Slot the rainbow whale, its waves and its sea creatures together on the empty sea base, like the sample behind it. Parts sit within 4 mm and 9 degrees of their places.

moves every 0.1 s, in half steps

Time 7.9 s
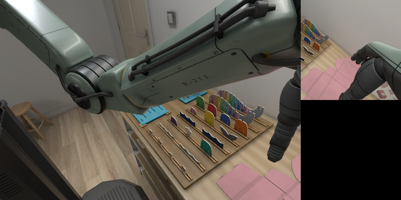C534 R559563303500600500583500555115t519487648i527625649m505626650r484626645e470538326

hold
Rm500498500
Ri497500500m500477498r500488501
Ri495500500m501448482r500451492
Ri493500499m502435455r502430465
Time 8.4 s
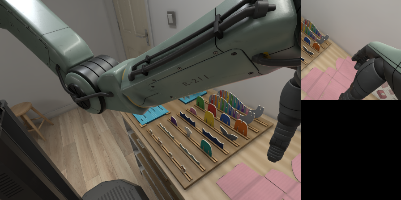C534 R559563303500600500583500555099t519487648i524624649m506586640r483593643e470538326

Rm502453449r503439438
Rm502479463r504471444
Rm501495485
Rm501498492
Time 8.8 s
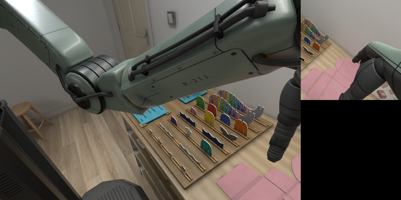C534 R559563303500600500583500555081t520487647i520621650m508553595r487548581e470538326

Rm500500495
Rm500500496r500500499 B495500500
B483500500
B470500500
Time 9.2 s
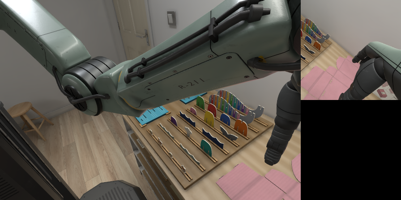C534 R556564302499600500583501555081t520487647i520621650m508553590r487548580e467538325

B461500499
B459500499
B464500499
B477500500
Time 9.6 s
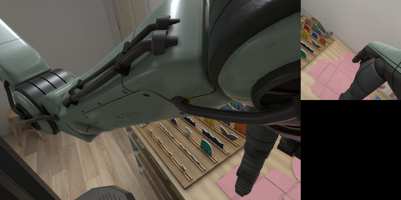C534 R540563291500600500584500555081t520487647i520621650m508552590r487548580e453538315

hold
hold
hold
hold
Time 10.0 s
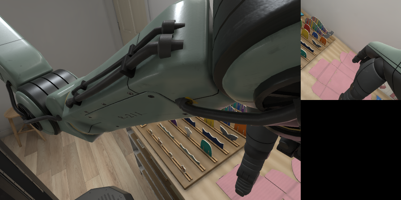C534 R541564292500600500584500555081t520487647i520621650m508552590r487548580e452538314

hold
hold
hold
hold
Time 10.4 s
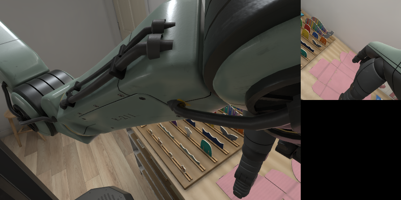C534 R540563291500600500584500555081t520487647i520621650m508552590r487548580e452538314

hold
hold
R498500508t500503501i500498500
R500502521t500506501i500495500
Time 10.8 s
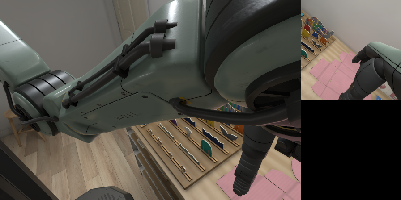C534 R541563292500600500584500555077t520488648i520617651m508552590r487548580e452538314

R506508543500502500500t500509501i500492500
R508510563501504498500t500510501i500495499
R508514584501508496500t500510500
R509516597503510497500t500511500i500496499
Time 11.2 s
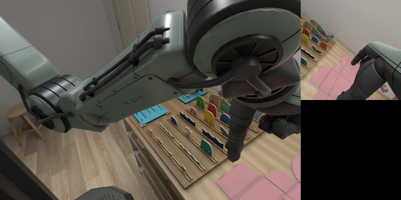C534 R543566308501600501586498551061t520501649i520610650m508552590r487548580e450544322

R510516605503510497500t500510500i500493500
R512516608503510497500t500510500i500490500
R511518610503510497500t500510500i500490500
R512518608504510495500t500510500i500490500
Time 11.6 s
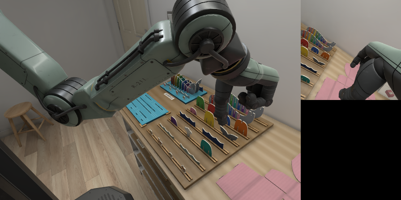C534 R545570332504600502590495544043t520513649i520598650m508552590r487548580e446552335

R512518608504510495500t500509500i500490500
R510516605501510496500t500509500i500490500
R511514597501508496500t500509500i500489500
R510514586503508497500t500510500i500489500
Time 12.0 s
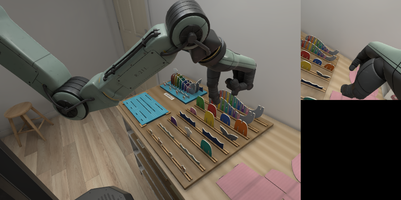C534 R548573354507600503592492538026t520524649i520586651m508552590r487548580e442557347

R507512569503506497500t500510500i501489500
R505510552t500511500
R504506535t500511500i501493500
R502502521t500502499i500495499m500500499
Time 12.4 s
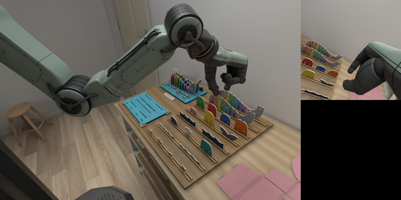C534 R549575364508600504593491536008t520537649i521575651m508552590r487548580e441558352

Rt500505498i501490498m500500497r500500497
R499500502t500502500i500499500m500500501r499500500
Rt500503500i500498500m500500501
Rt500505499i500497499m500500498r500501498
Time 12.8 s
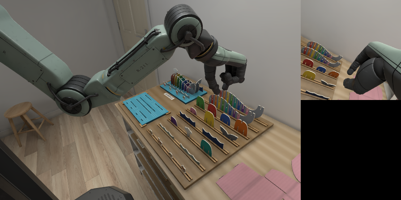C534 R549575365508600504593491536003t520540648i521571650m508552589r486548579e441558353

Rt499500500i500502500m500500501r500500501
R500506500m500500501
R500516500t500498501i499504501e500516500
R500526500e502528501
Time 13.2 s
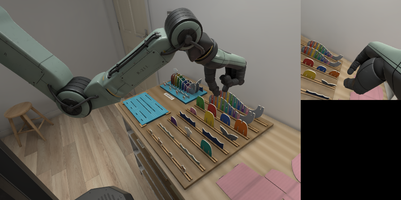C534 R549578365508600504593491536004t519540649i521573650m508552590r486548580e440559353

R500534500e502538501
R502542501e500542500
R500552500e496546501
R500552500e496544501
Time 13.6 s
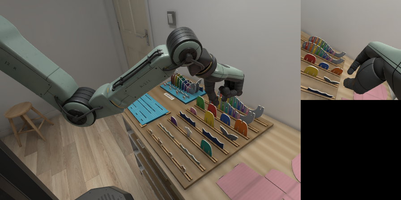C534 R549588365508600504593491536004t519540649i521573650m508552590r486548580e440569353

R500544500e498542501
R500540500e500542500
R500540500e500542500
R500542500e500542500
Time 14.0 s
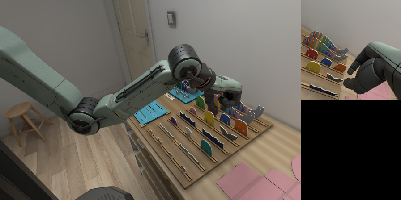C534 R549598365508600504593491536004t519540649i521573650m508552590r486548580e440578353

R500540500e500542500
R498540499e500542500
R500540500e500542500
R500542500e500542500
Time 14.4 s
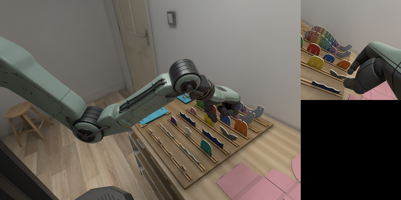C534 R549607365508600504593491536004t519540649i521573650m508552590r486548580e440587353

R500542500e500542500
R500540500e500542500
R500542500e500542500
R500542500e499542502
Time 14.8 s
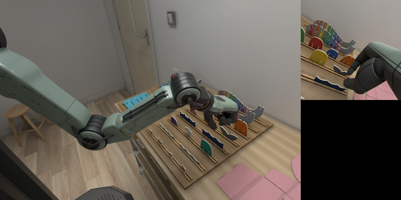C534 R549616365508600504593491536004t519540649i521573650m508552590r486548580e440596353

R499540502e499542502
R499538502e500542500
R500540500e500542500
R500536500e500540500
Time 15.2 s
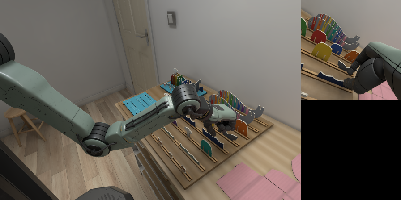C534 R549625365508600504593491536004t519540649i521573650m508552590r486548580e440606353

R500528500e504538499
R500516500e504526501
hold
hold
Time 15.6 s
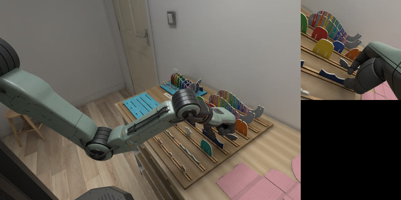C534 R549628365508600504593491536004t519540649i521573650m508552590r486548580e441611353

hold
hold
hold
R500508500
R501514498500502500500
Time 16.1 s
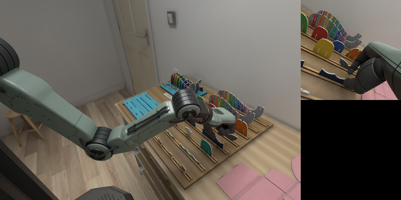C534 R549629365508600504593491536004t519540649i521573650m508552590r486548580e441611353

R501520498
R500524500
R500520500
R500512500
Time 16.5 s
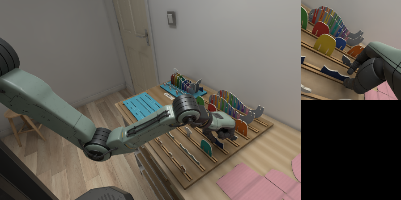C534 R549633365508600504593491535004t519540649i521573650m508552590r486548580e439612353

R498506499
hold
hold
Rt500502500i500499500
Rt500506500i501495500
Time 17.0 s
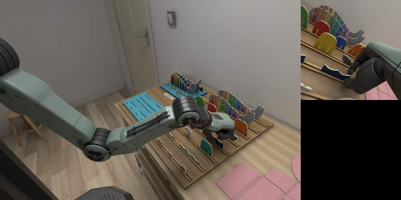C534 R549634365508600504593491535004t520540649i521573650m508552590r486548580e439612353

hold
Rt500505500i501495500
Rt500504500i500495500
Rt500504500i500495500
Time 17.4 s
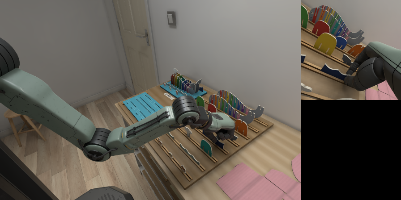C534 R549634365508600504593491535000t520546649i522567650m508552590r486548580e439612353

hold
R500496500t500504498i500496498m500500499r500500499
R500490500t501507497i501493497m500499496r500500496
R500484500
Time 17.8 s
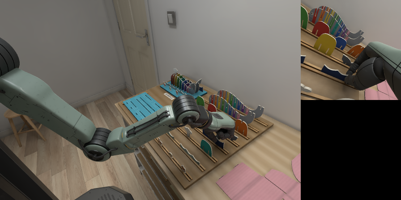C534 R549633365508600504593491535000t519547648i522565650m508552589r486548579e439612353

R500478500t501508498i501493498m500500496r500500496
R500478500m500500496r500500497
R500480500m500500496r500500497
R502486501m500500496r500501497
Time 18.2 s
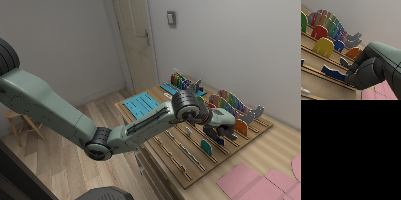C534 R549628365508600504593491535000t519548649i522565650m508552583r486548574e441611353

R502490501m500500496r500501497
hold
Ri501492497m500500496r500501497
hold
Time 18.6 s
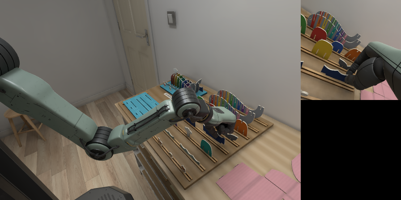C534 R549627365508600504593491535000t519548649i522565650m508552579r486549571e441611353

hold
R498492501m500502498r500501498
R496482505
R489470516
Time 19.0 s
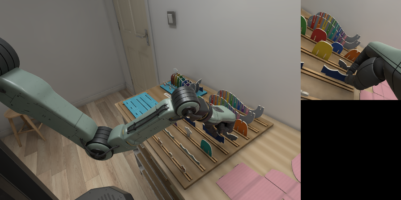C534 R549625365508600504593491535000t519548649i522565650m508554576r486551568e442611353

R478466531
R461474553502500501500
R450488571503500503500
R443496579503500503500
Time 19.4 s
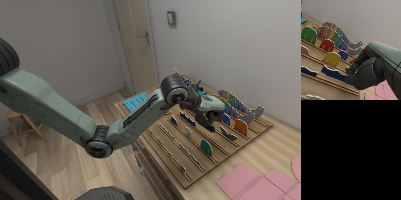C534 R541620376508600505593491535000t519548649i522565650m508554576r486551568e438613357

R440502582
R439504584504498501500
R439504584506498502500
R439504584505500504500
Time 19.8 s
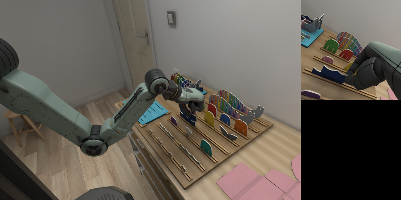C534 R528620395507599508593490535000t519548649i522565650m508554576r486551568e429617364

R440504582503500503500
R441504585503500503500
R441504585504500501500
R439506584504498501500
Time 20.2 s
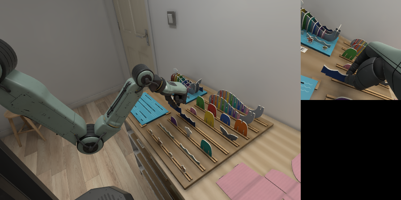C534 R515621413506599510594491534000t519548649i522565650m508554576r486551568e421620369

R439504584506498502500
R440504582505500504500
R440504582503500503500
R439504584503500503500
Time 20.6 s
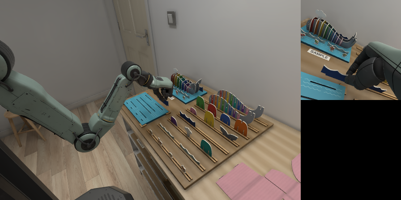C534 R501622432505599513594491534000t519548649i522565650m508554576r486551568e414621374

R439504584504500501500
R440504582504498501500
R443504579505498504500
R450506571
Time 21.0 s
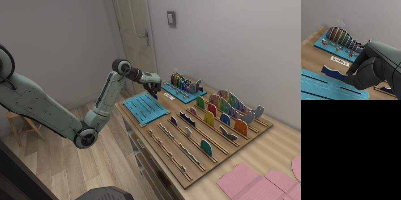C534 R488623450503599515594492534000t519548649i522565650m508554576r486551568e410621379

R457510560502500501500
R468520543
R479528527502500501500
R490524512
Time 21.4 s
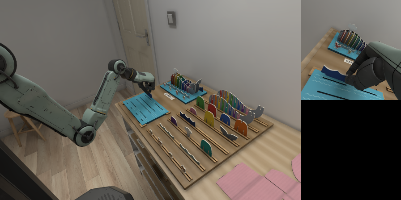C534 R480627460503599516594491534000t519548649i522565650m508554576r486551568e407622381

R499516504
R500510500
hold
hold
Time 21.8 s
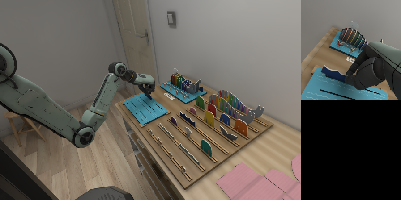C534 R480630461503599516594492534000t519548649i522565650m508554576r486551568e406622380

hold
R502500499
R502504499499500502500
R502506499
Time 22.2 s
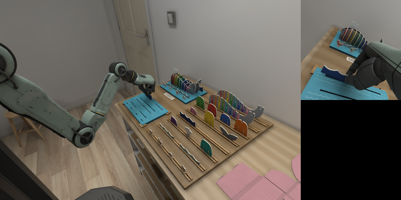C534 R480630461502599516594492534000t519548649i522565650m508554576r486551568e406622380

R501506498t502508497i501494498r500501500
R501506498
R501506498
hold
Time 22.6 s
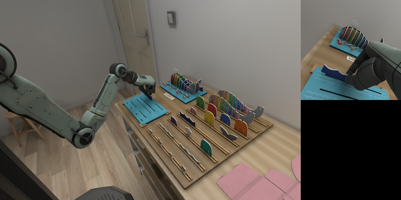C534 R481631460502599516594492534000t520548648i522565650m508554576r486552568e406622380

R500504500498500499500
R499506502496500499500
R499504504495500496500
R497504503495500496500
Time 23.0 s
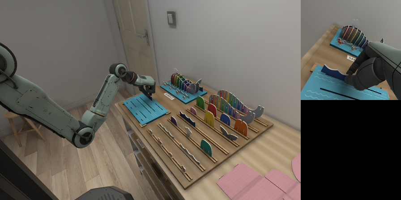C534 R480632461504599513594492534000t520548648i522565650m508554576r486552568e406622380

R498504501494500498500
hold
hold
Rt501505498i501494498
Rt500502500i500498500
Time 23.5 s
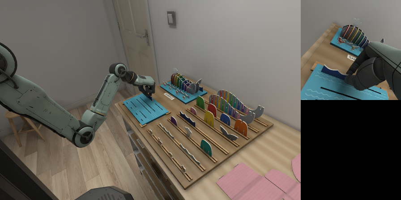C534 R480633461504599511594492534000t520548648i522565650m508554576r486552568e406622381

Rt500499500i500501500
hold
Ri500501500
Rt500499500i500501500
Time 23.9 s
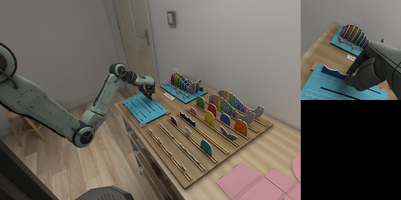C534 R480633461504599511594492534000t519546648i522567650m508554576r486552568e406622381

Rt500497500i499503500
Ri499503500
Rm500500502r500499502
Rt500498500i500502500r500498506
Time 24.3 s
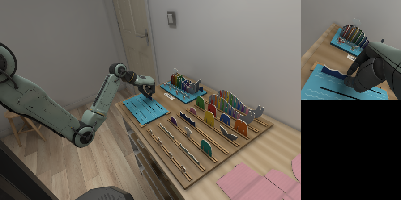C534 R480633461504599511594492534000t519544648i521570651m508554576r486552568e406622381

Rm500498508r500497508
Rm500496508r500498508
Rt500499500m500499508r500499506
Rm500501506
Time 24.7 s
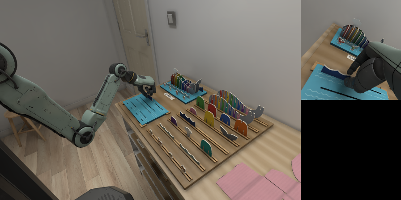C534 R480633461504599511594492534000t519542648i522571650m508551585r486549578e406622381

hold
R500498500m500500503
R500492500m500500502r500500501
R500484500
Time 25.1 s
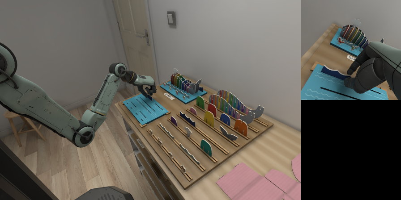C534 R480632461504599511594492534001t519542648i522571650m508552589r486549579e406622381

R503472497
R509464490t500498500i499502500
R523470471
R537482453498500499500i500502500
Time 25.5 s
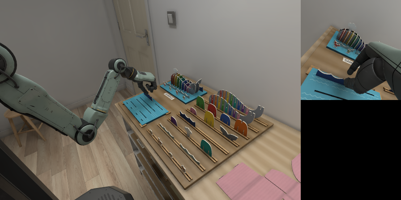C534 R483626458504599511594492534003t519540648i521572650m508553590r486549580e408621382

R552494436
R560502424497500497500
R564504419
R563504421496500499500
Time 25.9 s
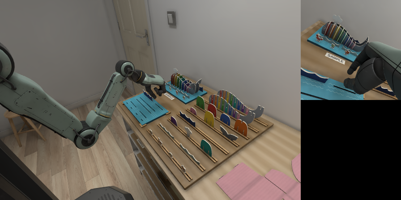C534 R495625442506599510593491535004t519540648i521573650m508553590r486549580e412621377

R563506421496500499500
R563506421497500497500
R563504421497500497500
R563504421496500499500
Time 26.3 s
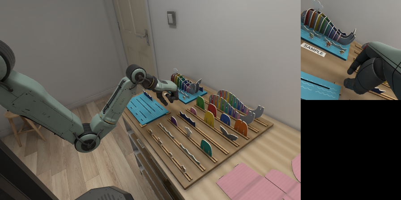C534 R509626424506600508593491535004t519540648i521573650m508553590r486549580e416621372

R563506421496500499500
R560504424497502497500
R554504432497502497500
R546502443497500497500
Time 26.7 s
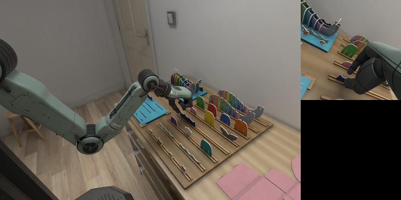C534 R523628408507600505593491535004t519540648i521573650m508553590r486549580e423619368

R537502453
R528502462
R519500477
R510502486498500499500
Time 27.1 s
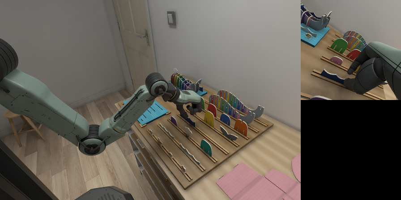C534 R529628399508600505593491536004t519540648i521573650m508553590r486549580e426618366

R504502493
hold
hold
R499504502
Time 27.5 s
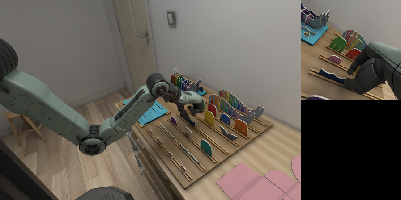C534 R530628398508600504593491536004t519540648i521573650m508553590r486549580e427618365

R499510502
R500518500
R500522500
R500518500
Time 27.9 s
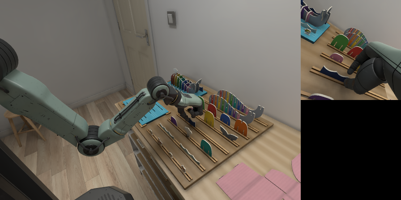C534 R530632399508600504593491536004t519540648i521573650m508553590r486549580e425619365

R500512500
hold
hold
Rt501501500i500498500
Rt500504500i500495500
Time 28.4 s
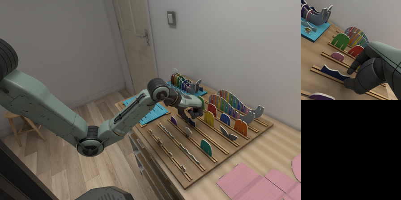C534 R530633399508600504593491536004t519540648i521573650m508553590r486549580e425619365

Ri500494500
Rt500504500i501494500
Rt500504500i501494500
Ri501495499
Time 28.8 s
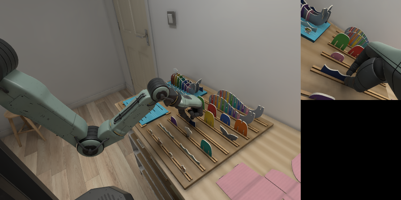C534 R530633399508600504593491536000t519545648i522566651m508553590r486549580e425619365

Rt500504500i500496499
R500496500t500501499i500496499
R500490500t501505498i501493498m500500497r500500498
R500482500t501507497i502491497m500499496r500500496
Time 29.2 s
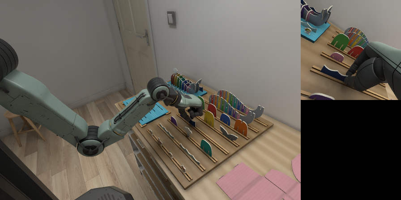C534 R530632399508600504593491536000t519545648i522563651m508553589r486549579e425619365

R500476500
R500478500t501508498i501493498m500500496r500500496
R500482500m500500496r500500497
R500486500m500500496r500500497
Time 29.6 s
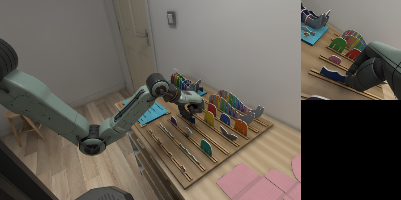C534 R530628399508600504593491536000t519546648i522563651m508552584r486549574e427618365

R500490500i501492497m500500496r500501497
hold
Rm500500496r500501497
hold
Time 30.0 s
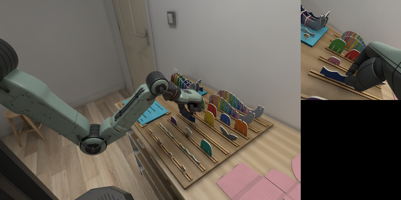C534 R530626399508600504593491536000t519546648i522563650m508552579r486550571e428618366

Ri501493498m500501497r500501497
R498500501
R494500507
R488500511m500501499r500501499
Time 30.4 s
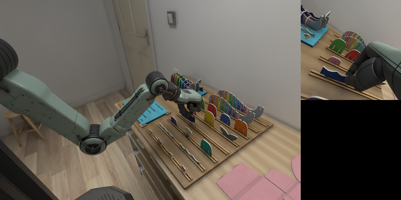C534 R529626399508600504593491536000t519546648i522563651m508553577r486551568e427618366

R479498523502502501500
R467498534504502501500
R454498549504500501500
R445498559505500504500
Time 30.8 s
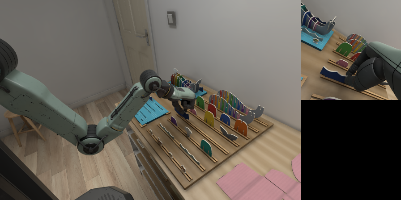C534 R522626406508600506593491535000t519546648i522563651m508554576r486551568e423619367

R439498565507502504500
R436498567508502502500
R434498566507500504500
R439498563507500504500
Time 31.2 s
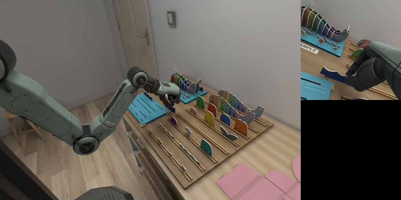C534 R508625421506599511594491533000t519546648i522563651m508554576r486551568e415622370

R446500557505502504500
R455500547506502502500
R466506538
R476512526
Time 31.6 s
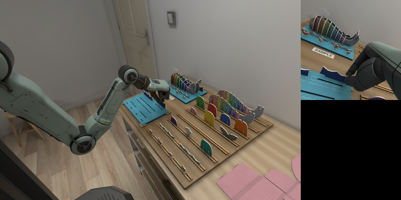C534 R498626432505599514594491531000t519546648i522563651m508554576r486551568e410623372

R488514513501500502500
R496514505
hold
hold
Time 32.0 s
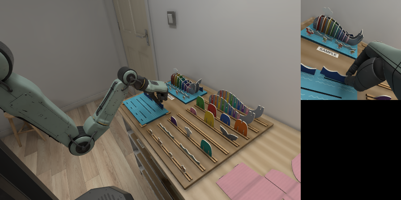C534 R496629434504599515595492531000t519546648i522563651m508554576r486551568e408623371

hold
R499504498502498499500
R499508498
R501508498502500499500
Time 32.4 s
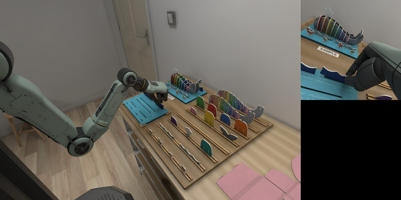C534 R496629434504599516594491532000t519546648i522563651m508554576r486551568e407623370

R500508500
R500508500
R501506498
hold
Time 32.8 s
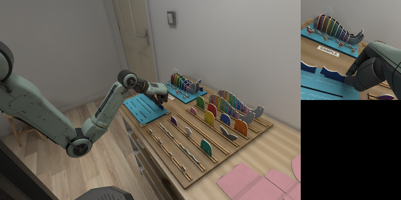C534 R496631434505598517594490532000t519546648i522563651m508554576r486551568e406624370

R501504498498500499500
R499504502494500498500
R499504504495500496500
R499504504495500496500
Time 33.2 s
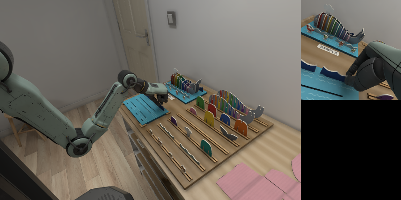C534 R496632434506599514594490532000t519546648i522563651m508554576r486551568e406624370

R497504503
R498502501498500499500
R500502500498500499500
hold
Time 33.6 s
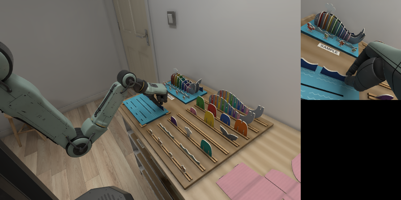C534 R496632434507599512594490532000t519546648i522563651m508554576r486551568e406624370

hold
Rt502506498i501494498
Rt500502499i500498499
Rt500499500i500501500
hold
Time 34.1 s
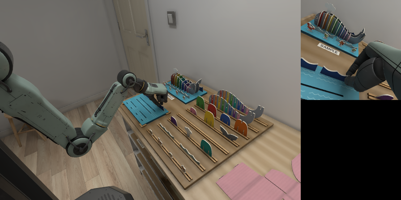C534 R496632434507599512594490532000t519545648i522564651m508554576r486551568e406624370

R500500500t500499500i500501500
Rt500499500i500501500
Rt500497500i499503500
Rt500495500i499507499m500500502r500499503
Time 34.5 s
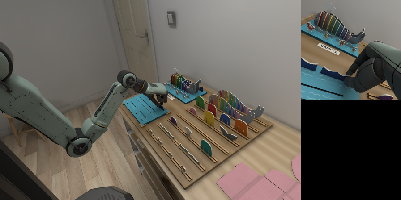C534 R496632434507599512594490532000t519543648i522566651m508554576r486551568e406624370

Rm500500505r500498507
Rt500498500i499504500m500499505r501497508
Rt501501500m500499509r500498508
Rm500500505
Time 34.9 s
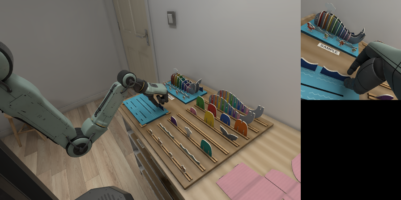C534 R496632434507599512594490532003t519540648i521571650m508553584r487548577e406624370

Ri500499500m500502504r500500503
Rm500500503
Rm500500502r500500501
R500498500m500500502
R500492500m500500502
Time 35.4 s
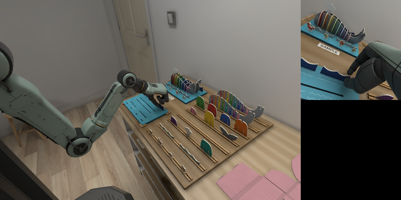C534 R496632434507599512594490532002t520541648i521571650m508553588r486548579e406624370

R501484498m500499502
R501476490
R502472478t500499500i500502500
R507482454498500499500
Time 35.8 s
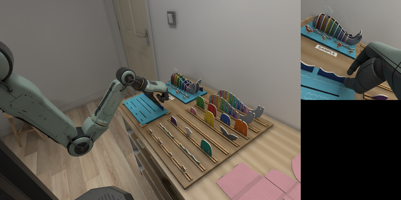C534 R496628432507599512594490532002t520541648i521571650m508553590r486548579e407623371

R511494428496498499500
R513502408496498501500t500499500
R514506396494498500500
R515506394494500498500
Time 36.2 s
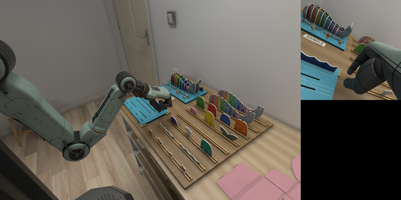C534 R499627412507599509594490534004t520540648i521572650m508553590r486548579e405625365

R514506396494500498500
R514506404494498500500
R512506416494498500500
R510508432
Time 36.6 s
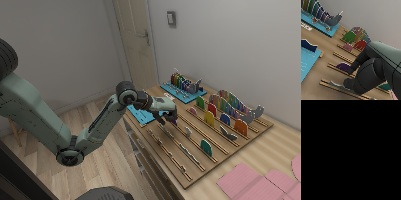C534 R502629391508600506593491535004t519540648i521572650m508553590r486548579e403625360

R507510450
R503512470
R502514486498500499500
R501508496
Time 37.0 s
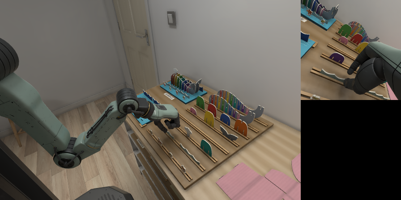C534 R503631383508600505593491536004t519540648i521572650m508553590r486548579e402625358

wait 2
R500500500
hold
R500504500
R500510500
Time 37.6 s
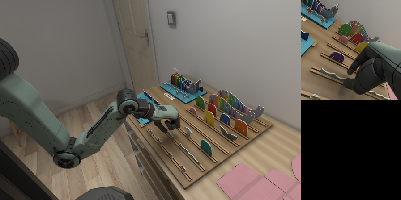C534 R503632383508600504593491536004t519540648i521573650m508553590r486548579e401625358

R500518500
R500520500
R500518500500502500500
R500512500
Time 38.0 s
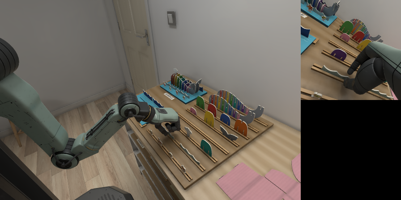C534 R503636383508600504593491535004t519540648i521573650m508553590r486548579e399626358

hold
hold
Rt500501500i500498500
Rt500504500i500495500
Ri501494500
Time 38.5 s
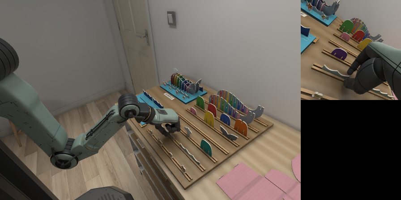C534 R503636383508600504593491535002t520541648i521571650m508553590r486548579e399626358

Rt500504500i501494500
Rt500504500i501494500
hold
Rt500504500
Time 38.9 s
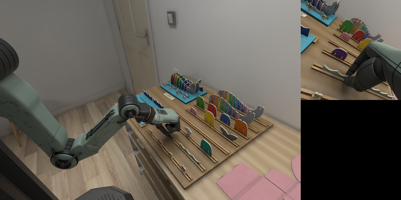C534 R503636383508600504593491535000t520545649i522565651m508553590r486548579e399626358

R499496502t500501500i500496499
R499490502t500505498i501492497m500500498r500500498
R500482500t501507497i502491497m500499496r500500496
R500478500i501492497
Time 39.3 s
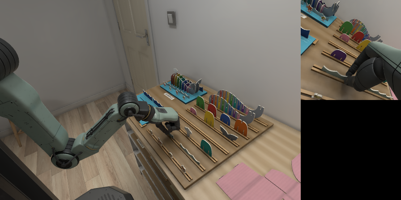C534 R503634383508600504593491535000t519545648i522562650m508552588r486548578e400626358

R500478500t501509498m500500496r500500496
R500482500m500500496r500500497
R500486500t501508498m500500496r500500497
R500492500m500500496r500501497
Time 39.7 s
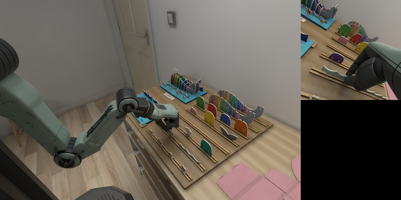C534 R503630383508600504593491535000t519546649i522563650m508552583r486548573e402625358

R500496500
Rm500500496r500501497
hold
Rm500501497r500501497
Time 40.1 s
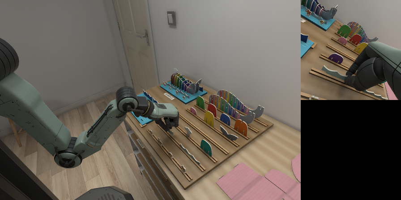C534 R503630383508600504593491535000t520546649i522563650m508552578r486549570e403625358

hold
R496500507
R489500516m500501499r500502499
R478500531
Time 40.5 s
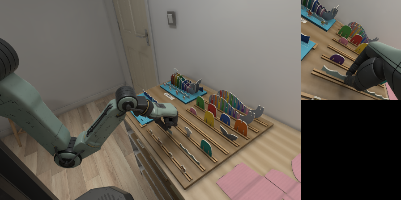C534 R502630385508600504593491535000t520546649i522563650m508553577r486551568e402625359

R468498545
R456498562502500501500
R447500574503500503500
R442498583504498501500
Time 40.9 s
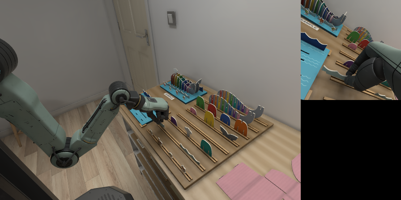C534 R493629398508600505593491534000t520546649i522563650m508554576r486552567e396626360

R441498585506498502500
R441498585505500504500
R441498585
R439498586506500502500
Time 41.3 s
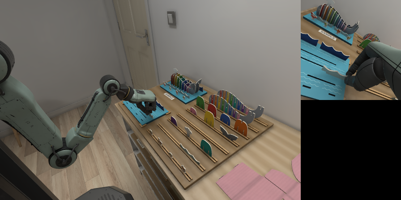C534 R480629417506600507594491534000t520546649i522563650m508554576r486552567e392626360

R441498585506500502500
R442498583505500504500
R444500582
R449500574503498503500
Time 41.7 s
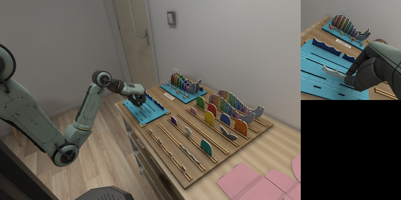C534 R467629435505599510594491534000t520546649i522563650m508554576r486552567e392626363

R456500564504498501500
R465506548504500501500
R475512534
R488514519
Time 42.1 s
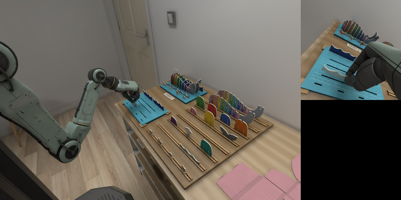C534 R459630447505599512594491534000t520546648i522563650m508554576r486552567e393626366

R496514507
hold
hold
R500500500
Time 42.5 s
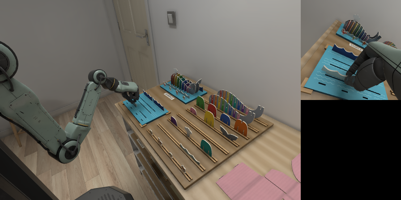C534 R458632448505599512594491534000t520546648i522563650m508554576r486552567e392626365

hold
R500502500
R500504500499500502500
R501508498
R502508499
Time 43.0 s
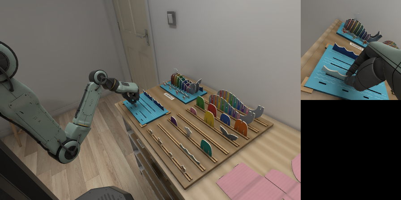C534 R458633448504599512594492534000t520546648i522563650m508554576r486552567e392626365

R500506500498500499500
R500506500
hold
R501504498
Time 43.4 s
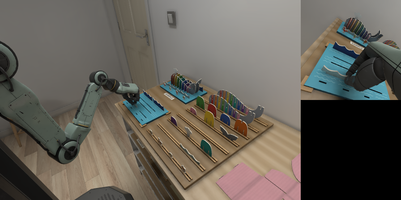C534 R458634448504599511594492534000t520546648i522563650m508554576r486552567e392626365

R501504498498500499500
R500504500497500497500
R499504504495500496500
R499506504495500496500
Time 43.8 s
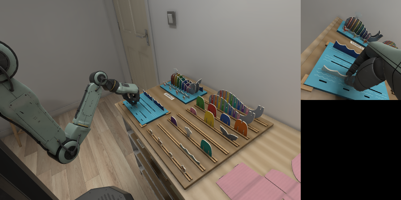C534 R458635448506599508594492534000t520546648i522563650m508554576r486552567e392626365

R499504502494500498500
hold
R500502500
hold
hold
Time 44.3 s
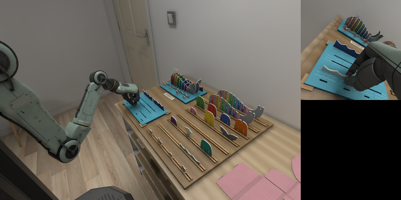C534 R458636448506600506594492534000t520546648i522563650m508554576r486552567e392626366

Rt501504499i501496499
Rt500499500i500499500
Ri500501500
Rt500499500
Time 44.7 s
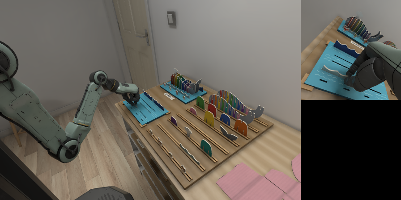C534 R458636448506600506594492534000t519544649i522563651m508554576r486552567e392626366

Rt500499500i500501500
Ri499504500
Rt501497500i499509500
Rt501497499i499511499
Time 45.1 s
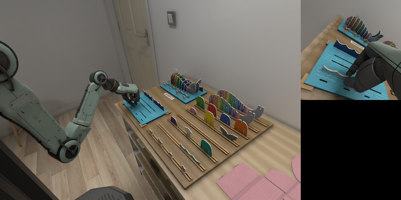C534 R458636448506600506594492534000t520542649i522566651m508554576r486552567e392626365

Rm500500501r500500501
Rt500499500i500504500m500499506r500498505
Rt500501501i500500501m500499505r500499506
Rm500499509r500499506
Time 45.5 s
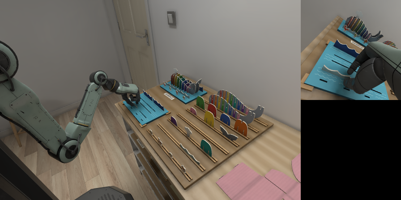C534 R458636448506600506594492534003t520541649i522572650m508553581r486551572e392626365

Rm500500505r500499506
Rm499501505r500498505
Rm499500503r500498505
R500496500m500500503
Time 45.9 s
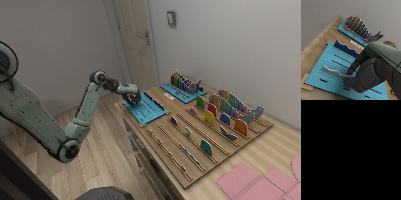C534 R458636448506600506594492534002t520541649i522571650m508553587r486548579e392626365

R500490500m500500502
R503480497m500500502
R507472490
R519476472t499498500i499502500
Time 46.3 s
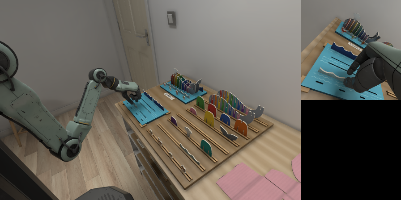C534 R459631446506600506594492534002t520541649i522571650m508553590r486548580e393626367

R531486451
R543494433
R551496421
R557500415499500498500
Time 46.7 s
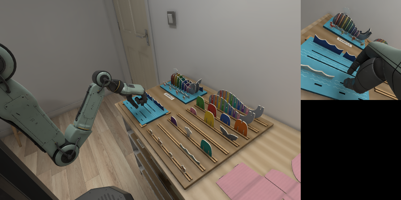C534 R469630431506600506594492535004t519539649i521573650m508553590r486548580e392626362

R559500413
R557500413
R558498411
R557498413
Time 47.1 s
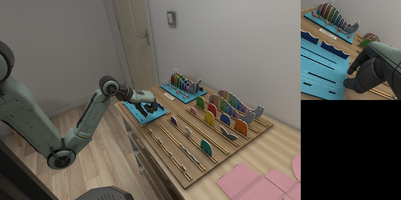C534 R482629411507600507593491535004t519539649i521573650m508553590r486548580e391626359

R557500413496500499500
R557500413
R557500413
R557500413
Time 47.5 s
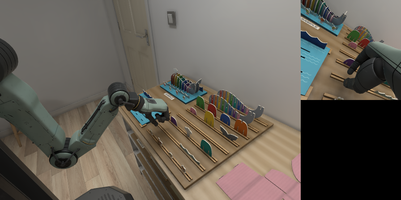C534 R495630392507600506593492535004t519539649i521573650m508553590r486548580e396626359

R557498413
R557498413
R557500413497500497500
R557500413
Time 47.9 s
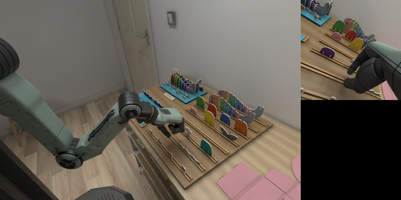C534 R508629372508600505593491536004t519539649i521573650m508553590r486548580e405625357

R557498415
R553498420
R546500428
R538502442
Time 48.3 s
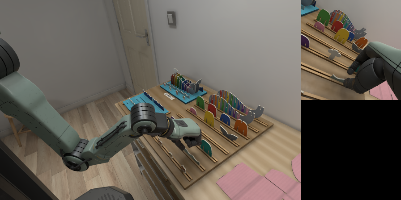C534 R519629355508600505593491535004t519539649i521573650m508553590r486548580e416622352

R530504455
R520508468
R511512484
R504510495
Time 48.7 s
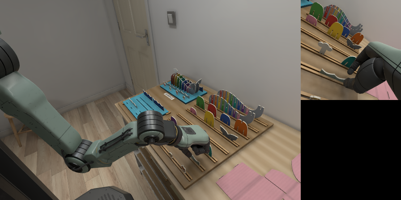C534 R523631350508600505593491535004t519539649i521573650m508553590r486548580e420621349

hold
R500500500
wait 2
R500504500
R500510500
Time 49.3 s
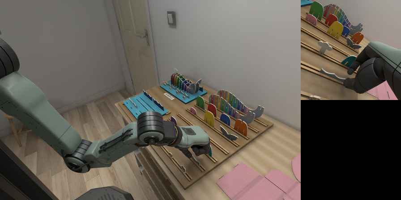C534 R523632349508600504593491535004t519539649i521573650m508553590r486548580e420621349

R500516500
R499520502
R499518502
R500512500
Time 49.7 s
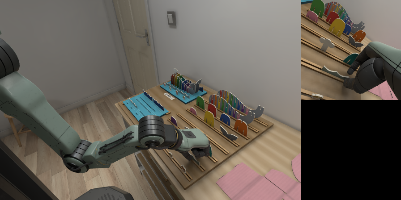C534 R523636350508600504593491535004t519539649i521573650m508553590r486548580e418621349

hold
hold
Rt500504500i500498500
Rt501507500i501495500
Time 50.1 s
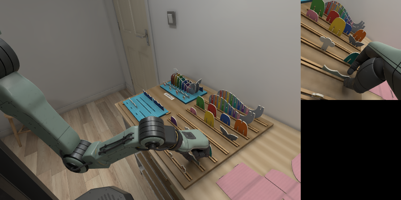C534 R523636350508600504593491535002t519541649i521572650m508553590r486548580e418621350

Ri501494500
Rt500507500i501494500
Rt500506499i501494500
Rt500502499i500497500
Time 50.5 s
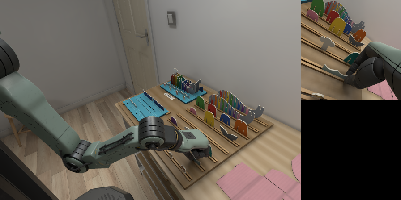C534 R523636350508600504593491535000t520547650i522566651m508553590r486548580e418621350

Rt500505498i500495498m500500498r500500499
Rt501508497i501493497m500499496r500500496
Rt501509497
R500496500t501510497i501493497m500500496r500500496
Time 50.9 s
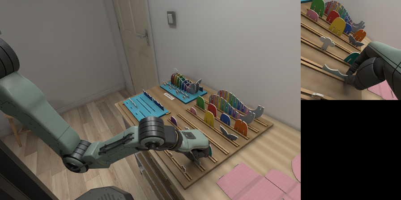C534 R523636350508600504593491535000t520548649i522565650m508552586r486548576e418621350

R500490500m500500496r500500497
R500482500t501508498r500500497
R500476500i501492498m500500496r500501497
R500478500m500500496r500501497
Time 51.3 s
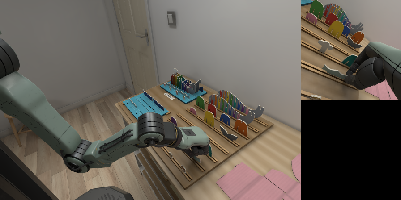C534 R523632350508600504593491535000t519548649i522565650m508552581r486549572e419621349

R500482500
R500486500m500500497r500501497
R500490500m500501497r500501497
hold
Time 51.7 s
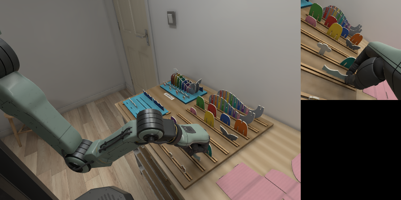C534 R523630349508600504593491535000t519548649i522565650m508553577r486550569e421620349

Rm500501498r500501498
hold
hold
R496500507
R489500516
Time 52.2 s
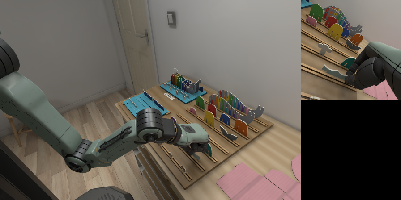C534 R522630351508600504593491535000t519548649i522565650m508554576r486551567e420621349

R479500529
R470498543
R459498561
R449498573502500501500
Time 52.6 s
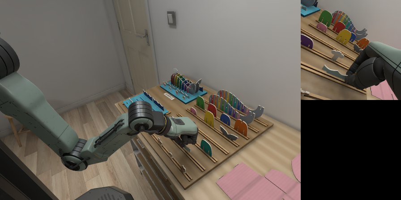C534 R515630361508600504593491535000t519548649i522565650m508554576r486551567e414623353

R443498579504500501500
R442498581504500501500
R444500583504500501500
R443500585503500503500
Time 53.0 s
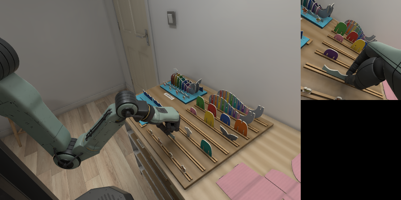C534 R502629380508600506593491535000t519548649i522565650m508554576r486551567e403625357

R441500585503500503500
R442498583504500501500
R442498581506500502500
R442498581
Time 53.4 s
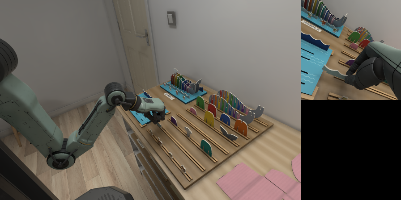C534 R489629398507599508594491534000t519548649i522565650m508554576r486551567e393626359

R444500582504500501500
R445500580504500501500
R450500571504500501500
R457500560
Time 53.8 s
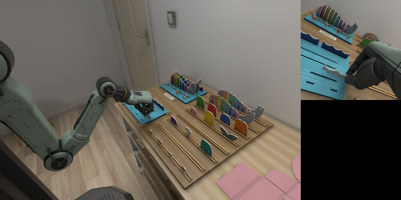C534 R477629415507599510594490533000t519548649i522565650m508554576r486551567e389626358

R469506547
R478512533
R488516519
R496514507
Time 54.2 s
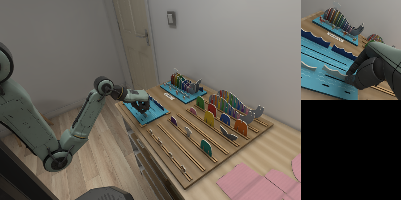C534 R473631421507599510594490533000t519548649i522565650m508554576r486551567e387626357

R500508500501500502500
hold
R500500500502500501500
hold
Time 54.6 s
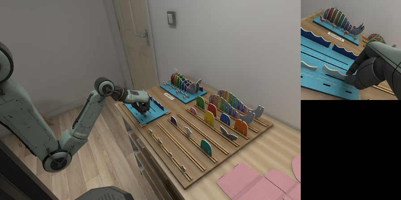C534 R473632421506599511594491533000t519548649i522565650m508554576r486551567e387626357

hold
R501504498
R501508498498500499500
R500508500
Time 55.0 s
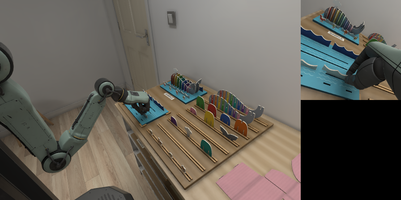C534 R473633421506599511594491533000t519548649i522565650m508554576r486551567e386626356

R500506500
R500506500
R501506498
R501506498
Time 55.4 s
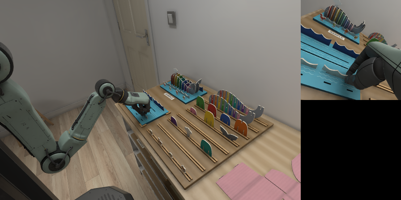C534 R473635421506599511594491533000t519548649i522565650m508554576r486551567e386626356

R501504498499500498500
R499504502497500497500
R499504504495500496500
R499504504495500496500
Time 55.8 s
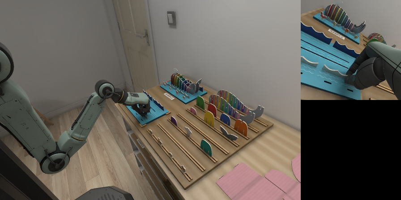C534 R473635421508599508594490533000t519548649i522565650m508554576r486551567e385626355

R498504501495500496500
hold
hold
hold
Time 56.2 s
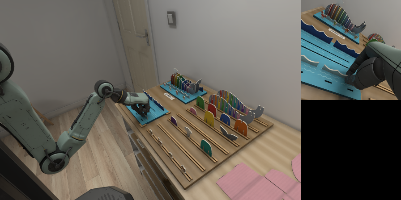C534 R473636421510599506594489534000t519548649i522565650m508554576r486551567e385626355

Rt501504499i501496499
Rt500499500i500499500
Ri500501500
Rt500499500
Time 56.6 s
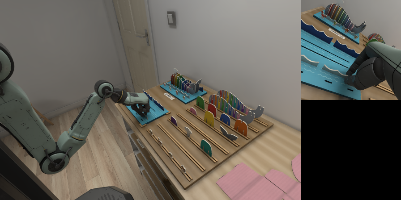C534 R473636421509599506594489534000t519546649i522566651m508554576r486551567e385626355

Rt500499500i500501500
Rt500499500i500502500
Rt500495500i499505500m500500501r500500501
Rm500500502r500498506
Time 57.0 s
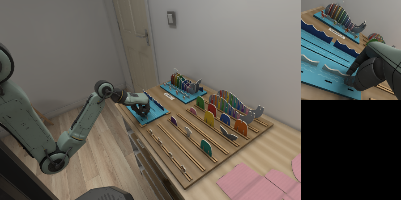C534 R473636421509599506594489534000t519543649i522569651m508554576r486551568e385626355

Rm500499508r500499506
Rt500499500i500501500m500499506r500499506
Rm500497506r500499507
Rm500498505
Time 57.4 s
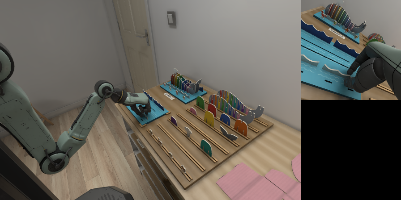C534 R473636421509599506594489534001t519541649i521571651m508551584r486549577e385626355

Rr500499504
Rm500500503r500500502
Rm500501502
hold
Rm500501502
R500496500m500501501
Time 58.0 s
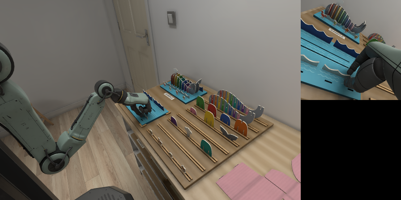C534 R473636421509599506594489534001t519541649i521571651m508551589r486549580e385626355

R500488500m500501501
R501480496498500499500
R504470487496500499500
R509470469489500495500t501498500i500502500
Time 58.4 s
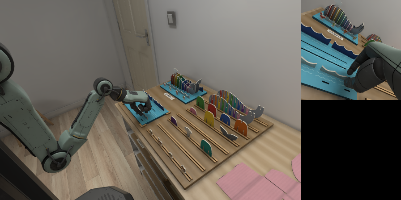C534 R473632419510599505594489534001t519541649i521571651m508552590r486549580e387626356

R515480450480500490500
R519488435472500488500t500498500
R520490427467498484500
R520490427467498484500
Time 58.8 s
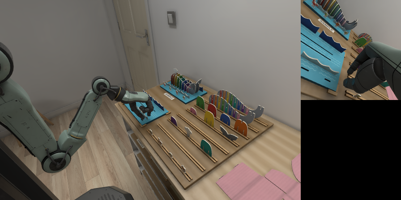C534 R478628405519597486592487537004t520539649i521573651m508552590r486549580e386626356

R518492432471500485500
R517496444475500486500
R514500454480500490500
R510506465487500494500
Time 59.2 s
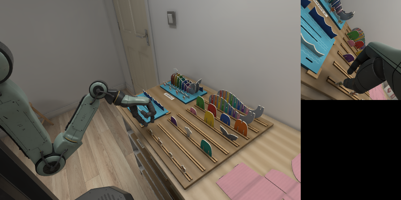C534 R482627392528591469591485540004t519539649i521573651m508552590r486549580e382626353

R504510480
R502508492499500498500
R501504498
R500502500
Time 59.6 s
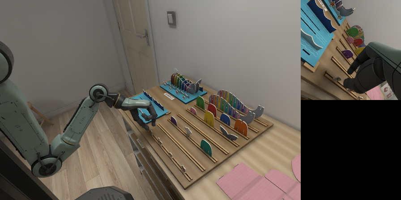C534 R483628389530589467590485540004t519539649i521573651m508552590r486549580e379626352

hold
hold
R500508500
R500518500
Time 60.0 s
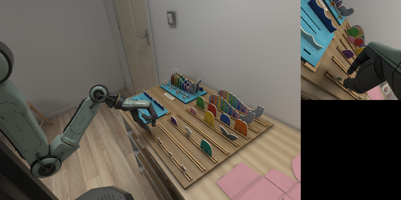C534 R483630389530589467590485540004t519539649i521573651m508552590r486549580e379626351

R500528500
R500532500
R500528500
R500518500
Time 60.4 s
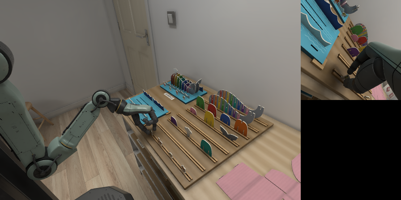C534 R483636389530589466590485540004t519539649i521573651m508552590r486549580e376625349

R500508500
hold
hold
Rt500504500i500497500
Rt500507500i500494500
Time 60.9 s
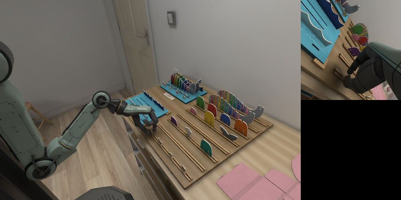C534 R483636389530589467590485540004t519540649i521572651m508552590r486549580e375625349

Ri500494500
Rt500506500i501493500
Rt500504499i501494499
R500494500t500506498i501494498m500500499r500500499
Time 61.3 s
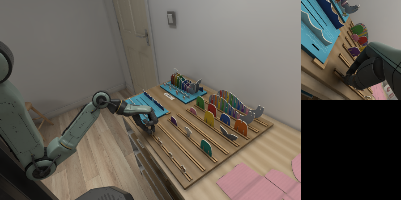C534 R483636389530589467590485540000t519546649i522566651m508552590r486549580e375625349

R500490500t501509497i502491497m500499496r500500496
R500484500i501492497
R500478500m500500496r500500496
R500476500m500500496r500500497
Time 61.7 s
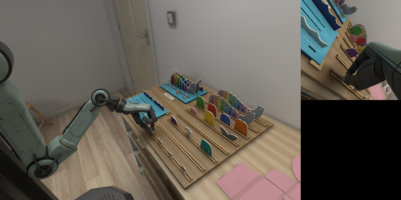C534 R483633389530589467590485540000t519547649i522565650m508552586r486549576e377626350

R500482500m500500496r500500497
R500486500m500500496r500501497
R500490500
Rm500500496r500501497
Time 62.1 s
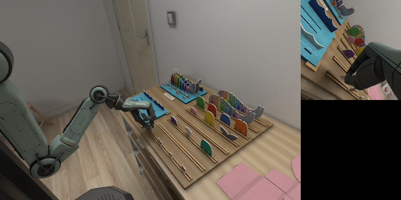C534 R483630389530589467590485540000t519547649i522565650m508552581r486549572e379626351

hold
Rm500500497r500501497
Rm500501498
hold
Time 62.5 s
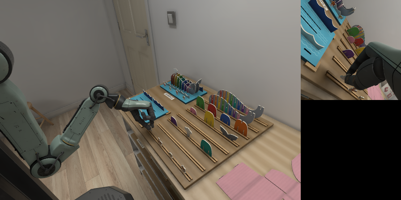C534 R483629389530589467590485540000t519547649i522565650m508553577r486551569e379626351

R496500507m500502498r500501499
R491500516
R483500530498500499500
R476500545496500499500
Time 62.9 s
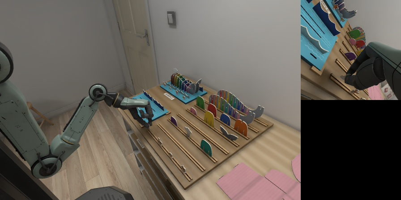C534 R480629394530589466590485540000t519547649i522565650m508554575r486551568e379626351

R468500559495500496500
R462500570495500496500
R458498577495500494500
R457498581493500494500
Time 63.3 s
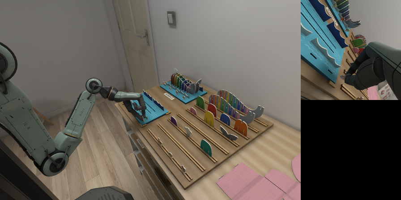C534 R471629409534586462590482541000t519547649i522565650m508554575r486551568e384626353

R455500582493500496500
R453500586493500496500
R453500588493498496500
R453500588493498496500
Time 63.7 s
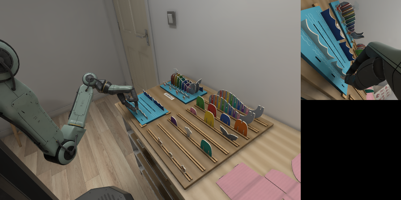C534 R461629428538582457588481543000t519547649i522565650m508554575r486551568e389626363

R458500579495500496500
R463500568497500497500
R471506554497500497500
R477512541
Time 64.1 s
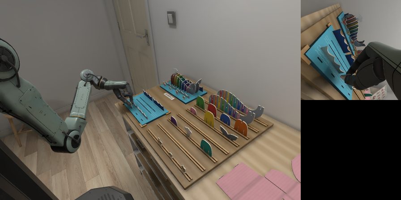C534 R454630442541579454588479543000t519547649i522565650m508554575r486551568e391625375

R486514525
R495514509
R499510502
hold
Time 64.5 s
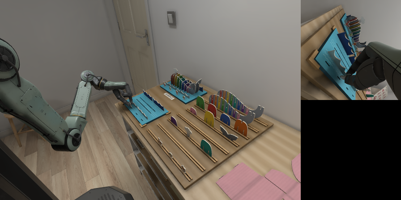C534 R452632444541579454588480543000t519547649i522565650m508554575r486551568e390624376

hold
hold
R501504498
R501508498
R500508500
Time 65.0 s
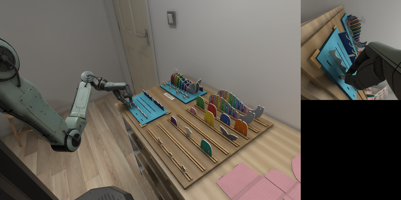C534 R452633444541579454588480543000t519547649i522565650m508554575r486551568e390625376

R500506500
R500506500
R499506502t502509498i501493498
R499504502502500501500
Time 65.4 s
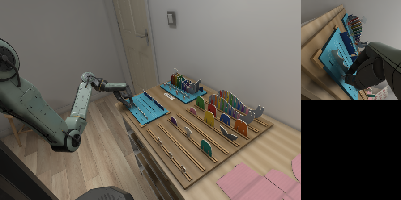C534 R452634444541579454588480543000t519548649i522565651m508554575r486551568e390625375

R500502500505500504500
R502502494512500508500
R505502491519500512500
R505502491520500510500
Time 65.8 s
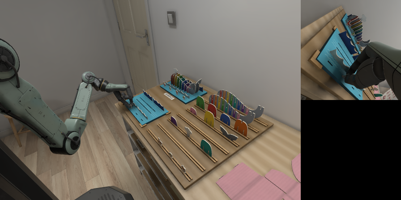C534 R453635444535586463589481541000t520548649i522566651m508554575r486551568e390625373

R504502495515500506500
R501502498507500504500
hold
hold
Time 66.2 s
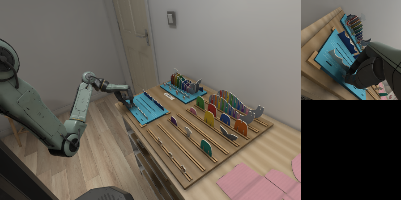C534 R453635443533589467590481540000t519549649i522566651m508554575r486551568e390625370

Rt502505498i501494498
Rt500502499i500498499
Rt500499500i500501500
hold
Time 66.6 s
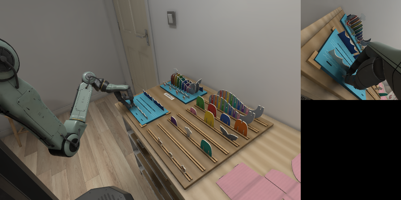C534 R453636443533588467590481540000t519547649i522567651m508554575r486551568e390625371

Rt500499500i500501500
Ri500501500
Rt501497500i500503500
hold
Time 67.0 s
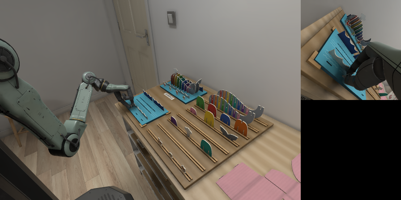C534 R453636443533588467590481540000t519546649i522569651m508554575r486551568e390625371

Rm500500501r500499501
Rt500499500i500499500m500499506r500498506
Rt500499500i500500499m500499505r500497508
Rt500498500m500499508r500498508
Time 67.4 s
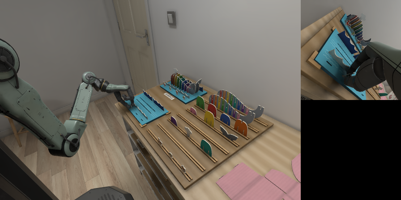C534 R453636443533588467590481540000t520544649i522569650m508553580r486549574e390625370

Rm500500503r500499506
Rm500498506
Rm500499505r500500502
hold
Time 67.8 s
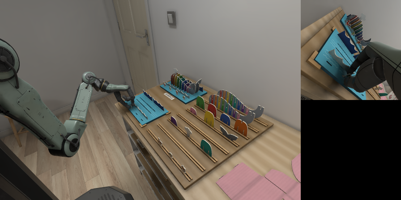C534 R453636443533588467590481540000t520542649i522570650m508552587r486548579e390625370

Rm500501503r500500501
hold
hold
hold
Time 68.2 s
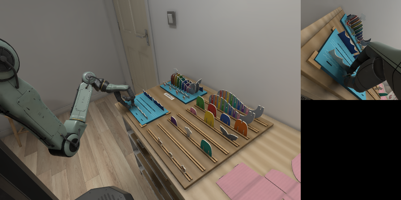C534 R453636443533588467590481540000t520542649i522570650m508552589r486548580e390625370

hold
hold
R501492498
R501484498
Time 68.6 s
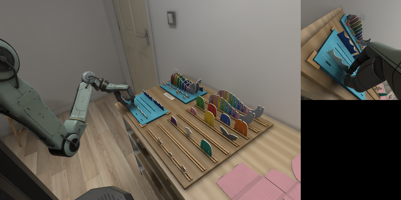C534 R453634443533588467590481540000t520542649i522570650m508552589r486548580e390625371

R504474495
R508468488
R518474468
R529486446t500498500i499502501
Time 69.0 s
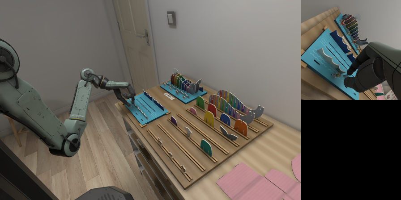C534 R456629438533589467590481540000t520542649i522570650m508552589r486548580e391625371

R541492425t500497500i499503501
R549494414499500502500
R550496409i500501500
R550496409
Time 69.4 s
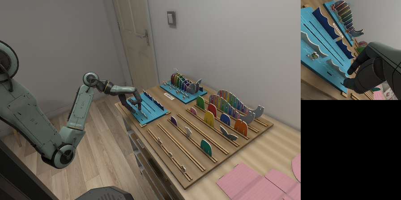C534 R466628419532589467590483540004t520540649i521572651m508553590r486548580e389626359

R550496410498500499500
R549496412
R549496414498500499500
R545496418
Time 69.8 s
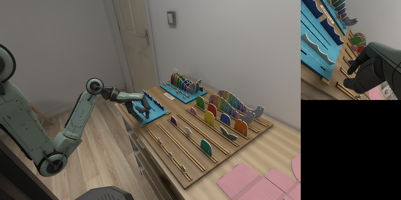C534 R477627400531589467590484540004t520540649i521572651m508553590r486548580e383626352

R545496419500500500500
R544496421
R543496425498502499500
R540496428
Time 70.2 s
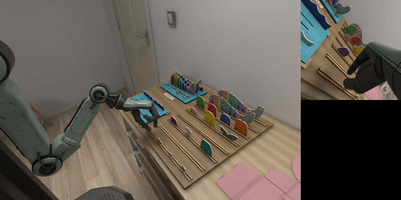C534 R486626383530589467590485540004t520540649i521572651m508553590r486548580e380626353

R536498436498500499500
R529504450
R521508465
R511510478
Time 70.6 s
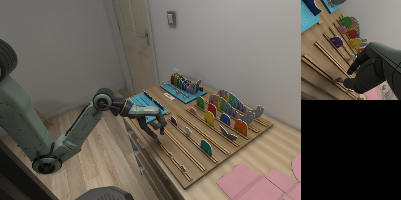C534 R492627372530589467590485540004t520540649i521572651m508553590r486548580e381626355

R505510491
hold
hold
hold
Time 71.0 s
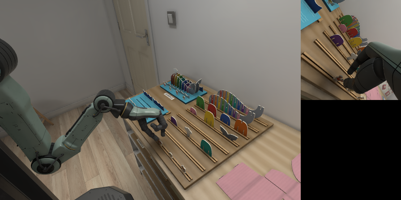C534 R492628372530589466590485540004t520540649i521572651m508553590r486548580e380626355

R500508500
R500516500
R498526499
R498532501
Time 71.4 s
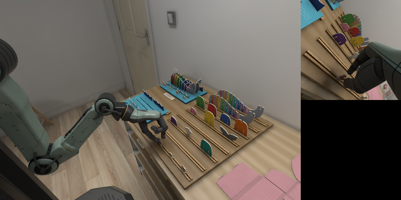C534 R492633372530589466590485540004t520540649i521572651m508553590r486548580e378626354

R499528502499500502500
R500516500
hold
R500502500
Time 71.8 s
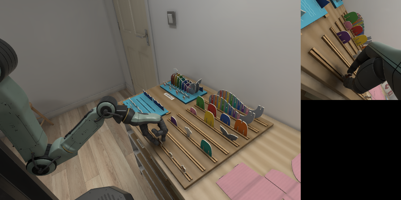C534 R492636372529589466590486540004t520540649i521572651m508553590r486548580e376626354

hold
Rt500505500i501495500
Rt500506500i501493500
Rt500506500i501493500
Rt500506500i501493500
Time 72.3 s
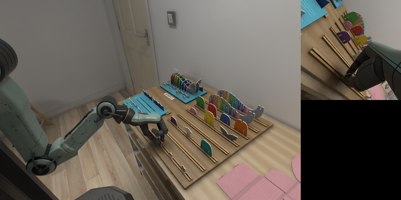C534 R492636372529589466590486540000t520545649i522567651m508553590r486548580e376626354

R500496500t500505500
R500492500t500502499
R500488500t501505498i501493498m500500498r500500498
R500480500t501508497i501491497m500499496r500500496
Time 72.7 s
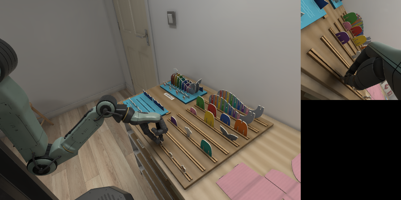C534 R492634372529589466590485540000t520545649i523563651m508553589r486548579e377626354

R500478500t501509497i501493497
R500480500t501511497i501492498m500500496r500500496
R500484500i501494498m500500496r500500497
R500488500m500500496r500500497
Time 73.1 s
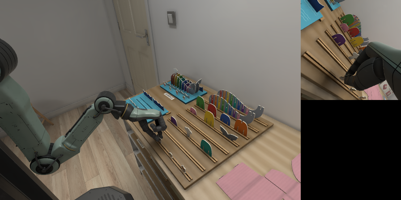C534 R492630372529589466590485540000t520546649i523563651m508552584r486548574e379626354

R500494500i501491497m500500496r500501497
hold
Rm500500496r500501497
hold
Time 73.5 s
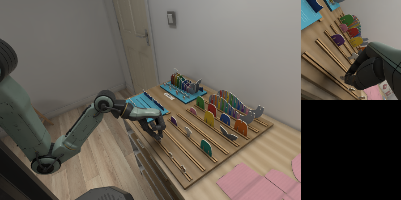C534 R492629372529589466590486540000t519547649i522564651m508552580r486549571e380626355

Rm500501497r500501497
R499496502
R496490507
R490486520m500501499r500502499
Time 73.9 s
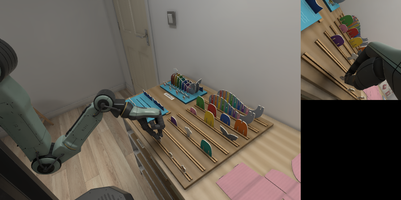C534 R492628373529589466590485540000t519547649i522564651m508553577r486550568e380626355

R478488537
R469492554499500498500
R464494566497500497500
R462496572
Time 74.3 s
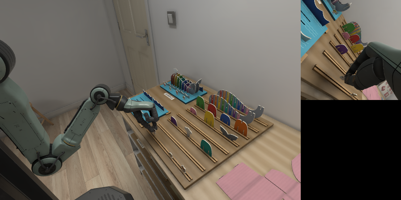C534 R486626384531588465590484540000t519547649i522564651m508554576r486552568e380626353

R459498573498500499500
R459498573496500499500
R458496577496500499500
R458498579496500499500
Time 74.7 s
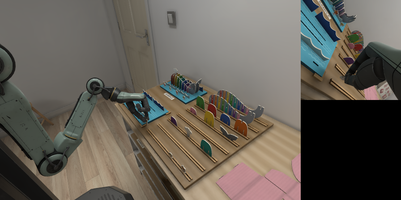C534 R477625400532587462590484540000t519547649i522564651m508554576r486552568e384626353

R456498583496500499500
R453498588496500499500
R450496591496500499500
R449496593496500499500
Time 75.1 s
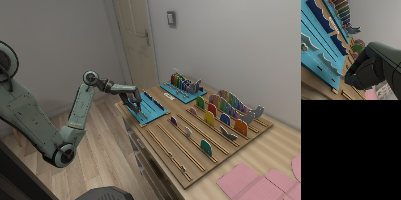C534 R466624419534585459590483541000t519547649i522564651m508554576r486552568e390626362

R449496593496500499500
R451496594496500499500
R451498594496500499500
R450498591496500499500
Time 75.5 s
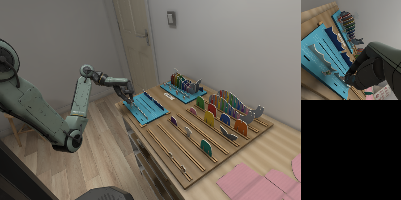C534 R455623440536582456589482541000t519547649i522564651m508554576r486552568e392624378

R451500586
R459510575498500499500
R470522560
R480532538500498500500
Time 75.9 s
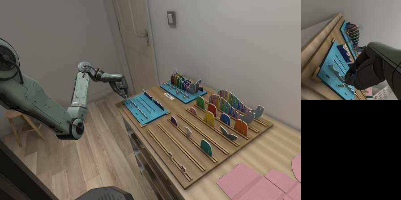C534 R446625456537581454589482541000t519547649i522564651m508554576r486552568e391621390

R490534520
R496526505
R500516500
hold
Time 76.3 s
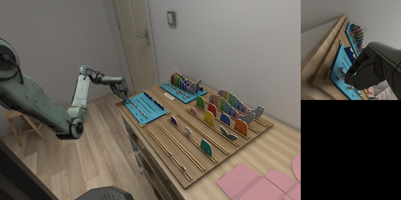C534 R444631459538581455589482542000t519547649i522564651m508554576r486552568e390621390

hold
hold
R500504500
R500506500
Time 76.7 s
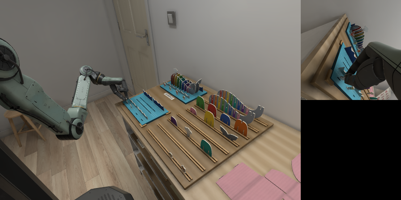C534 R444632459537581455589482542000t519547649i522564651m508554576r486552568e390621389

R500508500
R498508499
R498506499
R499504502
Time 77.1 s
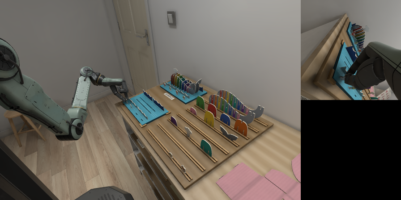C534 R444633459537581455589482542000t519547649i522564651m508554576r486552568e390621389

R499504502502500501500
R500504500505500504500
R504502495512500508500
R505502489520502510500
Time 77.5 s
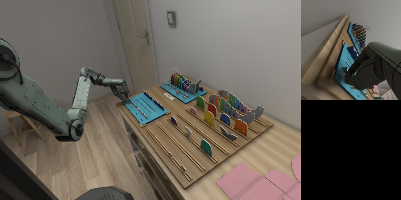C534 R444634459534585460590483541000t519547649i522564651m508554576r486552568e390622387

R505502489520502510500
R504502493514500508500
hold
R500500500502500501500
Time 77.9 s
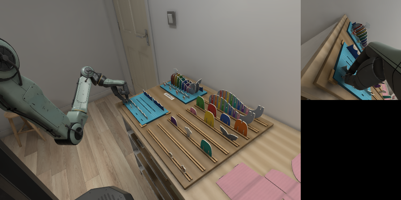C534 R445635458530590468591484539000t519547649i522564651m508554576r486552568e391623384

hold
hold
R498502499t502507498i501493498
R496502499t501502499i501498499
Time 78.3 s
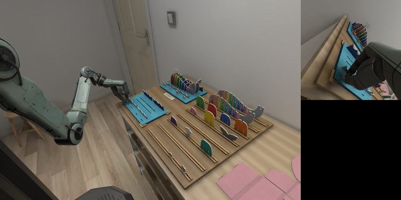C534 R445635458530590468591484539000t519547649i522564651m508554576r486552568e391623383

Rt500499500i500500499
Ri500501500
R501502498t500500499i499503501
Rt500500499
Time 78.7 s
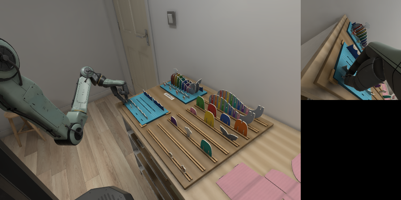C534 R444635458530590468591484539000t519544649i522564651m508554576r486552568e391623383

Rt500498500i499509501
R500500500t500495500i498512500m500499504r500498503
Rt500497500i499510500m500500507r500497507
Rt501499500i500504499m500500507r500497508
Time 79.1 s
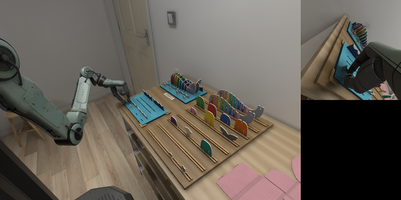C534 R444635458530590468591484539004t519541649i521574651m508553581r486549572e391623383

Rt500501500i500497499m500497506r500498507
Rm500498505r500499505
Rt500501500m500499504r500500504
Rm500500503
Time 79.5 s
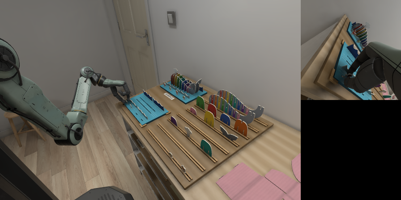C534 R444635458530590468591484539000t519542649i521570651m508551587r486548579e391623383

Rm500501502
Rm500501502
R500498500
R500492500
R500484500
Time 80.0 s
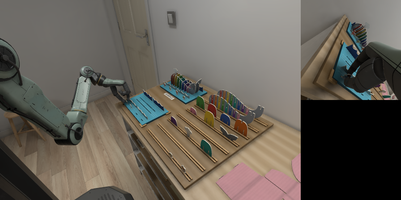C534 R444634458530590468591484539000t519542649i521570651m508552589r486548580e391623383

R501470498
R504462493
R514468475
R526482454t500499500i500501500
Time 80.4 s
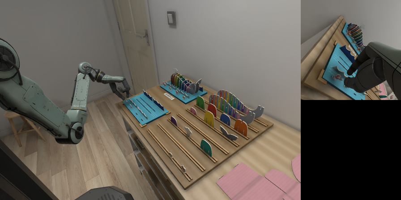C534 R446627454530590468591484539000t519542649i521570651m508552589r486548580e391622384

R539492432t500497500i500503500
R548496416
R550498409
R551500405498500499500
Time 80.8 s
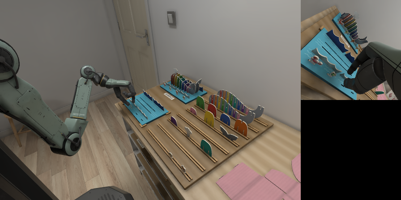C534 R457626435529590468591484539004t519539649i521573651m508553589r486548580e392625372

R553500405
R553500405
R553500405
R553498405
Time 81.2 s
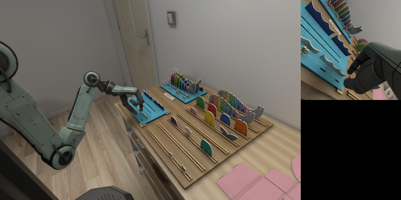C534 R469626414529590468591485539004t519539649i521573651m508553589r486548580e388626359

R550498410498500499500
R549500414
R548500416
R547500420499500498500
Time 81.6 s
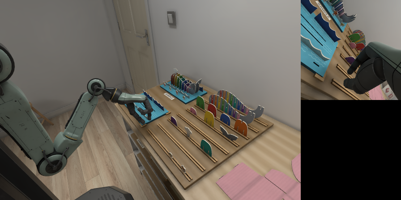C534 R479626395529590468591485539004t519539649i521573651m508553589r486548580e383626353

R546498422
R544498421
R544500421
R544500421496500499500
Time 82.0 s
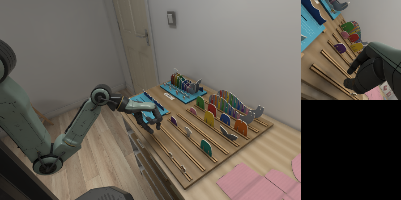C534 R489626378529590468591485540004t519539649i521573651m508553589r486548580e381626354

R547500420
R546500422
R541500427
R535502439
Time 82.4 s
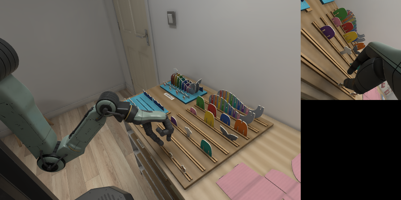C534 R499626361529590467590485540004t519539649i521573651m508553589r486548580e385626357

R527504452
R518508468
R509512484
R504510495
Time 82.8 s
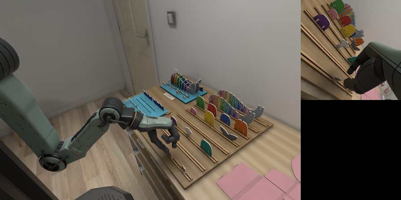C534 R502628355529590467591485540004t519539649i521573651m508553589r486548580e388626357

hold
hold
hold
R500508500
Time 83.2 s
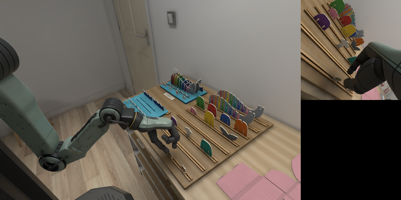C534 R502628355530589466591485540004t519539649i521573651m508553589r486548580e387626357

R500518500
R498528499
R500534500
R500528500
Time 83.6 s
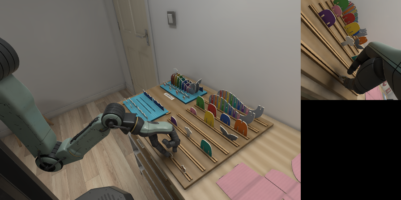C534 R502635355529589466591485540004t519539649i521573651m508553589r486548580e384626357

R500518500
R500508500
R500502500
hold
Rt500504500i500495500
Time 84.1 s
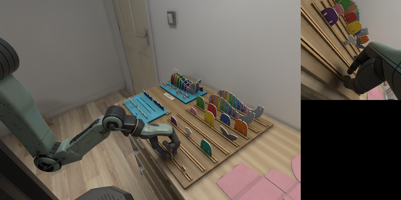C534 R502636355529589466591485540004t519539649i521573651m508553589r486548580e382626357

Rt500506500i500494500
Ri500493500
Rt500505500i501493500
Rt500505500i501494500
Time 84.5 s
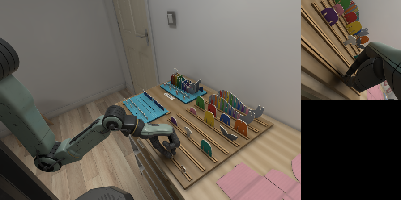C534 R502636355529589466591485540000t519545649i522566651m508553589r486548580e382626357

Rt500505500
Rt501503499i501495499
Rt501506497i501492497m500500497r500500497
R500498500t501508497i501491497m500499496r500500496
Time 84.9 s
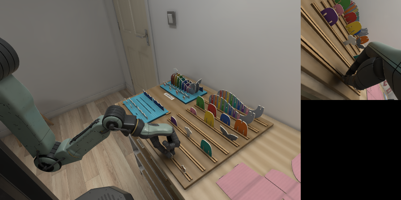C534 R502636355529589466591485540000t519546649i522564651m508553589r486548579e383626357

R500492500t501510497i501491497
R500486500m500500496r500500497
R500480500t501509497m500500496r500500497
R500478500
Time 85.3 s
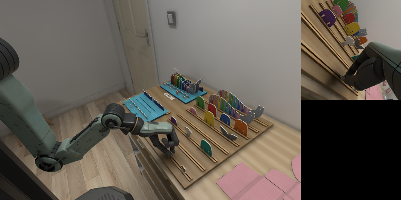C534 R502633355530589466591485540000t519547649i522564651m508552583r486549574e384626357

R500480500m500500496r500501497
R500484500
R500488500t501508498m500500496r500501497
R500494500
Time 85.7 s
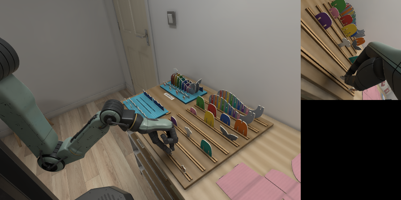C534 R502630355530589466591485540000t519547649i522564651m508552579r486550571e386626357

Rm500501497r500501497
hold
hold
R496500507m500501499r500501499
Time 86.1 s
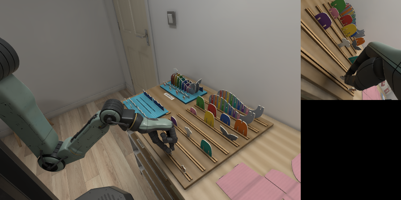C534 R502630355529589466591485540000t519546649i522563651m508553576r486551568e386626357

R490500518
R481498534498500499500
R473498550499500498500
R464500564497500497500
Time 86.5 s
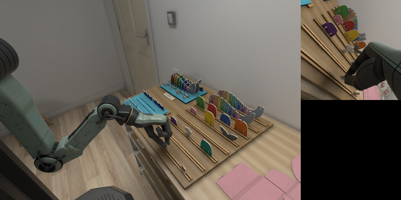C534 R497629364530589465590485540000t519546649i522563651m508554576r486551568e383626356

R459500573495498496500
R459498575495498496500
R462500572496500499500
R462500572496500499500
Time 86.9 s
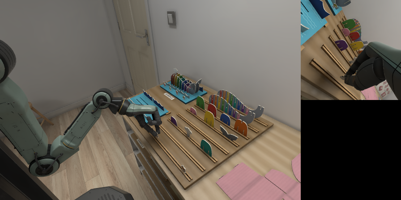C534 R488629380533586461590484541000t519546649i522563651m508554576r486551568e378626353

R462500572497500497500
R462500572497500497500
R461500574496500499500
R461500576494500498500
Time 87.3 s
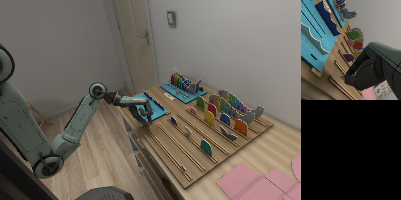C534 R480629396535584458590483541000t519546649i522563651m508554576r486551568e381626351

R459500575494500498500
R462500572496500499500
R465502567496500499500
R471506554
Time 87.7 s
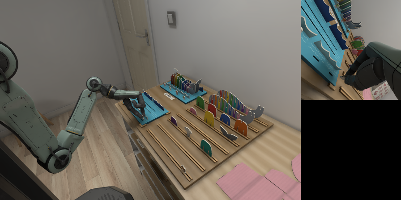C534 R472629411537581455589482542000t519546649i522563651m508554576r486551568e386626355

R480512538
R490516520
R496514505
R500508500t502509497
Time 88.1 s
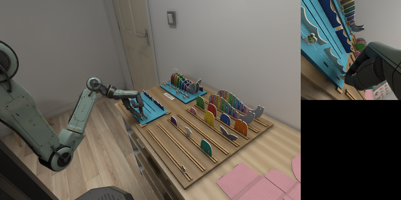C534 R469631415537581455589483542000t519546649i522563651m508554576r486551568e387626357

hold
hold
hold
R500504500
R500508500498500499500
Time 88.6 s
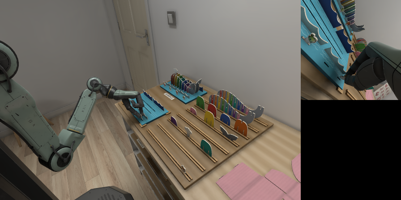C534 R470632415537582455589483542000t519547649i522564651m508554576r486551568e387626357

R500508500
R498506499
R498506499
R500506500
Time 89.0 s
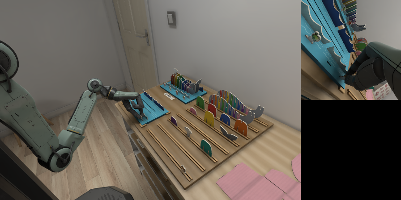C534 R469634415537581454589483542000t519547649i522564651m508554576r486551568e387626356

R500504500503500503500
R500502500507500504500
R503502497512500508500
R504502493518500510500
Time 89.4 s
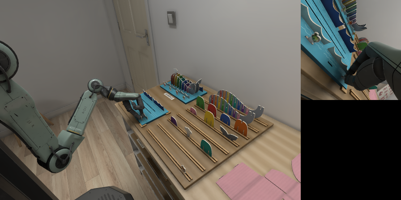C534 R469635415534585459590484541000t519547649i522564651m508554576r486551568e386626355

R505502491518500510500
R504502493514500508500
R501502496507500504500
hold
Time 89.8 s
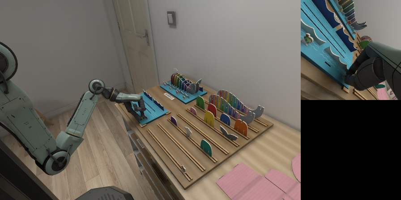C534 R470635414529590468591485539000t519547649i522564651m508554576r486551568e385626354

R500502500500500500500
hold
R500500500t501507498i501494498
R498500499t500502499i500498499
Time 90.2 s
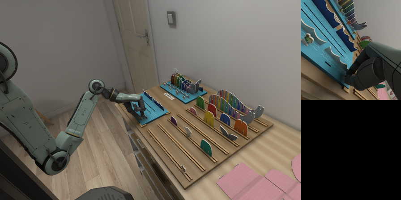C534 R470635414529590468591485539000t519547649i522564651m508554576r486551568e385626354

R496500499t500499500i500501500
hold
Rt500499500
Rt500499500i500501500
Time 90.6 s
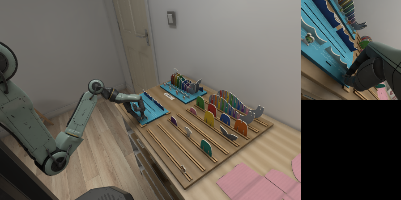C534 R469635414529590468591485539000t519545649i522565651m508554576r486551568e385626353

Rt500497500i499503500
Rt500496500i499505499
Rt500497500m500500501r500499501
Rt501500500m500499506r500498506
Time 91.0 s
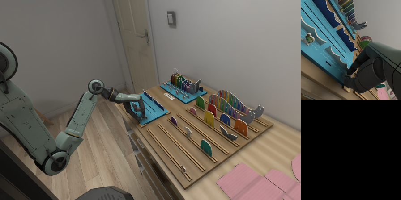C534 R469635414529590468591485539001t519541649i521570650m508554576r486551568e385626353

Rm500499505r500497508
Rm500499508r500498508
Rm500500505r500499506
Ri500499500m500501505
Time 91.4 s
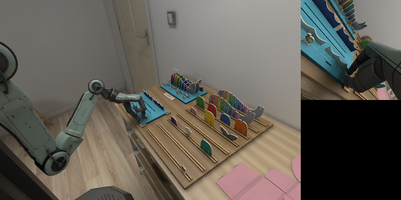C534 R469635414529590468591485539000t520543649i521571650m508553585r486548578e385626353

Rm500500503r500500502
R501498498m500500503
R501492498r500500501
R501484498m500500502
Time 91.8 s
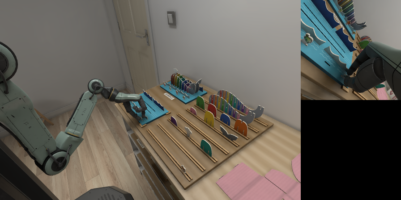C534 R470634414529590468591485540000t520543649i521570650m508553588r486548579e385626353

R504474493
R510470482t500498500i500502500
R523478459t500497500i500503500
R535488437
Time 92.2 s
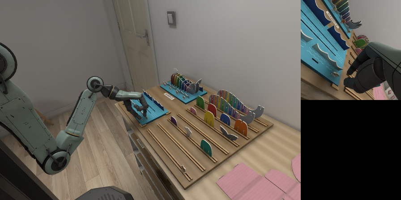C534 R473629407528590468591485540003t520541649i522572650m508553589r486548580e385626354

R541494425
R545494419
R545496419499500498500
R545496419
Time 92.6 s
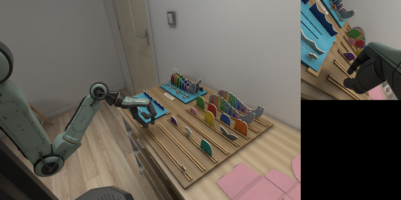C534 R483628390529590468591485540004t520540649i521572650m508553589r486548580e381626352

R545496419
R545496419
R545496418
R546496416
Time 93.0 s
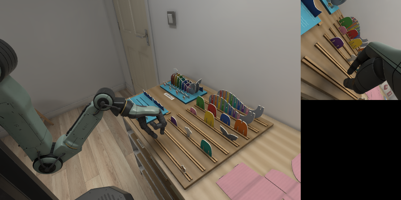C534 R493627371529590468591485540004t520540649i521572650m508553589r486548580e381626355

R549496414496500499500
R551496413
R550496410
R547494414499500498500
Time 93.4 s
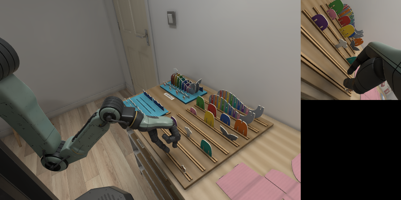C534 R504626352529590467590485540004t520540649i521572650m508553589r486548580e390626357

R542496423
R535500439
R526504454
R517508470
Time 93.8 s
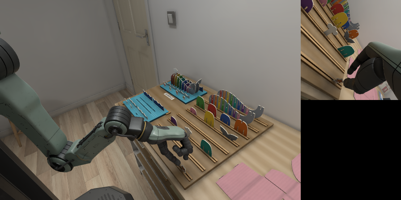C534 R511627339530590467590485540004t520540649i521572650m508553589r486548580e398626355

R508512486
R502508494
hold
hold
hold
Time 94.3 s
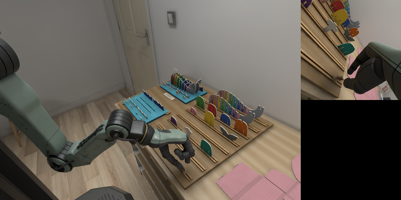C534 R512628338530589467590485540004t520540649i521572650m508553589r486548580e398626355

R499506502
R499516502
R499526502
R499530502500502500500
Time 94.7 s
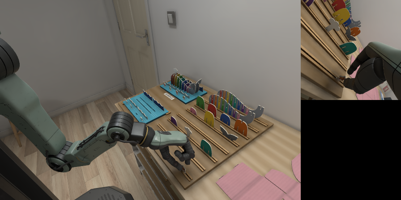C534 R512632338530590467590485540004t520540649i521572650m508553589r486548580e396626355

R500524500
R500516500
hold
hold
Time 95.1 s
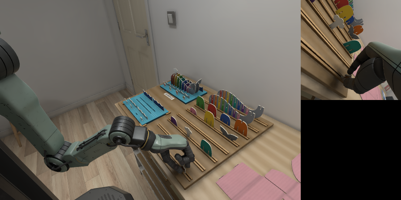C534 R512635338530589467591485540004t520540649i521572650m508553589r486548580e394626356

hold
Rt500504500i500498500
Rt500506500i500496500
hold
Rt500505500i500496500
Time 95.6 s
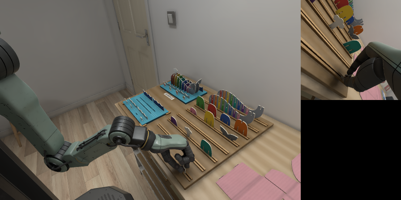C534 R512635338530589467591485540000t520544649i522569650m508553589r486548580e394626356

Rt500505500i501496500
Ri501496500
Rt499500500
Rt500503499i500497499r500500499
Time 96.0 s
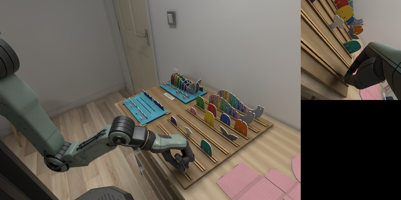C534 R511635338530589467591485540000t520547649i522567651m508553589r486548580e394626356

R500502500t501507497i501493497m500500496r500500497
Rt501509497r500500496
R500498500i501493498m500500496
R500492500m500500496r500500496
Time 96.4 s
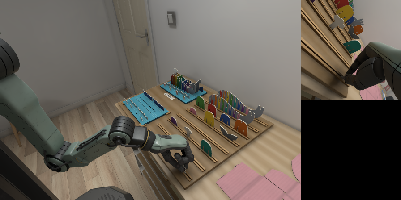C534 R511635338530590467591485540000t520548648i522566650m508553585r486548576e394626356

R500486500m500500496
R500480500m500500496r500500497
R500476500m500500496r500501497
R500478500
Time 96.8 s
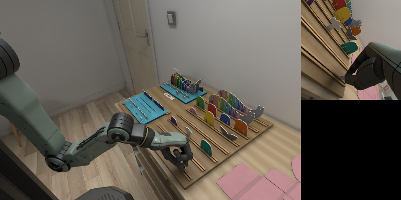C534 R511631338530589467591485540000t520548648i522566650m508553580r486548572e396626355

R500484500m500500497r500501497
R500490500m500501497r500501497
R500494500
hold
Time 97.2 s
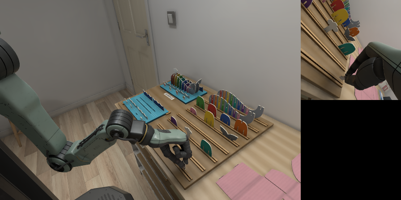C534 R511629338530589467591485540000t520548648i522566650m508554577r486550569e397626355

Rr500502499
hold
hold
R495500509
R490498520
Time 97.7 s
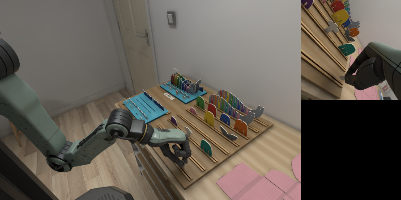C534 R511629340530590467591485540000t520548648i522566650m508554576r486552568e397626355

R481496536498500499500
R470496552
R460494572499498498500
R452494584497498497500
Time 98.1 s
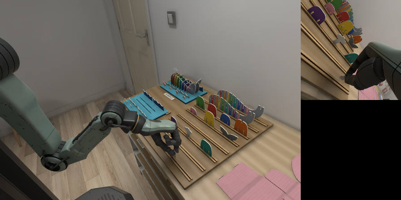C534 R504628353531589465590484540000t520548648i522566650m508554576r486552568e390626357

R451494586497500497500
R454494584497500497500
R455496581
R456496577499498498500
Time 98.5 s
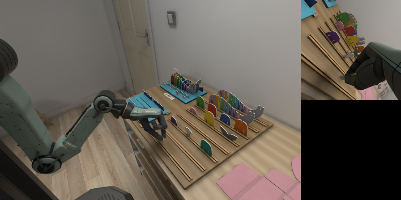C534 R493626371533587463590483541000t520548648i522566650m508554576r486552568e380626355

R459496575499498498500
R459496575499500498500
R459496573499500498500
R459496573498498499500
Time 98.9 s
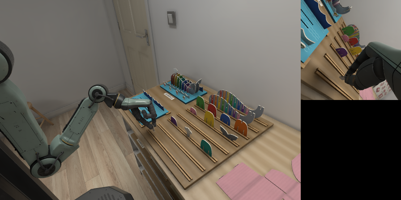C534 R484625387536585461589481541000t520548648i522566650m508554576r486552568e379626351

R459496575498498499500
R458496577498500499500
R456494579496500499500
R455494582497498497500
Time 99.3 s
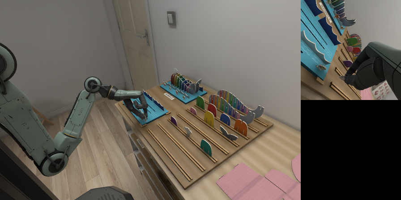C534 R474623404538583459589480542000t520548648i522566650m508554576r486552568e384626353

R453496588
R452496592498500499500
R454502584496500499500t502507498
R459512575
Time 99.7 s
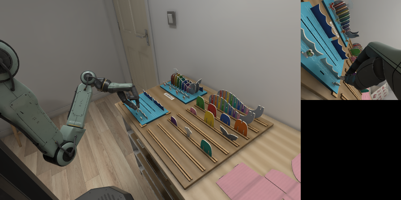C534 R464623423540581457588479543000t520548648i522566650m508554576r486552568e389626362

R471526554498500499500
R485536531
R494532513
R499522504
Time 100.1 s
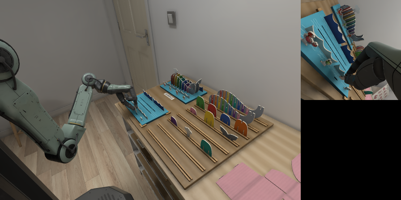C534 R461630429540581457588479543000t520548649i522565650m508554576r486552568e390626364

R500512500
R500504500
hold
hold
R500504500499498502500
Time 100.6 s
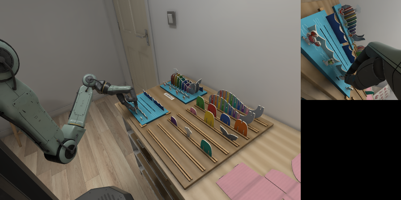C534 R461631429540581457588479543000t520548649i522565650m508554576r486552568e389626364

R500508500497498503500
R500508500
R500506500
R500506500
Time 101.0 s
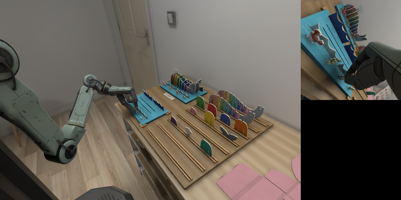C534 R461632429539581456588481544000t520548649i522565650m508554576r486552568e389626363

R499506502
R500504500502500501500
R501502498505500504500
R502502494512500508500
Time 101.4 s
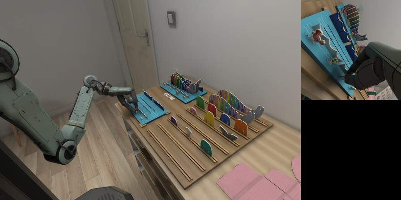C534 R461633429538582458588481544000t520548649i522565650m508554576r486552568e389626363

R505502491519500512500
R505502491520500510500
R504502493515500506500
R503502497507500504500
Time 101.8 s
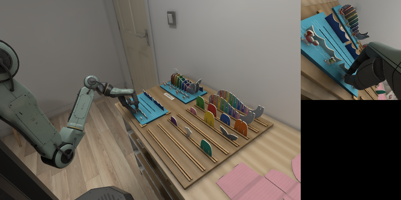C534 R461634428532589469589482542000t520548649i522565650m508554576r486552568e388626359

hold
hold
R498502499t501506498i501495498
Rt500502499i500498499
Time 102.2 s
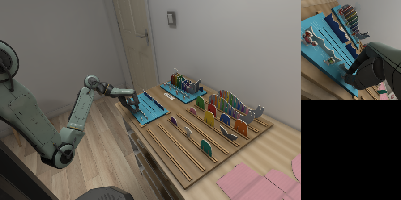C534 R461634428532590470589483541000t520548649i522565650m508554576r486552568e388626359

Rt500499500i500501500
R500500500
Rt500499500i500501500
Rt500499500i500501500
Rt500497500i499503500
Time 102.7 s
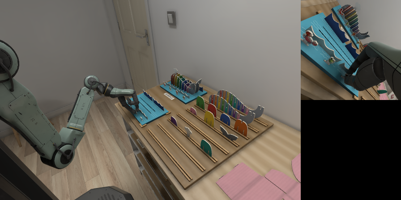C534 R461634428532590469589483541000t520546649i522567650m508554576r486552568e388626359

hold
Ri500502500m500500502r500499502
Rt500498500m500498505r500498506
Rt500499500m500497507r500499506
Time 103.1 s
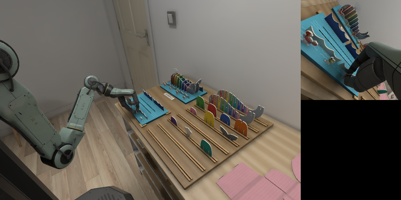C534 R461634428532590469589483541000t520543649i522570650m508553578r486551570e388626359

Rm500499508r500499507
Rr500499506
Rm499501505r500498505
Rr500499503
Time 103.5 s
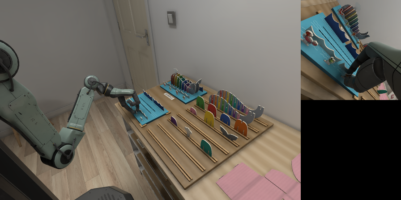C534 R461634428532590469589483541000t519543649i522570650m508552586r486549578e388626359

R500492500m500500503
R500484500m500500502r500500501
R502470501
R507458498
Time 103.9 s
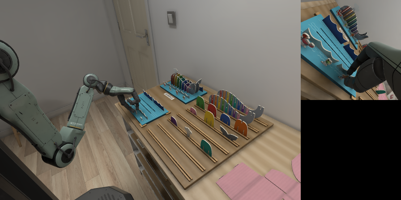C534 R461631428532590470589483541000t519543649i522570650m508552589r486548580e389626361

R527460493
R552468488501500502500t500498500i499502500
R576480483505500504500t500497500i499503500
R594490480509500505500t500497500
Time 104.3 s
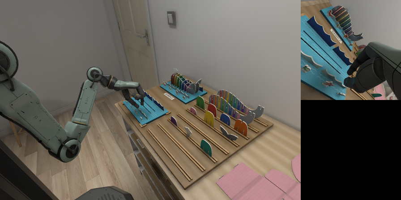C534 R472624426530591471590484541001t519541649i521571650m508552590r486548580e393626367

R601494476509500505500
R604494475509500505500
R603494476511500505500
R602494478511500505500
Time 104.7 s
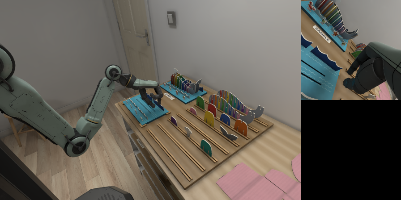C534 R494623421525594478591486540004t519540649i521572650m508552590r486548580e404624372

R603494476510502503500
R603494476510502503500
R603494476511500505500
R603494476511500505500
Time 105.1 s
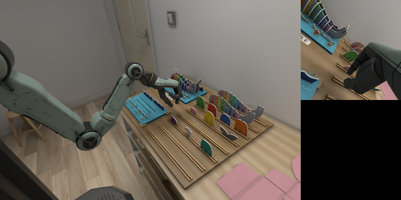C534 R516621416520597485591487538004t519540649i521572650m508552590r486548580e419620375

R603496476511500505500
R602496478511500505500
R603494476509502505500
R603494476510502503500
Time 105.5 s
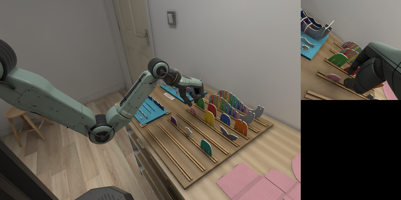C534 R539620411515599492592489537004t519540649i521572650m508552590r486548580e436612375

R602496478512500503500
R602496478511500505500
R602496478511500505500
R598496479510500503500
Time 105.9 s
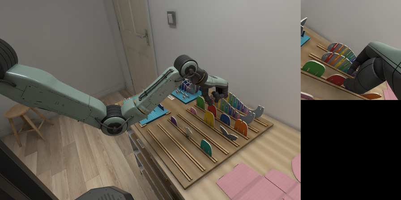C534 R561619406510600499593491536004t519540649i521572650m508552590r486548580e453601373

R587498480508502502500
R574502484506502502500
R555512489
R537520494502500499500
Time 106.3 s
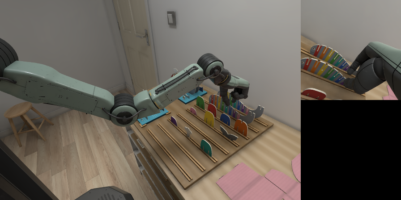C534 R578620403507600503593492535004t519540649i521572650m508552590r486548580e465589371

R519522499
R508516502
R501510502
hold
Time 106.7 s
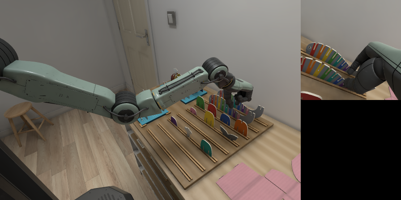C534 R580623402508600504593491535004t519540649i521572650m508552590r486548580e467587370

hold
hold
R500506500
R500514500
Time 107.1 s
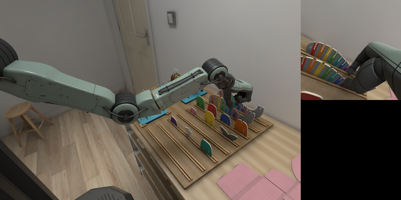C534 R580624402508600504593491535004t519540649i521572650m508552590r486548580e466587371

R499520502
R499522502
R500518500
R500512500
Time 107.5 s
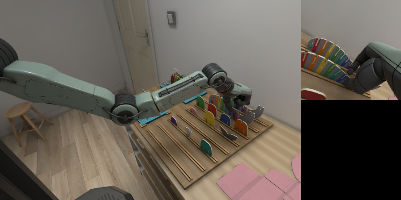C534 R580629403508600504593491535004t519540649i521572650m508552590r486548580e466588371

R500506500
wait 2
Rt500502500i500499500
Rt500505500i500495500
Rt500505500
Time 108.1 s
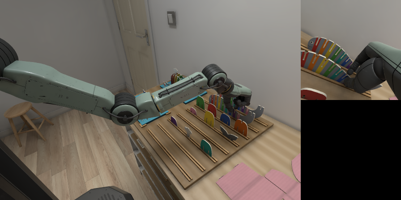C534 R580629403508600504593491535000t519542649i521570650m508552590r486548580e466588370

Rt500505500i501495500
Rt500504500i501495500
Rt500504500i501495500
R500498500t500504500i500495500
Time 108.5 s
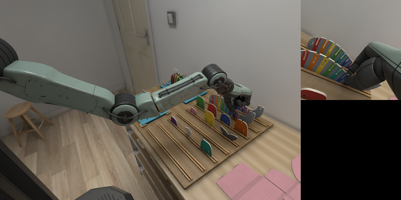C534 R580629403508600504593491535000t519546649i522565651m508552590r486548580e466588370

R500494500t500503499i500497499
R500490500t501506497i501493497m500500497r500500497
R500482500t501509496i501491496m500499496r500500496
R500478500i501492497
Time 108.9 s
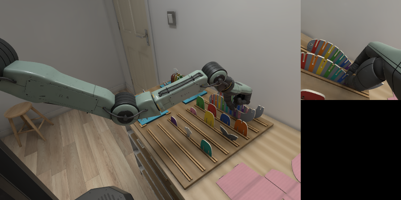C534 R580626403508600504593491535000t519547648i522564650m508552587r486548577e466588371

R500478500t501510497i501492497m500500496r500500496
R500480500t501509498m500500496
R500486500m500500496r500500497
R500492500m500500496r500501497
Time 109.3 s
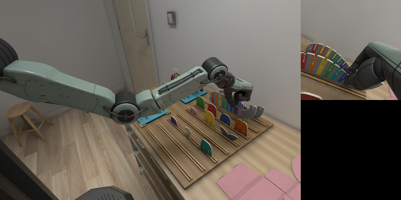C534 R580623403508600504593491535000t519547649i522565650m508552582r486548573e467587371

hold
Rm500500496r500501497
R498500499
Rm500501497r500501497
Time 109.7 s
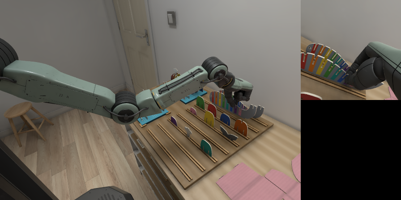C534 R580622403508600504593491535000t519548649i522565650m508552578r486550570e467587371

R500498500
R500490500
R500480500m500501499r500501499
R500460500
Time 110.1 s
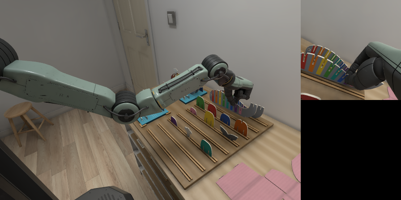C534 R580619403508600504593491535000t519548649i522565650m508554576r486551568e467587371

R498444501
R483436508
R464436514
R439456523502500501500
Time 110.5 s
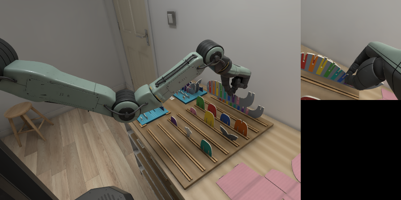C534 R575606405509600504593490535000t519548649i522565650m508554576r486551567e467586372

R417478532503500503500
R404500536
R401510537503500503500
R399516539
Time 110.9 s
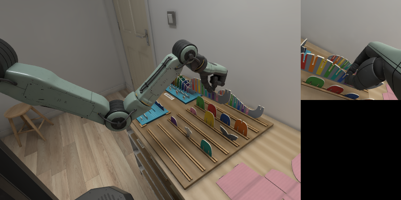C534 R554606412508599507593490534000t519548649i522565650m508554576r486551567e456598375

R399514539503500503500
R399516539
R401516539503500505500
R401516539
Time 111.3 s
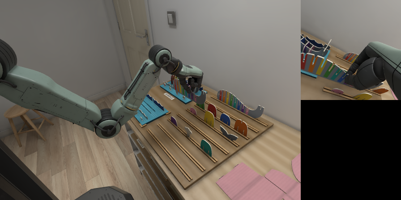C534 R532608421507599509594490534000t519548649i522565650m508554576r486551567e441608377

R401516537
R399516537503498503500
R399514539
R401514539503500503500
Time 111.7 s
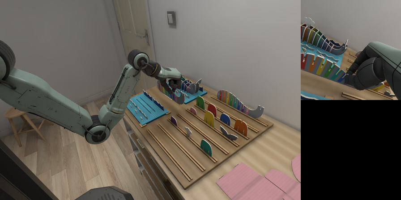C534 R511611429507599511593490534000t519548649i522565650m508554576r486551567e427616378

R401516539503500505500
R401516537503500505500
R404516536503500503500
R416524531
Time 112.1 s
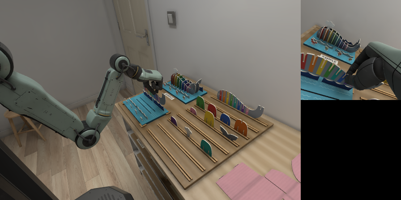C534 R489615437505599513594491534000t519548649i522565650m508554576r486551567e413621377

R432532526
R455538518
R474540509
R489532503
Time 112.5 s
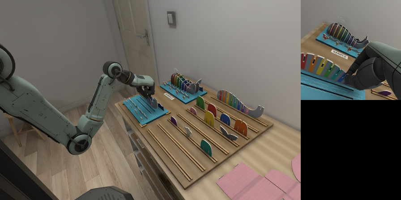C534 R481623441505599513594491534000t519548649i522565650m508554576r486551567e404624373

R498520501
R500510500502500501500
hold
hold
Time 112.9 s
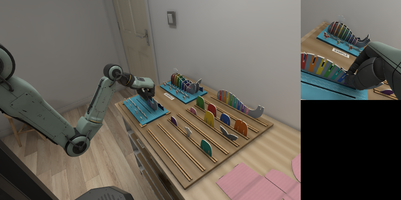C534 R481625441505599514594491534000t519548649i522565650m508554576r486551567e402624371

hold
R500502500
R500506500499500502500
R500508500
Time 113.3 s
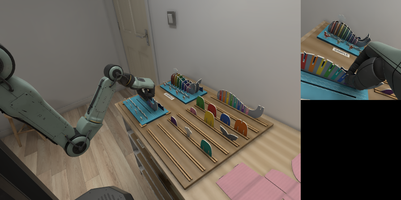C534 R481626441504599513594492534000t519548649i522565650m508554576r486551567e402624371

R500506500
R501506498
R501506498
R501504498
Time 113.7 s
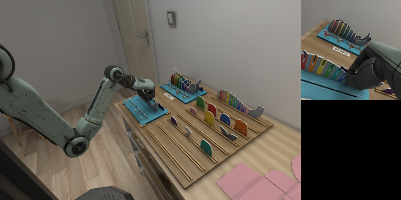C534 R481627440504599513594492534000t519548649i522565650m508554576r486551567e402624371

R501504498
R500504500498500499500
R499504502
R499504504499500498500
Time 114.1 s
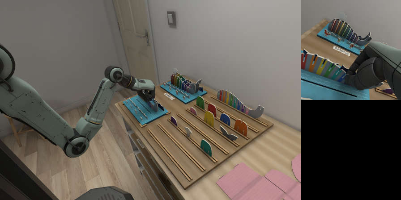C534 R481628441504599512594492534000t519548649i522565650m508554576r486551567e401624371

R499504502499500498500
R498504499498500499500
R500502500
R500500500
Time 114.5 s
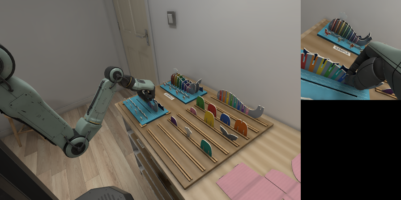C534 R481628441505599511594491534000t519548649i522565650m508554576r486551567e401624370

hold
Rt501507498i501493498
Rt500502499i500498499
Rt500499500i500501500
hold
Rt500499500i500501500
Rt500499500
Rt500497500i499503500
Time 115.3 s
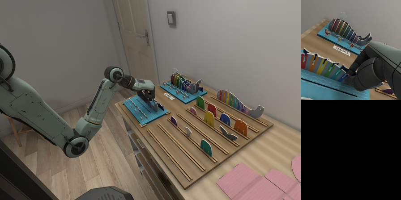C534 R481628441505599511594491534000t519546649i522567650m508554576r486551567e401625370

Rt500496500i499504500
Rm500500501r500499501
Ri500502500m500498505r500498506
Rt501499500m500497506r500497508
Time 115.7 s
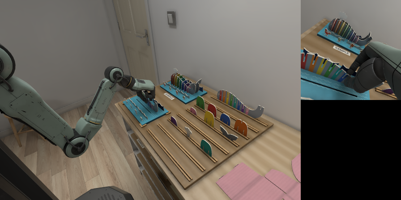C534 R481628441505599511594491534000t519542649i521570650m508553579r486550571e401625370

Rm500500506r500498508
Rm500500504r500499506
Rm500500503r500500504
Rm500500503r500500503
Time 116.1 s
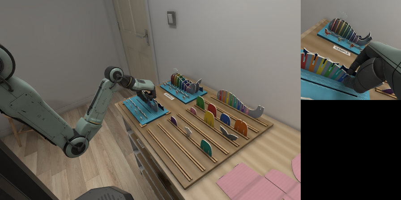C534 R481628441505599511594491534000t520542649i522570650m508552584r486548578e401625370

Rm500500503
R500492500m500500503
R502484501m500500503
R509474498
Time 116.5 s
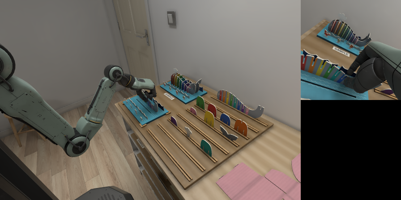C534 R481626441505599511594491534000t520542649i522570650m508552588r486548580e402624371

R518470495t500498500i500502500m500501502
R541476489
R566484482
R587492476498500499500i499501500
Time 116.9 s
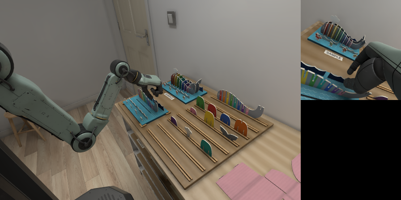C534 R492621438505599511594492534004t519540649i522572650m508553590r486548580e409622375

R600494473
R604494473499500498500
R604492473497500497500
R602492472
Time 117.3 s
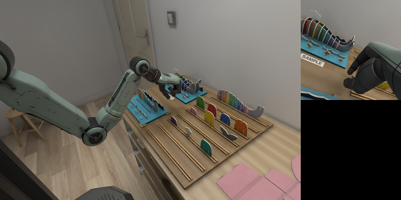C534 R515620431505599509594492534004t519540649i521572650m508553590r486548580e423618377

R602492472499500498500
R602494472
R604494473499500498500
R604494473497500497500
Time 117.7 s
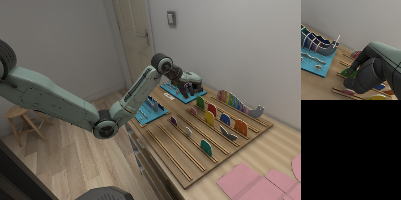C534 R537619425505600508593492535004t519540649i521572650m508553590r486548580e438610378

R602494472
R602494474
R604494475499502496500
R604492473497500495500
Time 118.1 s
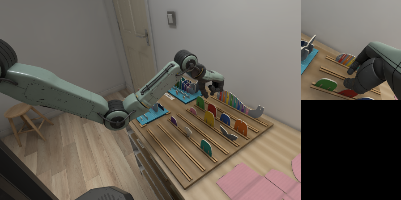C534 R560618419506600506593492535004t519540649i521572650m508553590r486548580e453599378

R602494472
R595494476
R588494478499502498500
R577498481
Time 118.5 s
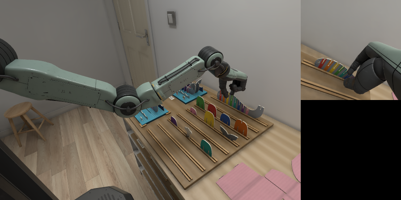C534 R581616413506600505593493535004t519540649i521572650m508553590r486548580e468584376

R565504484497500495500
R556512487
R545522490
R531530495
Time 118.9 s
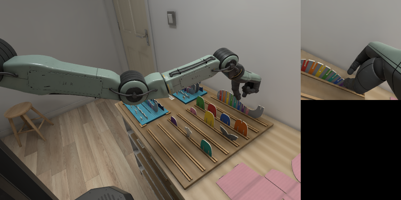C534 R592620410507600504593492535004t519540649i521572650m508553590r486548580e477570375

R515528498
R506520502
R499512502
hold
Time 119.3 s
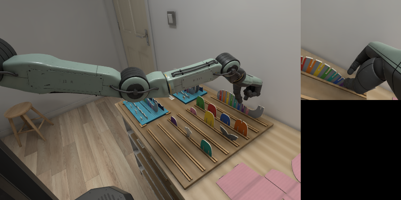C534 R593624410508600504593491535004t519540649i521572650m508553590r486548580e478567375

hold
hold
R499506502
R499512502
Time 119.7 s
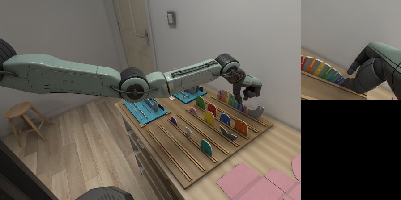C534 R593624410508600504593491535004t519540649i521572650m508553590r486548580e478567375

R499518502
R499522502
R500520500
R500512500
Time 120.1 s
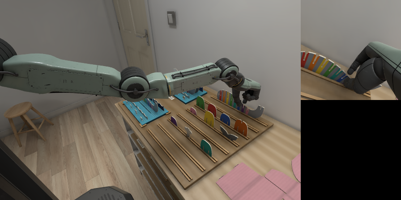C534 R593629410508600504593491535004t519540649i521572650m508553590r486548580e478567375

R502504501
hold
hold
Rt500501500i500498500
Rt500505500i501495500
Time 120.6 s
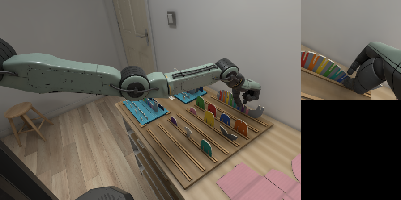C534 R593629410508600504593491535003t519540649i521572650m508553590r486548580e479566376

hold
Rt500505500i501495500
Rt500504500i500495500
Rt500504500i500495500
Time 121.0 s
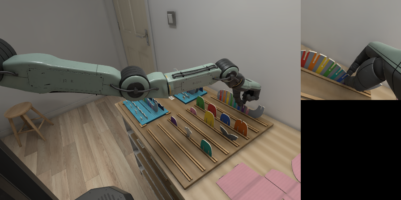C534 R593629410508600504593491535000t520546649i522566651m508553590r486548580e479566376

Rt500504500
R500496500t500503499i501496499m500500499
R500490500t500506497i501493497m500500497r500501497
R500482500t501508496i502491496m500499496r500500496
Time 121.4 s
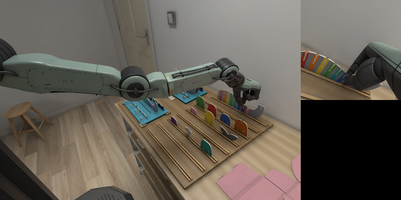C534 R593628410508600504593491535000t519546649i522564651m508553589r486548579e478566376

R498478499m500500496
R498478499t501510497i501491497m500500496r500500497
R500480500t501509498m500500496r500500497
R500486500m500500496r500500497
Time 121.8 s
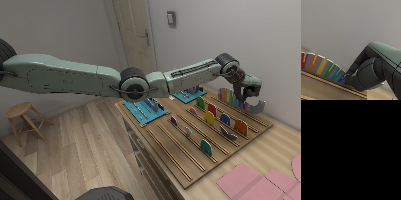C534 R593623410508600504593491535000t520547648i522564650m508553583r486549574e478567375

R500492500m500500496r500501497
Rm500500496r500501497
hold
Rm500501497r500501497
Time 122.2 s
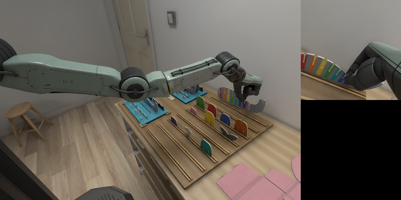C534 R593622410508600504593491535000t519547648i522564650m508553578r486549571e478567375

hold
R500498500
R500490500m500501499r500501498
R500478500
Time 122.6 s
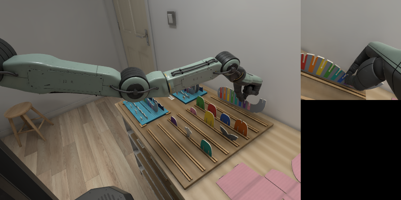C534 R593622410508600504593491535000t519547648i522564650m508554576r486550568e478567375

R498460499
R498442501
R493426502
R486420504
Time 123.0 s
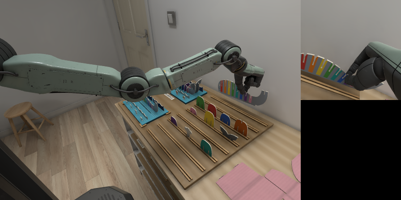C534 R593610410508600504593491535000t519547648i522564650m508555576r486551567e478567376

R469436507
R450456512501500502500
R437472515
R426484516501500502500
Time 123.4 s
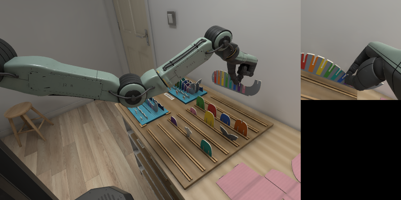C534 R583598413508600505593490535000t519547648i522564650m508555576r486551567e474575377

R418494517501500502500
R408500521501500502500
R401502525503500503500
R396504525
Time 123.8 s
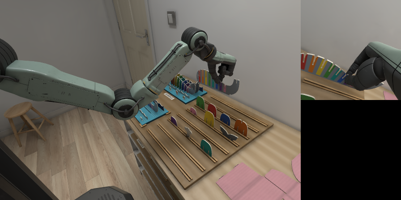C534 R564597417508599507593490534000t519547648i522564650m508555576r486551567e462590378

R394504525501500504500
R393504524503500505500
R394502525
R394502525
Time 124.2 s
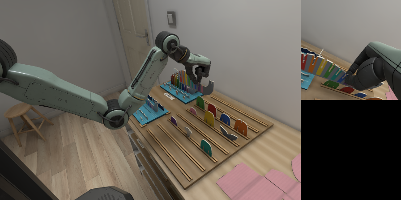C534 R540598423508599508594490534000t519547648i522564650m508555576r486551567e450602380

R394502525501498504500
R395504523503500505500
R394504525503500503500
R394504525
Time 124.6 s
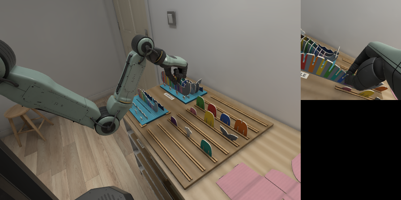C534 R517598428507599510594490533000t519547648i522564650m508555576r486551567e437610382

R394502525501500504500
R394502525503500505500
R396504525
R397510524501500502500
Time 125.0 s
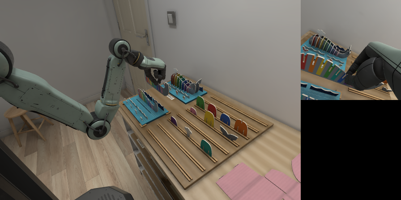C534 R494598433506599512594490533000t519547648i522564650m508555576r486551567e424616384

R399520524501500502500
R419540520
R442562514501498504500
R469574507
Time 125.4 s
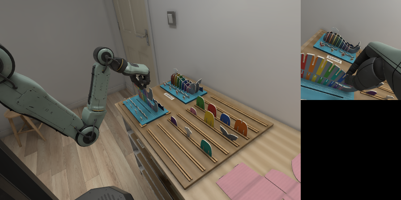C534 R476606437505599513594491533000t519547648i522564650m508555576r486551567e410621379

R489578503
R498570499
R500556500
R500538500
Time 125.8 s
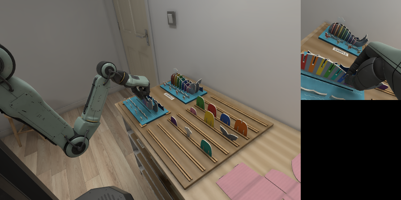C534 R475621438504599513594492534000t519547648i522564650m508555576r486551567e400625370

R500522500
R500510500
hold
hold
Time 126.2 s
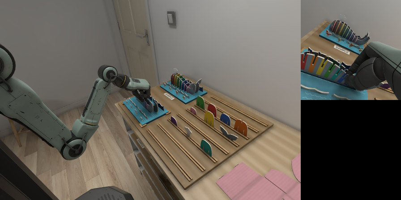C534 R475624438504599513594492534000t519547648i522564650m508555576r486551567e399625368

R500504500
R500508500
R500508500
R501506498
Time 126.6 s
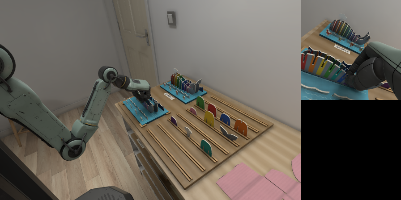C534 R475626438504599513594492534000t519547648i522564650m508555576r486551567e398625368

R501506498
R502506499
R502504499
R501504498
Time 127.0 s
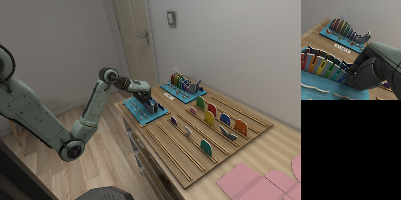C534 R475627437504599513594492534000t519547648i522564650m508555576r486551567e397625367

R500504500499500498500
R499504502
R497504503498500499500
R498504501498500499500
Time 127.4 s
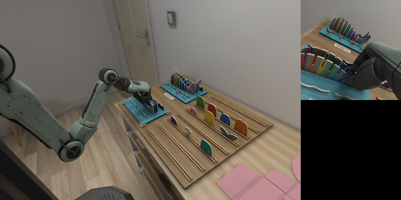C534 R475628437505599512594491534000t519547648i522564650m508555576r486551567e397625367

R499502502t502509497r500501500
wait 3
Rt501504499i501496499
Rt500500501i500499500
Rt500499500i500501500
hold
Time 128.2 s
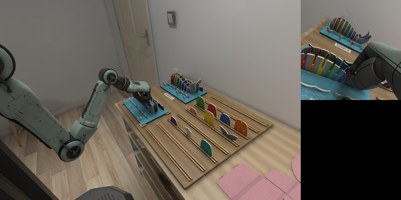C534 R475628438506599512594491534000t519546649i522565651m508555576r486552567e397625367

Rt500499499i500501499
Ri500501500
Rt500497500i499503500
hold
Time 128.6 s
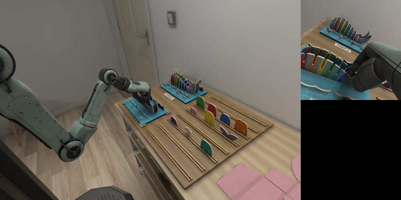C534 R475628438506599512594491534000t519545648i522567650m508555576r486552567e397625367

Rt500499500m500500502r500499503
Rm500498508r500499506
Ri500501500m500499505r500499506
Rm500499508r500499506
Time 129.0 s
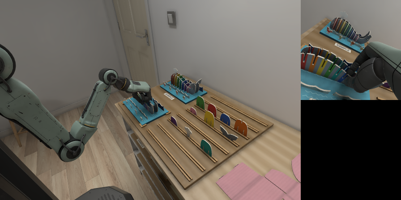C534 R475628438506599512594491534000t519543648i522569650m508553582r486551572e397625367

Rm500500506r500499506
R500496500m500499506r500498505
R500488500m500500503r500498504
R500474500m500500502r500499502
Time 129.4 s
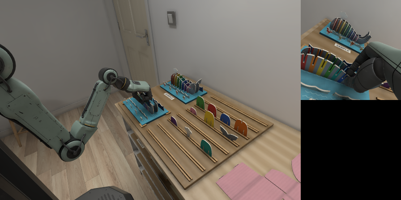C534 R475627438506599512594491534000t519543648i522569650m508552588r486549579e397625367

R500456500
R509444497t500496501i499504500
R526442491
R549456483
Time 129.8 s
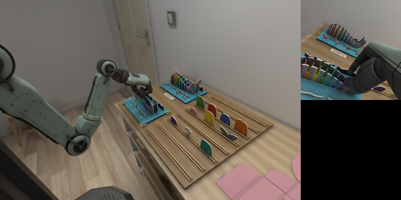C534 R477616437506599512594490534002t519541649i521572650m508553589r486548580e404624373

R574482474501500502500t500499500i500501500
R591504467
R598520465
R601528463502500501500
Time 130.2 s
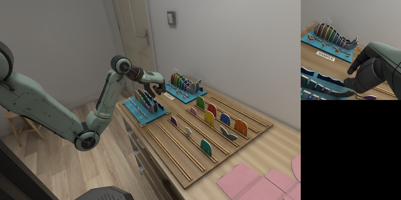C534 R496616430504599512594492534004t519540649i521573650m508553589r486548580e415621375

R601530463502500501500
R600530465502500501500
R600530465
R593528467
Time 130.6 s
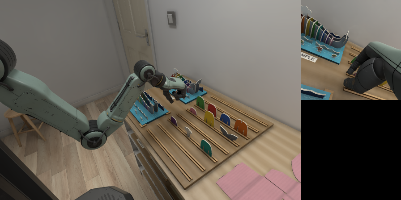C534 R518622422502599513594493534004t519540649i521573650m508553589r486548580e425618373

R582526470502500499500
R568522474
R556518479
R539512487
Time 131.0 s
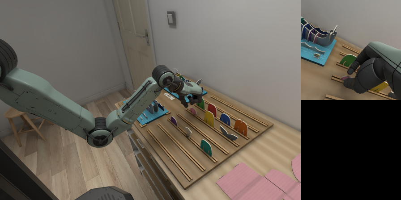C534 R534627417502599515594493535004t519540649i521573650m508553589r486548580e434614371

R525508493
R513506498500500500500
hold
hold
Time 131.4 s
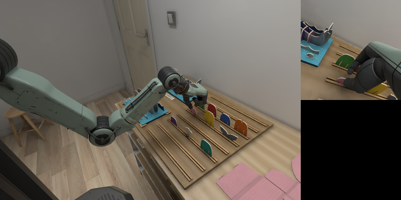C534 R538628416502599515594493534004t519540649i521573650m508553589r486548580e436613371

hold
R500504500
R500510500
R500516500
R500520500
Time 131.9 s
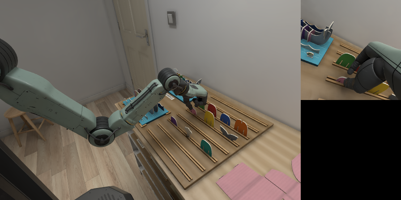C534 R538630416502599515594493534004t519540649i521573650m508553589r486548580e435613371

R500516500
R500510500
hold
hold
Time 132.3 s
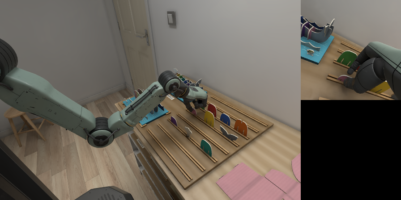C534 R538633416502599515594493534004t519540649i521573650m508553589r486548580e435614371

Rt500503500i500498500
Rt500506500i500495500
Rt500506500
Rt500506500i501494500
Rt500506500i501494500
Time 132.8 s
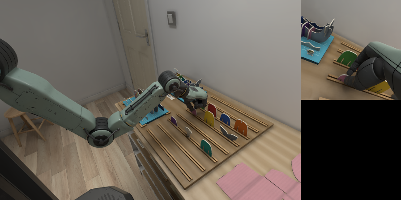C534 R538633416502599515594493534000t519546649i522568651m508553589r486548580e435614371

Ri501494500
Rt501503498i501496498
Rt501507497i501493497m500500496r500500497
Rt501508496r500500496
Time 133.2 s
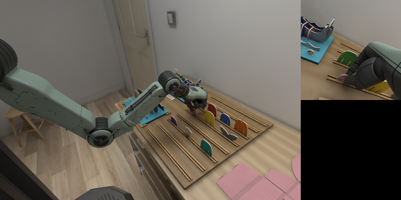C534 R538633416502599515594493534000t520547649i522565650m508553589r486548579e435614371

Rt501509497i501492497m500500496
Rm500500496r500500497
Rt501508498m500500496r500500497
hold
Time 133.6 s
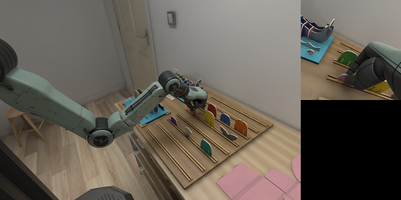C534 R538633416502599515594493534000t519548648i522565650m508553583r486549574e435614371

Rm500500496r500501497
R500494500e498494501
R500482500m500500496r500501497e498482501
R500468500e498470501
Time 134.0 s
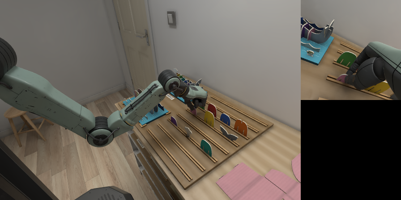C534 R538631416502599515594493534000t519548649i522565650m508553579r486550571e434612371

R500458500m500501497r500501497e499462502
R500450500e501458502
R500450500e501458502
R500456500r500501499e499460502
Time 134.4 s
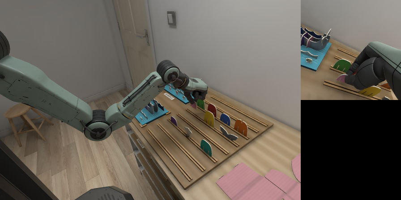C534 R538620416502599515594493534000t519548649i522565650m508554576r486550568e435603371

R500460500e498460501
R500460500e498460501
R500460500e498460501
R500460500e498460501
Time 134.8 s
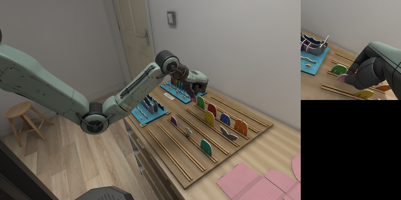C534 R538611416502599515594493534000t519548649i522565650m508554576r486551568e435594371

R500460500e498460501
R500462500e498460501
R500462500e498460501
R500460500e498460501
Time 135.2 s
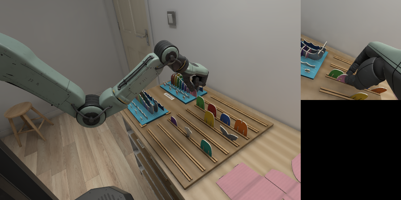C534 R538603416502599515594493534000t519548649i522565650m508554576r486551568e435585371

R500458500e498460501
R500460500e498460501
R500470500e494462500
R500484500e494474500
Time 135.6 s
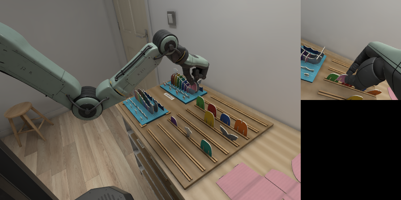C534 R538594416502599515594493534000t519548649i522565650m508554576r486551568e435576371

hold
hold
hold
hold
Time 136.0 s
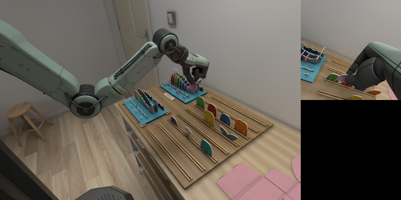C534 R538594416502599515594493534000t519548649i522565650m508554576r486551568e434575371

hold
R491500503
R479504506498496499500
R470510510498488499500
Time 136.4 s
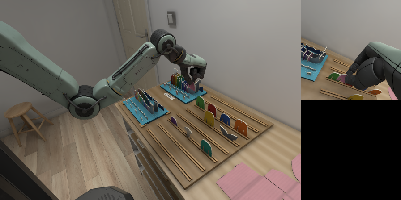C534 R535595416502599514593493537000t519548649i522565650m508554576r486551568e433576370

R463512512500480500500
R461512511502472499500
R461512511502466501500
R459514511502462501500
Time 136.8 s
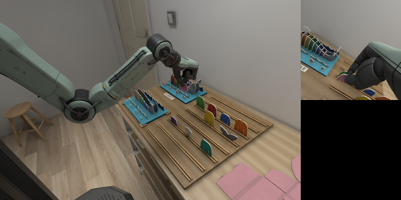C534 R526597419499599515582492556000t519548649i522565650m508554576r486551568e429578369

R459514513502462501500
R459514513500462500500
R459512513500462500500
R459514513502462501500
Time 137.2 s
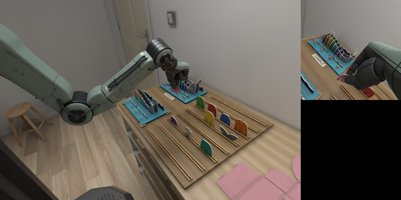C534 R516600422496599514562491578000t519548649i522565650m508554576r486551568e427579367

R459514513502462501500
R459514513501462502500
R458514515501462502500
R458514515500462500500
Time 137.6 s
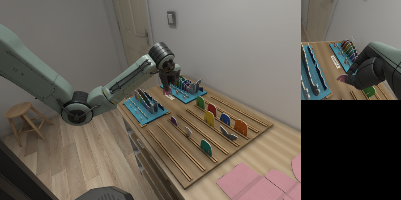C534 R507604425492599513537491592000t519548649i522565650m508554576r486551568e427579367

R457514512500462500500
R459514513502462501500
R458514515502462501500
R458514515499462502500
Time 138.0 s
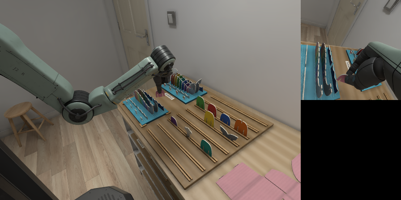C534 R497607428489599511509490599000t519548649i522565650m508554576r486551568e427579368

R459512513499462502500
R461512513502464501500
R460514515502464501500
R463516512500466500500
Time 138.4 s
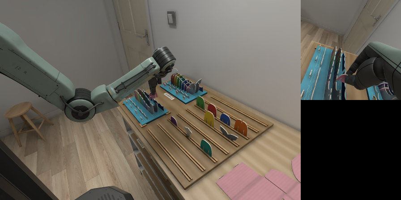C534 R488610431486599508481490598000t519548649i522565650m508554576r486551568e428578370

R467518511500470500500
R472526508500478500500
R479530506500486500500
R487526502499492502500
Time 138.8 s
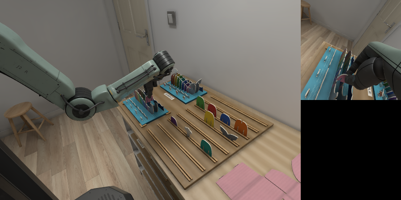C534 R483616432485599505466490594000t519548649i522565650m508554576r486551568e428578372

R496518501
R500510500
hold
hold
hold
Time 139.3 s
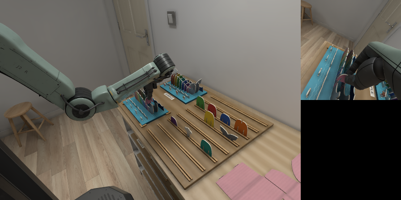C534 R483618432485599505466490593000t519548649i522565650m508554576r486551568e427578372

R500506500
R500514500
R500516500
R500512500
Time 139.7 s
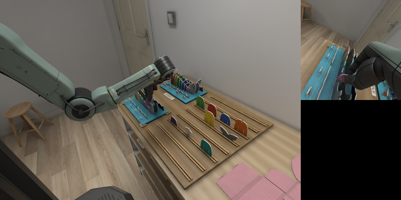C534 R483620432485599505466490593000t519548649i522565650m508554576r486551568e427578372

R500512500
R500514500
R500518500
R500524500
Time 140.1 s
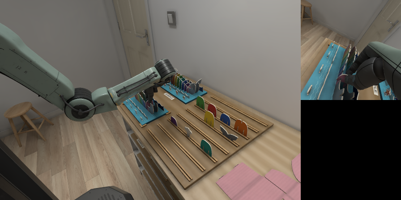C534 R483624432485599505466490593000t519548649i522565650m508554576r486551568e427578372

R500528500
R500526500
R500520500
R500514500
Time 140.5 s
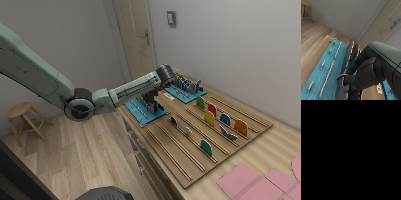C534 R482629432485599505466490593000t519548649i522565650m508554576r486551568e426578372

R500508500
R500504500
R500502500
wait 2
Rt501504499i501496499
Rt500499500i500499500
Ri500501500
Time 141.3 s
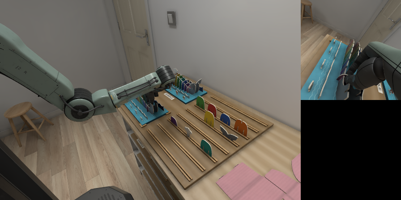C534 R483630432485599505466490593000t519548649i522566651m508554576r486551568e426578372

Rt500499500
Rt500499500i500501500
Ri500501500
Rt500496500i499505500
Ri499504500
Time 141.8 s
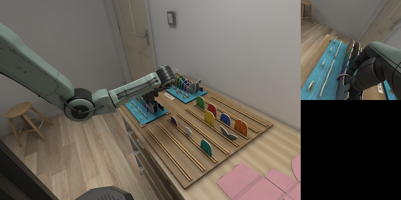C534 R483630432485599505466490593000t519545649i522568650m508554576r486551568e426578372

Rm500500502r500499503
Rm500497505r500499506
Rt500499500m500500506r500499506
Rm500500505r500499507
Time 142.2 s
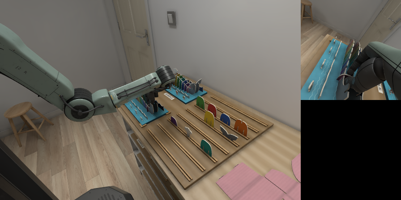C534 R483630432485599505466490593000t519542649i521571650m508552580r486550573e426578372

Rm500498505r500499506
Rm500499507r500499505
Rm500500506
R500496500r500499501
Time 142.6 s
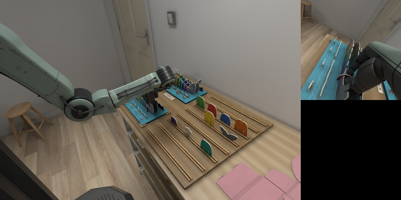C534 R483630432485599505466490593000t519542649i521571650m508552588r487549579e426578372

R500488500
R500476500
R500460500
R509446497500504500500t501498500i500502500
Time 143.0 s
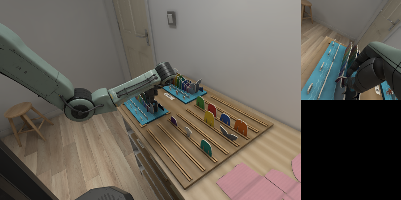C534 R483625432485599505466490593001t519542649i521571650m508552589r487548580e426578372

R525440493500514500500
R539448487500526500500t500498500
R551468484500534500500
R556486481498538499500
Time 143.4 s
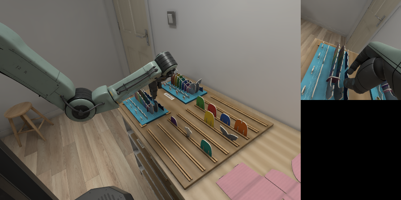C534 R491614430486599508483490598004t520540649i521573650m508552589r487548580e429578370

R558498482498538499500
R560504480498538499500
R560506480499538498500
R560506480499538498500
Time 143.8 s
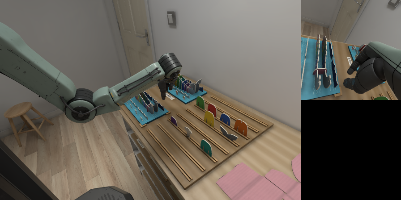C534 R504614426489599510512491599004t519540649i521573650m508552589r487548580e430577368

R558506482499538498500
R560506482499538498500
R560508482499538498500
R560508482499538498500
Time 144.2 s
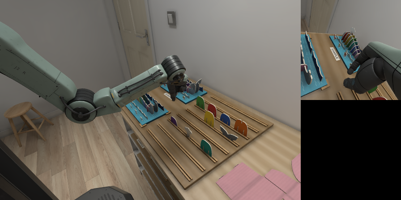C534 R517616422492599512540492591004t519540649i521573650m508552589r487548580e432577367

R558508482499538498500
R558506480499538498500
R558506480499538498500
R560508482499538498500
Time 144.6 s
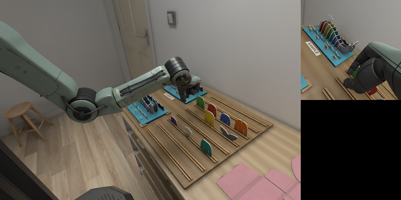C534 R530617417496599513564493576004t519540649i521573650m508552589r487548580e434576366

R559508484497538497500
R559506484497538497500
R559506484499538498500
R555506483499536498500
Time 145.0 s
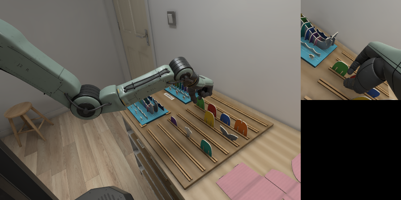C534 R544619414500599512583493555004t519540649i521573650m508552589r487548580e437573368

R553506484497534497500
R548506485499528498500
R548506487499518498500
R539506489499510498500
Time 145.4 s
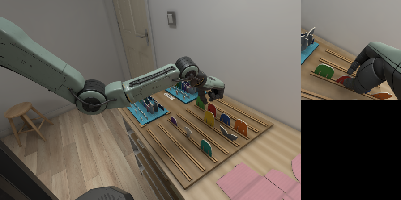C534 R555620410503599511593493537004t519540649i521573650m508552589r487548580e443570369

R528502492499506498500
R514502496
hold
R498500499
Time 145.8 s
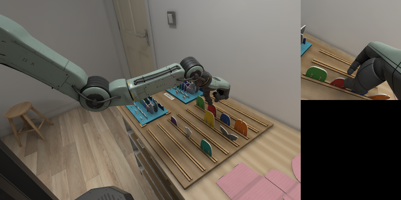C534 R559620409505599511594492534004t519540649i521573650m508552589r487548580e446568370

hold
hold
R500506500
R500510500
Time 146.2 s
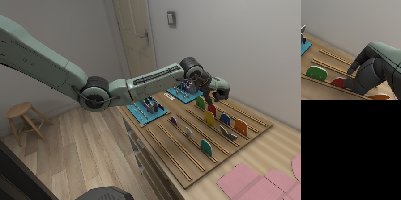C534 R559621409505599510594492534004t519540649i521573650m508552589r487548580e446568370

R500516500
R500520500
R500518500
R500510500
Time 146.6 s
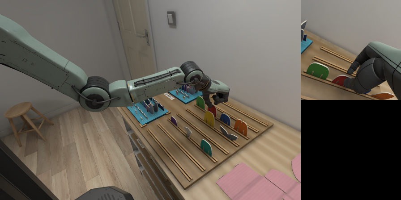C534 R559625409505599511593492535004t519540649i521573650m508552589r487548580e446568370

hold
R500500500499500502500
Rt500503500i500497500
R500500500t500506500i500494500
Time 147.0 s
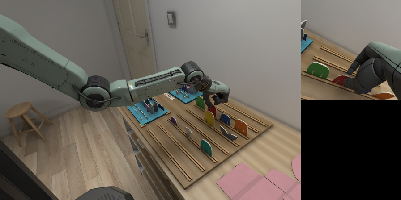C534 R559625409504599510594493535003t519540649i521572651m508552589r487548580e446568370

Ri501494500
Rt500505500i501494500
Rt500505500i501494500
Rt500505500
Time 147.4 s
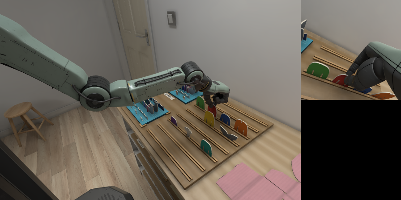C534 R559625409504599510594493535000t519546649i522566651m508552589r487548580e446568370

Rt500503499i500496499
Rt501506497i501493497m500500497r500501497
Rt501507497i501491497m500500496r500500496
R500496500t501509497i502491497
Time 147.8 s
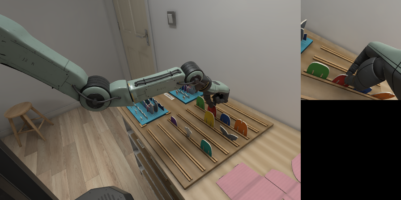C534 R559625409504599510594493535000t519547649i522564650m508552587r486549577e446568370

R500490500m500500496r500500497
R500482500m500500496r500500497
R498478499m500500496r500500497
R499478502m500500496r500501497
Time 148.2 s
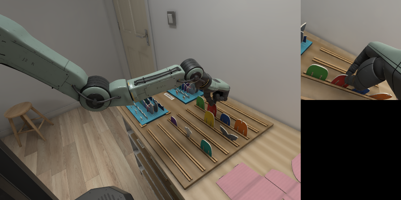C534 R559622409504599510594493535000t520547649i523564651m508552582r487548573e446568370

R499482502m500500496r500501497
R500484500
R500490500m500501497r500501497
hold
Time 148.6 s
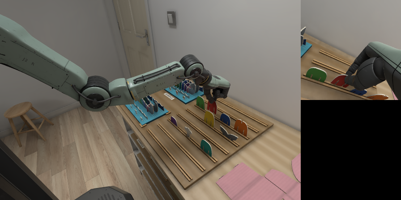C534 R559619409504599510594493534000t520547649i523564651m508553578r486550570e446568370

hold
Rm500501499r500501498
hold
R500498500
R500490500
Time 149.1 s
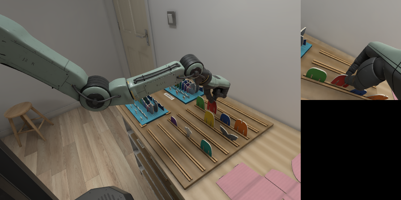C534 R559618409504599510594493535000t520547649i523564651m508554576r486551567e446568370

R498480501500498500500
R488466507500494500500
R475456513500490500500
R457454527500480500500
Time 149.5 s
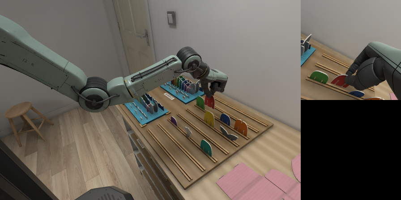C534 R555610411504599511591492540000t520547649i523564651m508554576r486551567e445569370

R439462536502470501500
R429474543502466501500
R426486547500464500500
R426492547500462500500
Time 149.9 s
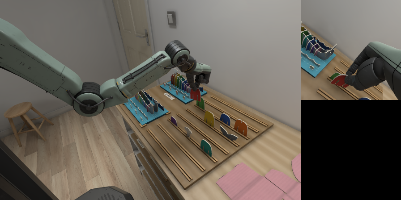C534 R539605421502599511578491562000t520547649i523564651m508554576r486551567e438573370

R426492545501462502500
R426492547501462502500
R426492547501462502500
R424494546501462502500
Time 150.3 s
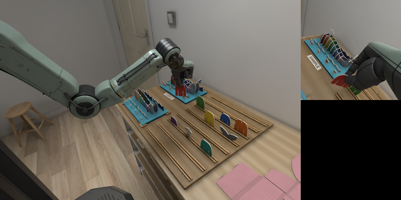C534 R523603431498599512557492581000t520547649i523564651m508554576r486551567e433575371

R424492546502462501500
R426492547500464500500
R424494546499464502500t502509497r500501500
R424494546501462502500
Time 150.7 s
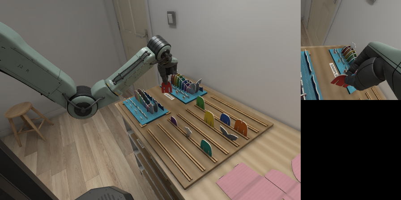C534 R506602440496599511533491594000t520547649i523564651m508554576r486552567e429577373

R426492547501462502500
R426492547501462502500
R426492547501462502500
R423492548500462500500
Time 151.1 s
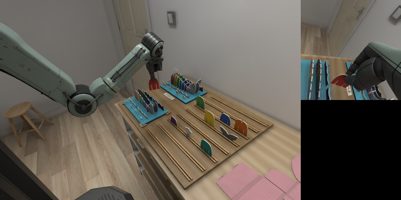C534 R490600450493599510505491599000t520547648i523564651m508554576r486552567e427577377

R425492549500464500500
R426492547501464502500
R428492545501464502500
R431494544501470502500
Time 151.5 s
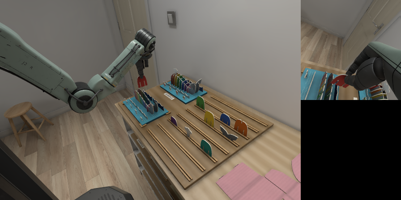C534 R473598460491599507478491597000t520547648i523564651m508554576r486552567e425577382

R436500539500476500500
R452512529500486500500
R467524519501494502500
R485524508
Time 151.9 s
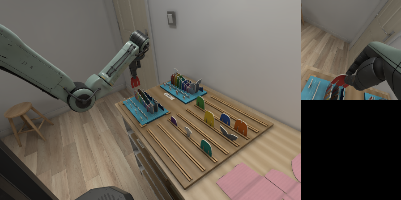C534 R464601466489599506469491595000t520547648i523564651m508554576r486552567e422577385

R496516501
R500508500500500500500
R500504500
hold
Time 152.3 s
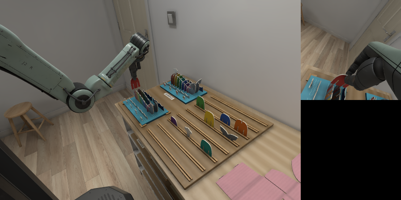C534 R463603466489599506469491595000t520547648i523564651m508554576r486552567e421578384

hold
R501506498502498501500
R501512498
R500514500
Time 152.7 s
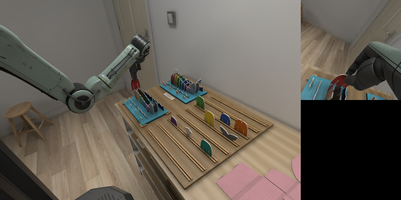C534 R464605466489599507469490594000t520547648i523564651m508554576r486552567e421578384

R500512500
R500512500
R500514500
R500520500
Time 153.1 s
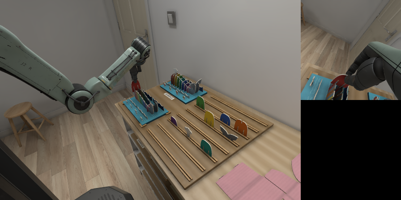C534 R464608466489599507469490594000t520547648i523564651m508554576r486552567e420578383

R500526500
R500530500
R500530500501500498500
R500530500
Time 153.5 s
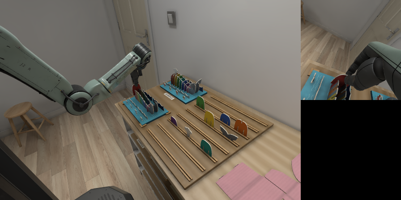C534 R464614466490599507468490594000t520547648i523564651m508554576r486552567e419579382

R500530500
R500530500
R501530498
R501522498
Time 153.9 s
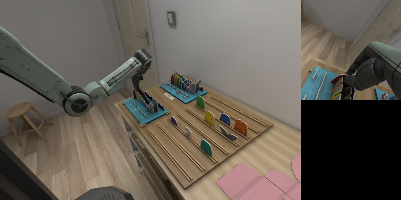C534 R464621466490599507468490594000t520547648i523564651m508554576r486552567e418579381

R500512500t502508498
R500508500
hold
R500502500
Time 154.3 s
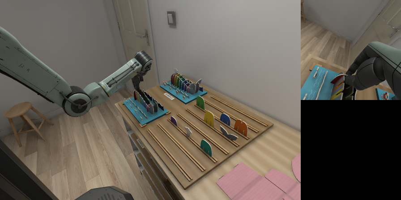C534 R464623466490599507468490594000t520547649i523564651m508554576r486552567e418580381

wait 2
Rt501506498i500493498
Rt501502499i500498499
R498500499t500499500i501500500
Ri500501500
Rt500499500i500501500
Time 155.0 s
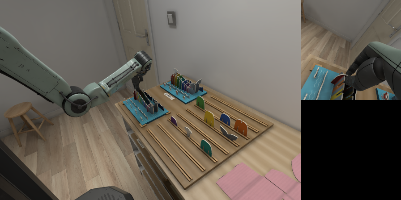C534 R463623466490599507468490594000t520546649i523565651m508554576r486552567e417580381

Ri500501500
Rt500498500i500502500
hold
Rm500500501r500500501
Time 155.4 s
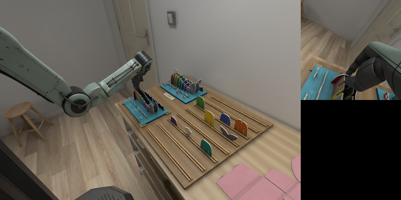C534 R463623466490599507468490594000t520544649i523567651m508554576r486552567e417580381

Rt500497500i499504500m500499506r500498505
Rt500498500m500499507r500499506
Rm500499505r500499506
Rm500497505r500499506
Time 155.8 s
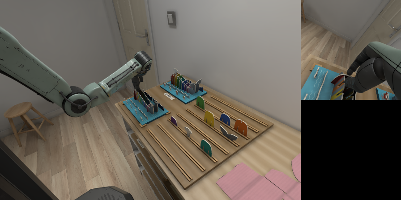C534 R463623466490599507468490594001t520542649i522571651m508553582r486551573e417580381

Rm500498505r500499505
Rr500498505
Rm500500503
Rm500501502
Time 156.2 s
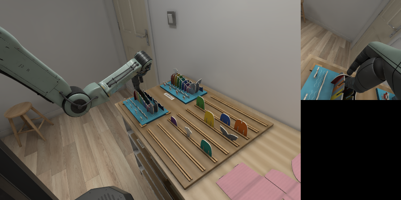C534 R463623466490599507468490594000t520542649i522571651m508551588r487548579e417580381

Rm500501502
hold
R500498500
R500492500
R502484499
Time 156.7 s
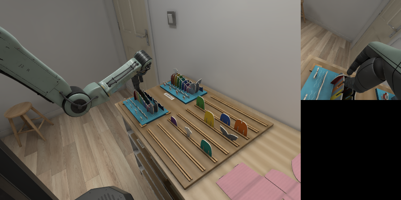C534 R463621466490599507468490594001t520542649i522571651m508552589r487548579e417580381

R508470494
R516462488500502500500t500499500
R538470470499508502500t500498500i500502499
R560486451499514502500
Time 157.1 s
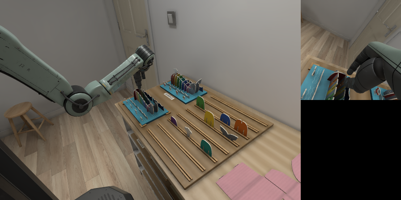C534 R470615461490599508472490596002t520541649i522571650m508552589r487548579e420579381

R574496441500524500500i499502500
R582500435498532499500
R583502431498536499500
R583502433498536499500
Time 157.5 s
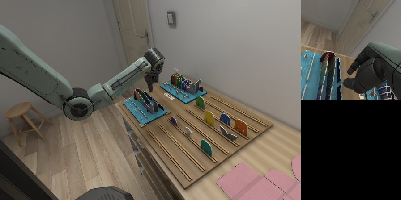C534 R488615447491599510496490599004t519540649i521573651m508552589r487548579e423579375

R585502433498536499500
R585502433499536498500
R585502433499538498500
R585502433498538499500
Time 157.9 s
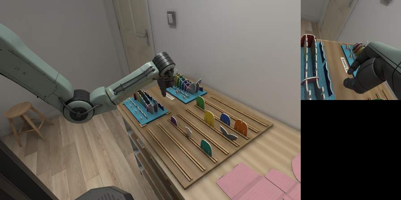C534 R506615432494599511524490597004t519540649i521573651m508552589r487548579e426579370

R585502433498536499500
R585502433499536498500
R585502433497536497500
R585500433499536498500
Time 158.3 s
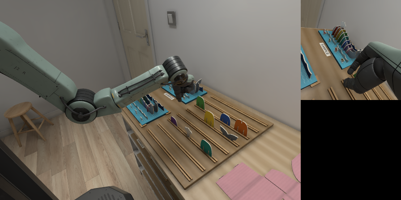C534 R525616417498599511549491587004t519540649i521573651m508552589r487548579e432577366

R585500433499538498500
R585502433498538499500
R586500434498536499500
R584500435497536497500
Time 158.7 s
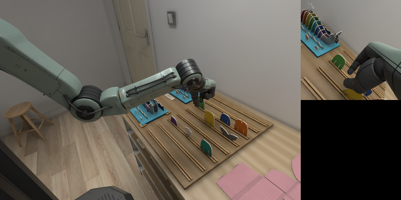C534 R544616402500599511571492570004t519540649i521573651m508552589r487548579e440573363

R584500435497538497500
R584500435499538498500
R584500435499536498500
R583502437499534498500
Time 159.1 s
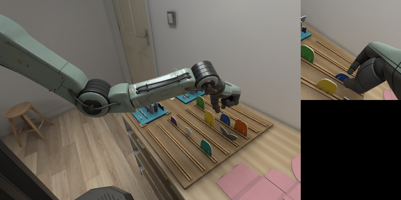C534 R563616388504599510588492548004t519540649i521573651m508552589r487548579e449566360

R575500443499528498500
R565500450496520499500
R554504460496512499500
R540508470499506498500
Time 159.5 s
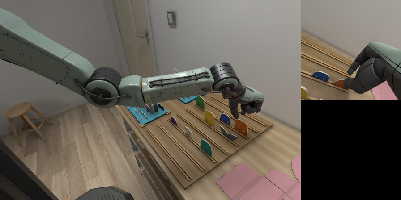C534 R576617377505600508593493536004t519540649i521573651m508552589r487548579e460557357

R524510484
R511510493499502498500
R502508499
hold
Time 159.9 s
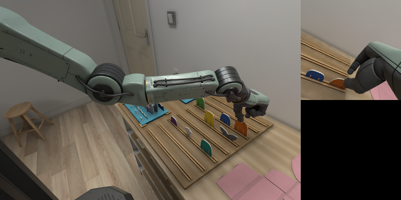C534 R578619375506600508593492535004t519540649i521573651m508552589r487548579e463554356

R499500502
hold
hold
R498504499
R496510499
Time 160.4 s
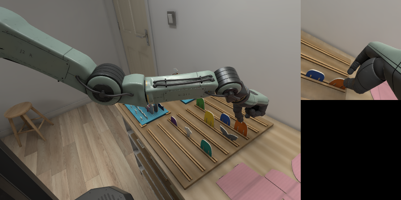C534 R578620375506600508593492535004t519540649i521573651m508552589r487548579e463554356

R496516499
R496520499
R498518499
R500512500
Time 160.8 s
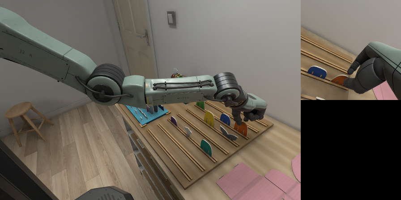C534 R577623375506600508593492535004t519540649i521573651m508552589r487548579e463554356

hold
hold
Rt500503500i501497500
Rt500506500i501494500
Ri501493500
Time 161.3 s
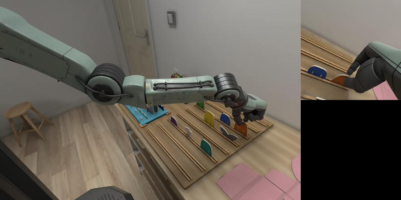C534 R578624375506600508593492535000t520542649i522571651m508552589r487548579e463554356

Rt500505500i501493500
Rt500505500i501494500
Rt500505500
Rt500503499i500495498
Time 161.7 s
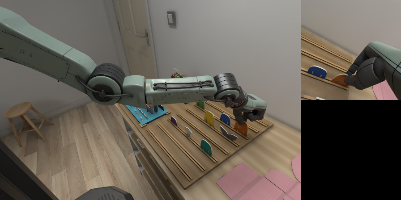C534 R578624375506600508593492535000t520547650i522565651m508552589r487548579e463554356

Rt501507497i501492497m500500497r500500497
Rt501508496m500500496r500500496
R500496500i501496498
R500490500m500500496r500500497
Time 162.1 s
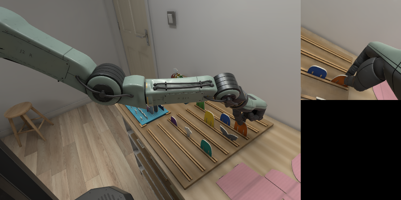C534 R578623375506600508593492535000t520544649i523561650m508552586r487548576e463554356

R500482500t501510497m500500496r500500497
R500478500
R500478500m500500496r500501497
R500482500
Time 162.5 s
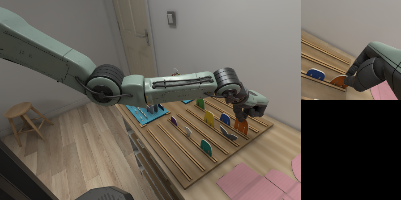C534 R578619375506599508593492535000t519544649i523561650m508552581r487549573e462555356

R500486500m500500496r500501497
R500492500
Rm500501497r500501497
hold
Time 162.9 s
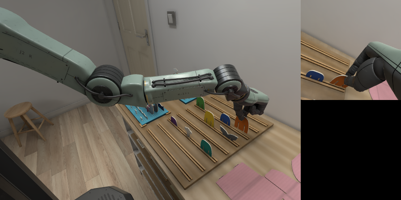C534 R578617375506600508593492535000t519544649i523561650m508553577r486550569e462555356

hold
R499490502m500501499r500502499
R498478501
R495460503500498500500
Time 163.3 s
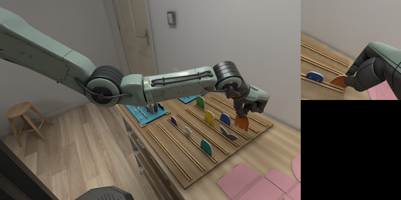C534 R577614375506600508593492535000t519544649i523561650m508554576r486552568e462555356

R487446509500496500500
R467442526499490502500
R445448544499482502500
R428464558499472502500
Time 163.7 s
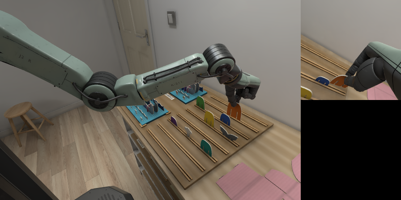C534 R569602382505600508589492544000t519544649i523561650m508554575r486552568e457560358

R418480565499466502500
R415492567499464502500
R415494567499462502500
R415494569499462502500t502510497i500498499
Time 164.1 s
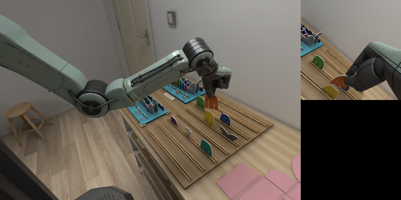C534 R550600396503600508574492566000t519544649i523561650m508554575r486552568e448567361

R415494569501462502500
R413496568501462504500
R413496568499464504500
R415494569499464502500
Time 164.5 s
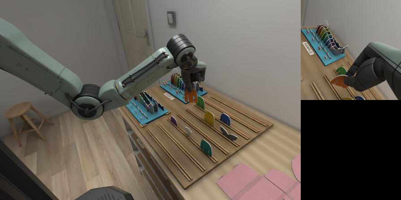C534 R531598411500600507554494584000t520544649i523561650m508554575r486552568e440572365

R415494569499462502500
R415494569499462504500
R415496569499462504500
R415496569501462502500
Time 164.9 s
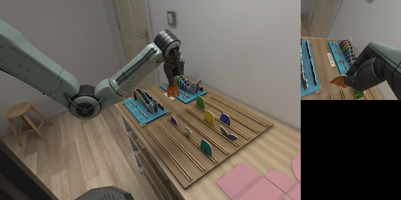C534 R512597426498600506528495596000t520544649i523561650m508554575r486552568e435575369

R415494569501462502500
R415494569499464502500
R415494569499464502500
R413494568499462502500
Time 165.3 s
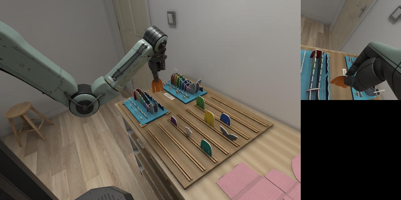C534 R494595440496600504501496600000t520544649i523561650m508554575r486552568e430576375

R413494568499462502500
R415494569499464504500
R418494565499466504500
R426496559501474502500
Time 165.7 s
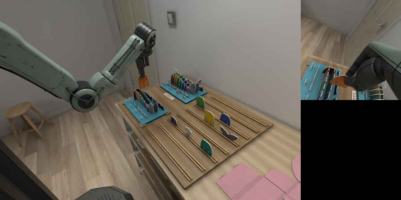C534 R475594454494600502475497597000t520544649i523561650m508554575r486552568e427576382

R435500551501482502500
R451512538502490501500
R470524524502494501500
R486526512
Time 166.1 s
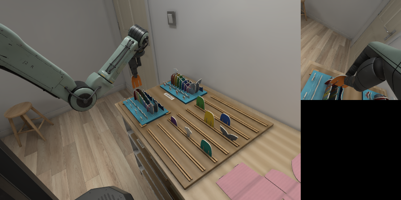C534 R466597462494600502468496595000t520544649i523561650m508554575r486552568e423577385

R497518503
R500510500
hold
hold
hold
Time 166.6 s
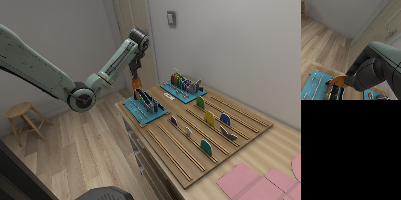C534 R466599462494600502468496595000t520544649i523561650m508554575r486552568e422577384

R501506498500498500500
R501512498500496500500
R500514500
R500514500
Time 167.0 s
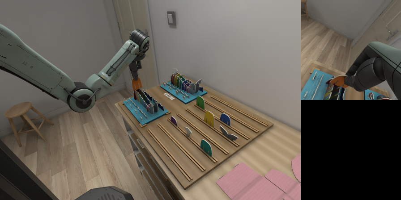C534 R466601462494600502466496594000t520544649i523561650m508554575r486552568e422577384

R500512500
R500514500
R500522500
R500532500
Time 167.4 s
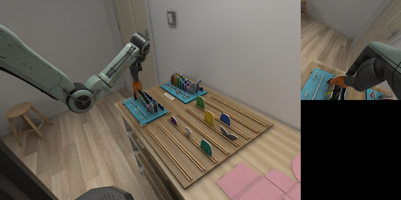C534 R466605462494600502466496594000t520544649i523561650m508554575r486552568e421578384

R500534500
R500534500
R500534500
R501534498
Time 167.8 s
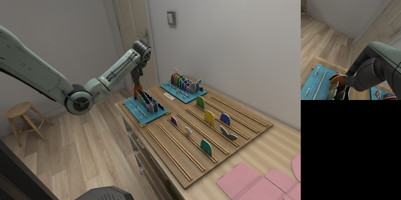C534 R466613462494600502466496594000t520544649i523561650m508554575r486552568e419579382

R500534500500500500500
R498532499
R498524499
R500514500
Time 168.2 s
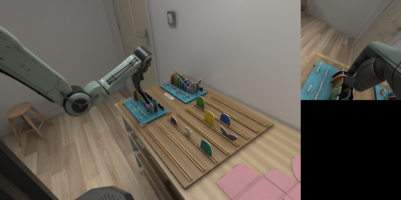C534 R466620462493600502466496594000t520544649i523561650m508554575r486552568e418579381

R500508500
R500506500
hold
hold
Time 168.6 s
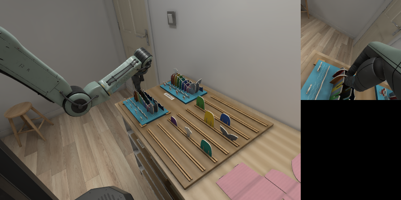C534 R466621462494600502466496594000t520544649i523561650m508554575r486552568e418579381

R501500496t501508498i500499500
R502500492t500503499
R502500492t500499500i500500501
hold
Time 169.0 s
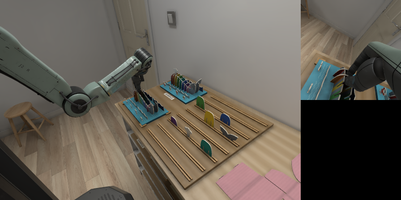C534 R466621461494600502466496594000t519544649i522564651m508554575r486552568e418580381

Rt500498500i500499500
Rt500498500i500499500
Rt500496500i499502500
Rt500494500i499506500m500499504r500498503
Rt500496500i498513501m500499507r500497507
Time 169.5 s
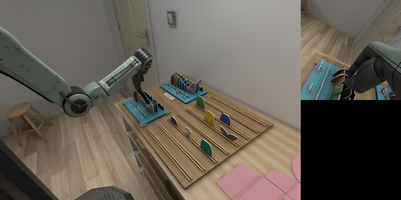C534 R466621461494600502466496594000t519540649i522564651m508554576r486552568e418580381

Rt500499500i499511499m500500507r500497508
Ri499510498m500500507r500498508
Ri500503498m500500507
Rt500502500i500501499m500498505r500500503
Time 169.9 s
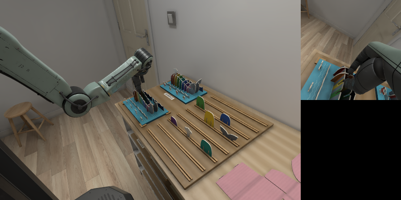C534 R466621460494600502466496594005t519539649i521573649m508553586r487548578e418580381

Rm499500504r500500502
Ri500499500
Rt500502500
Ri500499501
hold
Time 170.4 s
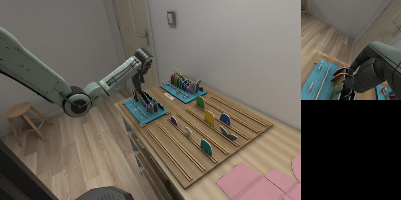C534 R466621461494600502466496594001t519542649i521571650m507553590r487548580e418580381

Rt500501500
Ri500499500
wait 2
R500492500
R500484500
R504470495500502500500
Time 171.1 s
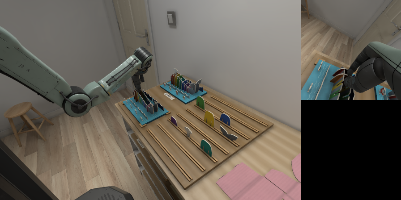C534 R466619461494600502466496594000t519543649i521570650m507553590r487548580e418580381

R510462488500506500500t500498500i500502500
R523468471500516500500t500497500i500503500
R532482455500526500500
R536494448501532498500
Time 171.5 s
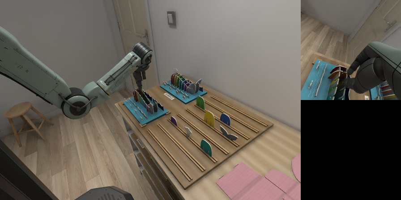C534 R471613455494600503478496597003t519540649i522572650m507553590r487548580e418580378

R536500450501534498500
R535502452501536498500
R535504452499538498500
R536504450499538498500
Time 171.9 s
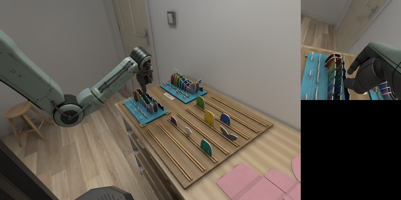C534 R479613444496600505505495600004t519540649i522573650m507553590r487548580e413583371

R535502452501536498500
R535502452501536498500
R535502452501536498500
R533502451499536498500
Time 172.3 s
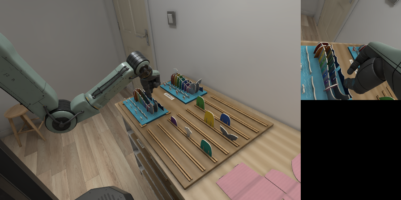C534 R487614433499600506533494594004t519540649i522573650m507553590r487548580e408585366

R535502452499536498500
R535502452501536498500
R535502452501536498500
R535504452499536498500
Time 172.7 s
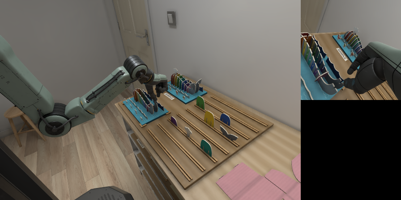C534 R495614422501600507557494582004t519540649i522573650m507553590r487548580e404586363

R535502454499536498500
R535502452499538498500
R535506452501538498500
R535510454501536496500
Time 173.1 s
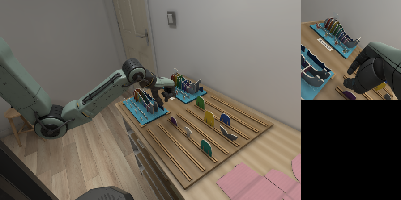C534 R503615412504600506578493562004t519540649i522573650m507553590r487548580e402586361

R532514457499534498500
R528522462499532498500
R524528468499528498500
R518534476499520498500
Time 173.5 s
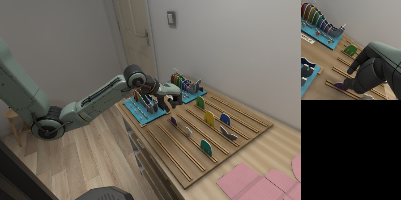C534 R509619403507600505591492541004t519540649i522573650m507553590r487548580e400586360

R511538484499514498500
R505532491
R501520498500502500500
R500508500
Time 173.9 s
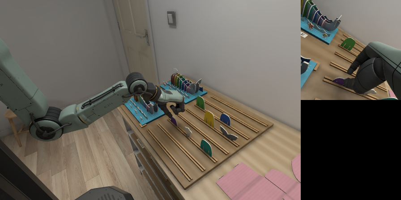C534 R511626401508600504593491535004t519540649i522573650m507553590r487548580e399587360

hold
hold
R500504500
R500510500
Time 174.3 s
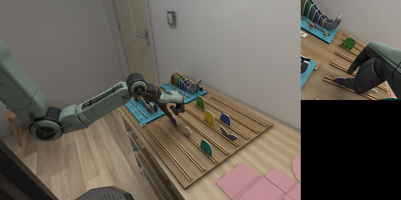C534 R511627401508600504593491535004t519540649i522573650m507553590r487548580e398587360

R500518500
R499520502
R499516502
R500510500
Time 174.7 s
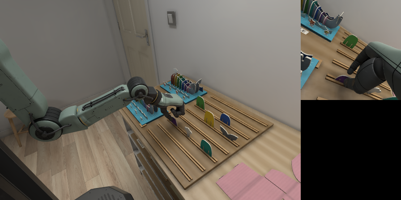C534 R511631401508600504593491536004t519540649i522573650m507553590r487548580e398587360

hold
hold
Rt500503500i500499500
Rt500506500i500496500
hold
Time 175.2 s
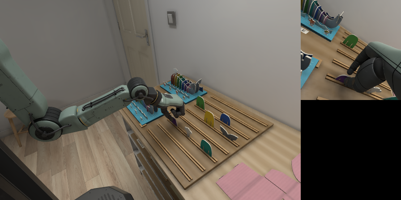C534 R511631401508600504593491536000t519543649i522571650m507553590r487548580e398587360

Rt500505500i500495500
Rt500505500i500495500
Rt500505500i501495500
Ri501495500
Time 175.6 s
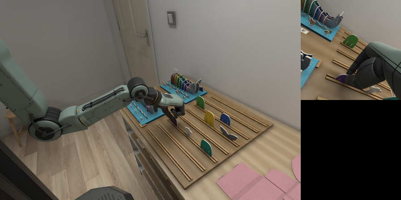C534 R511631401508600504593491536000t519547649i522567651m507553590r487548580e398587360

R500496500t501503499i501496499m500499499
R500490500t501507497i501493497m501499496r500500497
R500482500t501508497i501493497r500500496
R500478500t500510497i501491497m500500496
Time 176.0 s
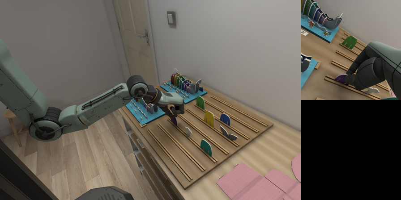C534 R511628401508600504593491535000t520548649i522566650m508552586r487548577e398587360

R500478500m500500496r500500496
R500482500m500500496
R500488500t501509497m500500496r500500497
R500492500m500500496r500501497
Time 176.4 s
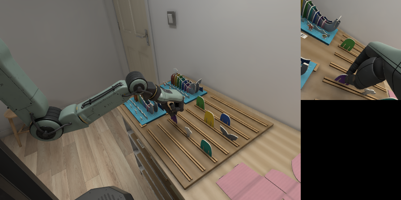C534 R511624401508600504593491535000t519549649i522566651m508552581r487548573e399587360

hold
R500498500m500500496r500501497
hold
Rm500501497r500501497
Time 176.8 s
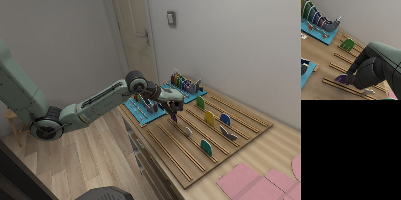C534 R511624401508600504593491536000t519549649i522566651m508552577r487549570e399587360

hold
R500492500
R500480500m500501499r500502499
R500460500
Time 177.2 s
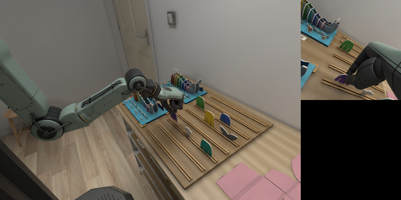C534 R511621401508600504593491535000t519549649i522566651m508554576r487551567e399587360

R498444501500498500500
R494440507500486500500
R487444515500474500500
R483458522500466500500
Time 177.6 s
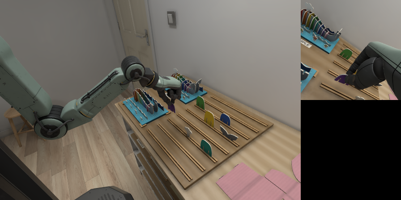C534 R509608403508600505587491548000t519549649i522565651m508554575r487552567e403586361

R478472525500464500500
R475482528501462502500
R474488530501462502500
R474494530502464501500
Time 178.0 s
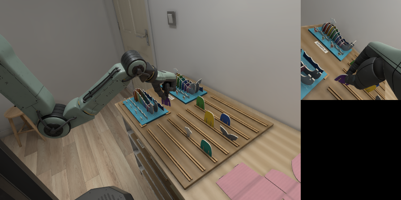C534 R503605409506600507571491570000t519549649i522565651m508554575r487552567e406586361

R474498530502464501500
R474498532501462502500
R474500532501462502500
R474500532502464501500
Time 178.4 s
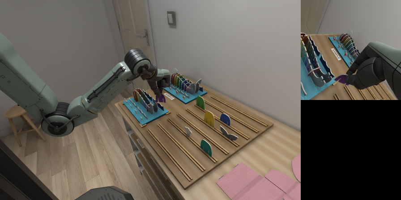C534 R497605416503600509548491587000t519549649i522565651m508554575r487552567e409585362

R472502531502464501500t502508498
R472502531502464501500
R474500532502462501500
R474500532501462502500
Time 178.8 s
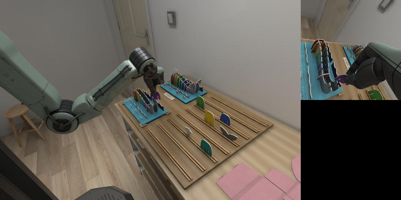C534 R491605423501599510521490597000t520548649i522565651m508554575r487552567e412584364

R474502532501464502500
R474502532502464501500
R472504531502464501500
R474504530500464500500
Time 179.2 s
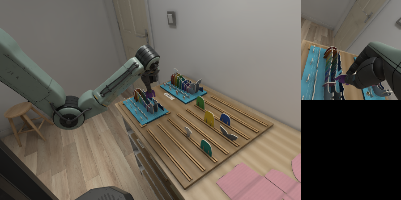C534 R485605430497599511494489599000t520548649i522565651m508554575r487552567e417582367

R477508529499464502500
R480514525501468502500
R481520521502472501500
R485526516500478500500
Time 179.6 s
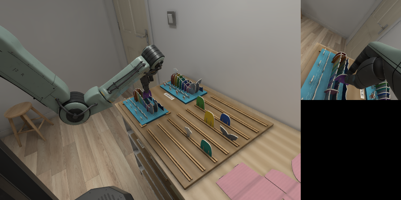C534 R480609436495599510471489595000t520548649i522565651m508554575r487552567e421581371

R490530512500486500500
R494526507502492501500
R498518501
R501510498500500500500
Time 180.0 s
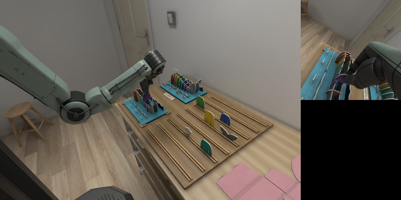C534 R479614437494599510466488593000t520548649i522565651m508554575r487552567e421580371

hold
hold
hold
R499504502498498499500
R499510504497498497500
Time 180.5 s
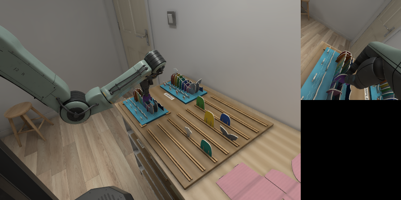C534 R479615437494599509465489593000t520548649i522565651m508554575r487552567e421580372

R499512502499498498500
R498514499
R500514500
R500514500
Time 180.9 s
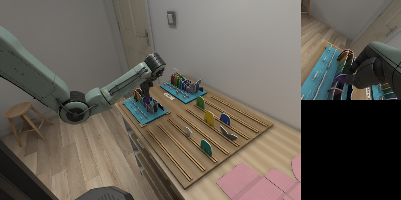C534 R479618437495599509464490593000t520548649i522565651m508554575r487552567e421580372

R500520500
R500528500
R500532500
R500530500
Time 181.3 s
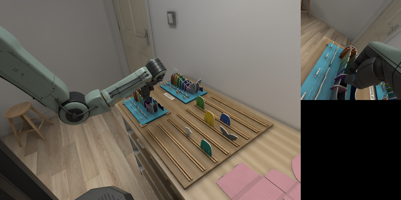C534 R479624437495599509464490593000t520548649i522565651m508554575r487552567e420581371

R500522500
R500514500
R500508500
R500504500
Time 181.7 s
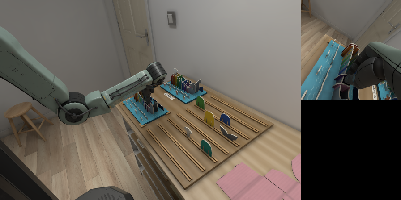C534 R479627437495599509464490593000t520548649i522565651m508554575r487552567e420581371

R500502500
hold
hold
R499498502t501507498i501493498
R499498504t500502499i500498499
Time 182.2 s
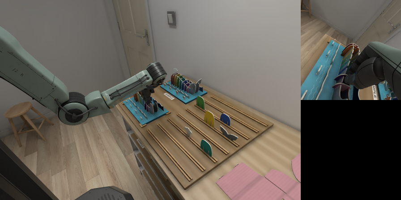C534 R479627437495599509464490593000t520548649i522565651m508554575r487552567e420581371

Rt500499500i500501500
R499500502
Ri500501500
Rt501500500i500501500
Rt500498500i499503500
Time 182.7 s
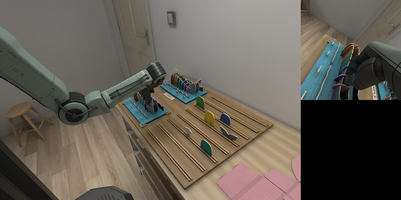C534 R479627438495599509464490593000t520546649i522567650m508554575r487552567e420581371

Rt500495499i499504500m500498503r500498503
Rm500499505r500497507
Rt500497499m500499510r500497508
Rt501500500r500498508
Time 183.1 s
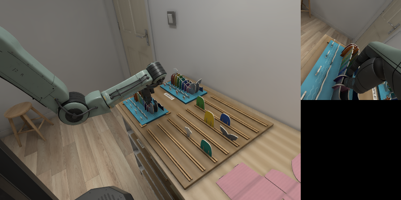C534 R479627438495599509464490593001t519542648i521570651m508552583r487549575e420581371

Rt500501501m500500504r500499506
Rm500500503
Rt500501500m500500503
hold
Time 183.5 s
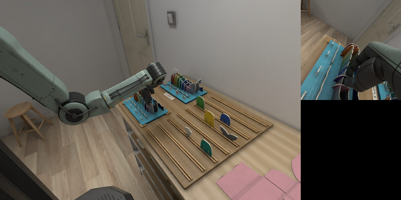C534 R479627438495599509464490593000t520543649i521570651m508553588r487548579e420581371

Rm500500503
R500498500
R500492500
R500484500
R502468499500502500500
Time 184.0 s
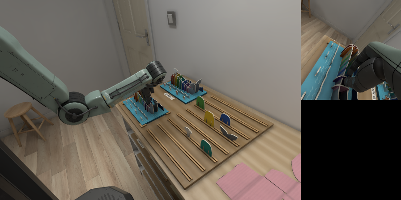C534 R479626438495599509464490593000t520543649i521570651m508552590r487548579e420581371

R510456495500504500500t500498500i500501500
R530450484500514500500t500497500i500502500
R550454473500524500500t500497500
R564470467499532502500
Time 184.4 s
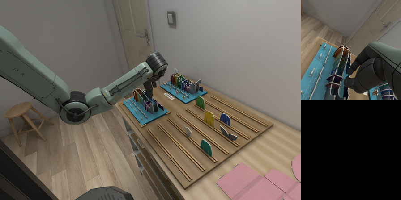C534 R485615434496599510474490596003t519541649i521572650m508552590r487548579e422580370

R569486464499536502500
R572496463498538499500
R572500463499538498500
R571502465499538498500
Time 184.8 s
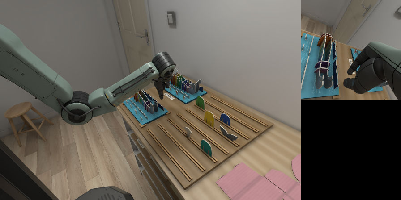C534 R501614426498600510502490600004t519540649i521572650m508552590r487548579e426579368

R572502463500538500500
R572502463500538500500
R572502463499538498500
R571504465499540498500
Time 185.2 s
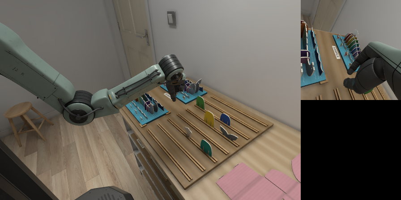C534 R517614418500600510531491595004t519540649i521572650m508552590r487548579e430578366

R571504465499540498500
R571502465499538498500
R572500463499538498500
R571502465499538498500
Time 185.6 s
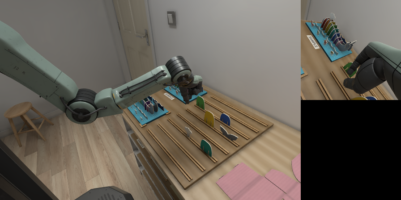C534 R533615410503600509557491582004t519540649i521572651m508552590r487548579e434575364

R573502465499538498500
R571502465499538498500
R571502465499538498500
R571504465498538499500
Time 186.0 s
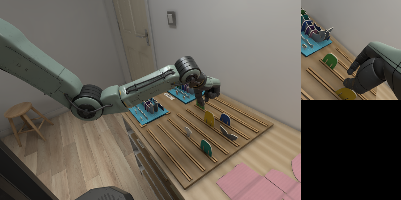C534 R549615402506600507578491562004t519540649i521572651m508552590r487548579e441572364

R571504465499538498500
R568510468499534498500
R560516472499528498500
R546526478499520498500
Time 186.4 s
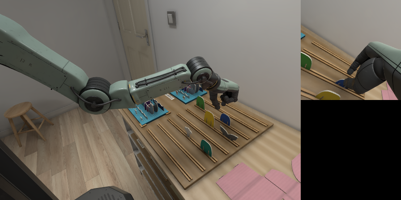C534 R564617395507600505591491540004t519540649i521572651m508552590r487548579e449566364

R529534486498512499500
R515530492498506499500
R505520497499502498500
hold
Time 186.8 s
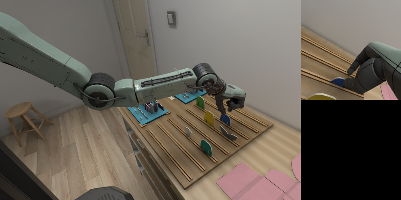C534 R568623392508600504593491535004t519540649i521572651m508552590r487548579e452564365

R498504501
hold
hold
R499506502
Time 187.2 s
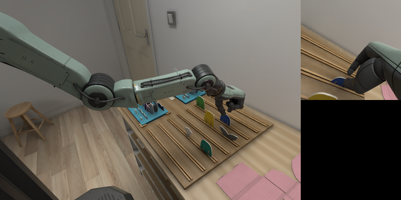C534 R568624392508600504593491535004t519540649i521572651m508552590r487548579e452564365

R499510502
R500516500
R500518500
R500516500
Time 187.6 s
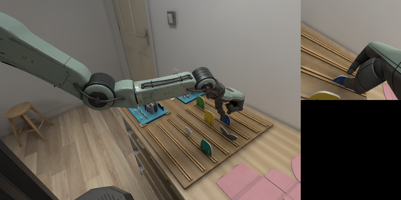C534 R568627393508600504593491535004t519540649i521572651m508552590r487548579e452564365

R500510500
hold
hold
Rt500502500i500497500
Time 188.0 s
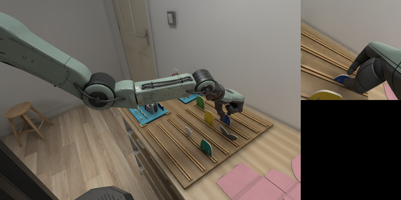C534 R568628393508600504593491535004t519540649i521572651m508552590r487548579e452563365

Rt500506500i501494500
Ri501494500
Rt500505500i501493500
Rt500505500i500494500
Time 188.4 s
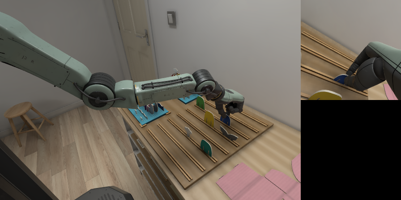C534 R568628393508600504593491535000t520545649i522566651m508552590r487548579e452563365

Rt500505500
Rt500502499i500496499
Rt500506498i501492498m500500497r500501498
Rt501507497i502490497m500499496r500500496
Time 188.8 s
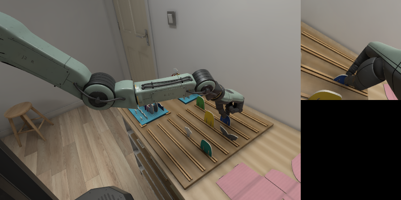C534 R568628393508600504593491535000t519546649i522564651m508552588r487549578e452563365

R500496500
R500490500t501509497i502491497m500500496r500500497
R500482500m500500496r500500497
R498478499m500500496r500500497
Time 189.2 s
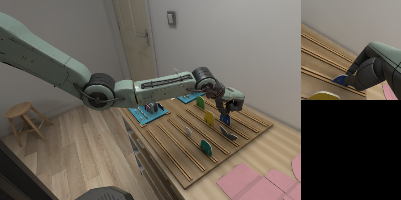C534 R568625393508600504593491535000t520546649i523563651m508552583r487548574e452564365

R498478499m500500496r500501497
R500480500m500500496r500501497
R500486500
R502492501m500500497r500501497
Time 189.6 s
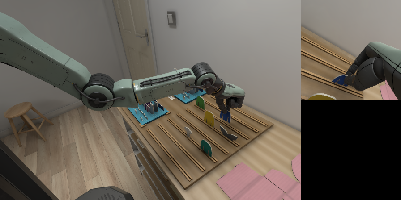C534 R568622393508600504593491535000t520546649i523563651m508552579r487549570e452564365

R500496500
Rm500501498r500501498
hold
Rm500502499r500502499
hold
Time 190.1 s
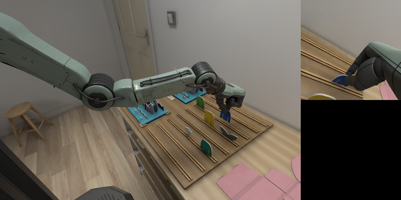C534 R568621393508600504593491535000t520546649i523563651m508554576r487551568e452564365

R498492501
R494484505500498500500
R480476513500494500500
R463472520500488500500
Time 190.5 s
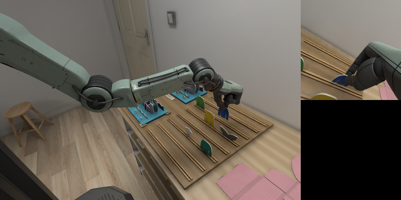C534 R565618394508600504592491538000t520546649i523563651m508554576r487552568e450565365

R446478528500478500500
R435486535500470500500
R430492538500466500500
R430492538501464502500
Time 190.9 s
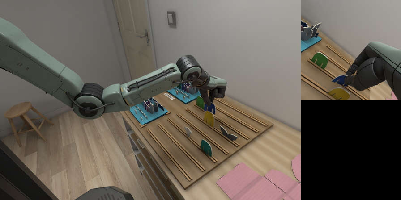C534 R551614402508600505581490557000t520546649i523563651m508554576r487552568e441571365

R432492538501462502500
R432492538502462501500
R430494538502464501500
R430492538501464502500t502509497
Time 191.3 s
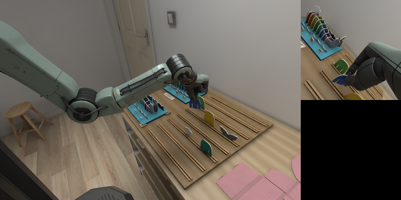C534 R536613410506599508563490577000t520546649i523563651m508554576r487552568e435575365

R430492538499462502500
R432492538500462500500
R432494538501462502500
R432492538501462502500
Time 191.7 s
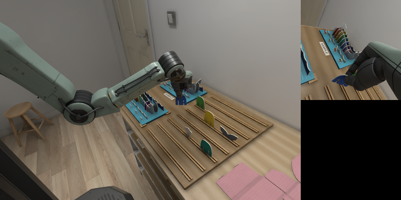C534 R521611418504600509539490592000t520546649i523563651m508554576r487552568e430577366

R430492538501464502500
R430492538501464502500
R432492538502462501500
R432492538500462500500
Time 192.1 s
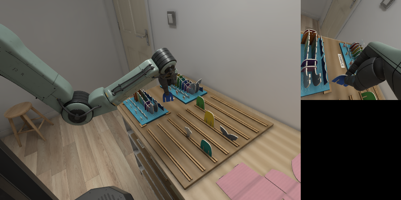C534 R506609426502599510512490599000t520546649i523563651m508554576r487552568e427579367

R432492538499462502500
R430492538501464502500
R432492538501464502500
R433492536499464502500
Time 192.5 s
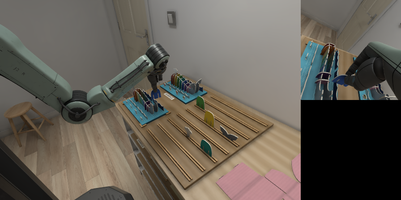C534 R490607434499599510485490598000t520546649i523563651m508554576r487552568e424579370

R435492537500468500500
R440496534502476501500
R450502529501484502500
R462508522501492502500
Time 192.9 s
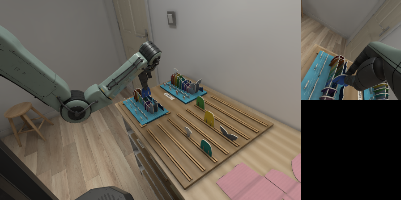C534 R478607441497599510470490595000t520546649i523563651m508554576r487552568e421580373

R478512512
R493514504
hold
hold
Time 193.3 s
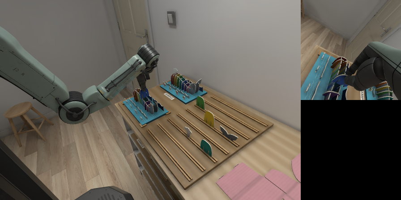C534 R476609442497599510469489595000t520546649i523563651m508554576r487552568e419581373

R500500500
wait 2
R500506500500498500500
R500512500500496500500
R500514500
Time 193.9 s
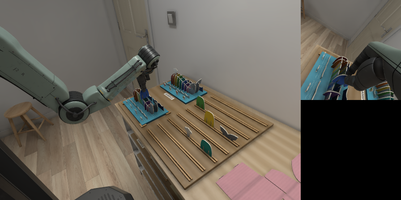C534 R476611442496599510468489594000t520546649i523563651m508554576r487552568e419581373

R500512500
R500512500
R500514500
R500522500
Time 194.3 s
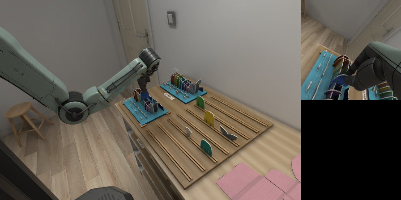C534 R476613442496599510468489594000t520546649i523563651m508554576r487552568e419581372

R500528500
R500530500
R500530500
R499530498
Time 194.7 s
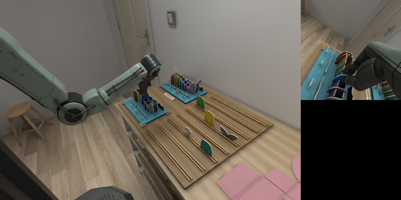C534 R476620442496599510468489594000t520546649i523563651m508554576r487552568e418582372

R501530498
R500522500
R500514500
R500508500t503509498
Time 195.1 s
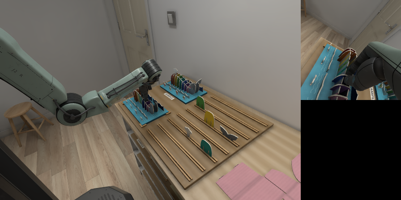C534 R476625442496599510468489594000t520546649i523563651m508554576r487552568e417582371

R500504500
R500502500
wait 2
Rt501505499i500496499
R499500502t500499500i500499500
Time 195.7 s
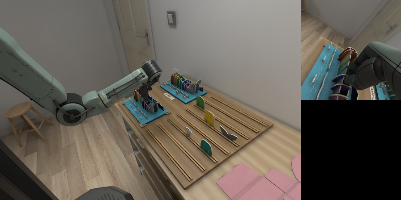C534 R476626442496599510468489594000t520547649i523564651m508554576r487552568e417582371

Ri500500499
Rt500499500i500500499
Rt501500500i500502500
Rt501500499i500507501
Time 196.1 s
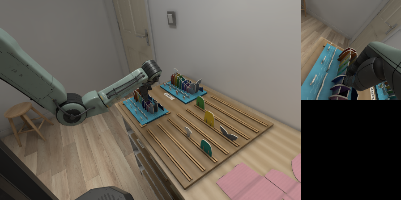C534 R476625442496599510468489594000t520544650i523562650m508554576r487552568e417582371

Rt501497499i500509500
Rt501496499i499511499
Rt500497500i499507499
Rt499500500i499503500m500499506r500498505
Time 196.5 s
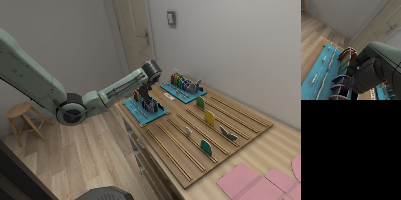C534 R476626442496599510468489594003t521541648i522572650m508554576r487552568e417582371

Ri499499500m500500502
Ri500498500m500500502
Rt500501500i500498500m500500502r500499504
Rt500501500i500499500r500499505
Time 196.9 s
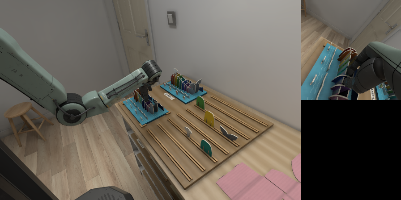C534 R476626442496599510468489594002t520541649i522571650m508554579r487550573e417582371

Rm500497506r500499506
Rm500498505r500499504
Rm500499505
Rr500500501
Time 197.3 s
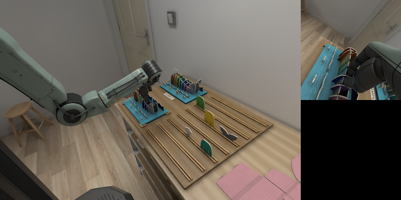C534 R476626442496599510468489594000t520542649i522570650m508551586r487548579e417582371

Rm500500503r500500501
R498492499m500501502
R500484500m500501502
R501470498
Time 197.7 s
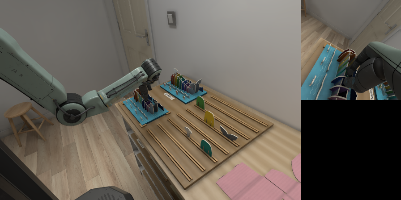C534 R476623442496599510468489594000t520542649i522570650m508552589r487548580e417582372

R507456492500504500500t499498500i499502500
R519452472500512500500i499503500
R532456455500522500500
R541474441499530502500t500499500
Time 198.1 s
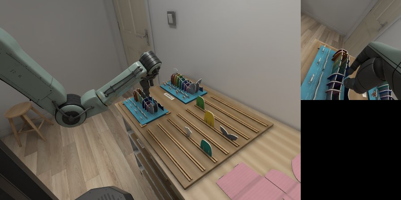C534 R482613435498599511479489597003t519540649i521573650m508553589r487548580e417582370

R545490434499536502500
R546502430500538500500
R546508430498538499500
R547508433498538499500
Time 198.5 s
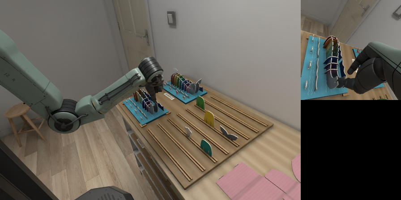C534 R492614420500599511508489599004t519540649i521573650m508553589r487548580e414583364

R547508433498536499500
R547508433498536499500
R547508433498538499500
R547508433498538499500
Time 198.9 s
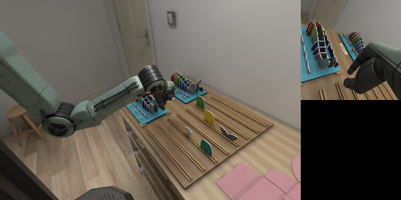C534 R502615405503599510536489593004t519540649i521573650m508553589r487548580e413584360

R545508432498538499500
R545508434498538499500
R547508435498538499500
R547508433498538499500
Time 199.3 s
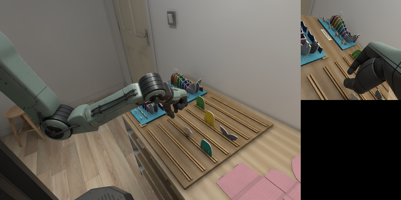C534 R513617390505599509561490579004t519540649i521573650m508553589r487548580e412584357

R547508433498538499500
R547510433498538499500
R547508433498536499500
R547508435498538499500
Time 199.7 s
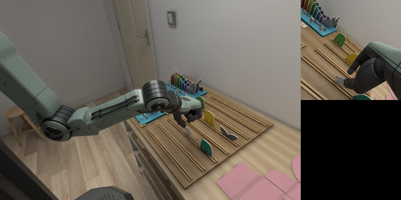C534 R523619375507600507580491559004t519540649i521573650m508553589r487548580e414584355

R546508437498538499500
R545506438498532499500
R542506442498526499500
R536506450498518499500
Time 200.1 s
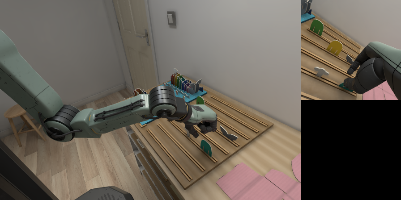C534 R533620361507600505592491539004t519540649i521573650m508553589r487548580e418582353

R529504459498512499500
R521504471
R513502485
R504500493
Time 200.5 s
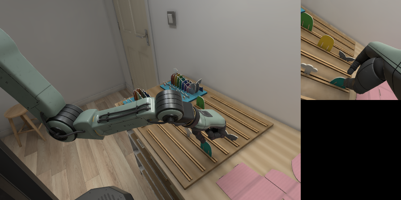C534 R537621356508600504593491536004t519540649i521573650m508553589r487548580e422581351

hold
hold
hold
R499506502
R501510502
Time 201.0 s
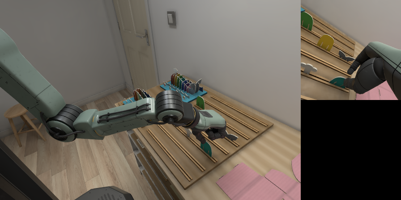C534 R537622356508600504593491536004t519540649i521573650m508553589r487548580e422581351

R499516502
R499520502
R500516500
R500510500
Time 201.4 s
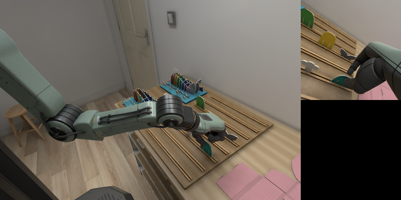C534 R537625356508600504593491536004t519540649i521573650m508553589r487548580e422581351

hold
hold
R500500500t500502500i500498500
Rt500505500i500495500
hold
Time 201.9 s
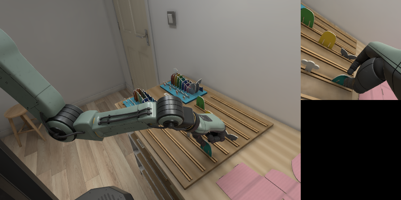C534 R537626356508600504593491536001t519542649i521571650m508553589r487548580e421581351

Rt500505500i501495500
Rt500504500i501495500
Rt500504500i501495500
Rt500504500i500495500
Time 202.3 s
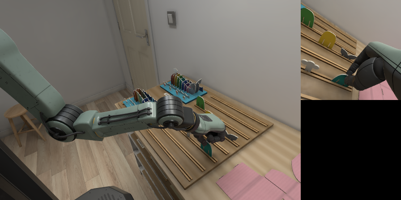C534 R537626356508600504593491536000t519546649i522566651m508553589r487548580e421581351

R500496500t500503499i500496499
R500490500t501507497i501493497m500500496r500500497
R500482500i501493497r500500496
R500478500t501509497i501491497m500500496
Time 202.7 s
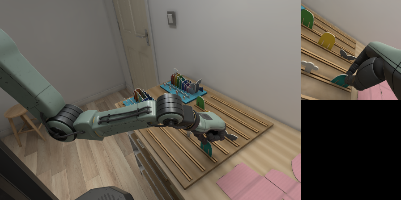C534 R537624356508600504593491536000t519547648i522565650m508553586r487549577e422581351

R500478500m500500496r500500497
R500480500m500500496r500500497
R500486500m500500496r500500497
R500492500m500500496r500501497
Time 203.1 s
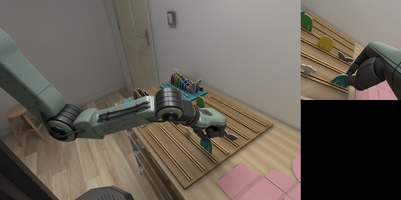C534 R537619356508600504593491536000t519547648i522564650m508553582r487549573e422581351

R500496500m500500496r500501497
hold
Rm500501497r500501497
hold
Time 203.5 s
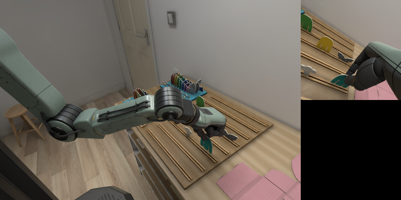C534 R537619356508600504593491536000t519547648i522564650m508553578r487550570e422581351

R500498500
R499490502r500501498
R496480505
R489468516500494500500
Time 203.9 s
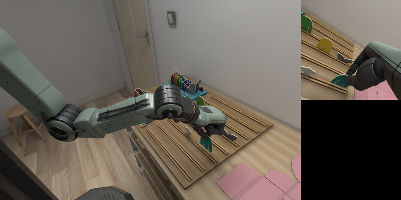C534 R536617356508600504593491536000t519547648i522564650m508554576r487551567e422581351

R479460529500488500500
R467464549500480500500
R456474564500470500500
R452482569500464500500
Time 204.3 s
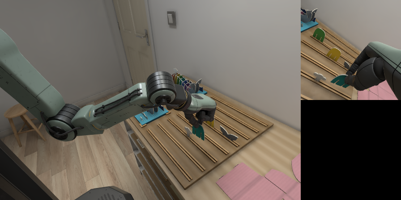C534 R530609366508600505587491549000t519547648i522564650m508554576r487551567e420582353

R452486571502462501500
R452488571501462502500
R452490571501462502500
R452488571502462501500
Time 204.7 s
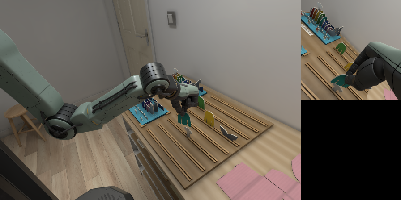C534 R519606382506600507569491572000t519547648i522564650m508554576r487551567e418583356

R451488573502462501500
R452488571501462502500
R452488571501462502500
R452488571502462501500
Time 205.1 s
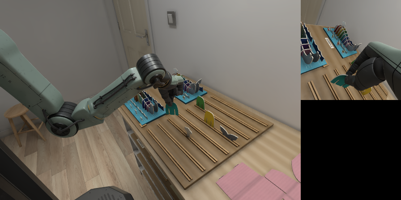C534 R508604397504600508546491588000t519547648i522564650m508554576r487551567e417583359

R452488571502462501500
R451486573501464502500
R451486573501464502500
R452488571502462501500
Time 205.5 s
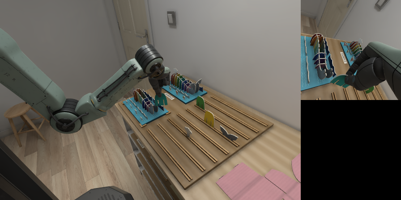C534 R497601413501600509520491598000t519547648i522564650m508554576r487551567e418582363

R452490571502462501500
R454488572501462502500
R454486572501462502500
R452488571502464501500
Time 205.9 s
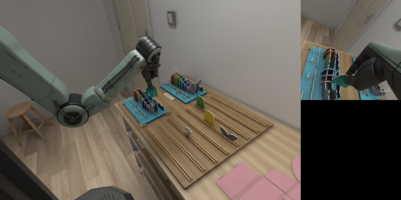C534 R486598429498600509491491599000t519547648i522564650m508554576r487551567e422581369

R452490569502466501500
R455498566501470502500
R459508561501476502500
R470522543502484501500
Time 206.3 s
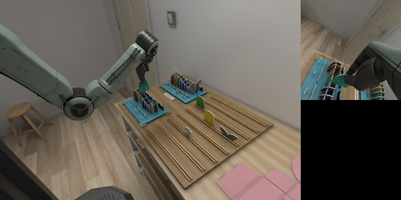C534 R476598444496600509469490595000t519547648i522564650m508554576r487551567e423579375

R484534525502492501500
R493530508
R498518501
R500508500
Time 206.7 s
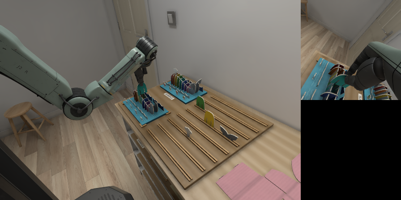C534 R474604447495599509465490593000t519547648i522564650m508554576r487551567e422579376

hold
hold
R501506498
R501512498
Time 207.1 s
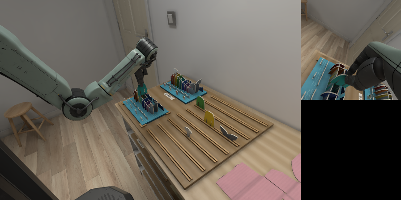C534 R474605447495599509466490593000t519547648i522564650m508554576r487551567e421580376

R501514498
R501512498
R500514500
R500516500
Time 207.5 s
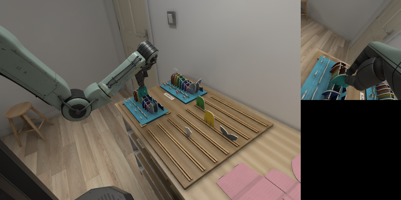C534 R474608447495599509466490593000t519547648i522564650m508554576r487551567e420580375

R500520500
R500526500
R500528500
R500528500
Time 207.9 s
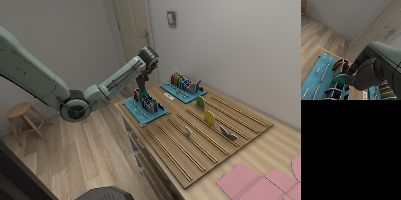C534 R474614447495599509466490593000t519547648i522564650m508554576r487551567e419581374

R500528500
R500530500
R500528500
R499528502
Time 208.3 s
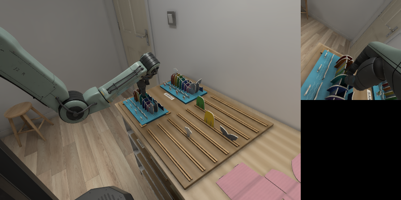C534 R474620447495599509466490593000t519547648i522564650m508554576r487551567e418581374

R499520502
R498514499
R500508500
R500506500
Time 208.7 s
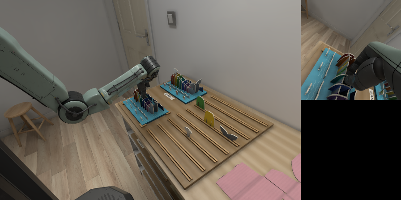C534 R474623447495599509466489593000t519547648i522564650m508554576r487551567e418581374

hold
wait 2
Rt501504499i501496499
R499500502t499500500i500499500
Rt500499500i500501500
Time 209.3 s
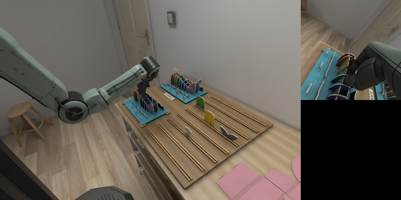C534 R474623447495599509466489593000t519546649i522565651m508554576r487551567e418581374

R501502502
Rt500499500i500501500
Rt500499500i500502500
Rt500496500i499504500
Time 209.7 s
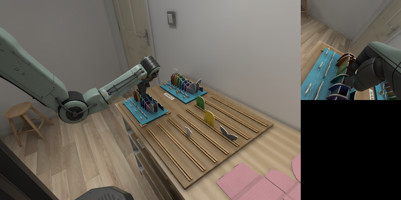C534 R474623447495599509466490593000t519545649i522566651m508554576r487551567e418581374

hold
Rt500498500i499503500m500500502r500499503
Ri500502500m500498503r500499504
Rm500499503
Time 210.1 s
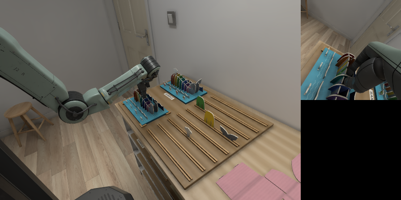C534 R474623447495599509466490593000t519542649i521569651m508553578r487550570e418581374

Rm500500502
Rm500500502
Rm500500501
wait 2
R500492500
R500484500
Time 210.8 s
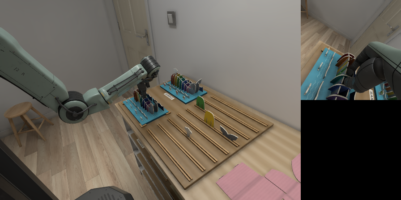C534 R474623447495599509466490593000t519542649i522570651m508553580r487550571e418581374

R511476497500502500500t500501500m500500503r500499503
R523474492500506500500t500499500i499501500r500498506
R541480489500516500500t500497500i499503500r500499506
R555490485500526500500m500500503r500499505
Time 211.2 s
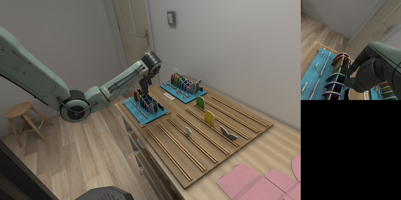C534 R479618446496599510471489595001t519541649i521571651m508553583r487548576e420580374

R557498484500532500500r500500503
R555500483500536500500m500500503
R553498484498538499500m499500503r500500501
R555498485498538499500
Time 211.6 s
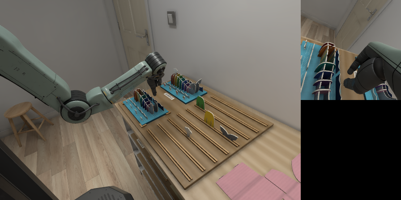C534 R492617442498599510497490599004t519539649i521573651m508552587r487548579e422580372

R555500485501536498500m500500503
R555500485501536498500m500500502
R555500485498538499500
R555500485498538499500
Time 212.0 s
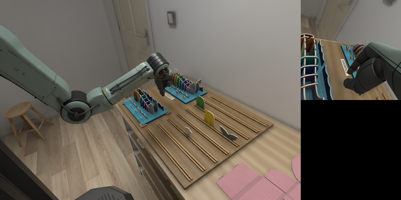C534 R504617439500600510525491596004t519539649i521573651m508552589r487548579e423580371

R553500484499536498500
R555498485499536498500
R555498485501538498500
R555498485501538498500
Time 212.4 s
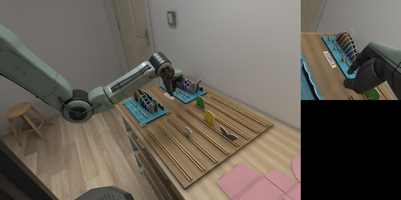C534 R516617435503600509551491585004t519539649i521573651m508552589r487548579e424579371

R555498485499536498500
R555498485499536498500
R554500487498536499500
R554500487498538499500
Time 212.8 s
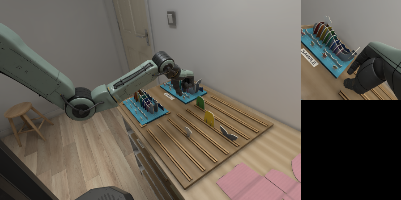C534 R528617432505600507573491568004t519539649i521573651m508552589r487548579e428577373

R554500487499538498500
R554498487499536498500
R550498488499532498500
R545500488498528499500
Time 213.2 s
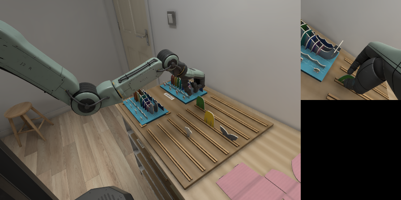C534 R540617429507600505588491546004t519539649i521573651m508552589r487548579e433575375

R543504490500520500500
R541506489501514498500
R528510492499508498500
R512510495
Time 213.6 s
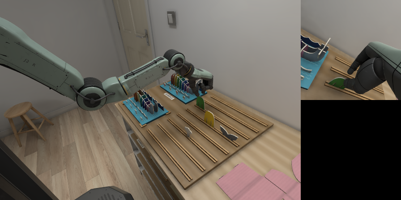C534 R549618426508600504593491536004t519539649i521573651m508552589r487548579e438571377

R502508499
hold
hold
R500504500
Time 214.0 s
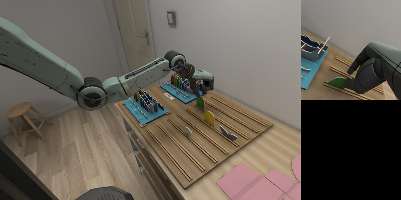C534 R549619426508600504593491535004t519539649i521573651m508552589r487548579e438571377

R499510502
R499516502
R500520500
R500516500
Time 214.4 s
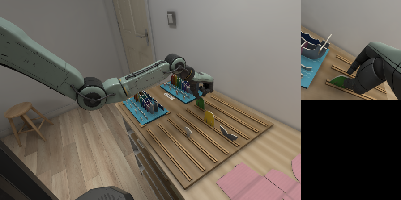C534 R549623426508600503593491536004t519539649i521573651m508552589r487548579e438571377

R500510500
hold
hold
Rt500502500i500497500
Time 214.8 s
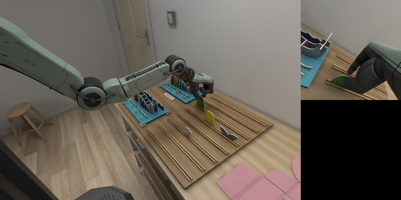C534 R549624426508600504593491536004t519539649i521573651m508552589r487548579e438571377

Rt501505500i501493500
Rt500505500
Rt500505500i501493500
Rt500505500i501494500
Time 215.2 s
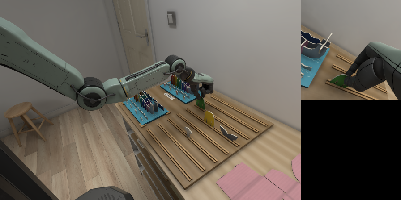C534 R549624426508600504593491536000t519545649i522566651m508552589r487548579e438571377

Rt500505500
Rt500501499
R500496500t501504498i501493498m500500499r500500499
R500490500t501507497i502490497m500500496r500500496
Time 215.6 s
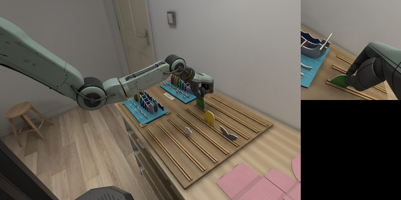C534 R549623426508600504593491536000t520545649i522564651m508552589r487548579e438571377

R500482500i501491497
R498478499t501508498m500500496r500500496
R500478500m500500496r500500497
R500482500m500500496r500500497
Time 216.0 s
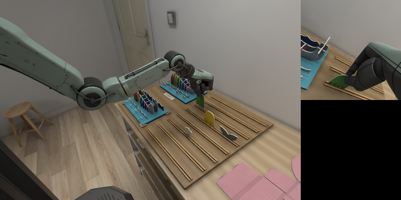C534 R549619426509600504593491535000t520546649i522563650m508552583r487548574e438571377

R500486500m500500496r500501497
R500492500m500500496r500501497
R500496500
Rm500500497r500501497
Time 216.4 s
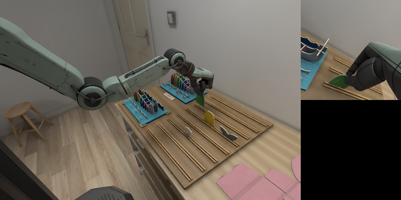C534 R549617426508600504593491536000t520546649i522563650m508553579r487549571e438571377

Rm500501497
hold
Rm500501498r500501498
R493498502
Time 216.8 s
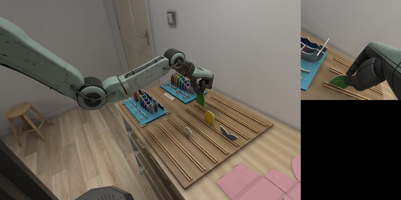C534 R549617426508600504593491535000t520546649i522563650m508554576r487551568e438571377

R482494505500498500500
R466490511500492500500
R454488515500484500500
R449486518500476500500
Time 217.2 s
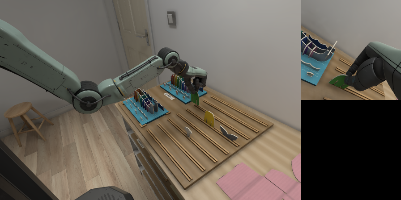C534 R541615429508600504590491543000t520546649i522563650m508554576r487551567e434574376

R449486516499470502500
R447486516501466502500
R447486518502464501500
R447486518502464501500
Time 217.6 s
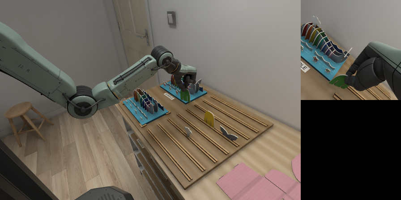C534 R529612433507600506576490565000t520546649i522563650m508554576r487551567e428577374

R447484518501464502500
R445486517499462502500
R445486517499462502500
R447486518501464502500
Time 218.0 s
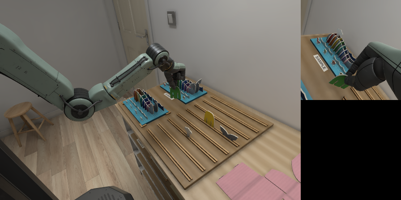C534 R517608437505600508555491583000t520546649i522563650m508554576r487551567e425579373

R447486518502464501500
R447486518502462501500
R446486519501462502500
R447486518499464502500
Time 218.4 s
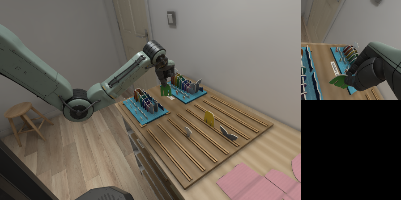C534 R505605441503599510530490595000t520546649i522563650m508554576r487551567e424579373

R447484518499464502500
R445486517501464502500
R446486519501464502500
R446486519499464502500
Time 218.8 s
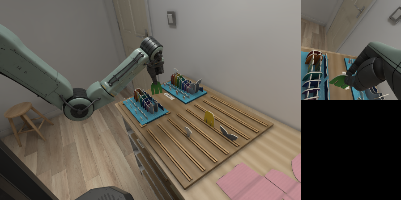C534 R493602445500599510504490599000t520546649i522563650m508554576r487551567e424579374

R447484518500464500500
R447486518502464501500
R447486518499464502500
R451486517499468502500
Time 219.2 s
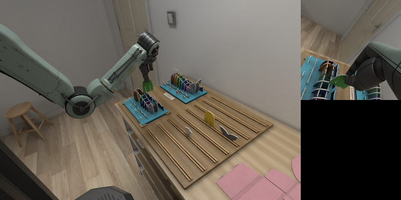C534 R481599449498599510477490597000t520546649i522563650m508554576r487551567e424578376

R453488517499472502500
R456494516499482502500
R461502513501490502500
R477508508
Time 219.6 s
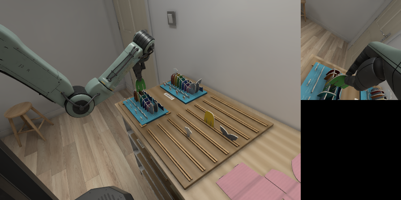C534 R472599452496599510466489593000t520546649i522563650m508554576r487551567e423579378

R491512502500498500500
hold
R502504501
hold
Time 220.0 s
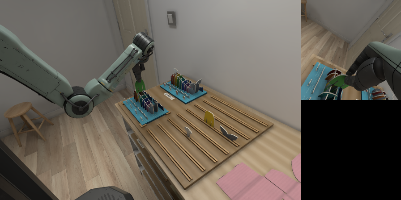C534 R471600452496599510465490593000t520546649i522563650m508554576r487551567e422579378

hold
R499504498
R499510498
R498514499
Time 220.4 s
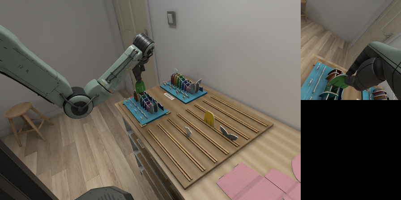C534 R471601452496599510465490593000t520546649i522563650m508554576r487551567e421579378

R500514500
R500512500
R500514500
R500522500
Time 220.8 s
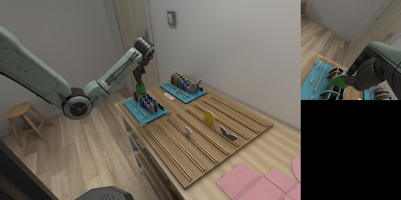C534 R471605452496599510465490593000t520546649i522563650m508554576r487551567e420580377

R500528500
R500530500
R500532500
R498532499
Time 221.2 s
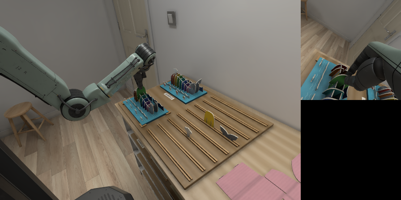C534 R471612452496599510465490593000t520546649i522563650m508554576r487551567e419580376

R500532500
R500532500
R500530500
R500524500
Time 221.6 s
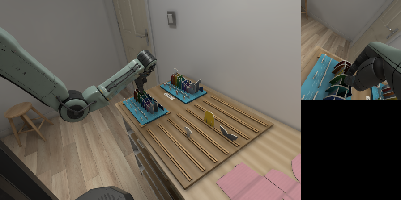C534 R471619452496599510465489593000t520546649i522563650m508554576r487551567e417581375

R500514500
R500508500
R500504500
hold
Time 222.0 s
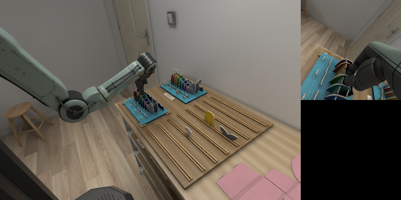C534 R471620452496599510465490593000t520546649i522563650m508554576r487551567e417581375

hold
Rt501504499i501496499
R498500501t499500500i500499500
Rt500499500i500501500
R500500500t500499500
Rt501499500i500502500
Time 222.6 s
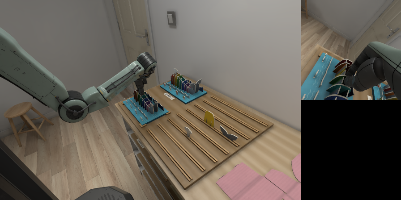C534 R471620452496599510465490593000t519543649i522562650m508554576r487551567e417581375

Ri499504500
Rt500497499i499508500
Rt500497499i499510499
Rm500500501r500500501
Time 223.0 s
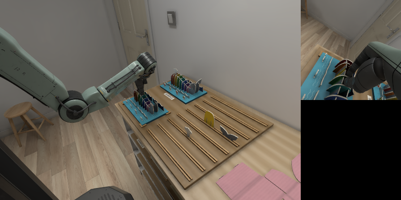C534 R471620452496599510465490593000t519541648i522567650m508554576r487551567e417581375

Rt500500501i499504500m500500502r500498506
Rt500501501i500500501m500497505
Rr500499505
Rt500501500m500498504r500500502
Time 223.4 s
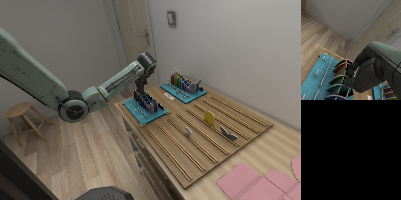C534 R471620452496599510465490593001t519541649i522571650m508551580r487549573e417581375

Rm500500503r500500503
Rm500499504r500499504
Rm500502505r500499504
Rm500502505r500500503
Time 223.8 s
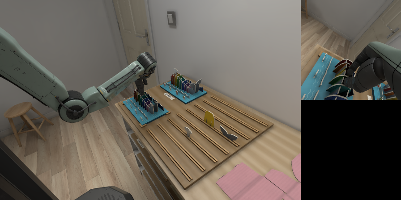C534 R471620452496599510465490593000t519542649i522570650m508551584r487548577e417581375

Rm500502504r500500502
R500498500r500500502
R500492500m500500502
R501484498
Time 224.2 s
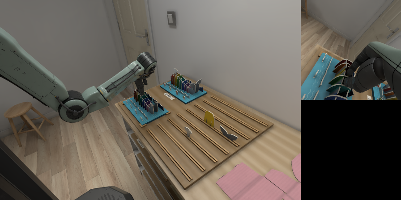C534 R471620452496599510465490593000t519542649i522570650m508552588r487548580e417581375

R511478493500502500500
R524476484500504500500t500499500i499501500
R540484470499514502500t500498500i499503500
R556494458499524502500
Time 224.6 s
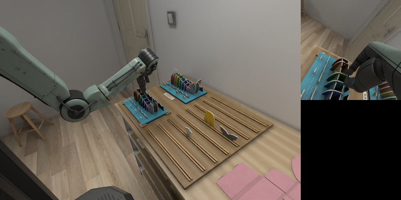C534 R476615448496599510470490595002t519541649i521571650m508552589r487548580e419581374

R559500455500532500500
R557502456500536500500
R557502456498538499500
R559502457498538499500
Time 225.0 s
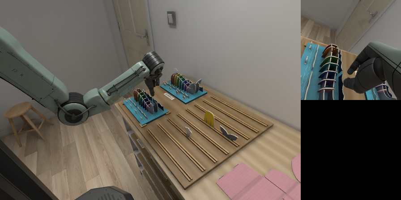C534 R489615438498599510496490599004t519540649i521573650m508553589r487548580e420581370

R559504457499538498500
R557504456499538498500
R557504456498538499500
R557502456500538500500
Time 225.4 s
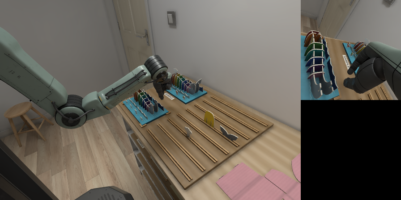C534 R502616429501600510525490596004t519540649i521573650m508553589r487548580e419582367

R557502456501538498500
R556502458499536498500
R558502459498536499500
R558502459498538499500
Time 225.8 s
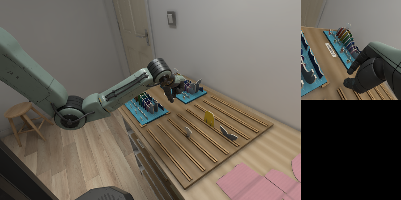C534 R515617419503600509551490586004t519540649i521573650m508553589r487548580e421581365

R559504457498538499500
R559504457499538498500
R559502457499538498500
R556502458498538499500
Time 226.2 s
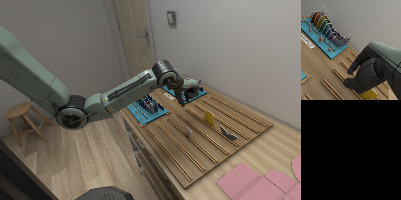C534 R528617409505600507573491568004t519540649i521573650m508553589r487548580e424580364

R558502459498538499500
R558502459499536498500
R555500462499532498500
R550502465498528499500
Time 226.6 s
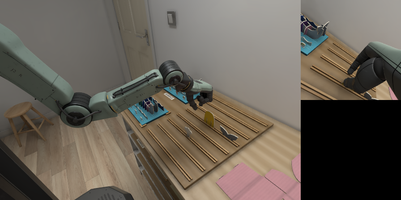C534 R541618400507600505589491546004t519540649i521573650m508553589r487548580e429578364

R545502468498522499500
R538502472498514499500
R529500479
R517500486
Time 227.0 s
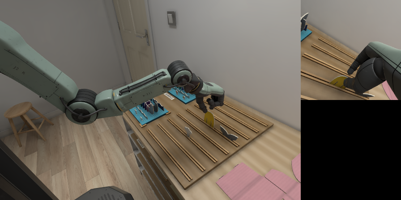C534 R549618394507600504593492535004t519540649i521573650m508553589r487548580e434576364

R508500494501500498500
hold
hold
hold
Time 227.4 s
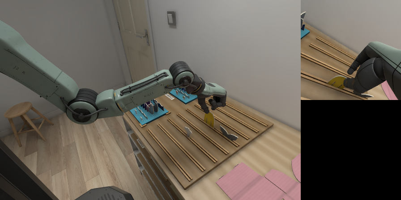C534 R550618393508600504593491535004t519540649i521573650m508553589r487548580e435575364

R501504502
R503508505
R503514505
R501520502
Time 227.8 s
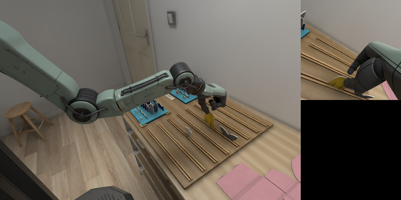C534 R551620394508600504593491535004t519540649i521573650m508553589r487548580e435575364

R500518500
R500510500
R500506500
hold
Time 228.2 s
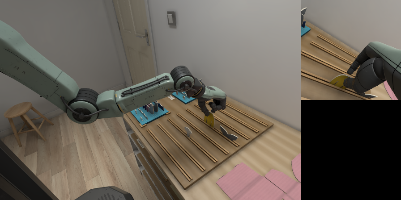C534 R551623394508600504593491535004t519540649i521573650m508553589r487548580e435575364

hold
Rt500503500i500498500
Rt500507500i501494500
hold
Rt500506500i501494500
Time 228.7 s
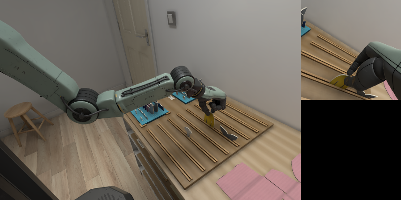C534 R551623394508600504593491535000t519545649i522568651m508553589r487548580e435575364

R500498500t500505500i500494500
R500494500t500502499i500497499
R500490500t501505498i501495498m500500499r500500499
R500484500t501508496i501492496m500500496r500500496
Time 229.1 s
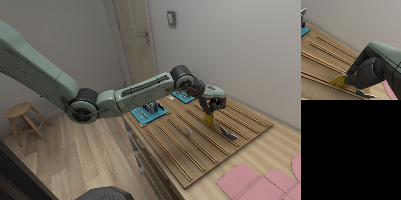C534 R551622394508600504593491535000t519546649i522564651m508553589r487548580e435575364

R498478499t502511496i501496497
R500476500t501510497m500500496r500500496
R500480500t501508498m500500496r500500497
R500486500t501506499i501493498m500500496r500500497
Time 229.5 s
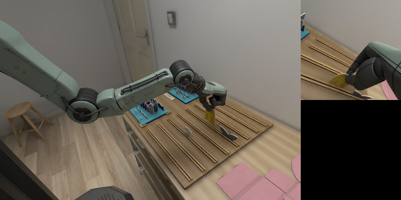C534 R551617394508600504593491535000t519549648i522566650m508553584r487548575e436575364

R500492500i501492498m500500496r500500497
Rt501505498m500500496r500501497
hold
Rt501506498m500500497r500501497
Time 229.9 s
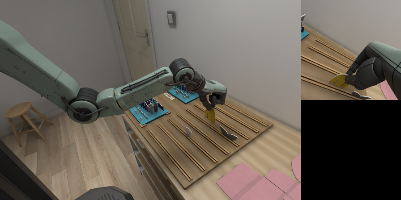C534 R551616394508600504593491535000t519548648i522566650m508553579r487549571e436575364

Rm500501497r500501497
R498500501
R492498506
R484496512500498500500r500502499
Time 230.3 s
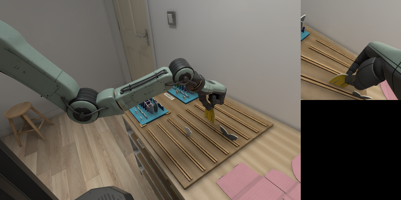C534 R550616394508600504593491535000t519548648i522565650m508554576r487550568e435575364

R470492522500494500500
R457488531500488500500
R449486539500478500500
R443484544500468500500
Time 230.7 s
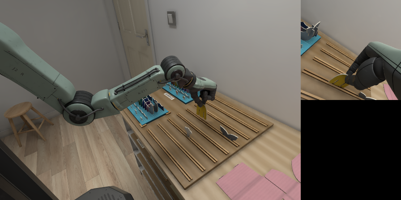C534 R542614401508600505589491544000t519548648i522566650m508554576r487552567e430578365

R441484545500464500500
R441486545500464500500
R441486545499464502500
R441484545499462502500
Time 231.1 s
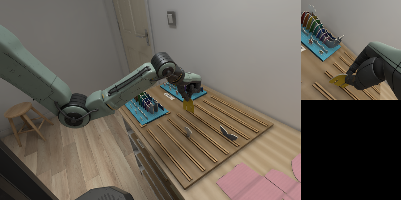C534 R528610411507600506574491566000t519548648i522566650m508554576r487552567e425580365

R441484545502462501500
R441486545502462501500
R441484545499462502500
R443482546499462502500
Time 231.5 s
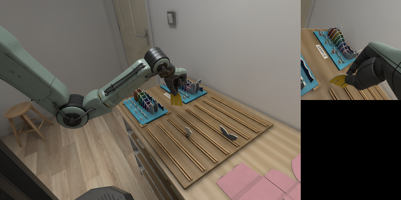C534 R515607420506600507553491585000t519548648i522566650m508554576r487552567e422581366

R442484547501462502500
R443484546502464501500
R441484545500464500500
R441484545499462502500
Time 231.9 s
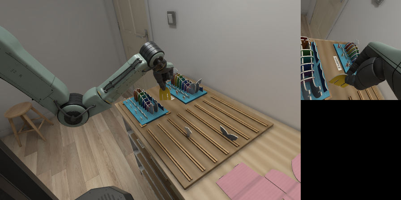C534 R502604430504600508528491596000t519548648i522566650m508554576r487552567e421581369

R440484547499462502500
R443484546502462501500
R443484546502464501500
R441484545499464502500
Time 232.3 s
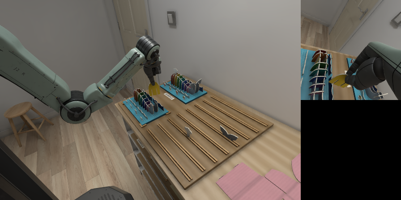C534 R489600440502600509500491600000t519548648i522566650m508554576r487552567e422580372

R441486545499464502500
R443486544499464502500
R446486542500468500500
R448488541502474501500
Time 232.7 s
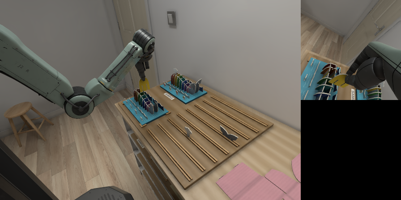C534 R476597450500600508474492596000t519548648i522566650m508554576r487552567e423579378

R454494534501484502500
R465502527499492502500
R481510515t502506498m500500499
R492512506
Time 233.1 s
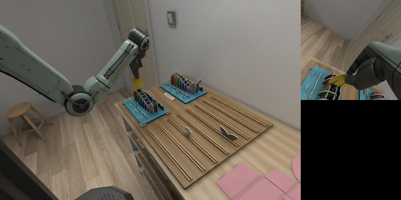C534 R469597456498600508466492594000t519548648i522565650m508554576r487552567e421579380

R498508499
hold
hold
hold
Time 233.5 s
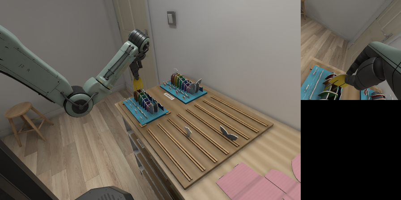C534 R468598456498600508466491594000t519548648i522565650m508554576r487552567e420579380

R502506501501498498500
R502512501501496498500
R500514500
R500512500
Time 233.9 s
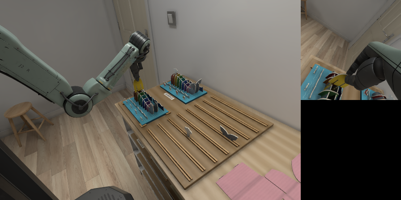C534 R469601456499600509464491593000t519548648i522565650m508554576r487552567e420579380

R500512500
R500514500
R500522500
R500528500
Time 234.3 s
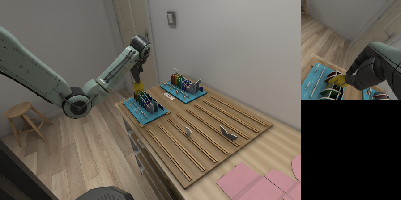C534 R469605456498600509464491593000t519548648i522565650m508554576r487552567e419580379

R500532500
R500534500
R500532500
R499532498
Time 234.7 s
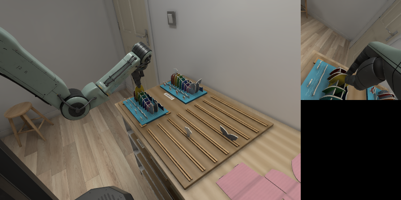C534 R469612456498600509464491593000t519548648i522565650m508554576r487552567e417581378

R500532500
R500530500
R500522500
R500516500
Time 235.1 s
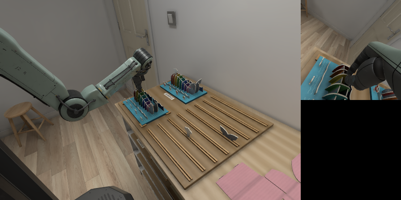C534 R469618456498600509464491593000t519548648i522565650m508554576r487552567e416581377

R500508500
R500504500
hold
hold
hold
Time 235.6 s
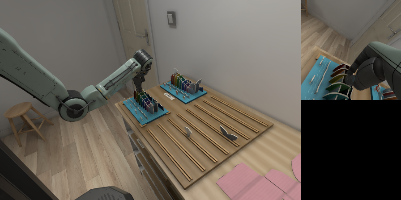C534 R469619456499600509464491593000t519548648i522565650m508554576r487552567e416581377

R499500502t501503499i501496499
Rt500501500i500499500
Rt500499500i500501500
hold
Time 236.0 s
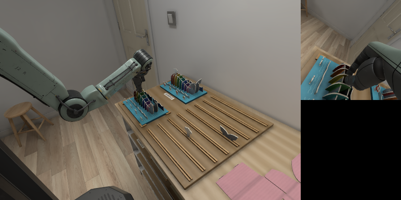C534 R469619456499600509464491593000t519547649i522566651m508554575r487552567e416581377

Rt500499500i500501500
Rt500499500i499502500
Rt500498500i499503500
Ri500502500
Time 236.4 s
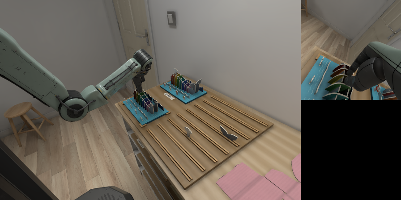C534 R469619456499600509464491593000t519545649i522569650m508554575r487552567e416581377

Rm500499503r500498503
Rm500499506r500498505
Rr500498505
Rm500500502
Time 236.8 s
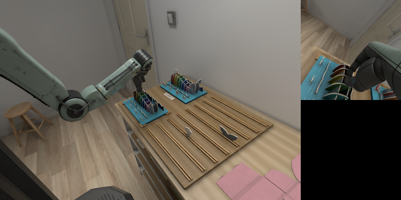C534 R468619456499600509464491593000t519545648i522569651m508553581r487550572e416581377

Rm500500502
Rm500500501
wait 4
Rt500498500i499502500
hold
hold
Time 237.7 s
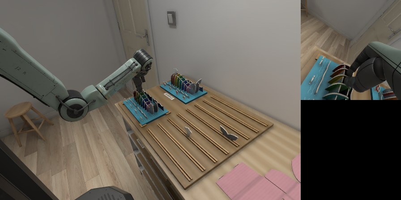C534 R468619456499600509464491593000t519544648i521569650m508553582r487550573e416581377

Rt501498500
Rt501497500
Ri500502500
hold
Rt500497501
Ri499503500
hold
R500500500i499503501
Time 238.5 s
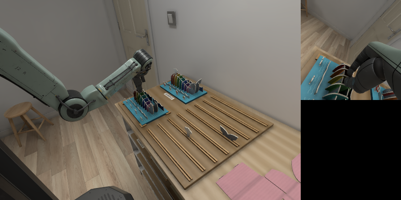C534 R468619456499600509464491593000t520543648i522570649m508553582r487550573e416581377

Rt500497501
R500496500
R500490500t500496502
R503482497
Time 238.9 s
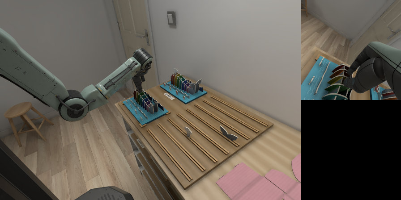C534 R469617456499600509464491593004t520540649i521572651m508553582r487550573e416581377

R511476491t500501500i500499500m500500502r500500502
R526480476500504500500t500500499i500501500m500500503r500499504
R543492461500510500500r500499505
R558502446500518500500m500500503r500499504
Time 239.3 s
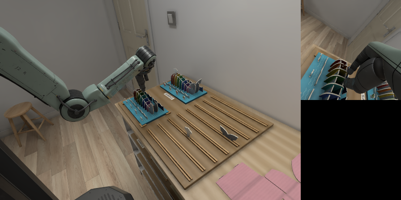C534 R476614450499600509470491595004t520540649i521573651m508553585r487549577e418581376

R567508436499528502500m500500503r500500503
R570510433499534502500
R572510434500538500500m500500503
R570512433501538498500
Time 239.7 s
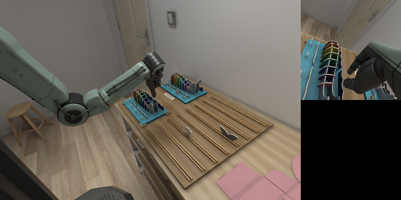C534 R491616435500600510495490599004t520539649i521573651m508553588r487549579e420581370

R570512433501536498500
R570510433498536499500
R572510434498538499500
R569510435500538500500
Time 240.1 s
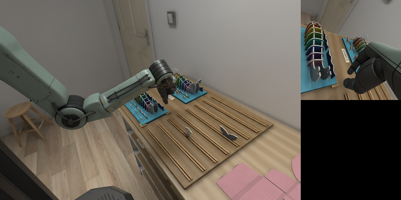C534 R507619420502600509523490597004t520539649i521573651m508553589r487549579e421581365

R569510435500538500500
R570510433498538499500
R571508436499536498500
R571510436499536498500
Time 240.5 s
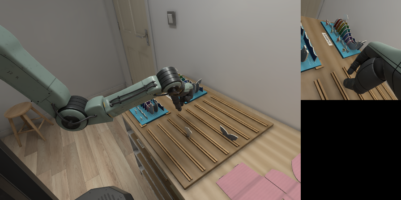C534 R523621406505600508549490587004t520539649i521573651m508553589r487549579e425580362

R569510435498538499500
R569510435500538500500
R571508436501536498500
R571510436499536498500
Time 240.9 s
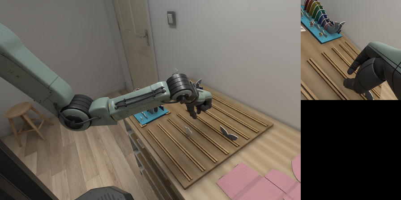C534 R538623391506600507571490569004t520539649i521573651m508553589r487549579e430578359

R572508434498538499500
R571508436498538499500
R571508438498538499500
R568508441499534498500
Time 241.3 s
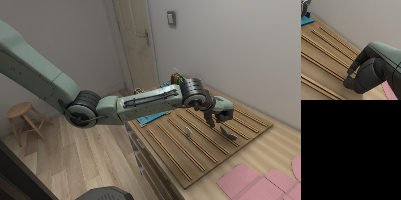C534 R554625377507600505588492547004t520539649i521573651m508553589r487549579e438574357

R563508444499526498500
R554508451499518498500
R543504461498510499500
R531502474500506500500
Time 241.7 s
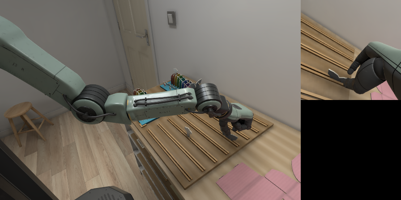C534 R565627366507600504593492536004t520539649i521573651m508553589r487549579e447568354

R521500485
R509502492499500498500
R503500497
R500500500
hold
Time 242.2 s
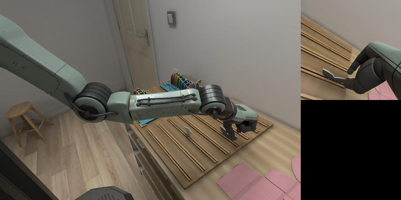C534 R567627365508600504593491536004t520539649i521573651m508553589r487549579e450566353

hold
R499506502
R499512502
R499520502
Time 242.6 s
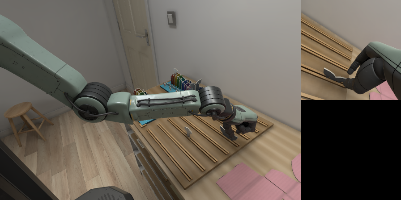C534 R567629365508600504593491536004t520539649i521573651m508553589r487549579e450566353

R500522500
R500518500
R500512500
R500506500
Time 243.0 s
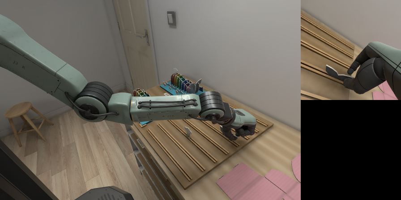C534 R567633365508600504593491536004t520539649i521573651m508553589r487549579e451565353

hold
hold
Rt500502500i500497500
Rt500505500i501494500
Rt500505500i501493500
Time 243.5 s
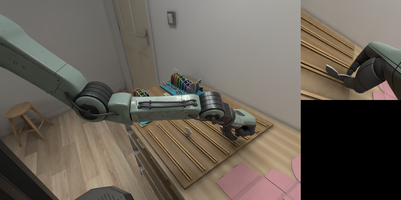C534 R567633365508600504593491536000t520542649i522569651m508553589r487549579e451565353

Rt500505500i501493500
Rt500505500i501494500
Rt500505500
Rt500501500i500496499
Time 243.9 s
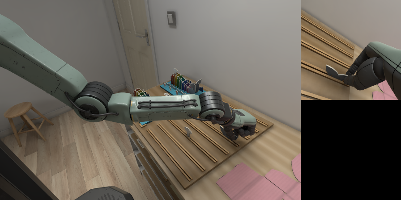C534 R567633365508600504593491536000t520546649i523564651m508553589r487549579e451565353

Rt500505498i500494498m500500499r500500499
R500500500t501508496i501491497m500500496r500500496
R500496500t501509497
R500488500t501509497m500500496r500500496
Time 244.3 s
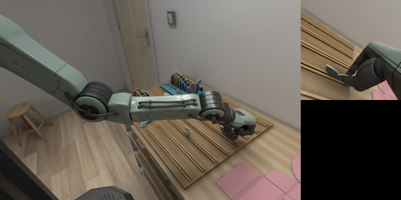C534 R567632365508600504593491536000t520546648i522563650m508553586r487549576e451565353

R500482500m500500496r500500497
R500478500m500500496r500500497
R498478499m500500496r500500497
R498482499m500500496r500501497
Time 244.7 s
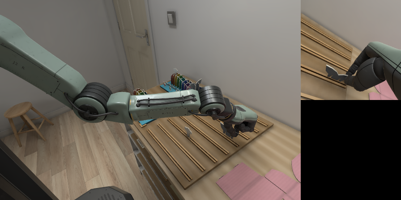C534 R567627365509600504593491536000t520546648i522563651m508553581r487549572e450566353

R500488500
R502492501m500500497r500501497
hold
R500498500m500501498r500501498
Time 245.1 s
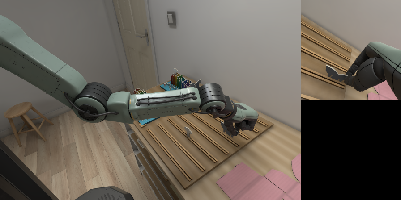C534 R567626365508600504593491536000t520546648i522563651m508553577r487550569e450566353

hold
Rm500501499r500502499
R498500501
R492498506
R484496512500498500500
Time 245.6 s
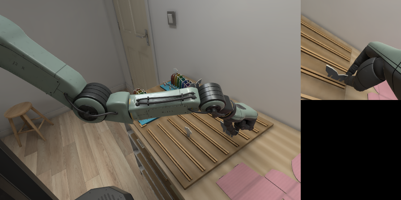C534 R566626365508600504593491535000t520546648i522563651m508554576r487552568e449566353

R472492523500492500500
R461488534500486500500
R453486540500478500500
R450484541502470501500
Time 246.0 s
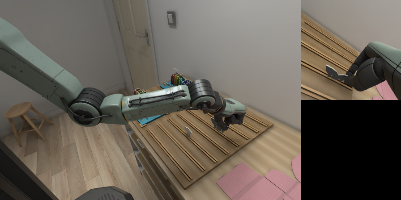C534 R558623372509600504589491545000t520546648i522563651m508554576r487552568e443571355

R450484541501464502500
R450486541501464502500
R450486541502464501500
R448486541502462501500
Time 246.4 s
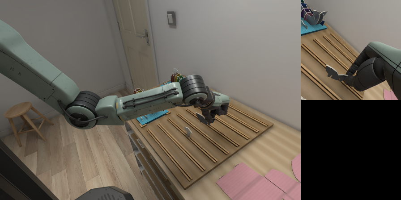C534 R547620381507600507574490567000t520546648i522563651m508554576r487552568e438574356

R448484543502462501500
R450484543501464502500
R450486543501464502500
R450486543501462502500
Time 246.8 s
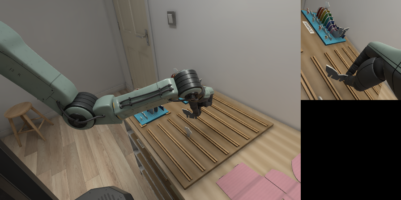C534 R535617391505600509553490584000t520546648i522563651m508554576r487552568e436575357

R450484541502462501500
R450484541502462501500
R450484543499464502500
R450484543499464502500
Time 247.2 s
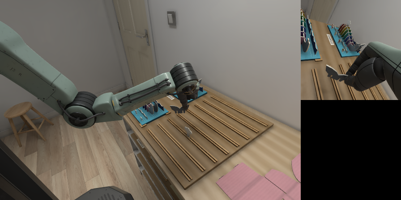C534 R524613400502600510527490596000t520546648i522563651m508554576r487552568e435575359

R450484543501462502500
R450486543501462502500
R450484543502464501500
R450484543502464501500
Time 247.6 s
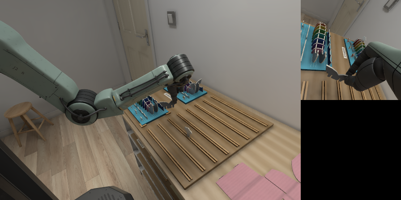C534 R513610409500599510500490599000t520546648i522563651m508554576r487552568e435575363

R450484543501464502500
R452486542501464502500
R453486540502468501500
R455488539500474500500
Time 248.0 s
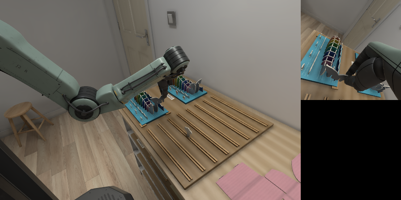C534 R502607419497599511474489596000t520546648i522563651m508554576r487552568e435575367

R459496534499482502500
R467502528501490502500
R481510515
R494512507
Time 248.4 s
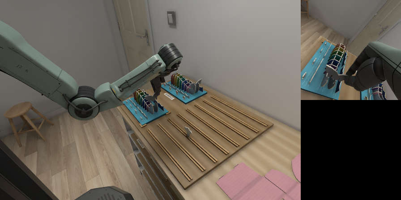C534 R494607424496599510465489593000t520546648i522563651m508554576r487552568e433576369

hold
R500502500
hold
hold
R501508498
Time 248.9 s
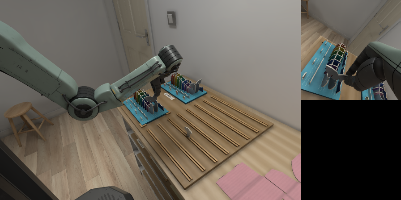C534 R494608425495599511466488593000t520546648i522563651m508554576r487552568e432576369

R501514498
R500514500498500499500
R500512500
R500514500
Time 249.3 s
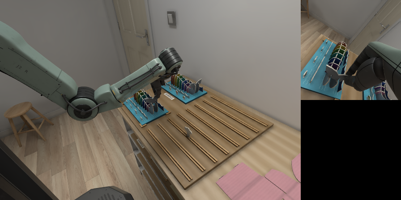C534 R494611424495599510466489593000t520546648i522563651m508554576r487552568e432576369

R500514500
R500514500
R500516500
R500518500
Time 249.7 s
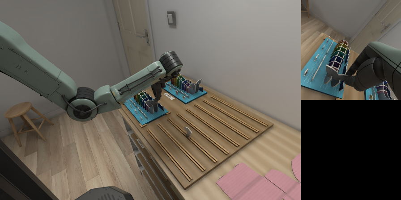C534 R494614424495599510466489593000t520546648i522563651m508554576r487552568e431577369

R500518500
R500516500t502509498
R500512500
R500508500
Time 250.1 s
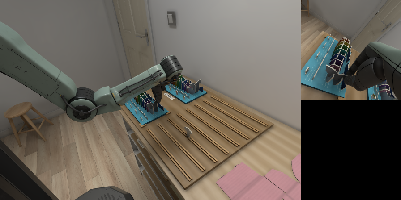C534 R494618424495599510466489593000t520546649i522563651m508554576r487552568e431577369

R500504500
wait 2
Rt501504499i501496499
Rt500499500i500499500
Ri500501500
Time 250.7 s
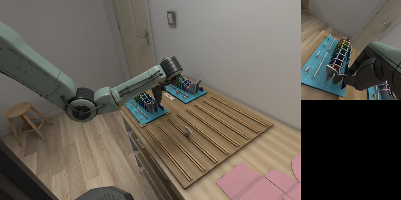C534 R494618424495599510466489593000t520545649i522564651m508554576r487552568e431577369

Rt500499500
Ri499502500
Rt501500500i499503500
R500502500t501496499i499510500m500500501r500500501
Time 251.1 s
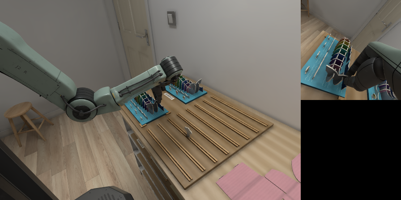C534 R494618425495599510466489593000t520543649i522563650m508554576r487552568e431577369

Rt500495499i498516500m500499506r500498505
Rt500496499i498515499m500498509r500499506
Rt499500500i500503499m500499504r500499506
Rt500502500i501496500m500498505r500499506
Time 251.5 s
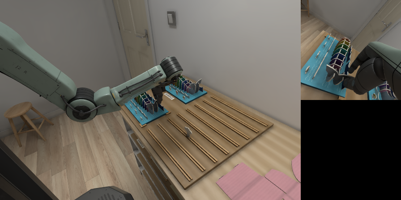C534 R494619425495599510466489593005t519540648i521576650m508552583r487551574e431577369

Ri501494500m500499504r500498505
Rr500498504
Rm500500503
Rm500501502
R500496500r500500501
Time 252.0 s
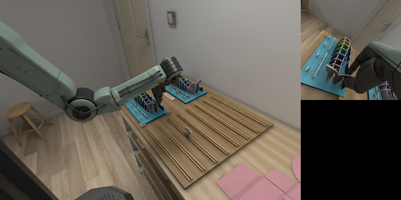C534 R494619424495599510466489593001t520541648i522571650m508551588r487548579e431577369

R500488500
R501478498
R504466495500504500500
R508466486500512500500t500498500i500502500
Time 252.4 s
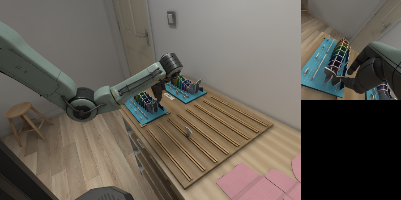C534 R495614424496599510467489594001t520541648i522571650m508552589r487548580e431577369

R516480474499522502500
R520494466499530502500
R521504465500534500500
R521510465500536500500i499500500
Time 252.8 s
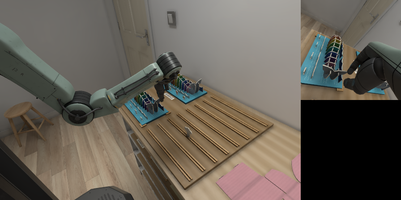C534 R499612417497599510487489599004t519539648i522573650m508552589r487548580e428579365

R520510466500536500500
R520510466498536499500
R520510466498536499500
R521510465498536499500
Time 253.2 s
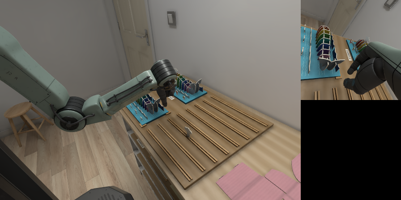C534 R504614410499599510515490598004t520539648i521573650m508552589r487548580e422581362

R520510466501536498500
R520512466501536498500
R520510466498536499500
R520510466498536499500
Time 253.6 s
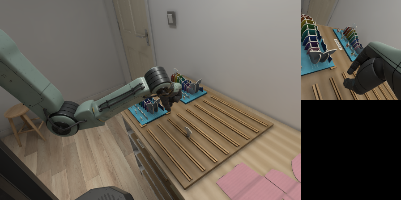C534 R508616402502599510541490591004t520539648i521573650m508552589r487548580e416583359

R520510466498536499500
R520510466498536499500
R520508466499536498500
R520510466498536499500
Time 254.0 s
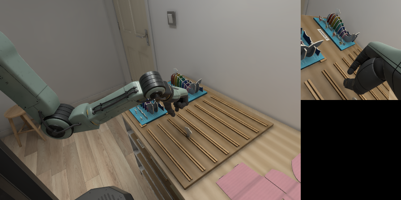C534 R513618394505600508565491576004t520539648i521573650m508552589r487548580e411584358

R520510466500536500500
R520510466500536500500
R520510466498536499500
R520510468498534499500
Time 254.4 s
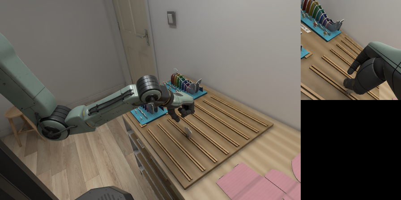C534 R518621387506600506583491555004t520539648i521573650m508552589r487548580e408585358

R517508472498530499500
R516508475498524499500
R518508474499518498500
R516508475498512499500
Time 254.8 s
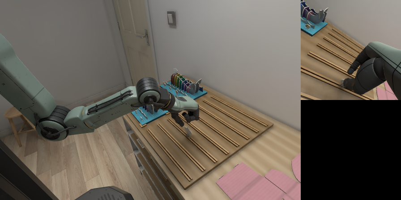C534 R522623381508600504592491538004t520539648i521573650m508552589r487548580e407585358

R511504483498506499500
R507502490
R501500496500502500500
R500500500
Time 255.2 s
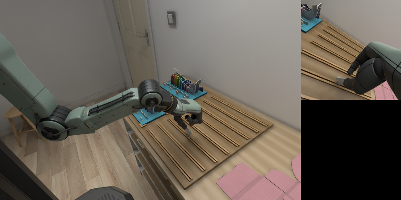C534 R524623378508600504593491535004t520539648i521573650m508552589r487548580e408585358

hold
R500500500
R500502500
R500508500
R500516500
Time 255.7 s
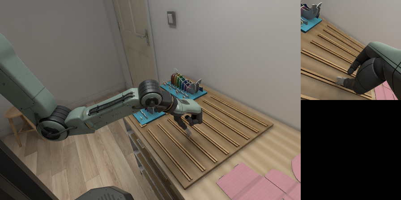C534 R524624378508600504593491535004t520539648i521573650m508552589r487548580e408585358

R500524500
R500524500
R500516500
R500508500
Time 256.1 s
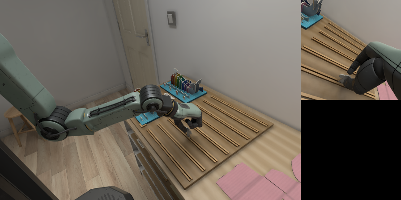C534 R524629378508600504593492535004t520539648i521573650m508552589r487548580e408585358

hold
hold
Rt500501500i500499500
Rt500504500i501496500
hold
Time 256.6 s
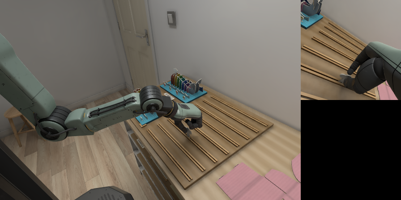C534 R524629378508600504593491535001t520541648i522571650m508552589r487548580e407585358

Rt500504500i501495500
Rt500503500i500496500
Rt500503500i500496500
Rt499503500i500495500
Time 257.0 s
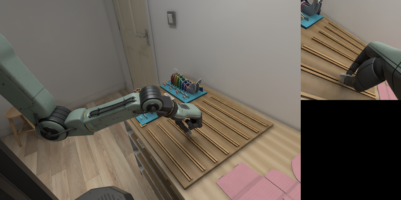C534 R524629378508600504593491535000t520545648i522566650m508552589r487548580e407585358

Rt500504500
Rt500500499i500499500
Rt501504499i501496498m500500499r500500498
Rt501507498i501492497m500500496r500500496
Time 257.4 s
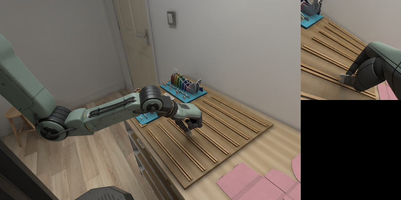C534 R524629378508600504593491535000t520546648i522564650m508552589r487548579e407585358

R500496500t501507498i501493497
R500490500t501507498m500500496r500500496
R500482500i501493498m500500496r500500497
R500478500m500500496r500500497
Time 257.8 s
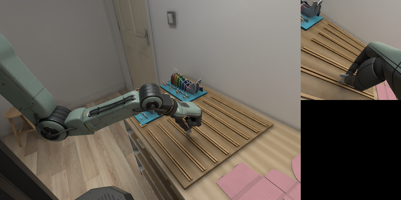C534 R524626378508600504593491535000t520547648i522564650m508552583r487548574e408585358

R500478500m500500496r500500497
R500482500
R500486500t501507498m500500496r500501497
R500490500
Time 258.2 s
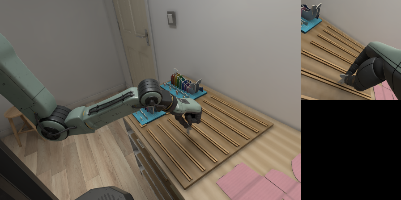C534 R524623378508600504593491535000t520546648i522564650m508552579r487549571e408585358

Rm500501497r500501497
hold
Rm500502498r500501498
hold
R500498500r499502499
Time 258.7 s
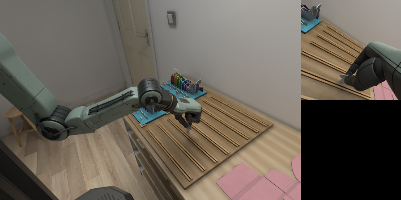C534 R524622378508600504593491535000t520546648i522564650m508554575r487550568e409585358

R500492500
R499480502
R498462506
R492448512500498500500
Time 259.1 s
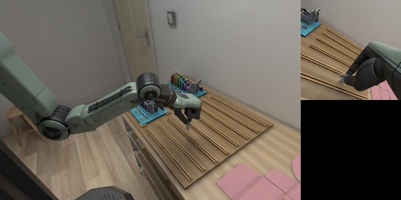C534 R523616379508600504593491535000t520547648i522564650m508554575r486552567e409585358

R478442531
R461444553500500500500
R450458571
R442474581
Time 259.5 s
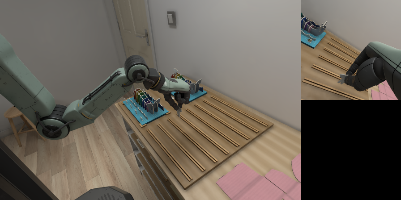C534 R515605391509600504593491535000t520547648i522564650m508554575r486552567e406585360

R441484587
R441488587
R441488587
R439488586
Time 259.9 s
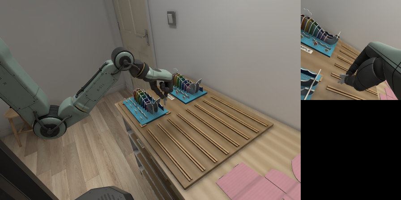C534 R501603410509600503593491535000t520547648i522564650m508554575r486552567e400586362

R439488586
R439488586
R441488585
R441488585
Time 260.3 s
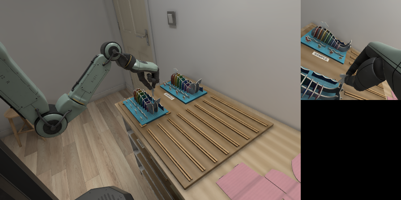C534 R488600429509600503593491535000t520547648i522564650m508554575r486552567e397587364

R441488587
R439488586
R441488585
R442490583
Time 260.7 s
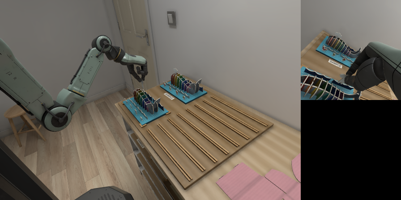C534 R475597448509600503593491535000t520547648i522564650m508554575r486552567e398586371

R449500574
R456510562
R471524541
R485534523
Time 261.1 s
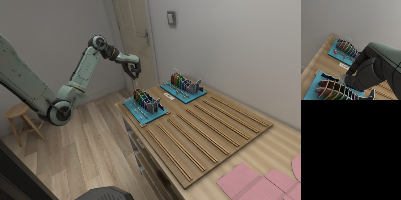C534 R466601460508600503593491535000t520547648i522564650m508554575r486552567e398585376

R493530508
R498518501
R500508500
hold
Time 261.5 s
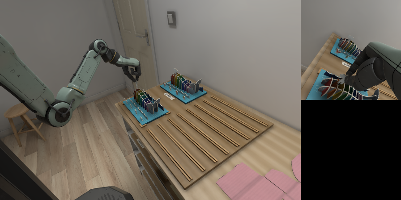C534 R466604461508600504593491535000t520547648i522564650m508554575r486552567e397585375

hold
hold
R501506498
R501512498501498498500
R501514498
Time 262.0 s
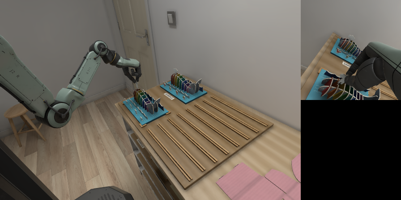C534 R466606461509600504593490536000t520547648i522564650m508554575r486552567e397585374

R501514498500500500500
R500514500
R500514500
R500516500
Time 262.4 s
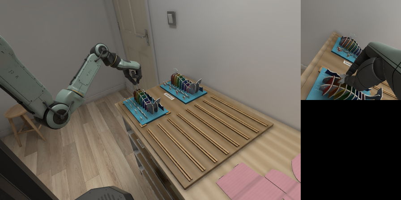C534 R466609461509600504593491536000t520547648i522564650m508554575r486552567e396586373

R500516500
R500514500
R500512500
R500508500
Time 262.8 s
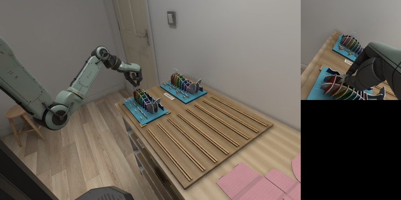C534 R466612461509600504593491536000t520547648i522564650m508554575r486552567e395586372

R500504500
R500502500
hold
R500502500
hold
Rt502505498i501495498
Rt500502500i500498500
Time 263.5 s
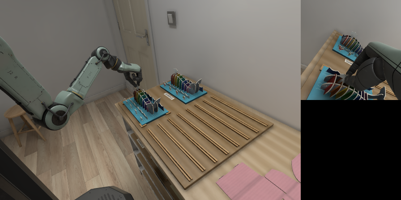C534 R466613461509600504593490536000t520547648i522564650m508554575r486552567e395586372

Rt500499500i500501500
hold
Rt500499500i500502500
Rt500500499i499507501
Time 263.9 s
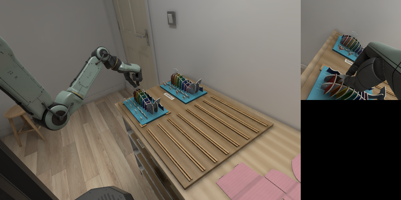C534 R466613461509600504593490536000t519543649i522562650m508554575r486552567e395586372

Rt501498499i499508500
Rt500497499i498512500
Rt500497500i499506498m500499502r500499502
Rt500499500i500503499m500496505r500498506
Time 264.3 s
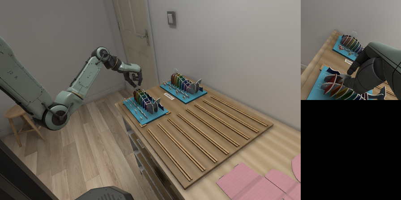C534 R466613461509600504593490536003t519541648i521572650m508554576r486552568e395586372

Rt500501501i500499500m500498509
Rt500501501m500500506r501499507
Rm500500504r501499506
Ri500499500m500500503r501499506
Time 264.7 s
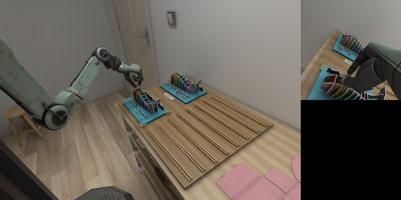C534 R466613461509600504593490536001t519542649i521571650m508552584r487549576e395586372

hold
Rm499500503
R500494500m499500503
R500484500
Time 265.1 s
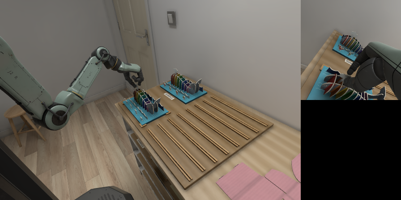C534 R466612461509600504593490536000t519542649i521571650m508552587r487549579e395586372

R499472496m500501502
R498464487t500499500i500501500
R493466467t500495500i499505500
R489470445t500492500i499508500
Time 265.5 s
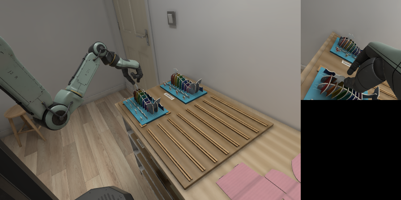C534 R465605457509600504593490536003t519541649i521572650m508552589r487549579e395586371

R485472423t500489500i499510500
R483472409t500489500i499511500
R484472406t500490500i499510500
R483472409
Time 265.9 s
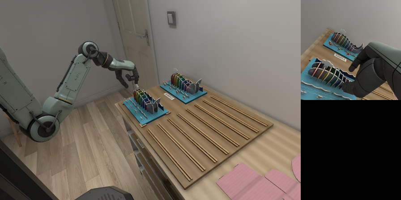C534 R462599439509599505593490536022t519528649i520585650m508553589r487549579e388587359

R486476421t500496500
R487480431
R489484445
R492488458
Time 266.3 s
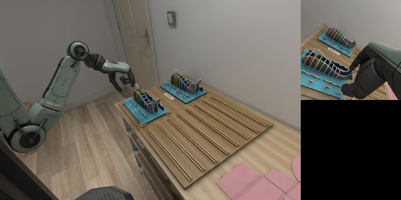C534 R459594423509600505593490536027t519524649i520588650m508553589r487549579e381587350

R496492472
R499496483
R500498494
hold
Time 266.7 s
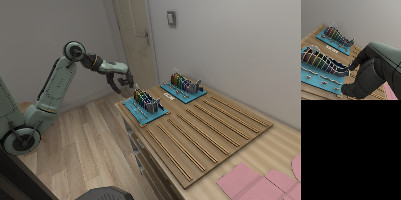C534 R458593419509600504593490536027t519524649i520588650m508553589r487549579e379587348

R500500500
hold
hold
hold
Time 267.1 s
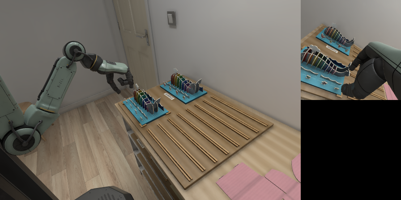C534 R458593419509600504593490536027t519524649i520588650m508553589r487549579e379587348

hold
hold
hold
hold
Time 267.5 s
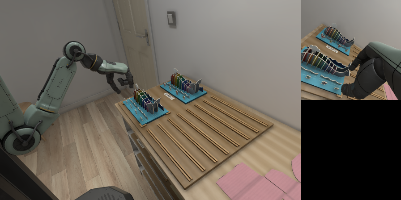C534 R458593419509600504593490536027t519524649i520588650m508553589r487549579e379587348

done
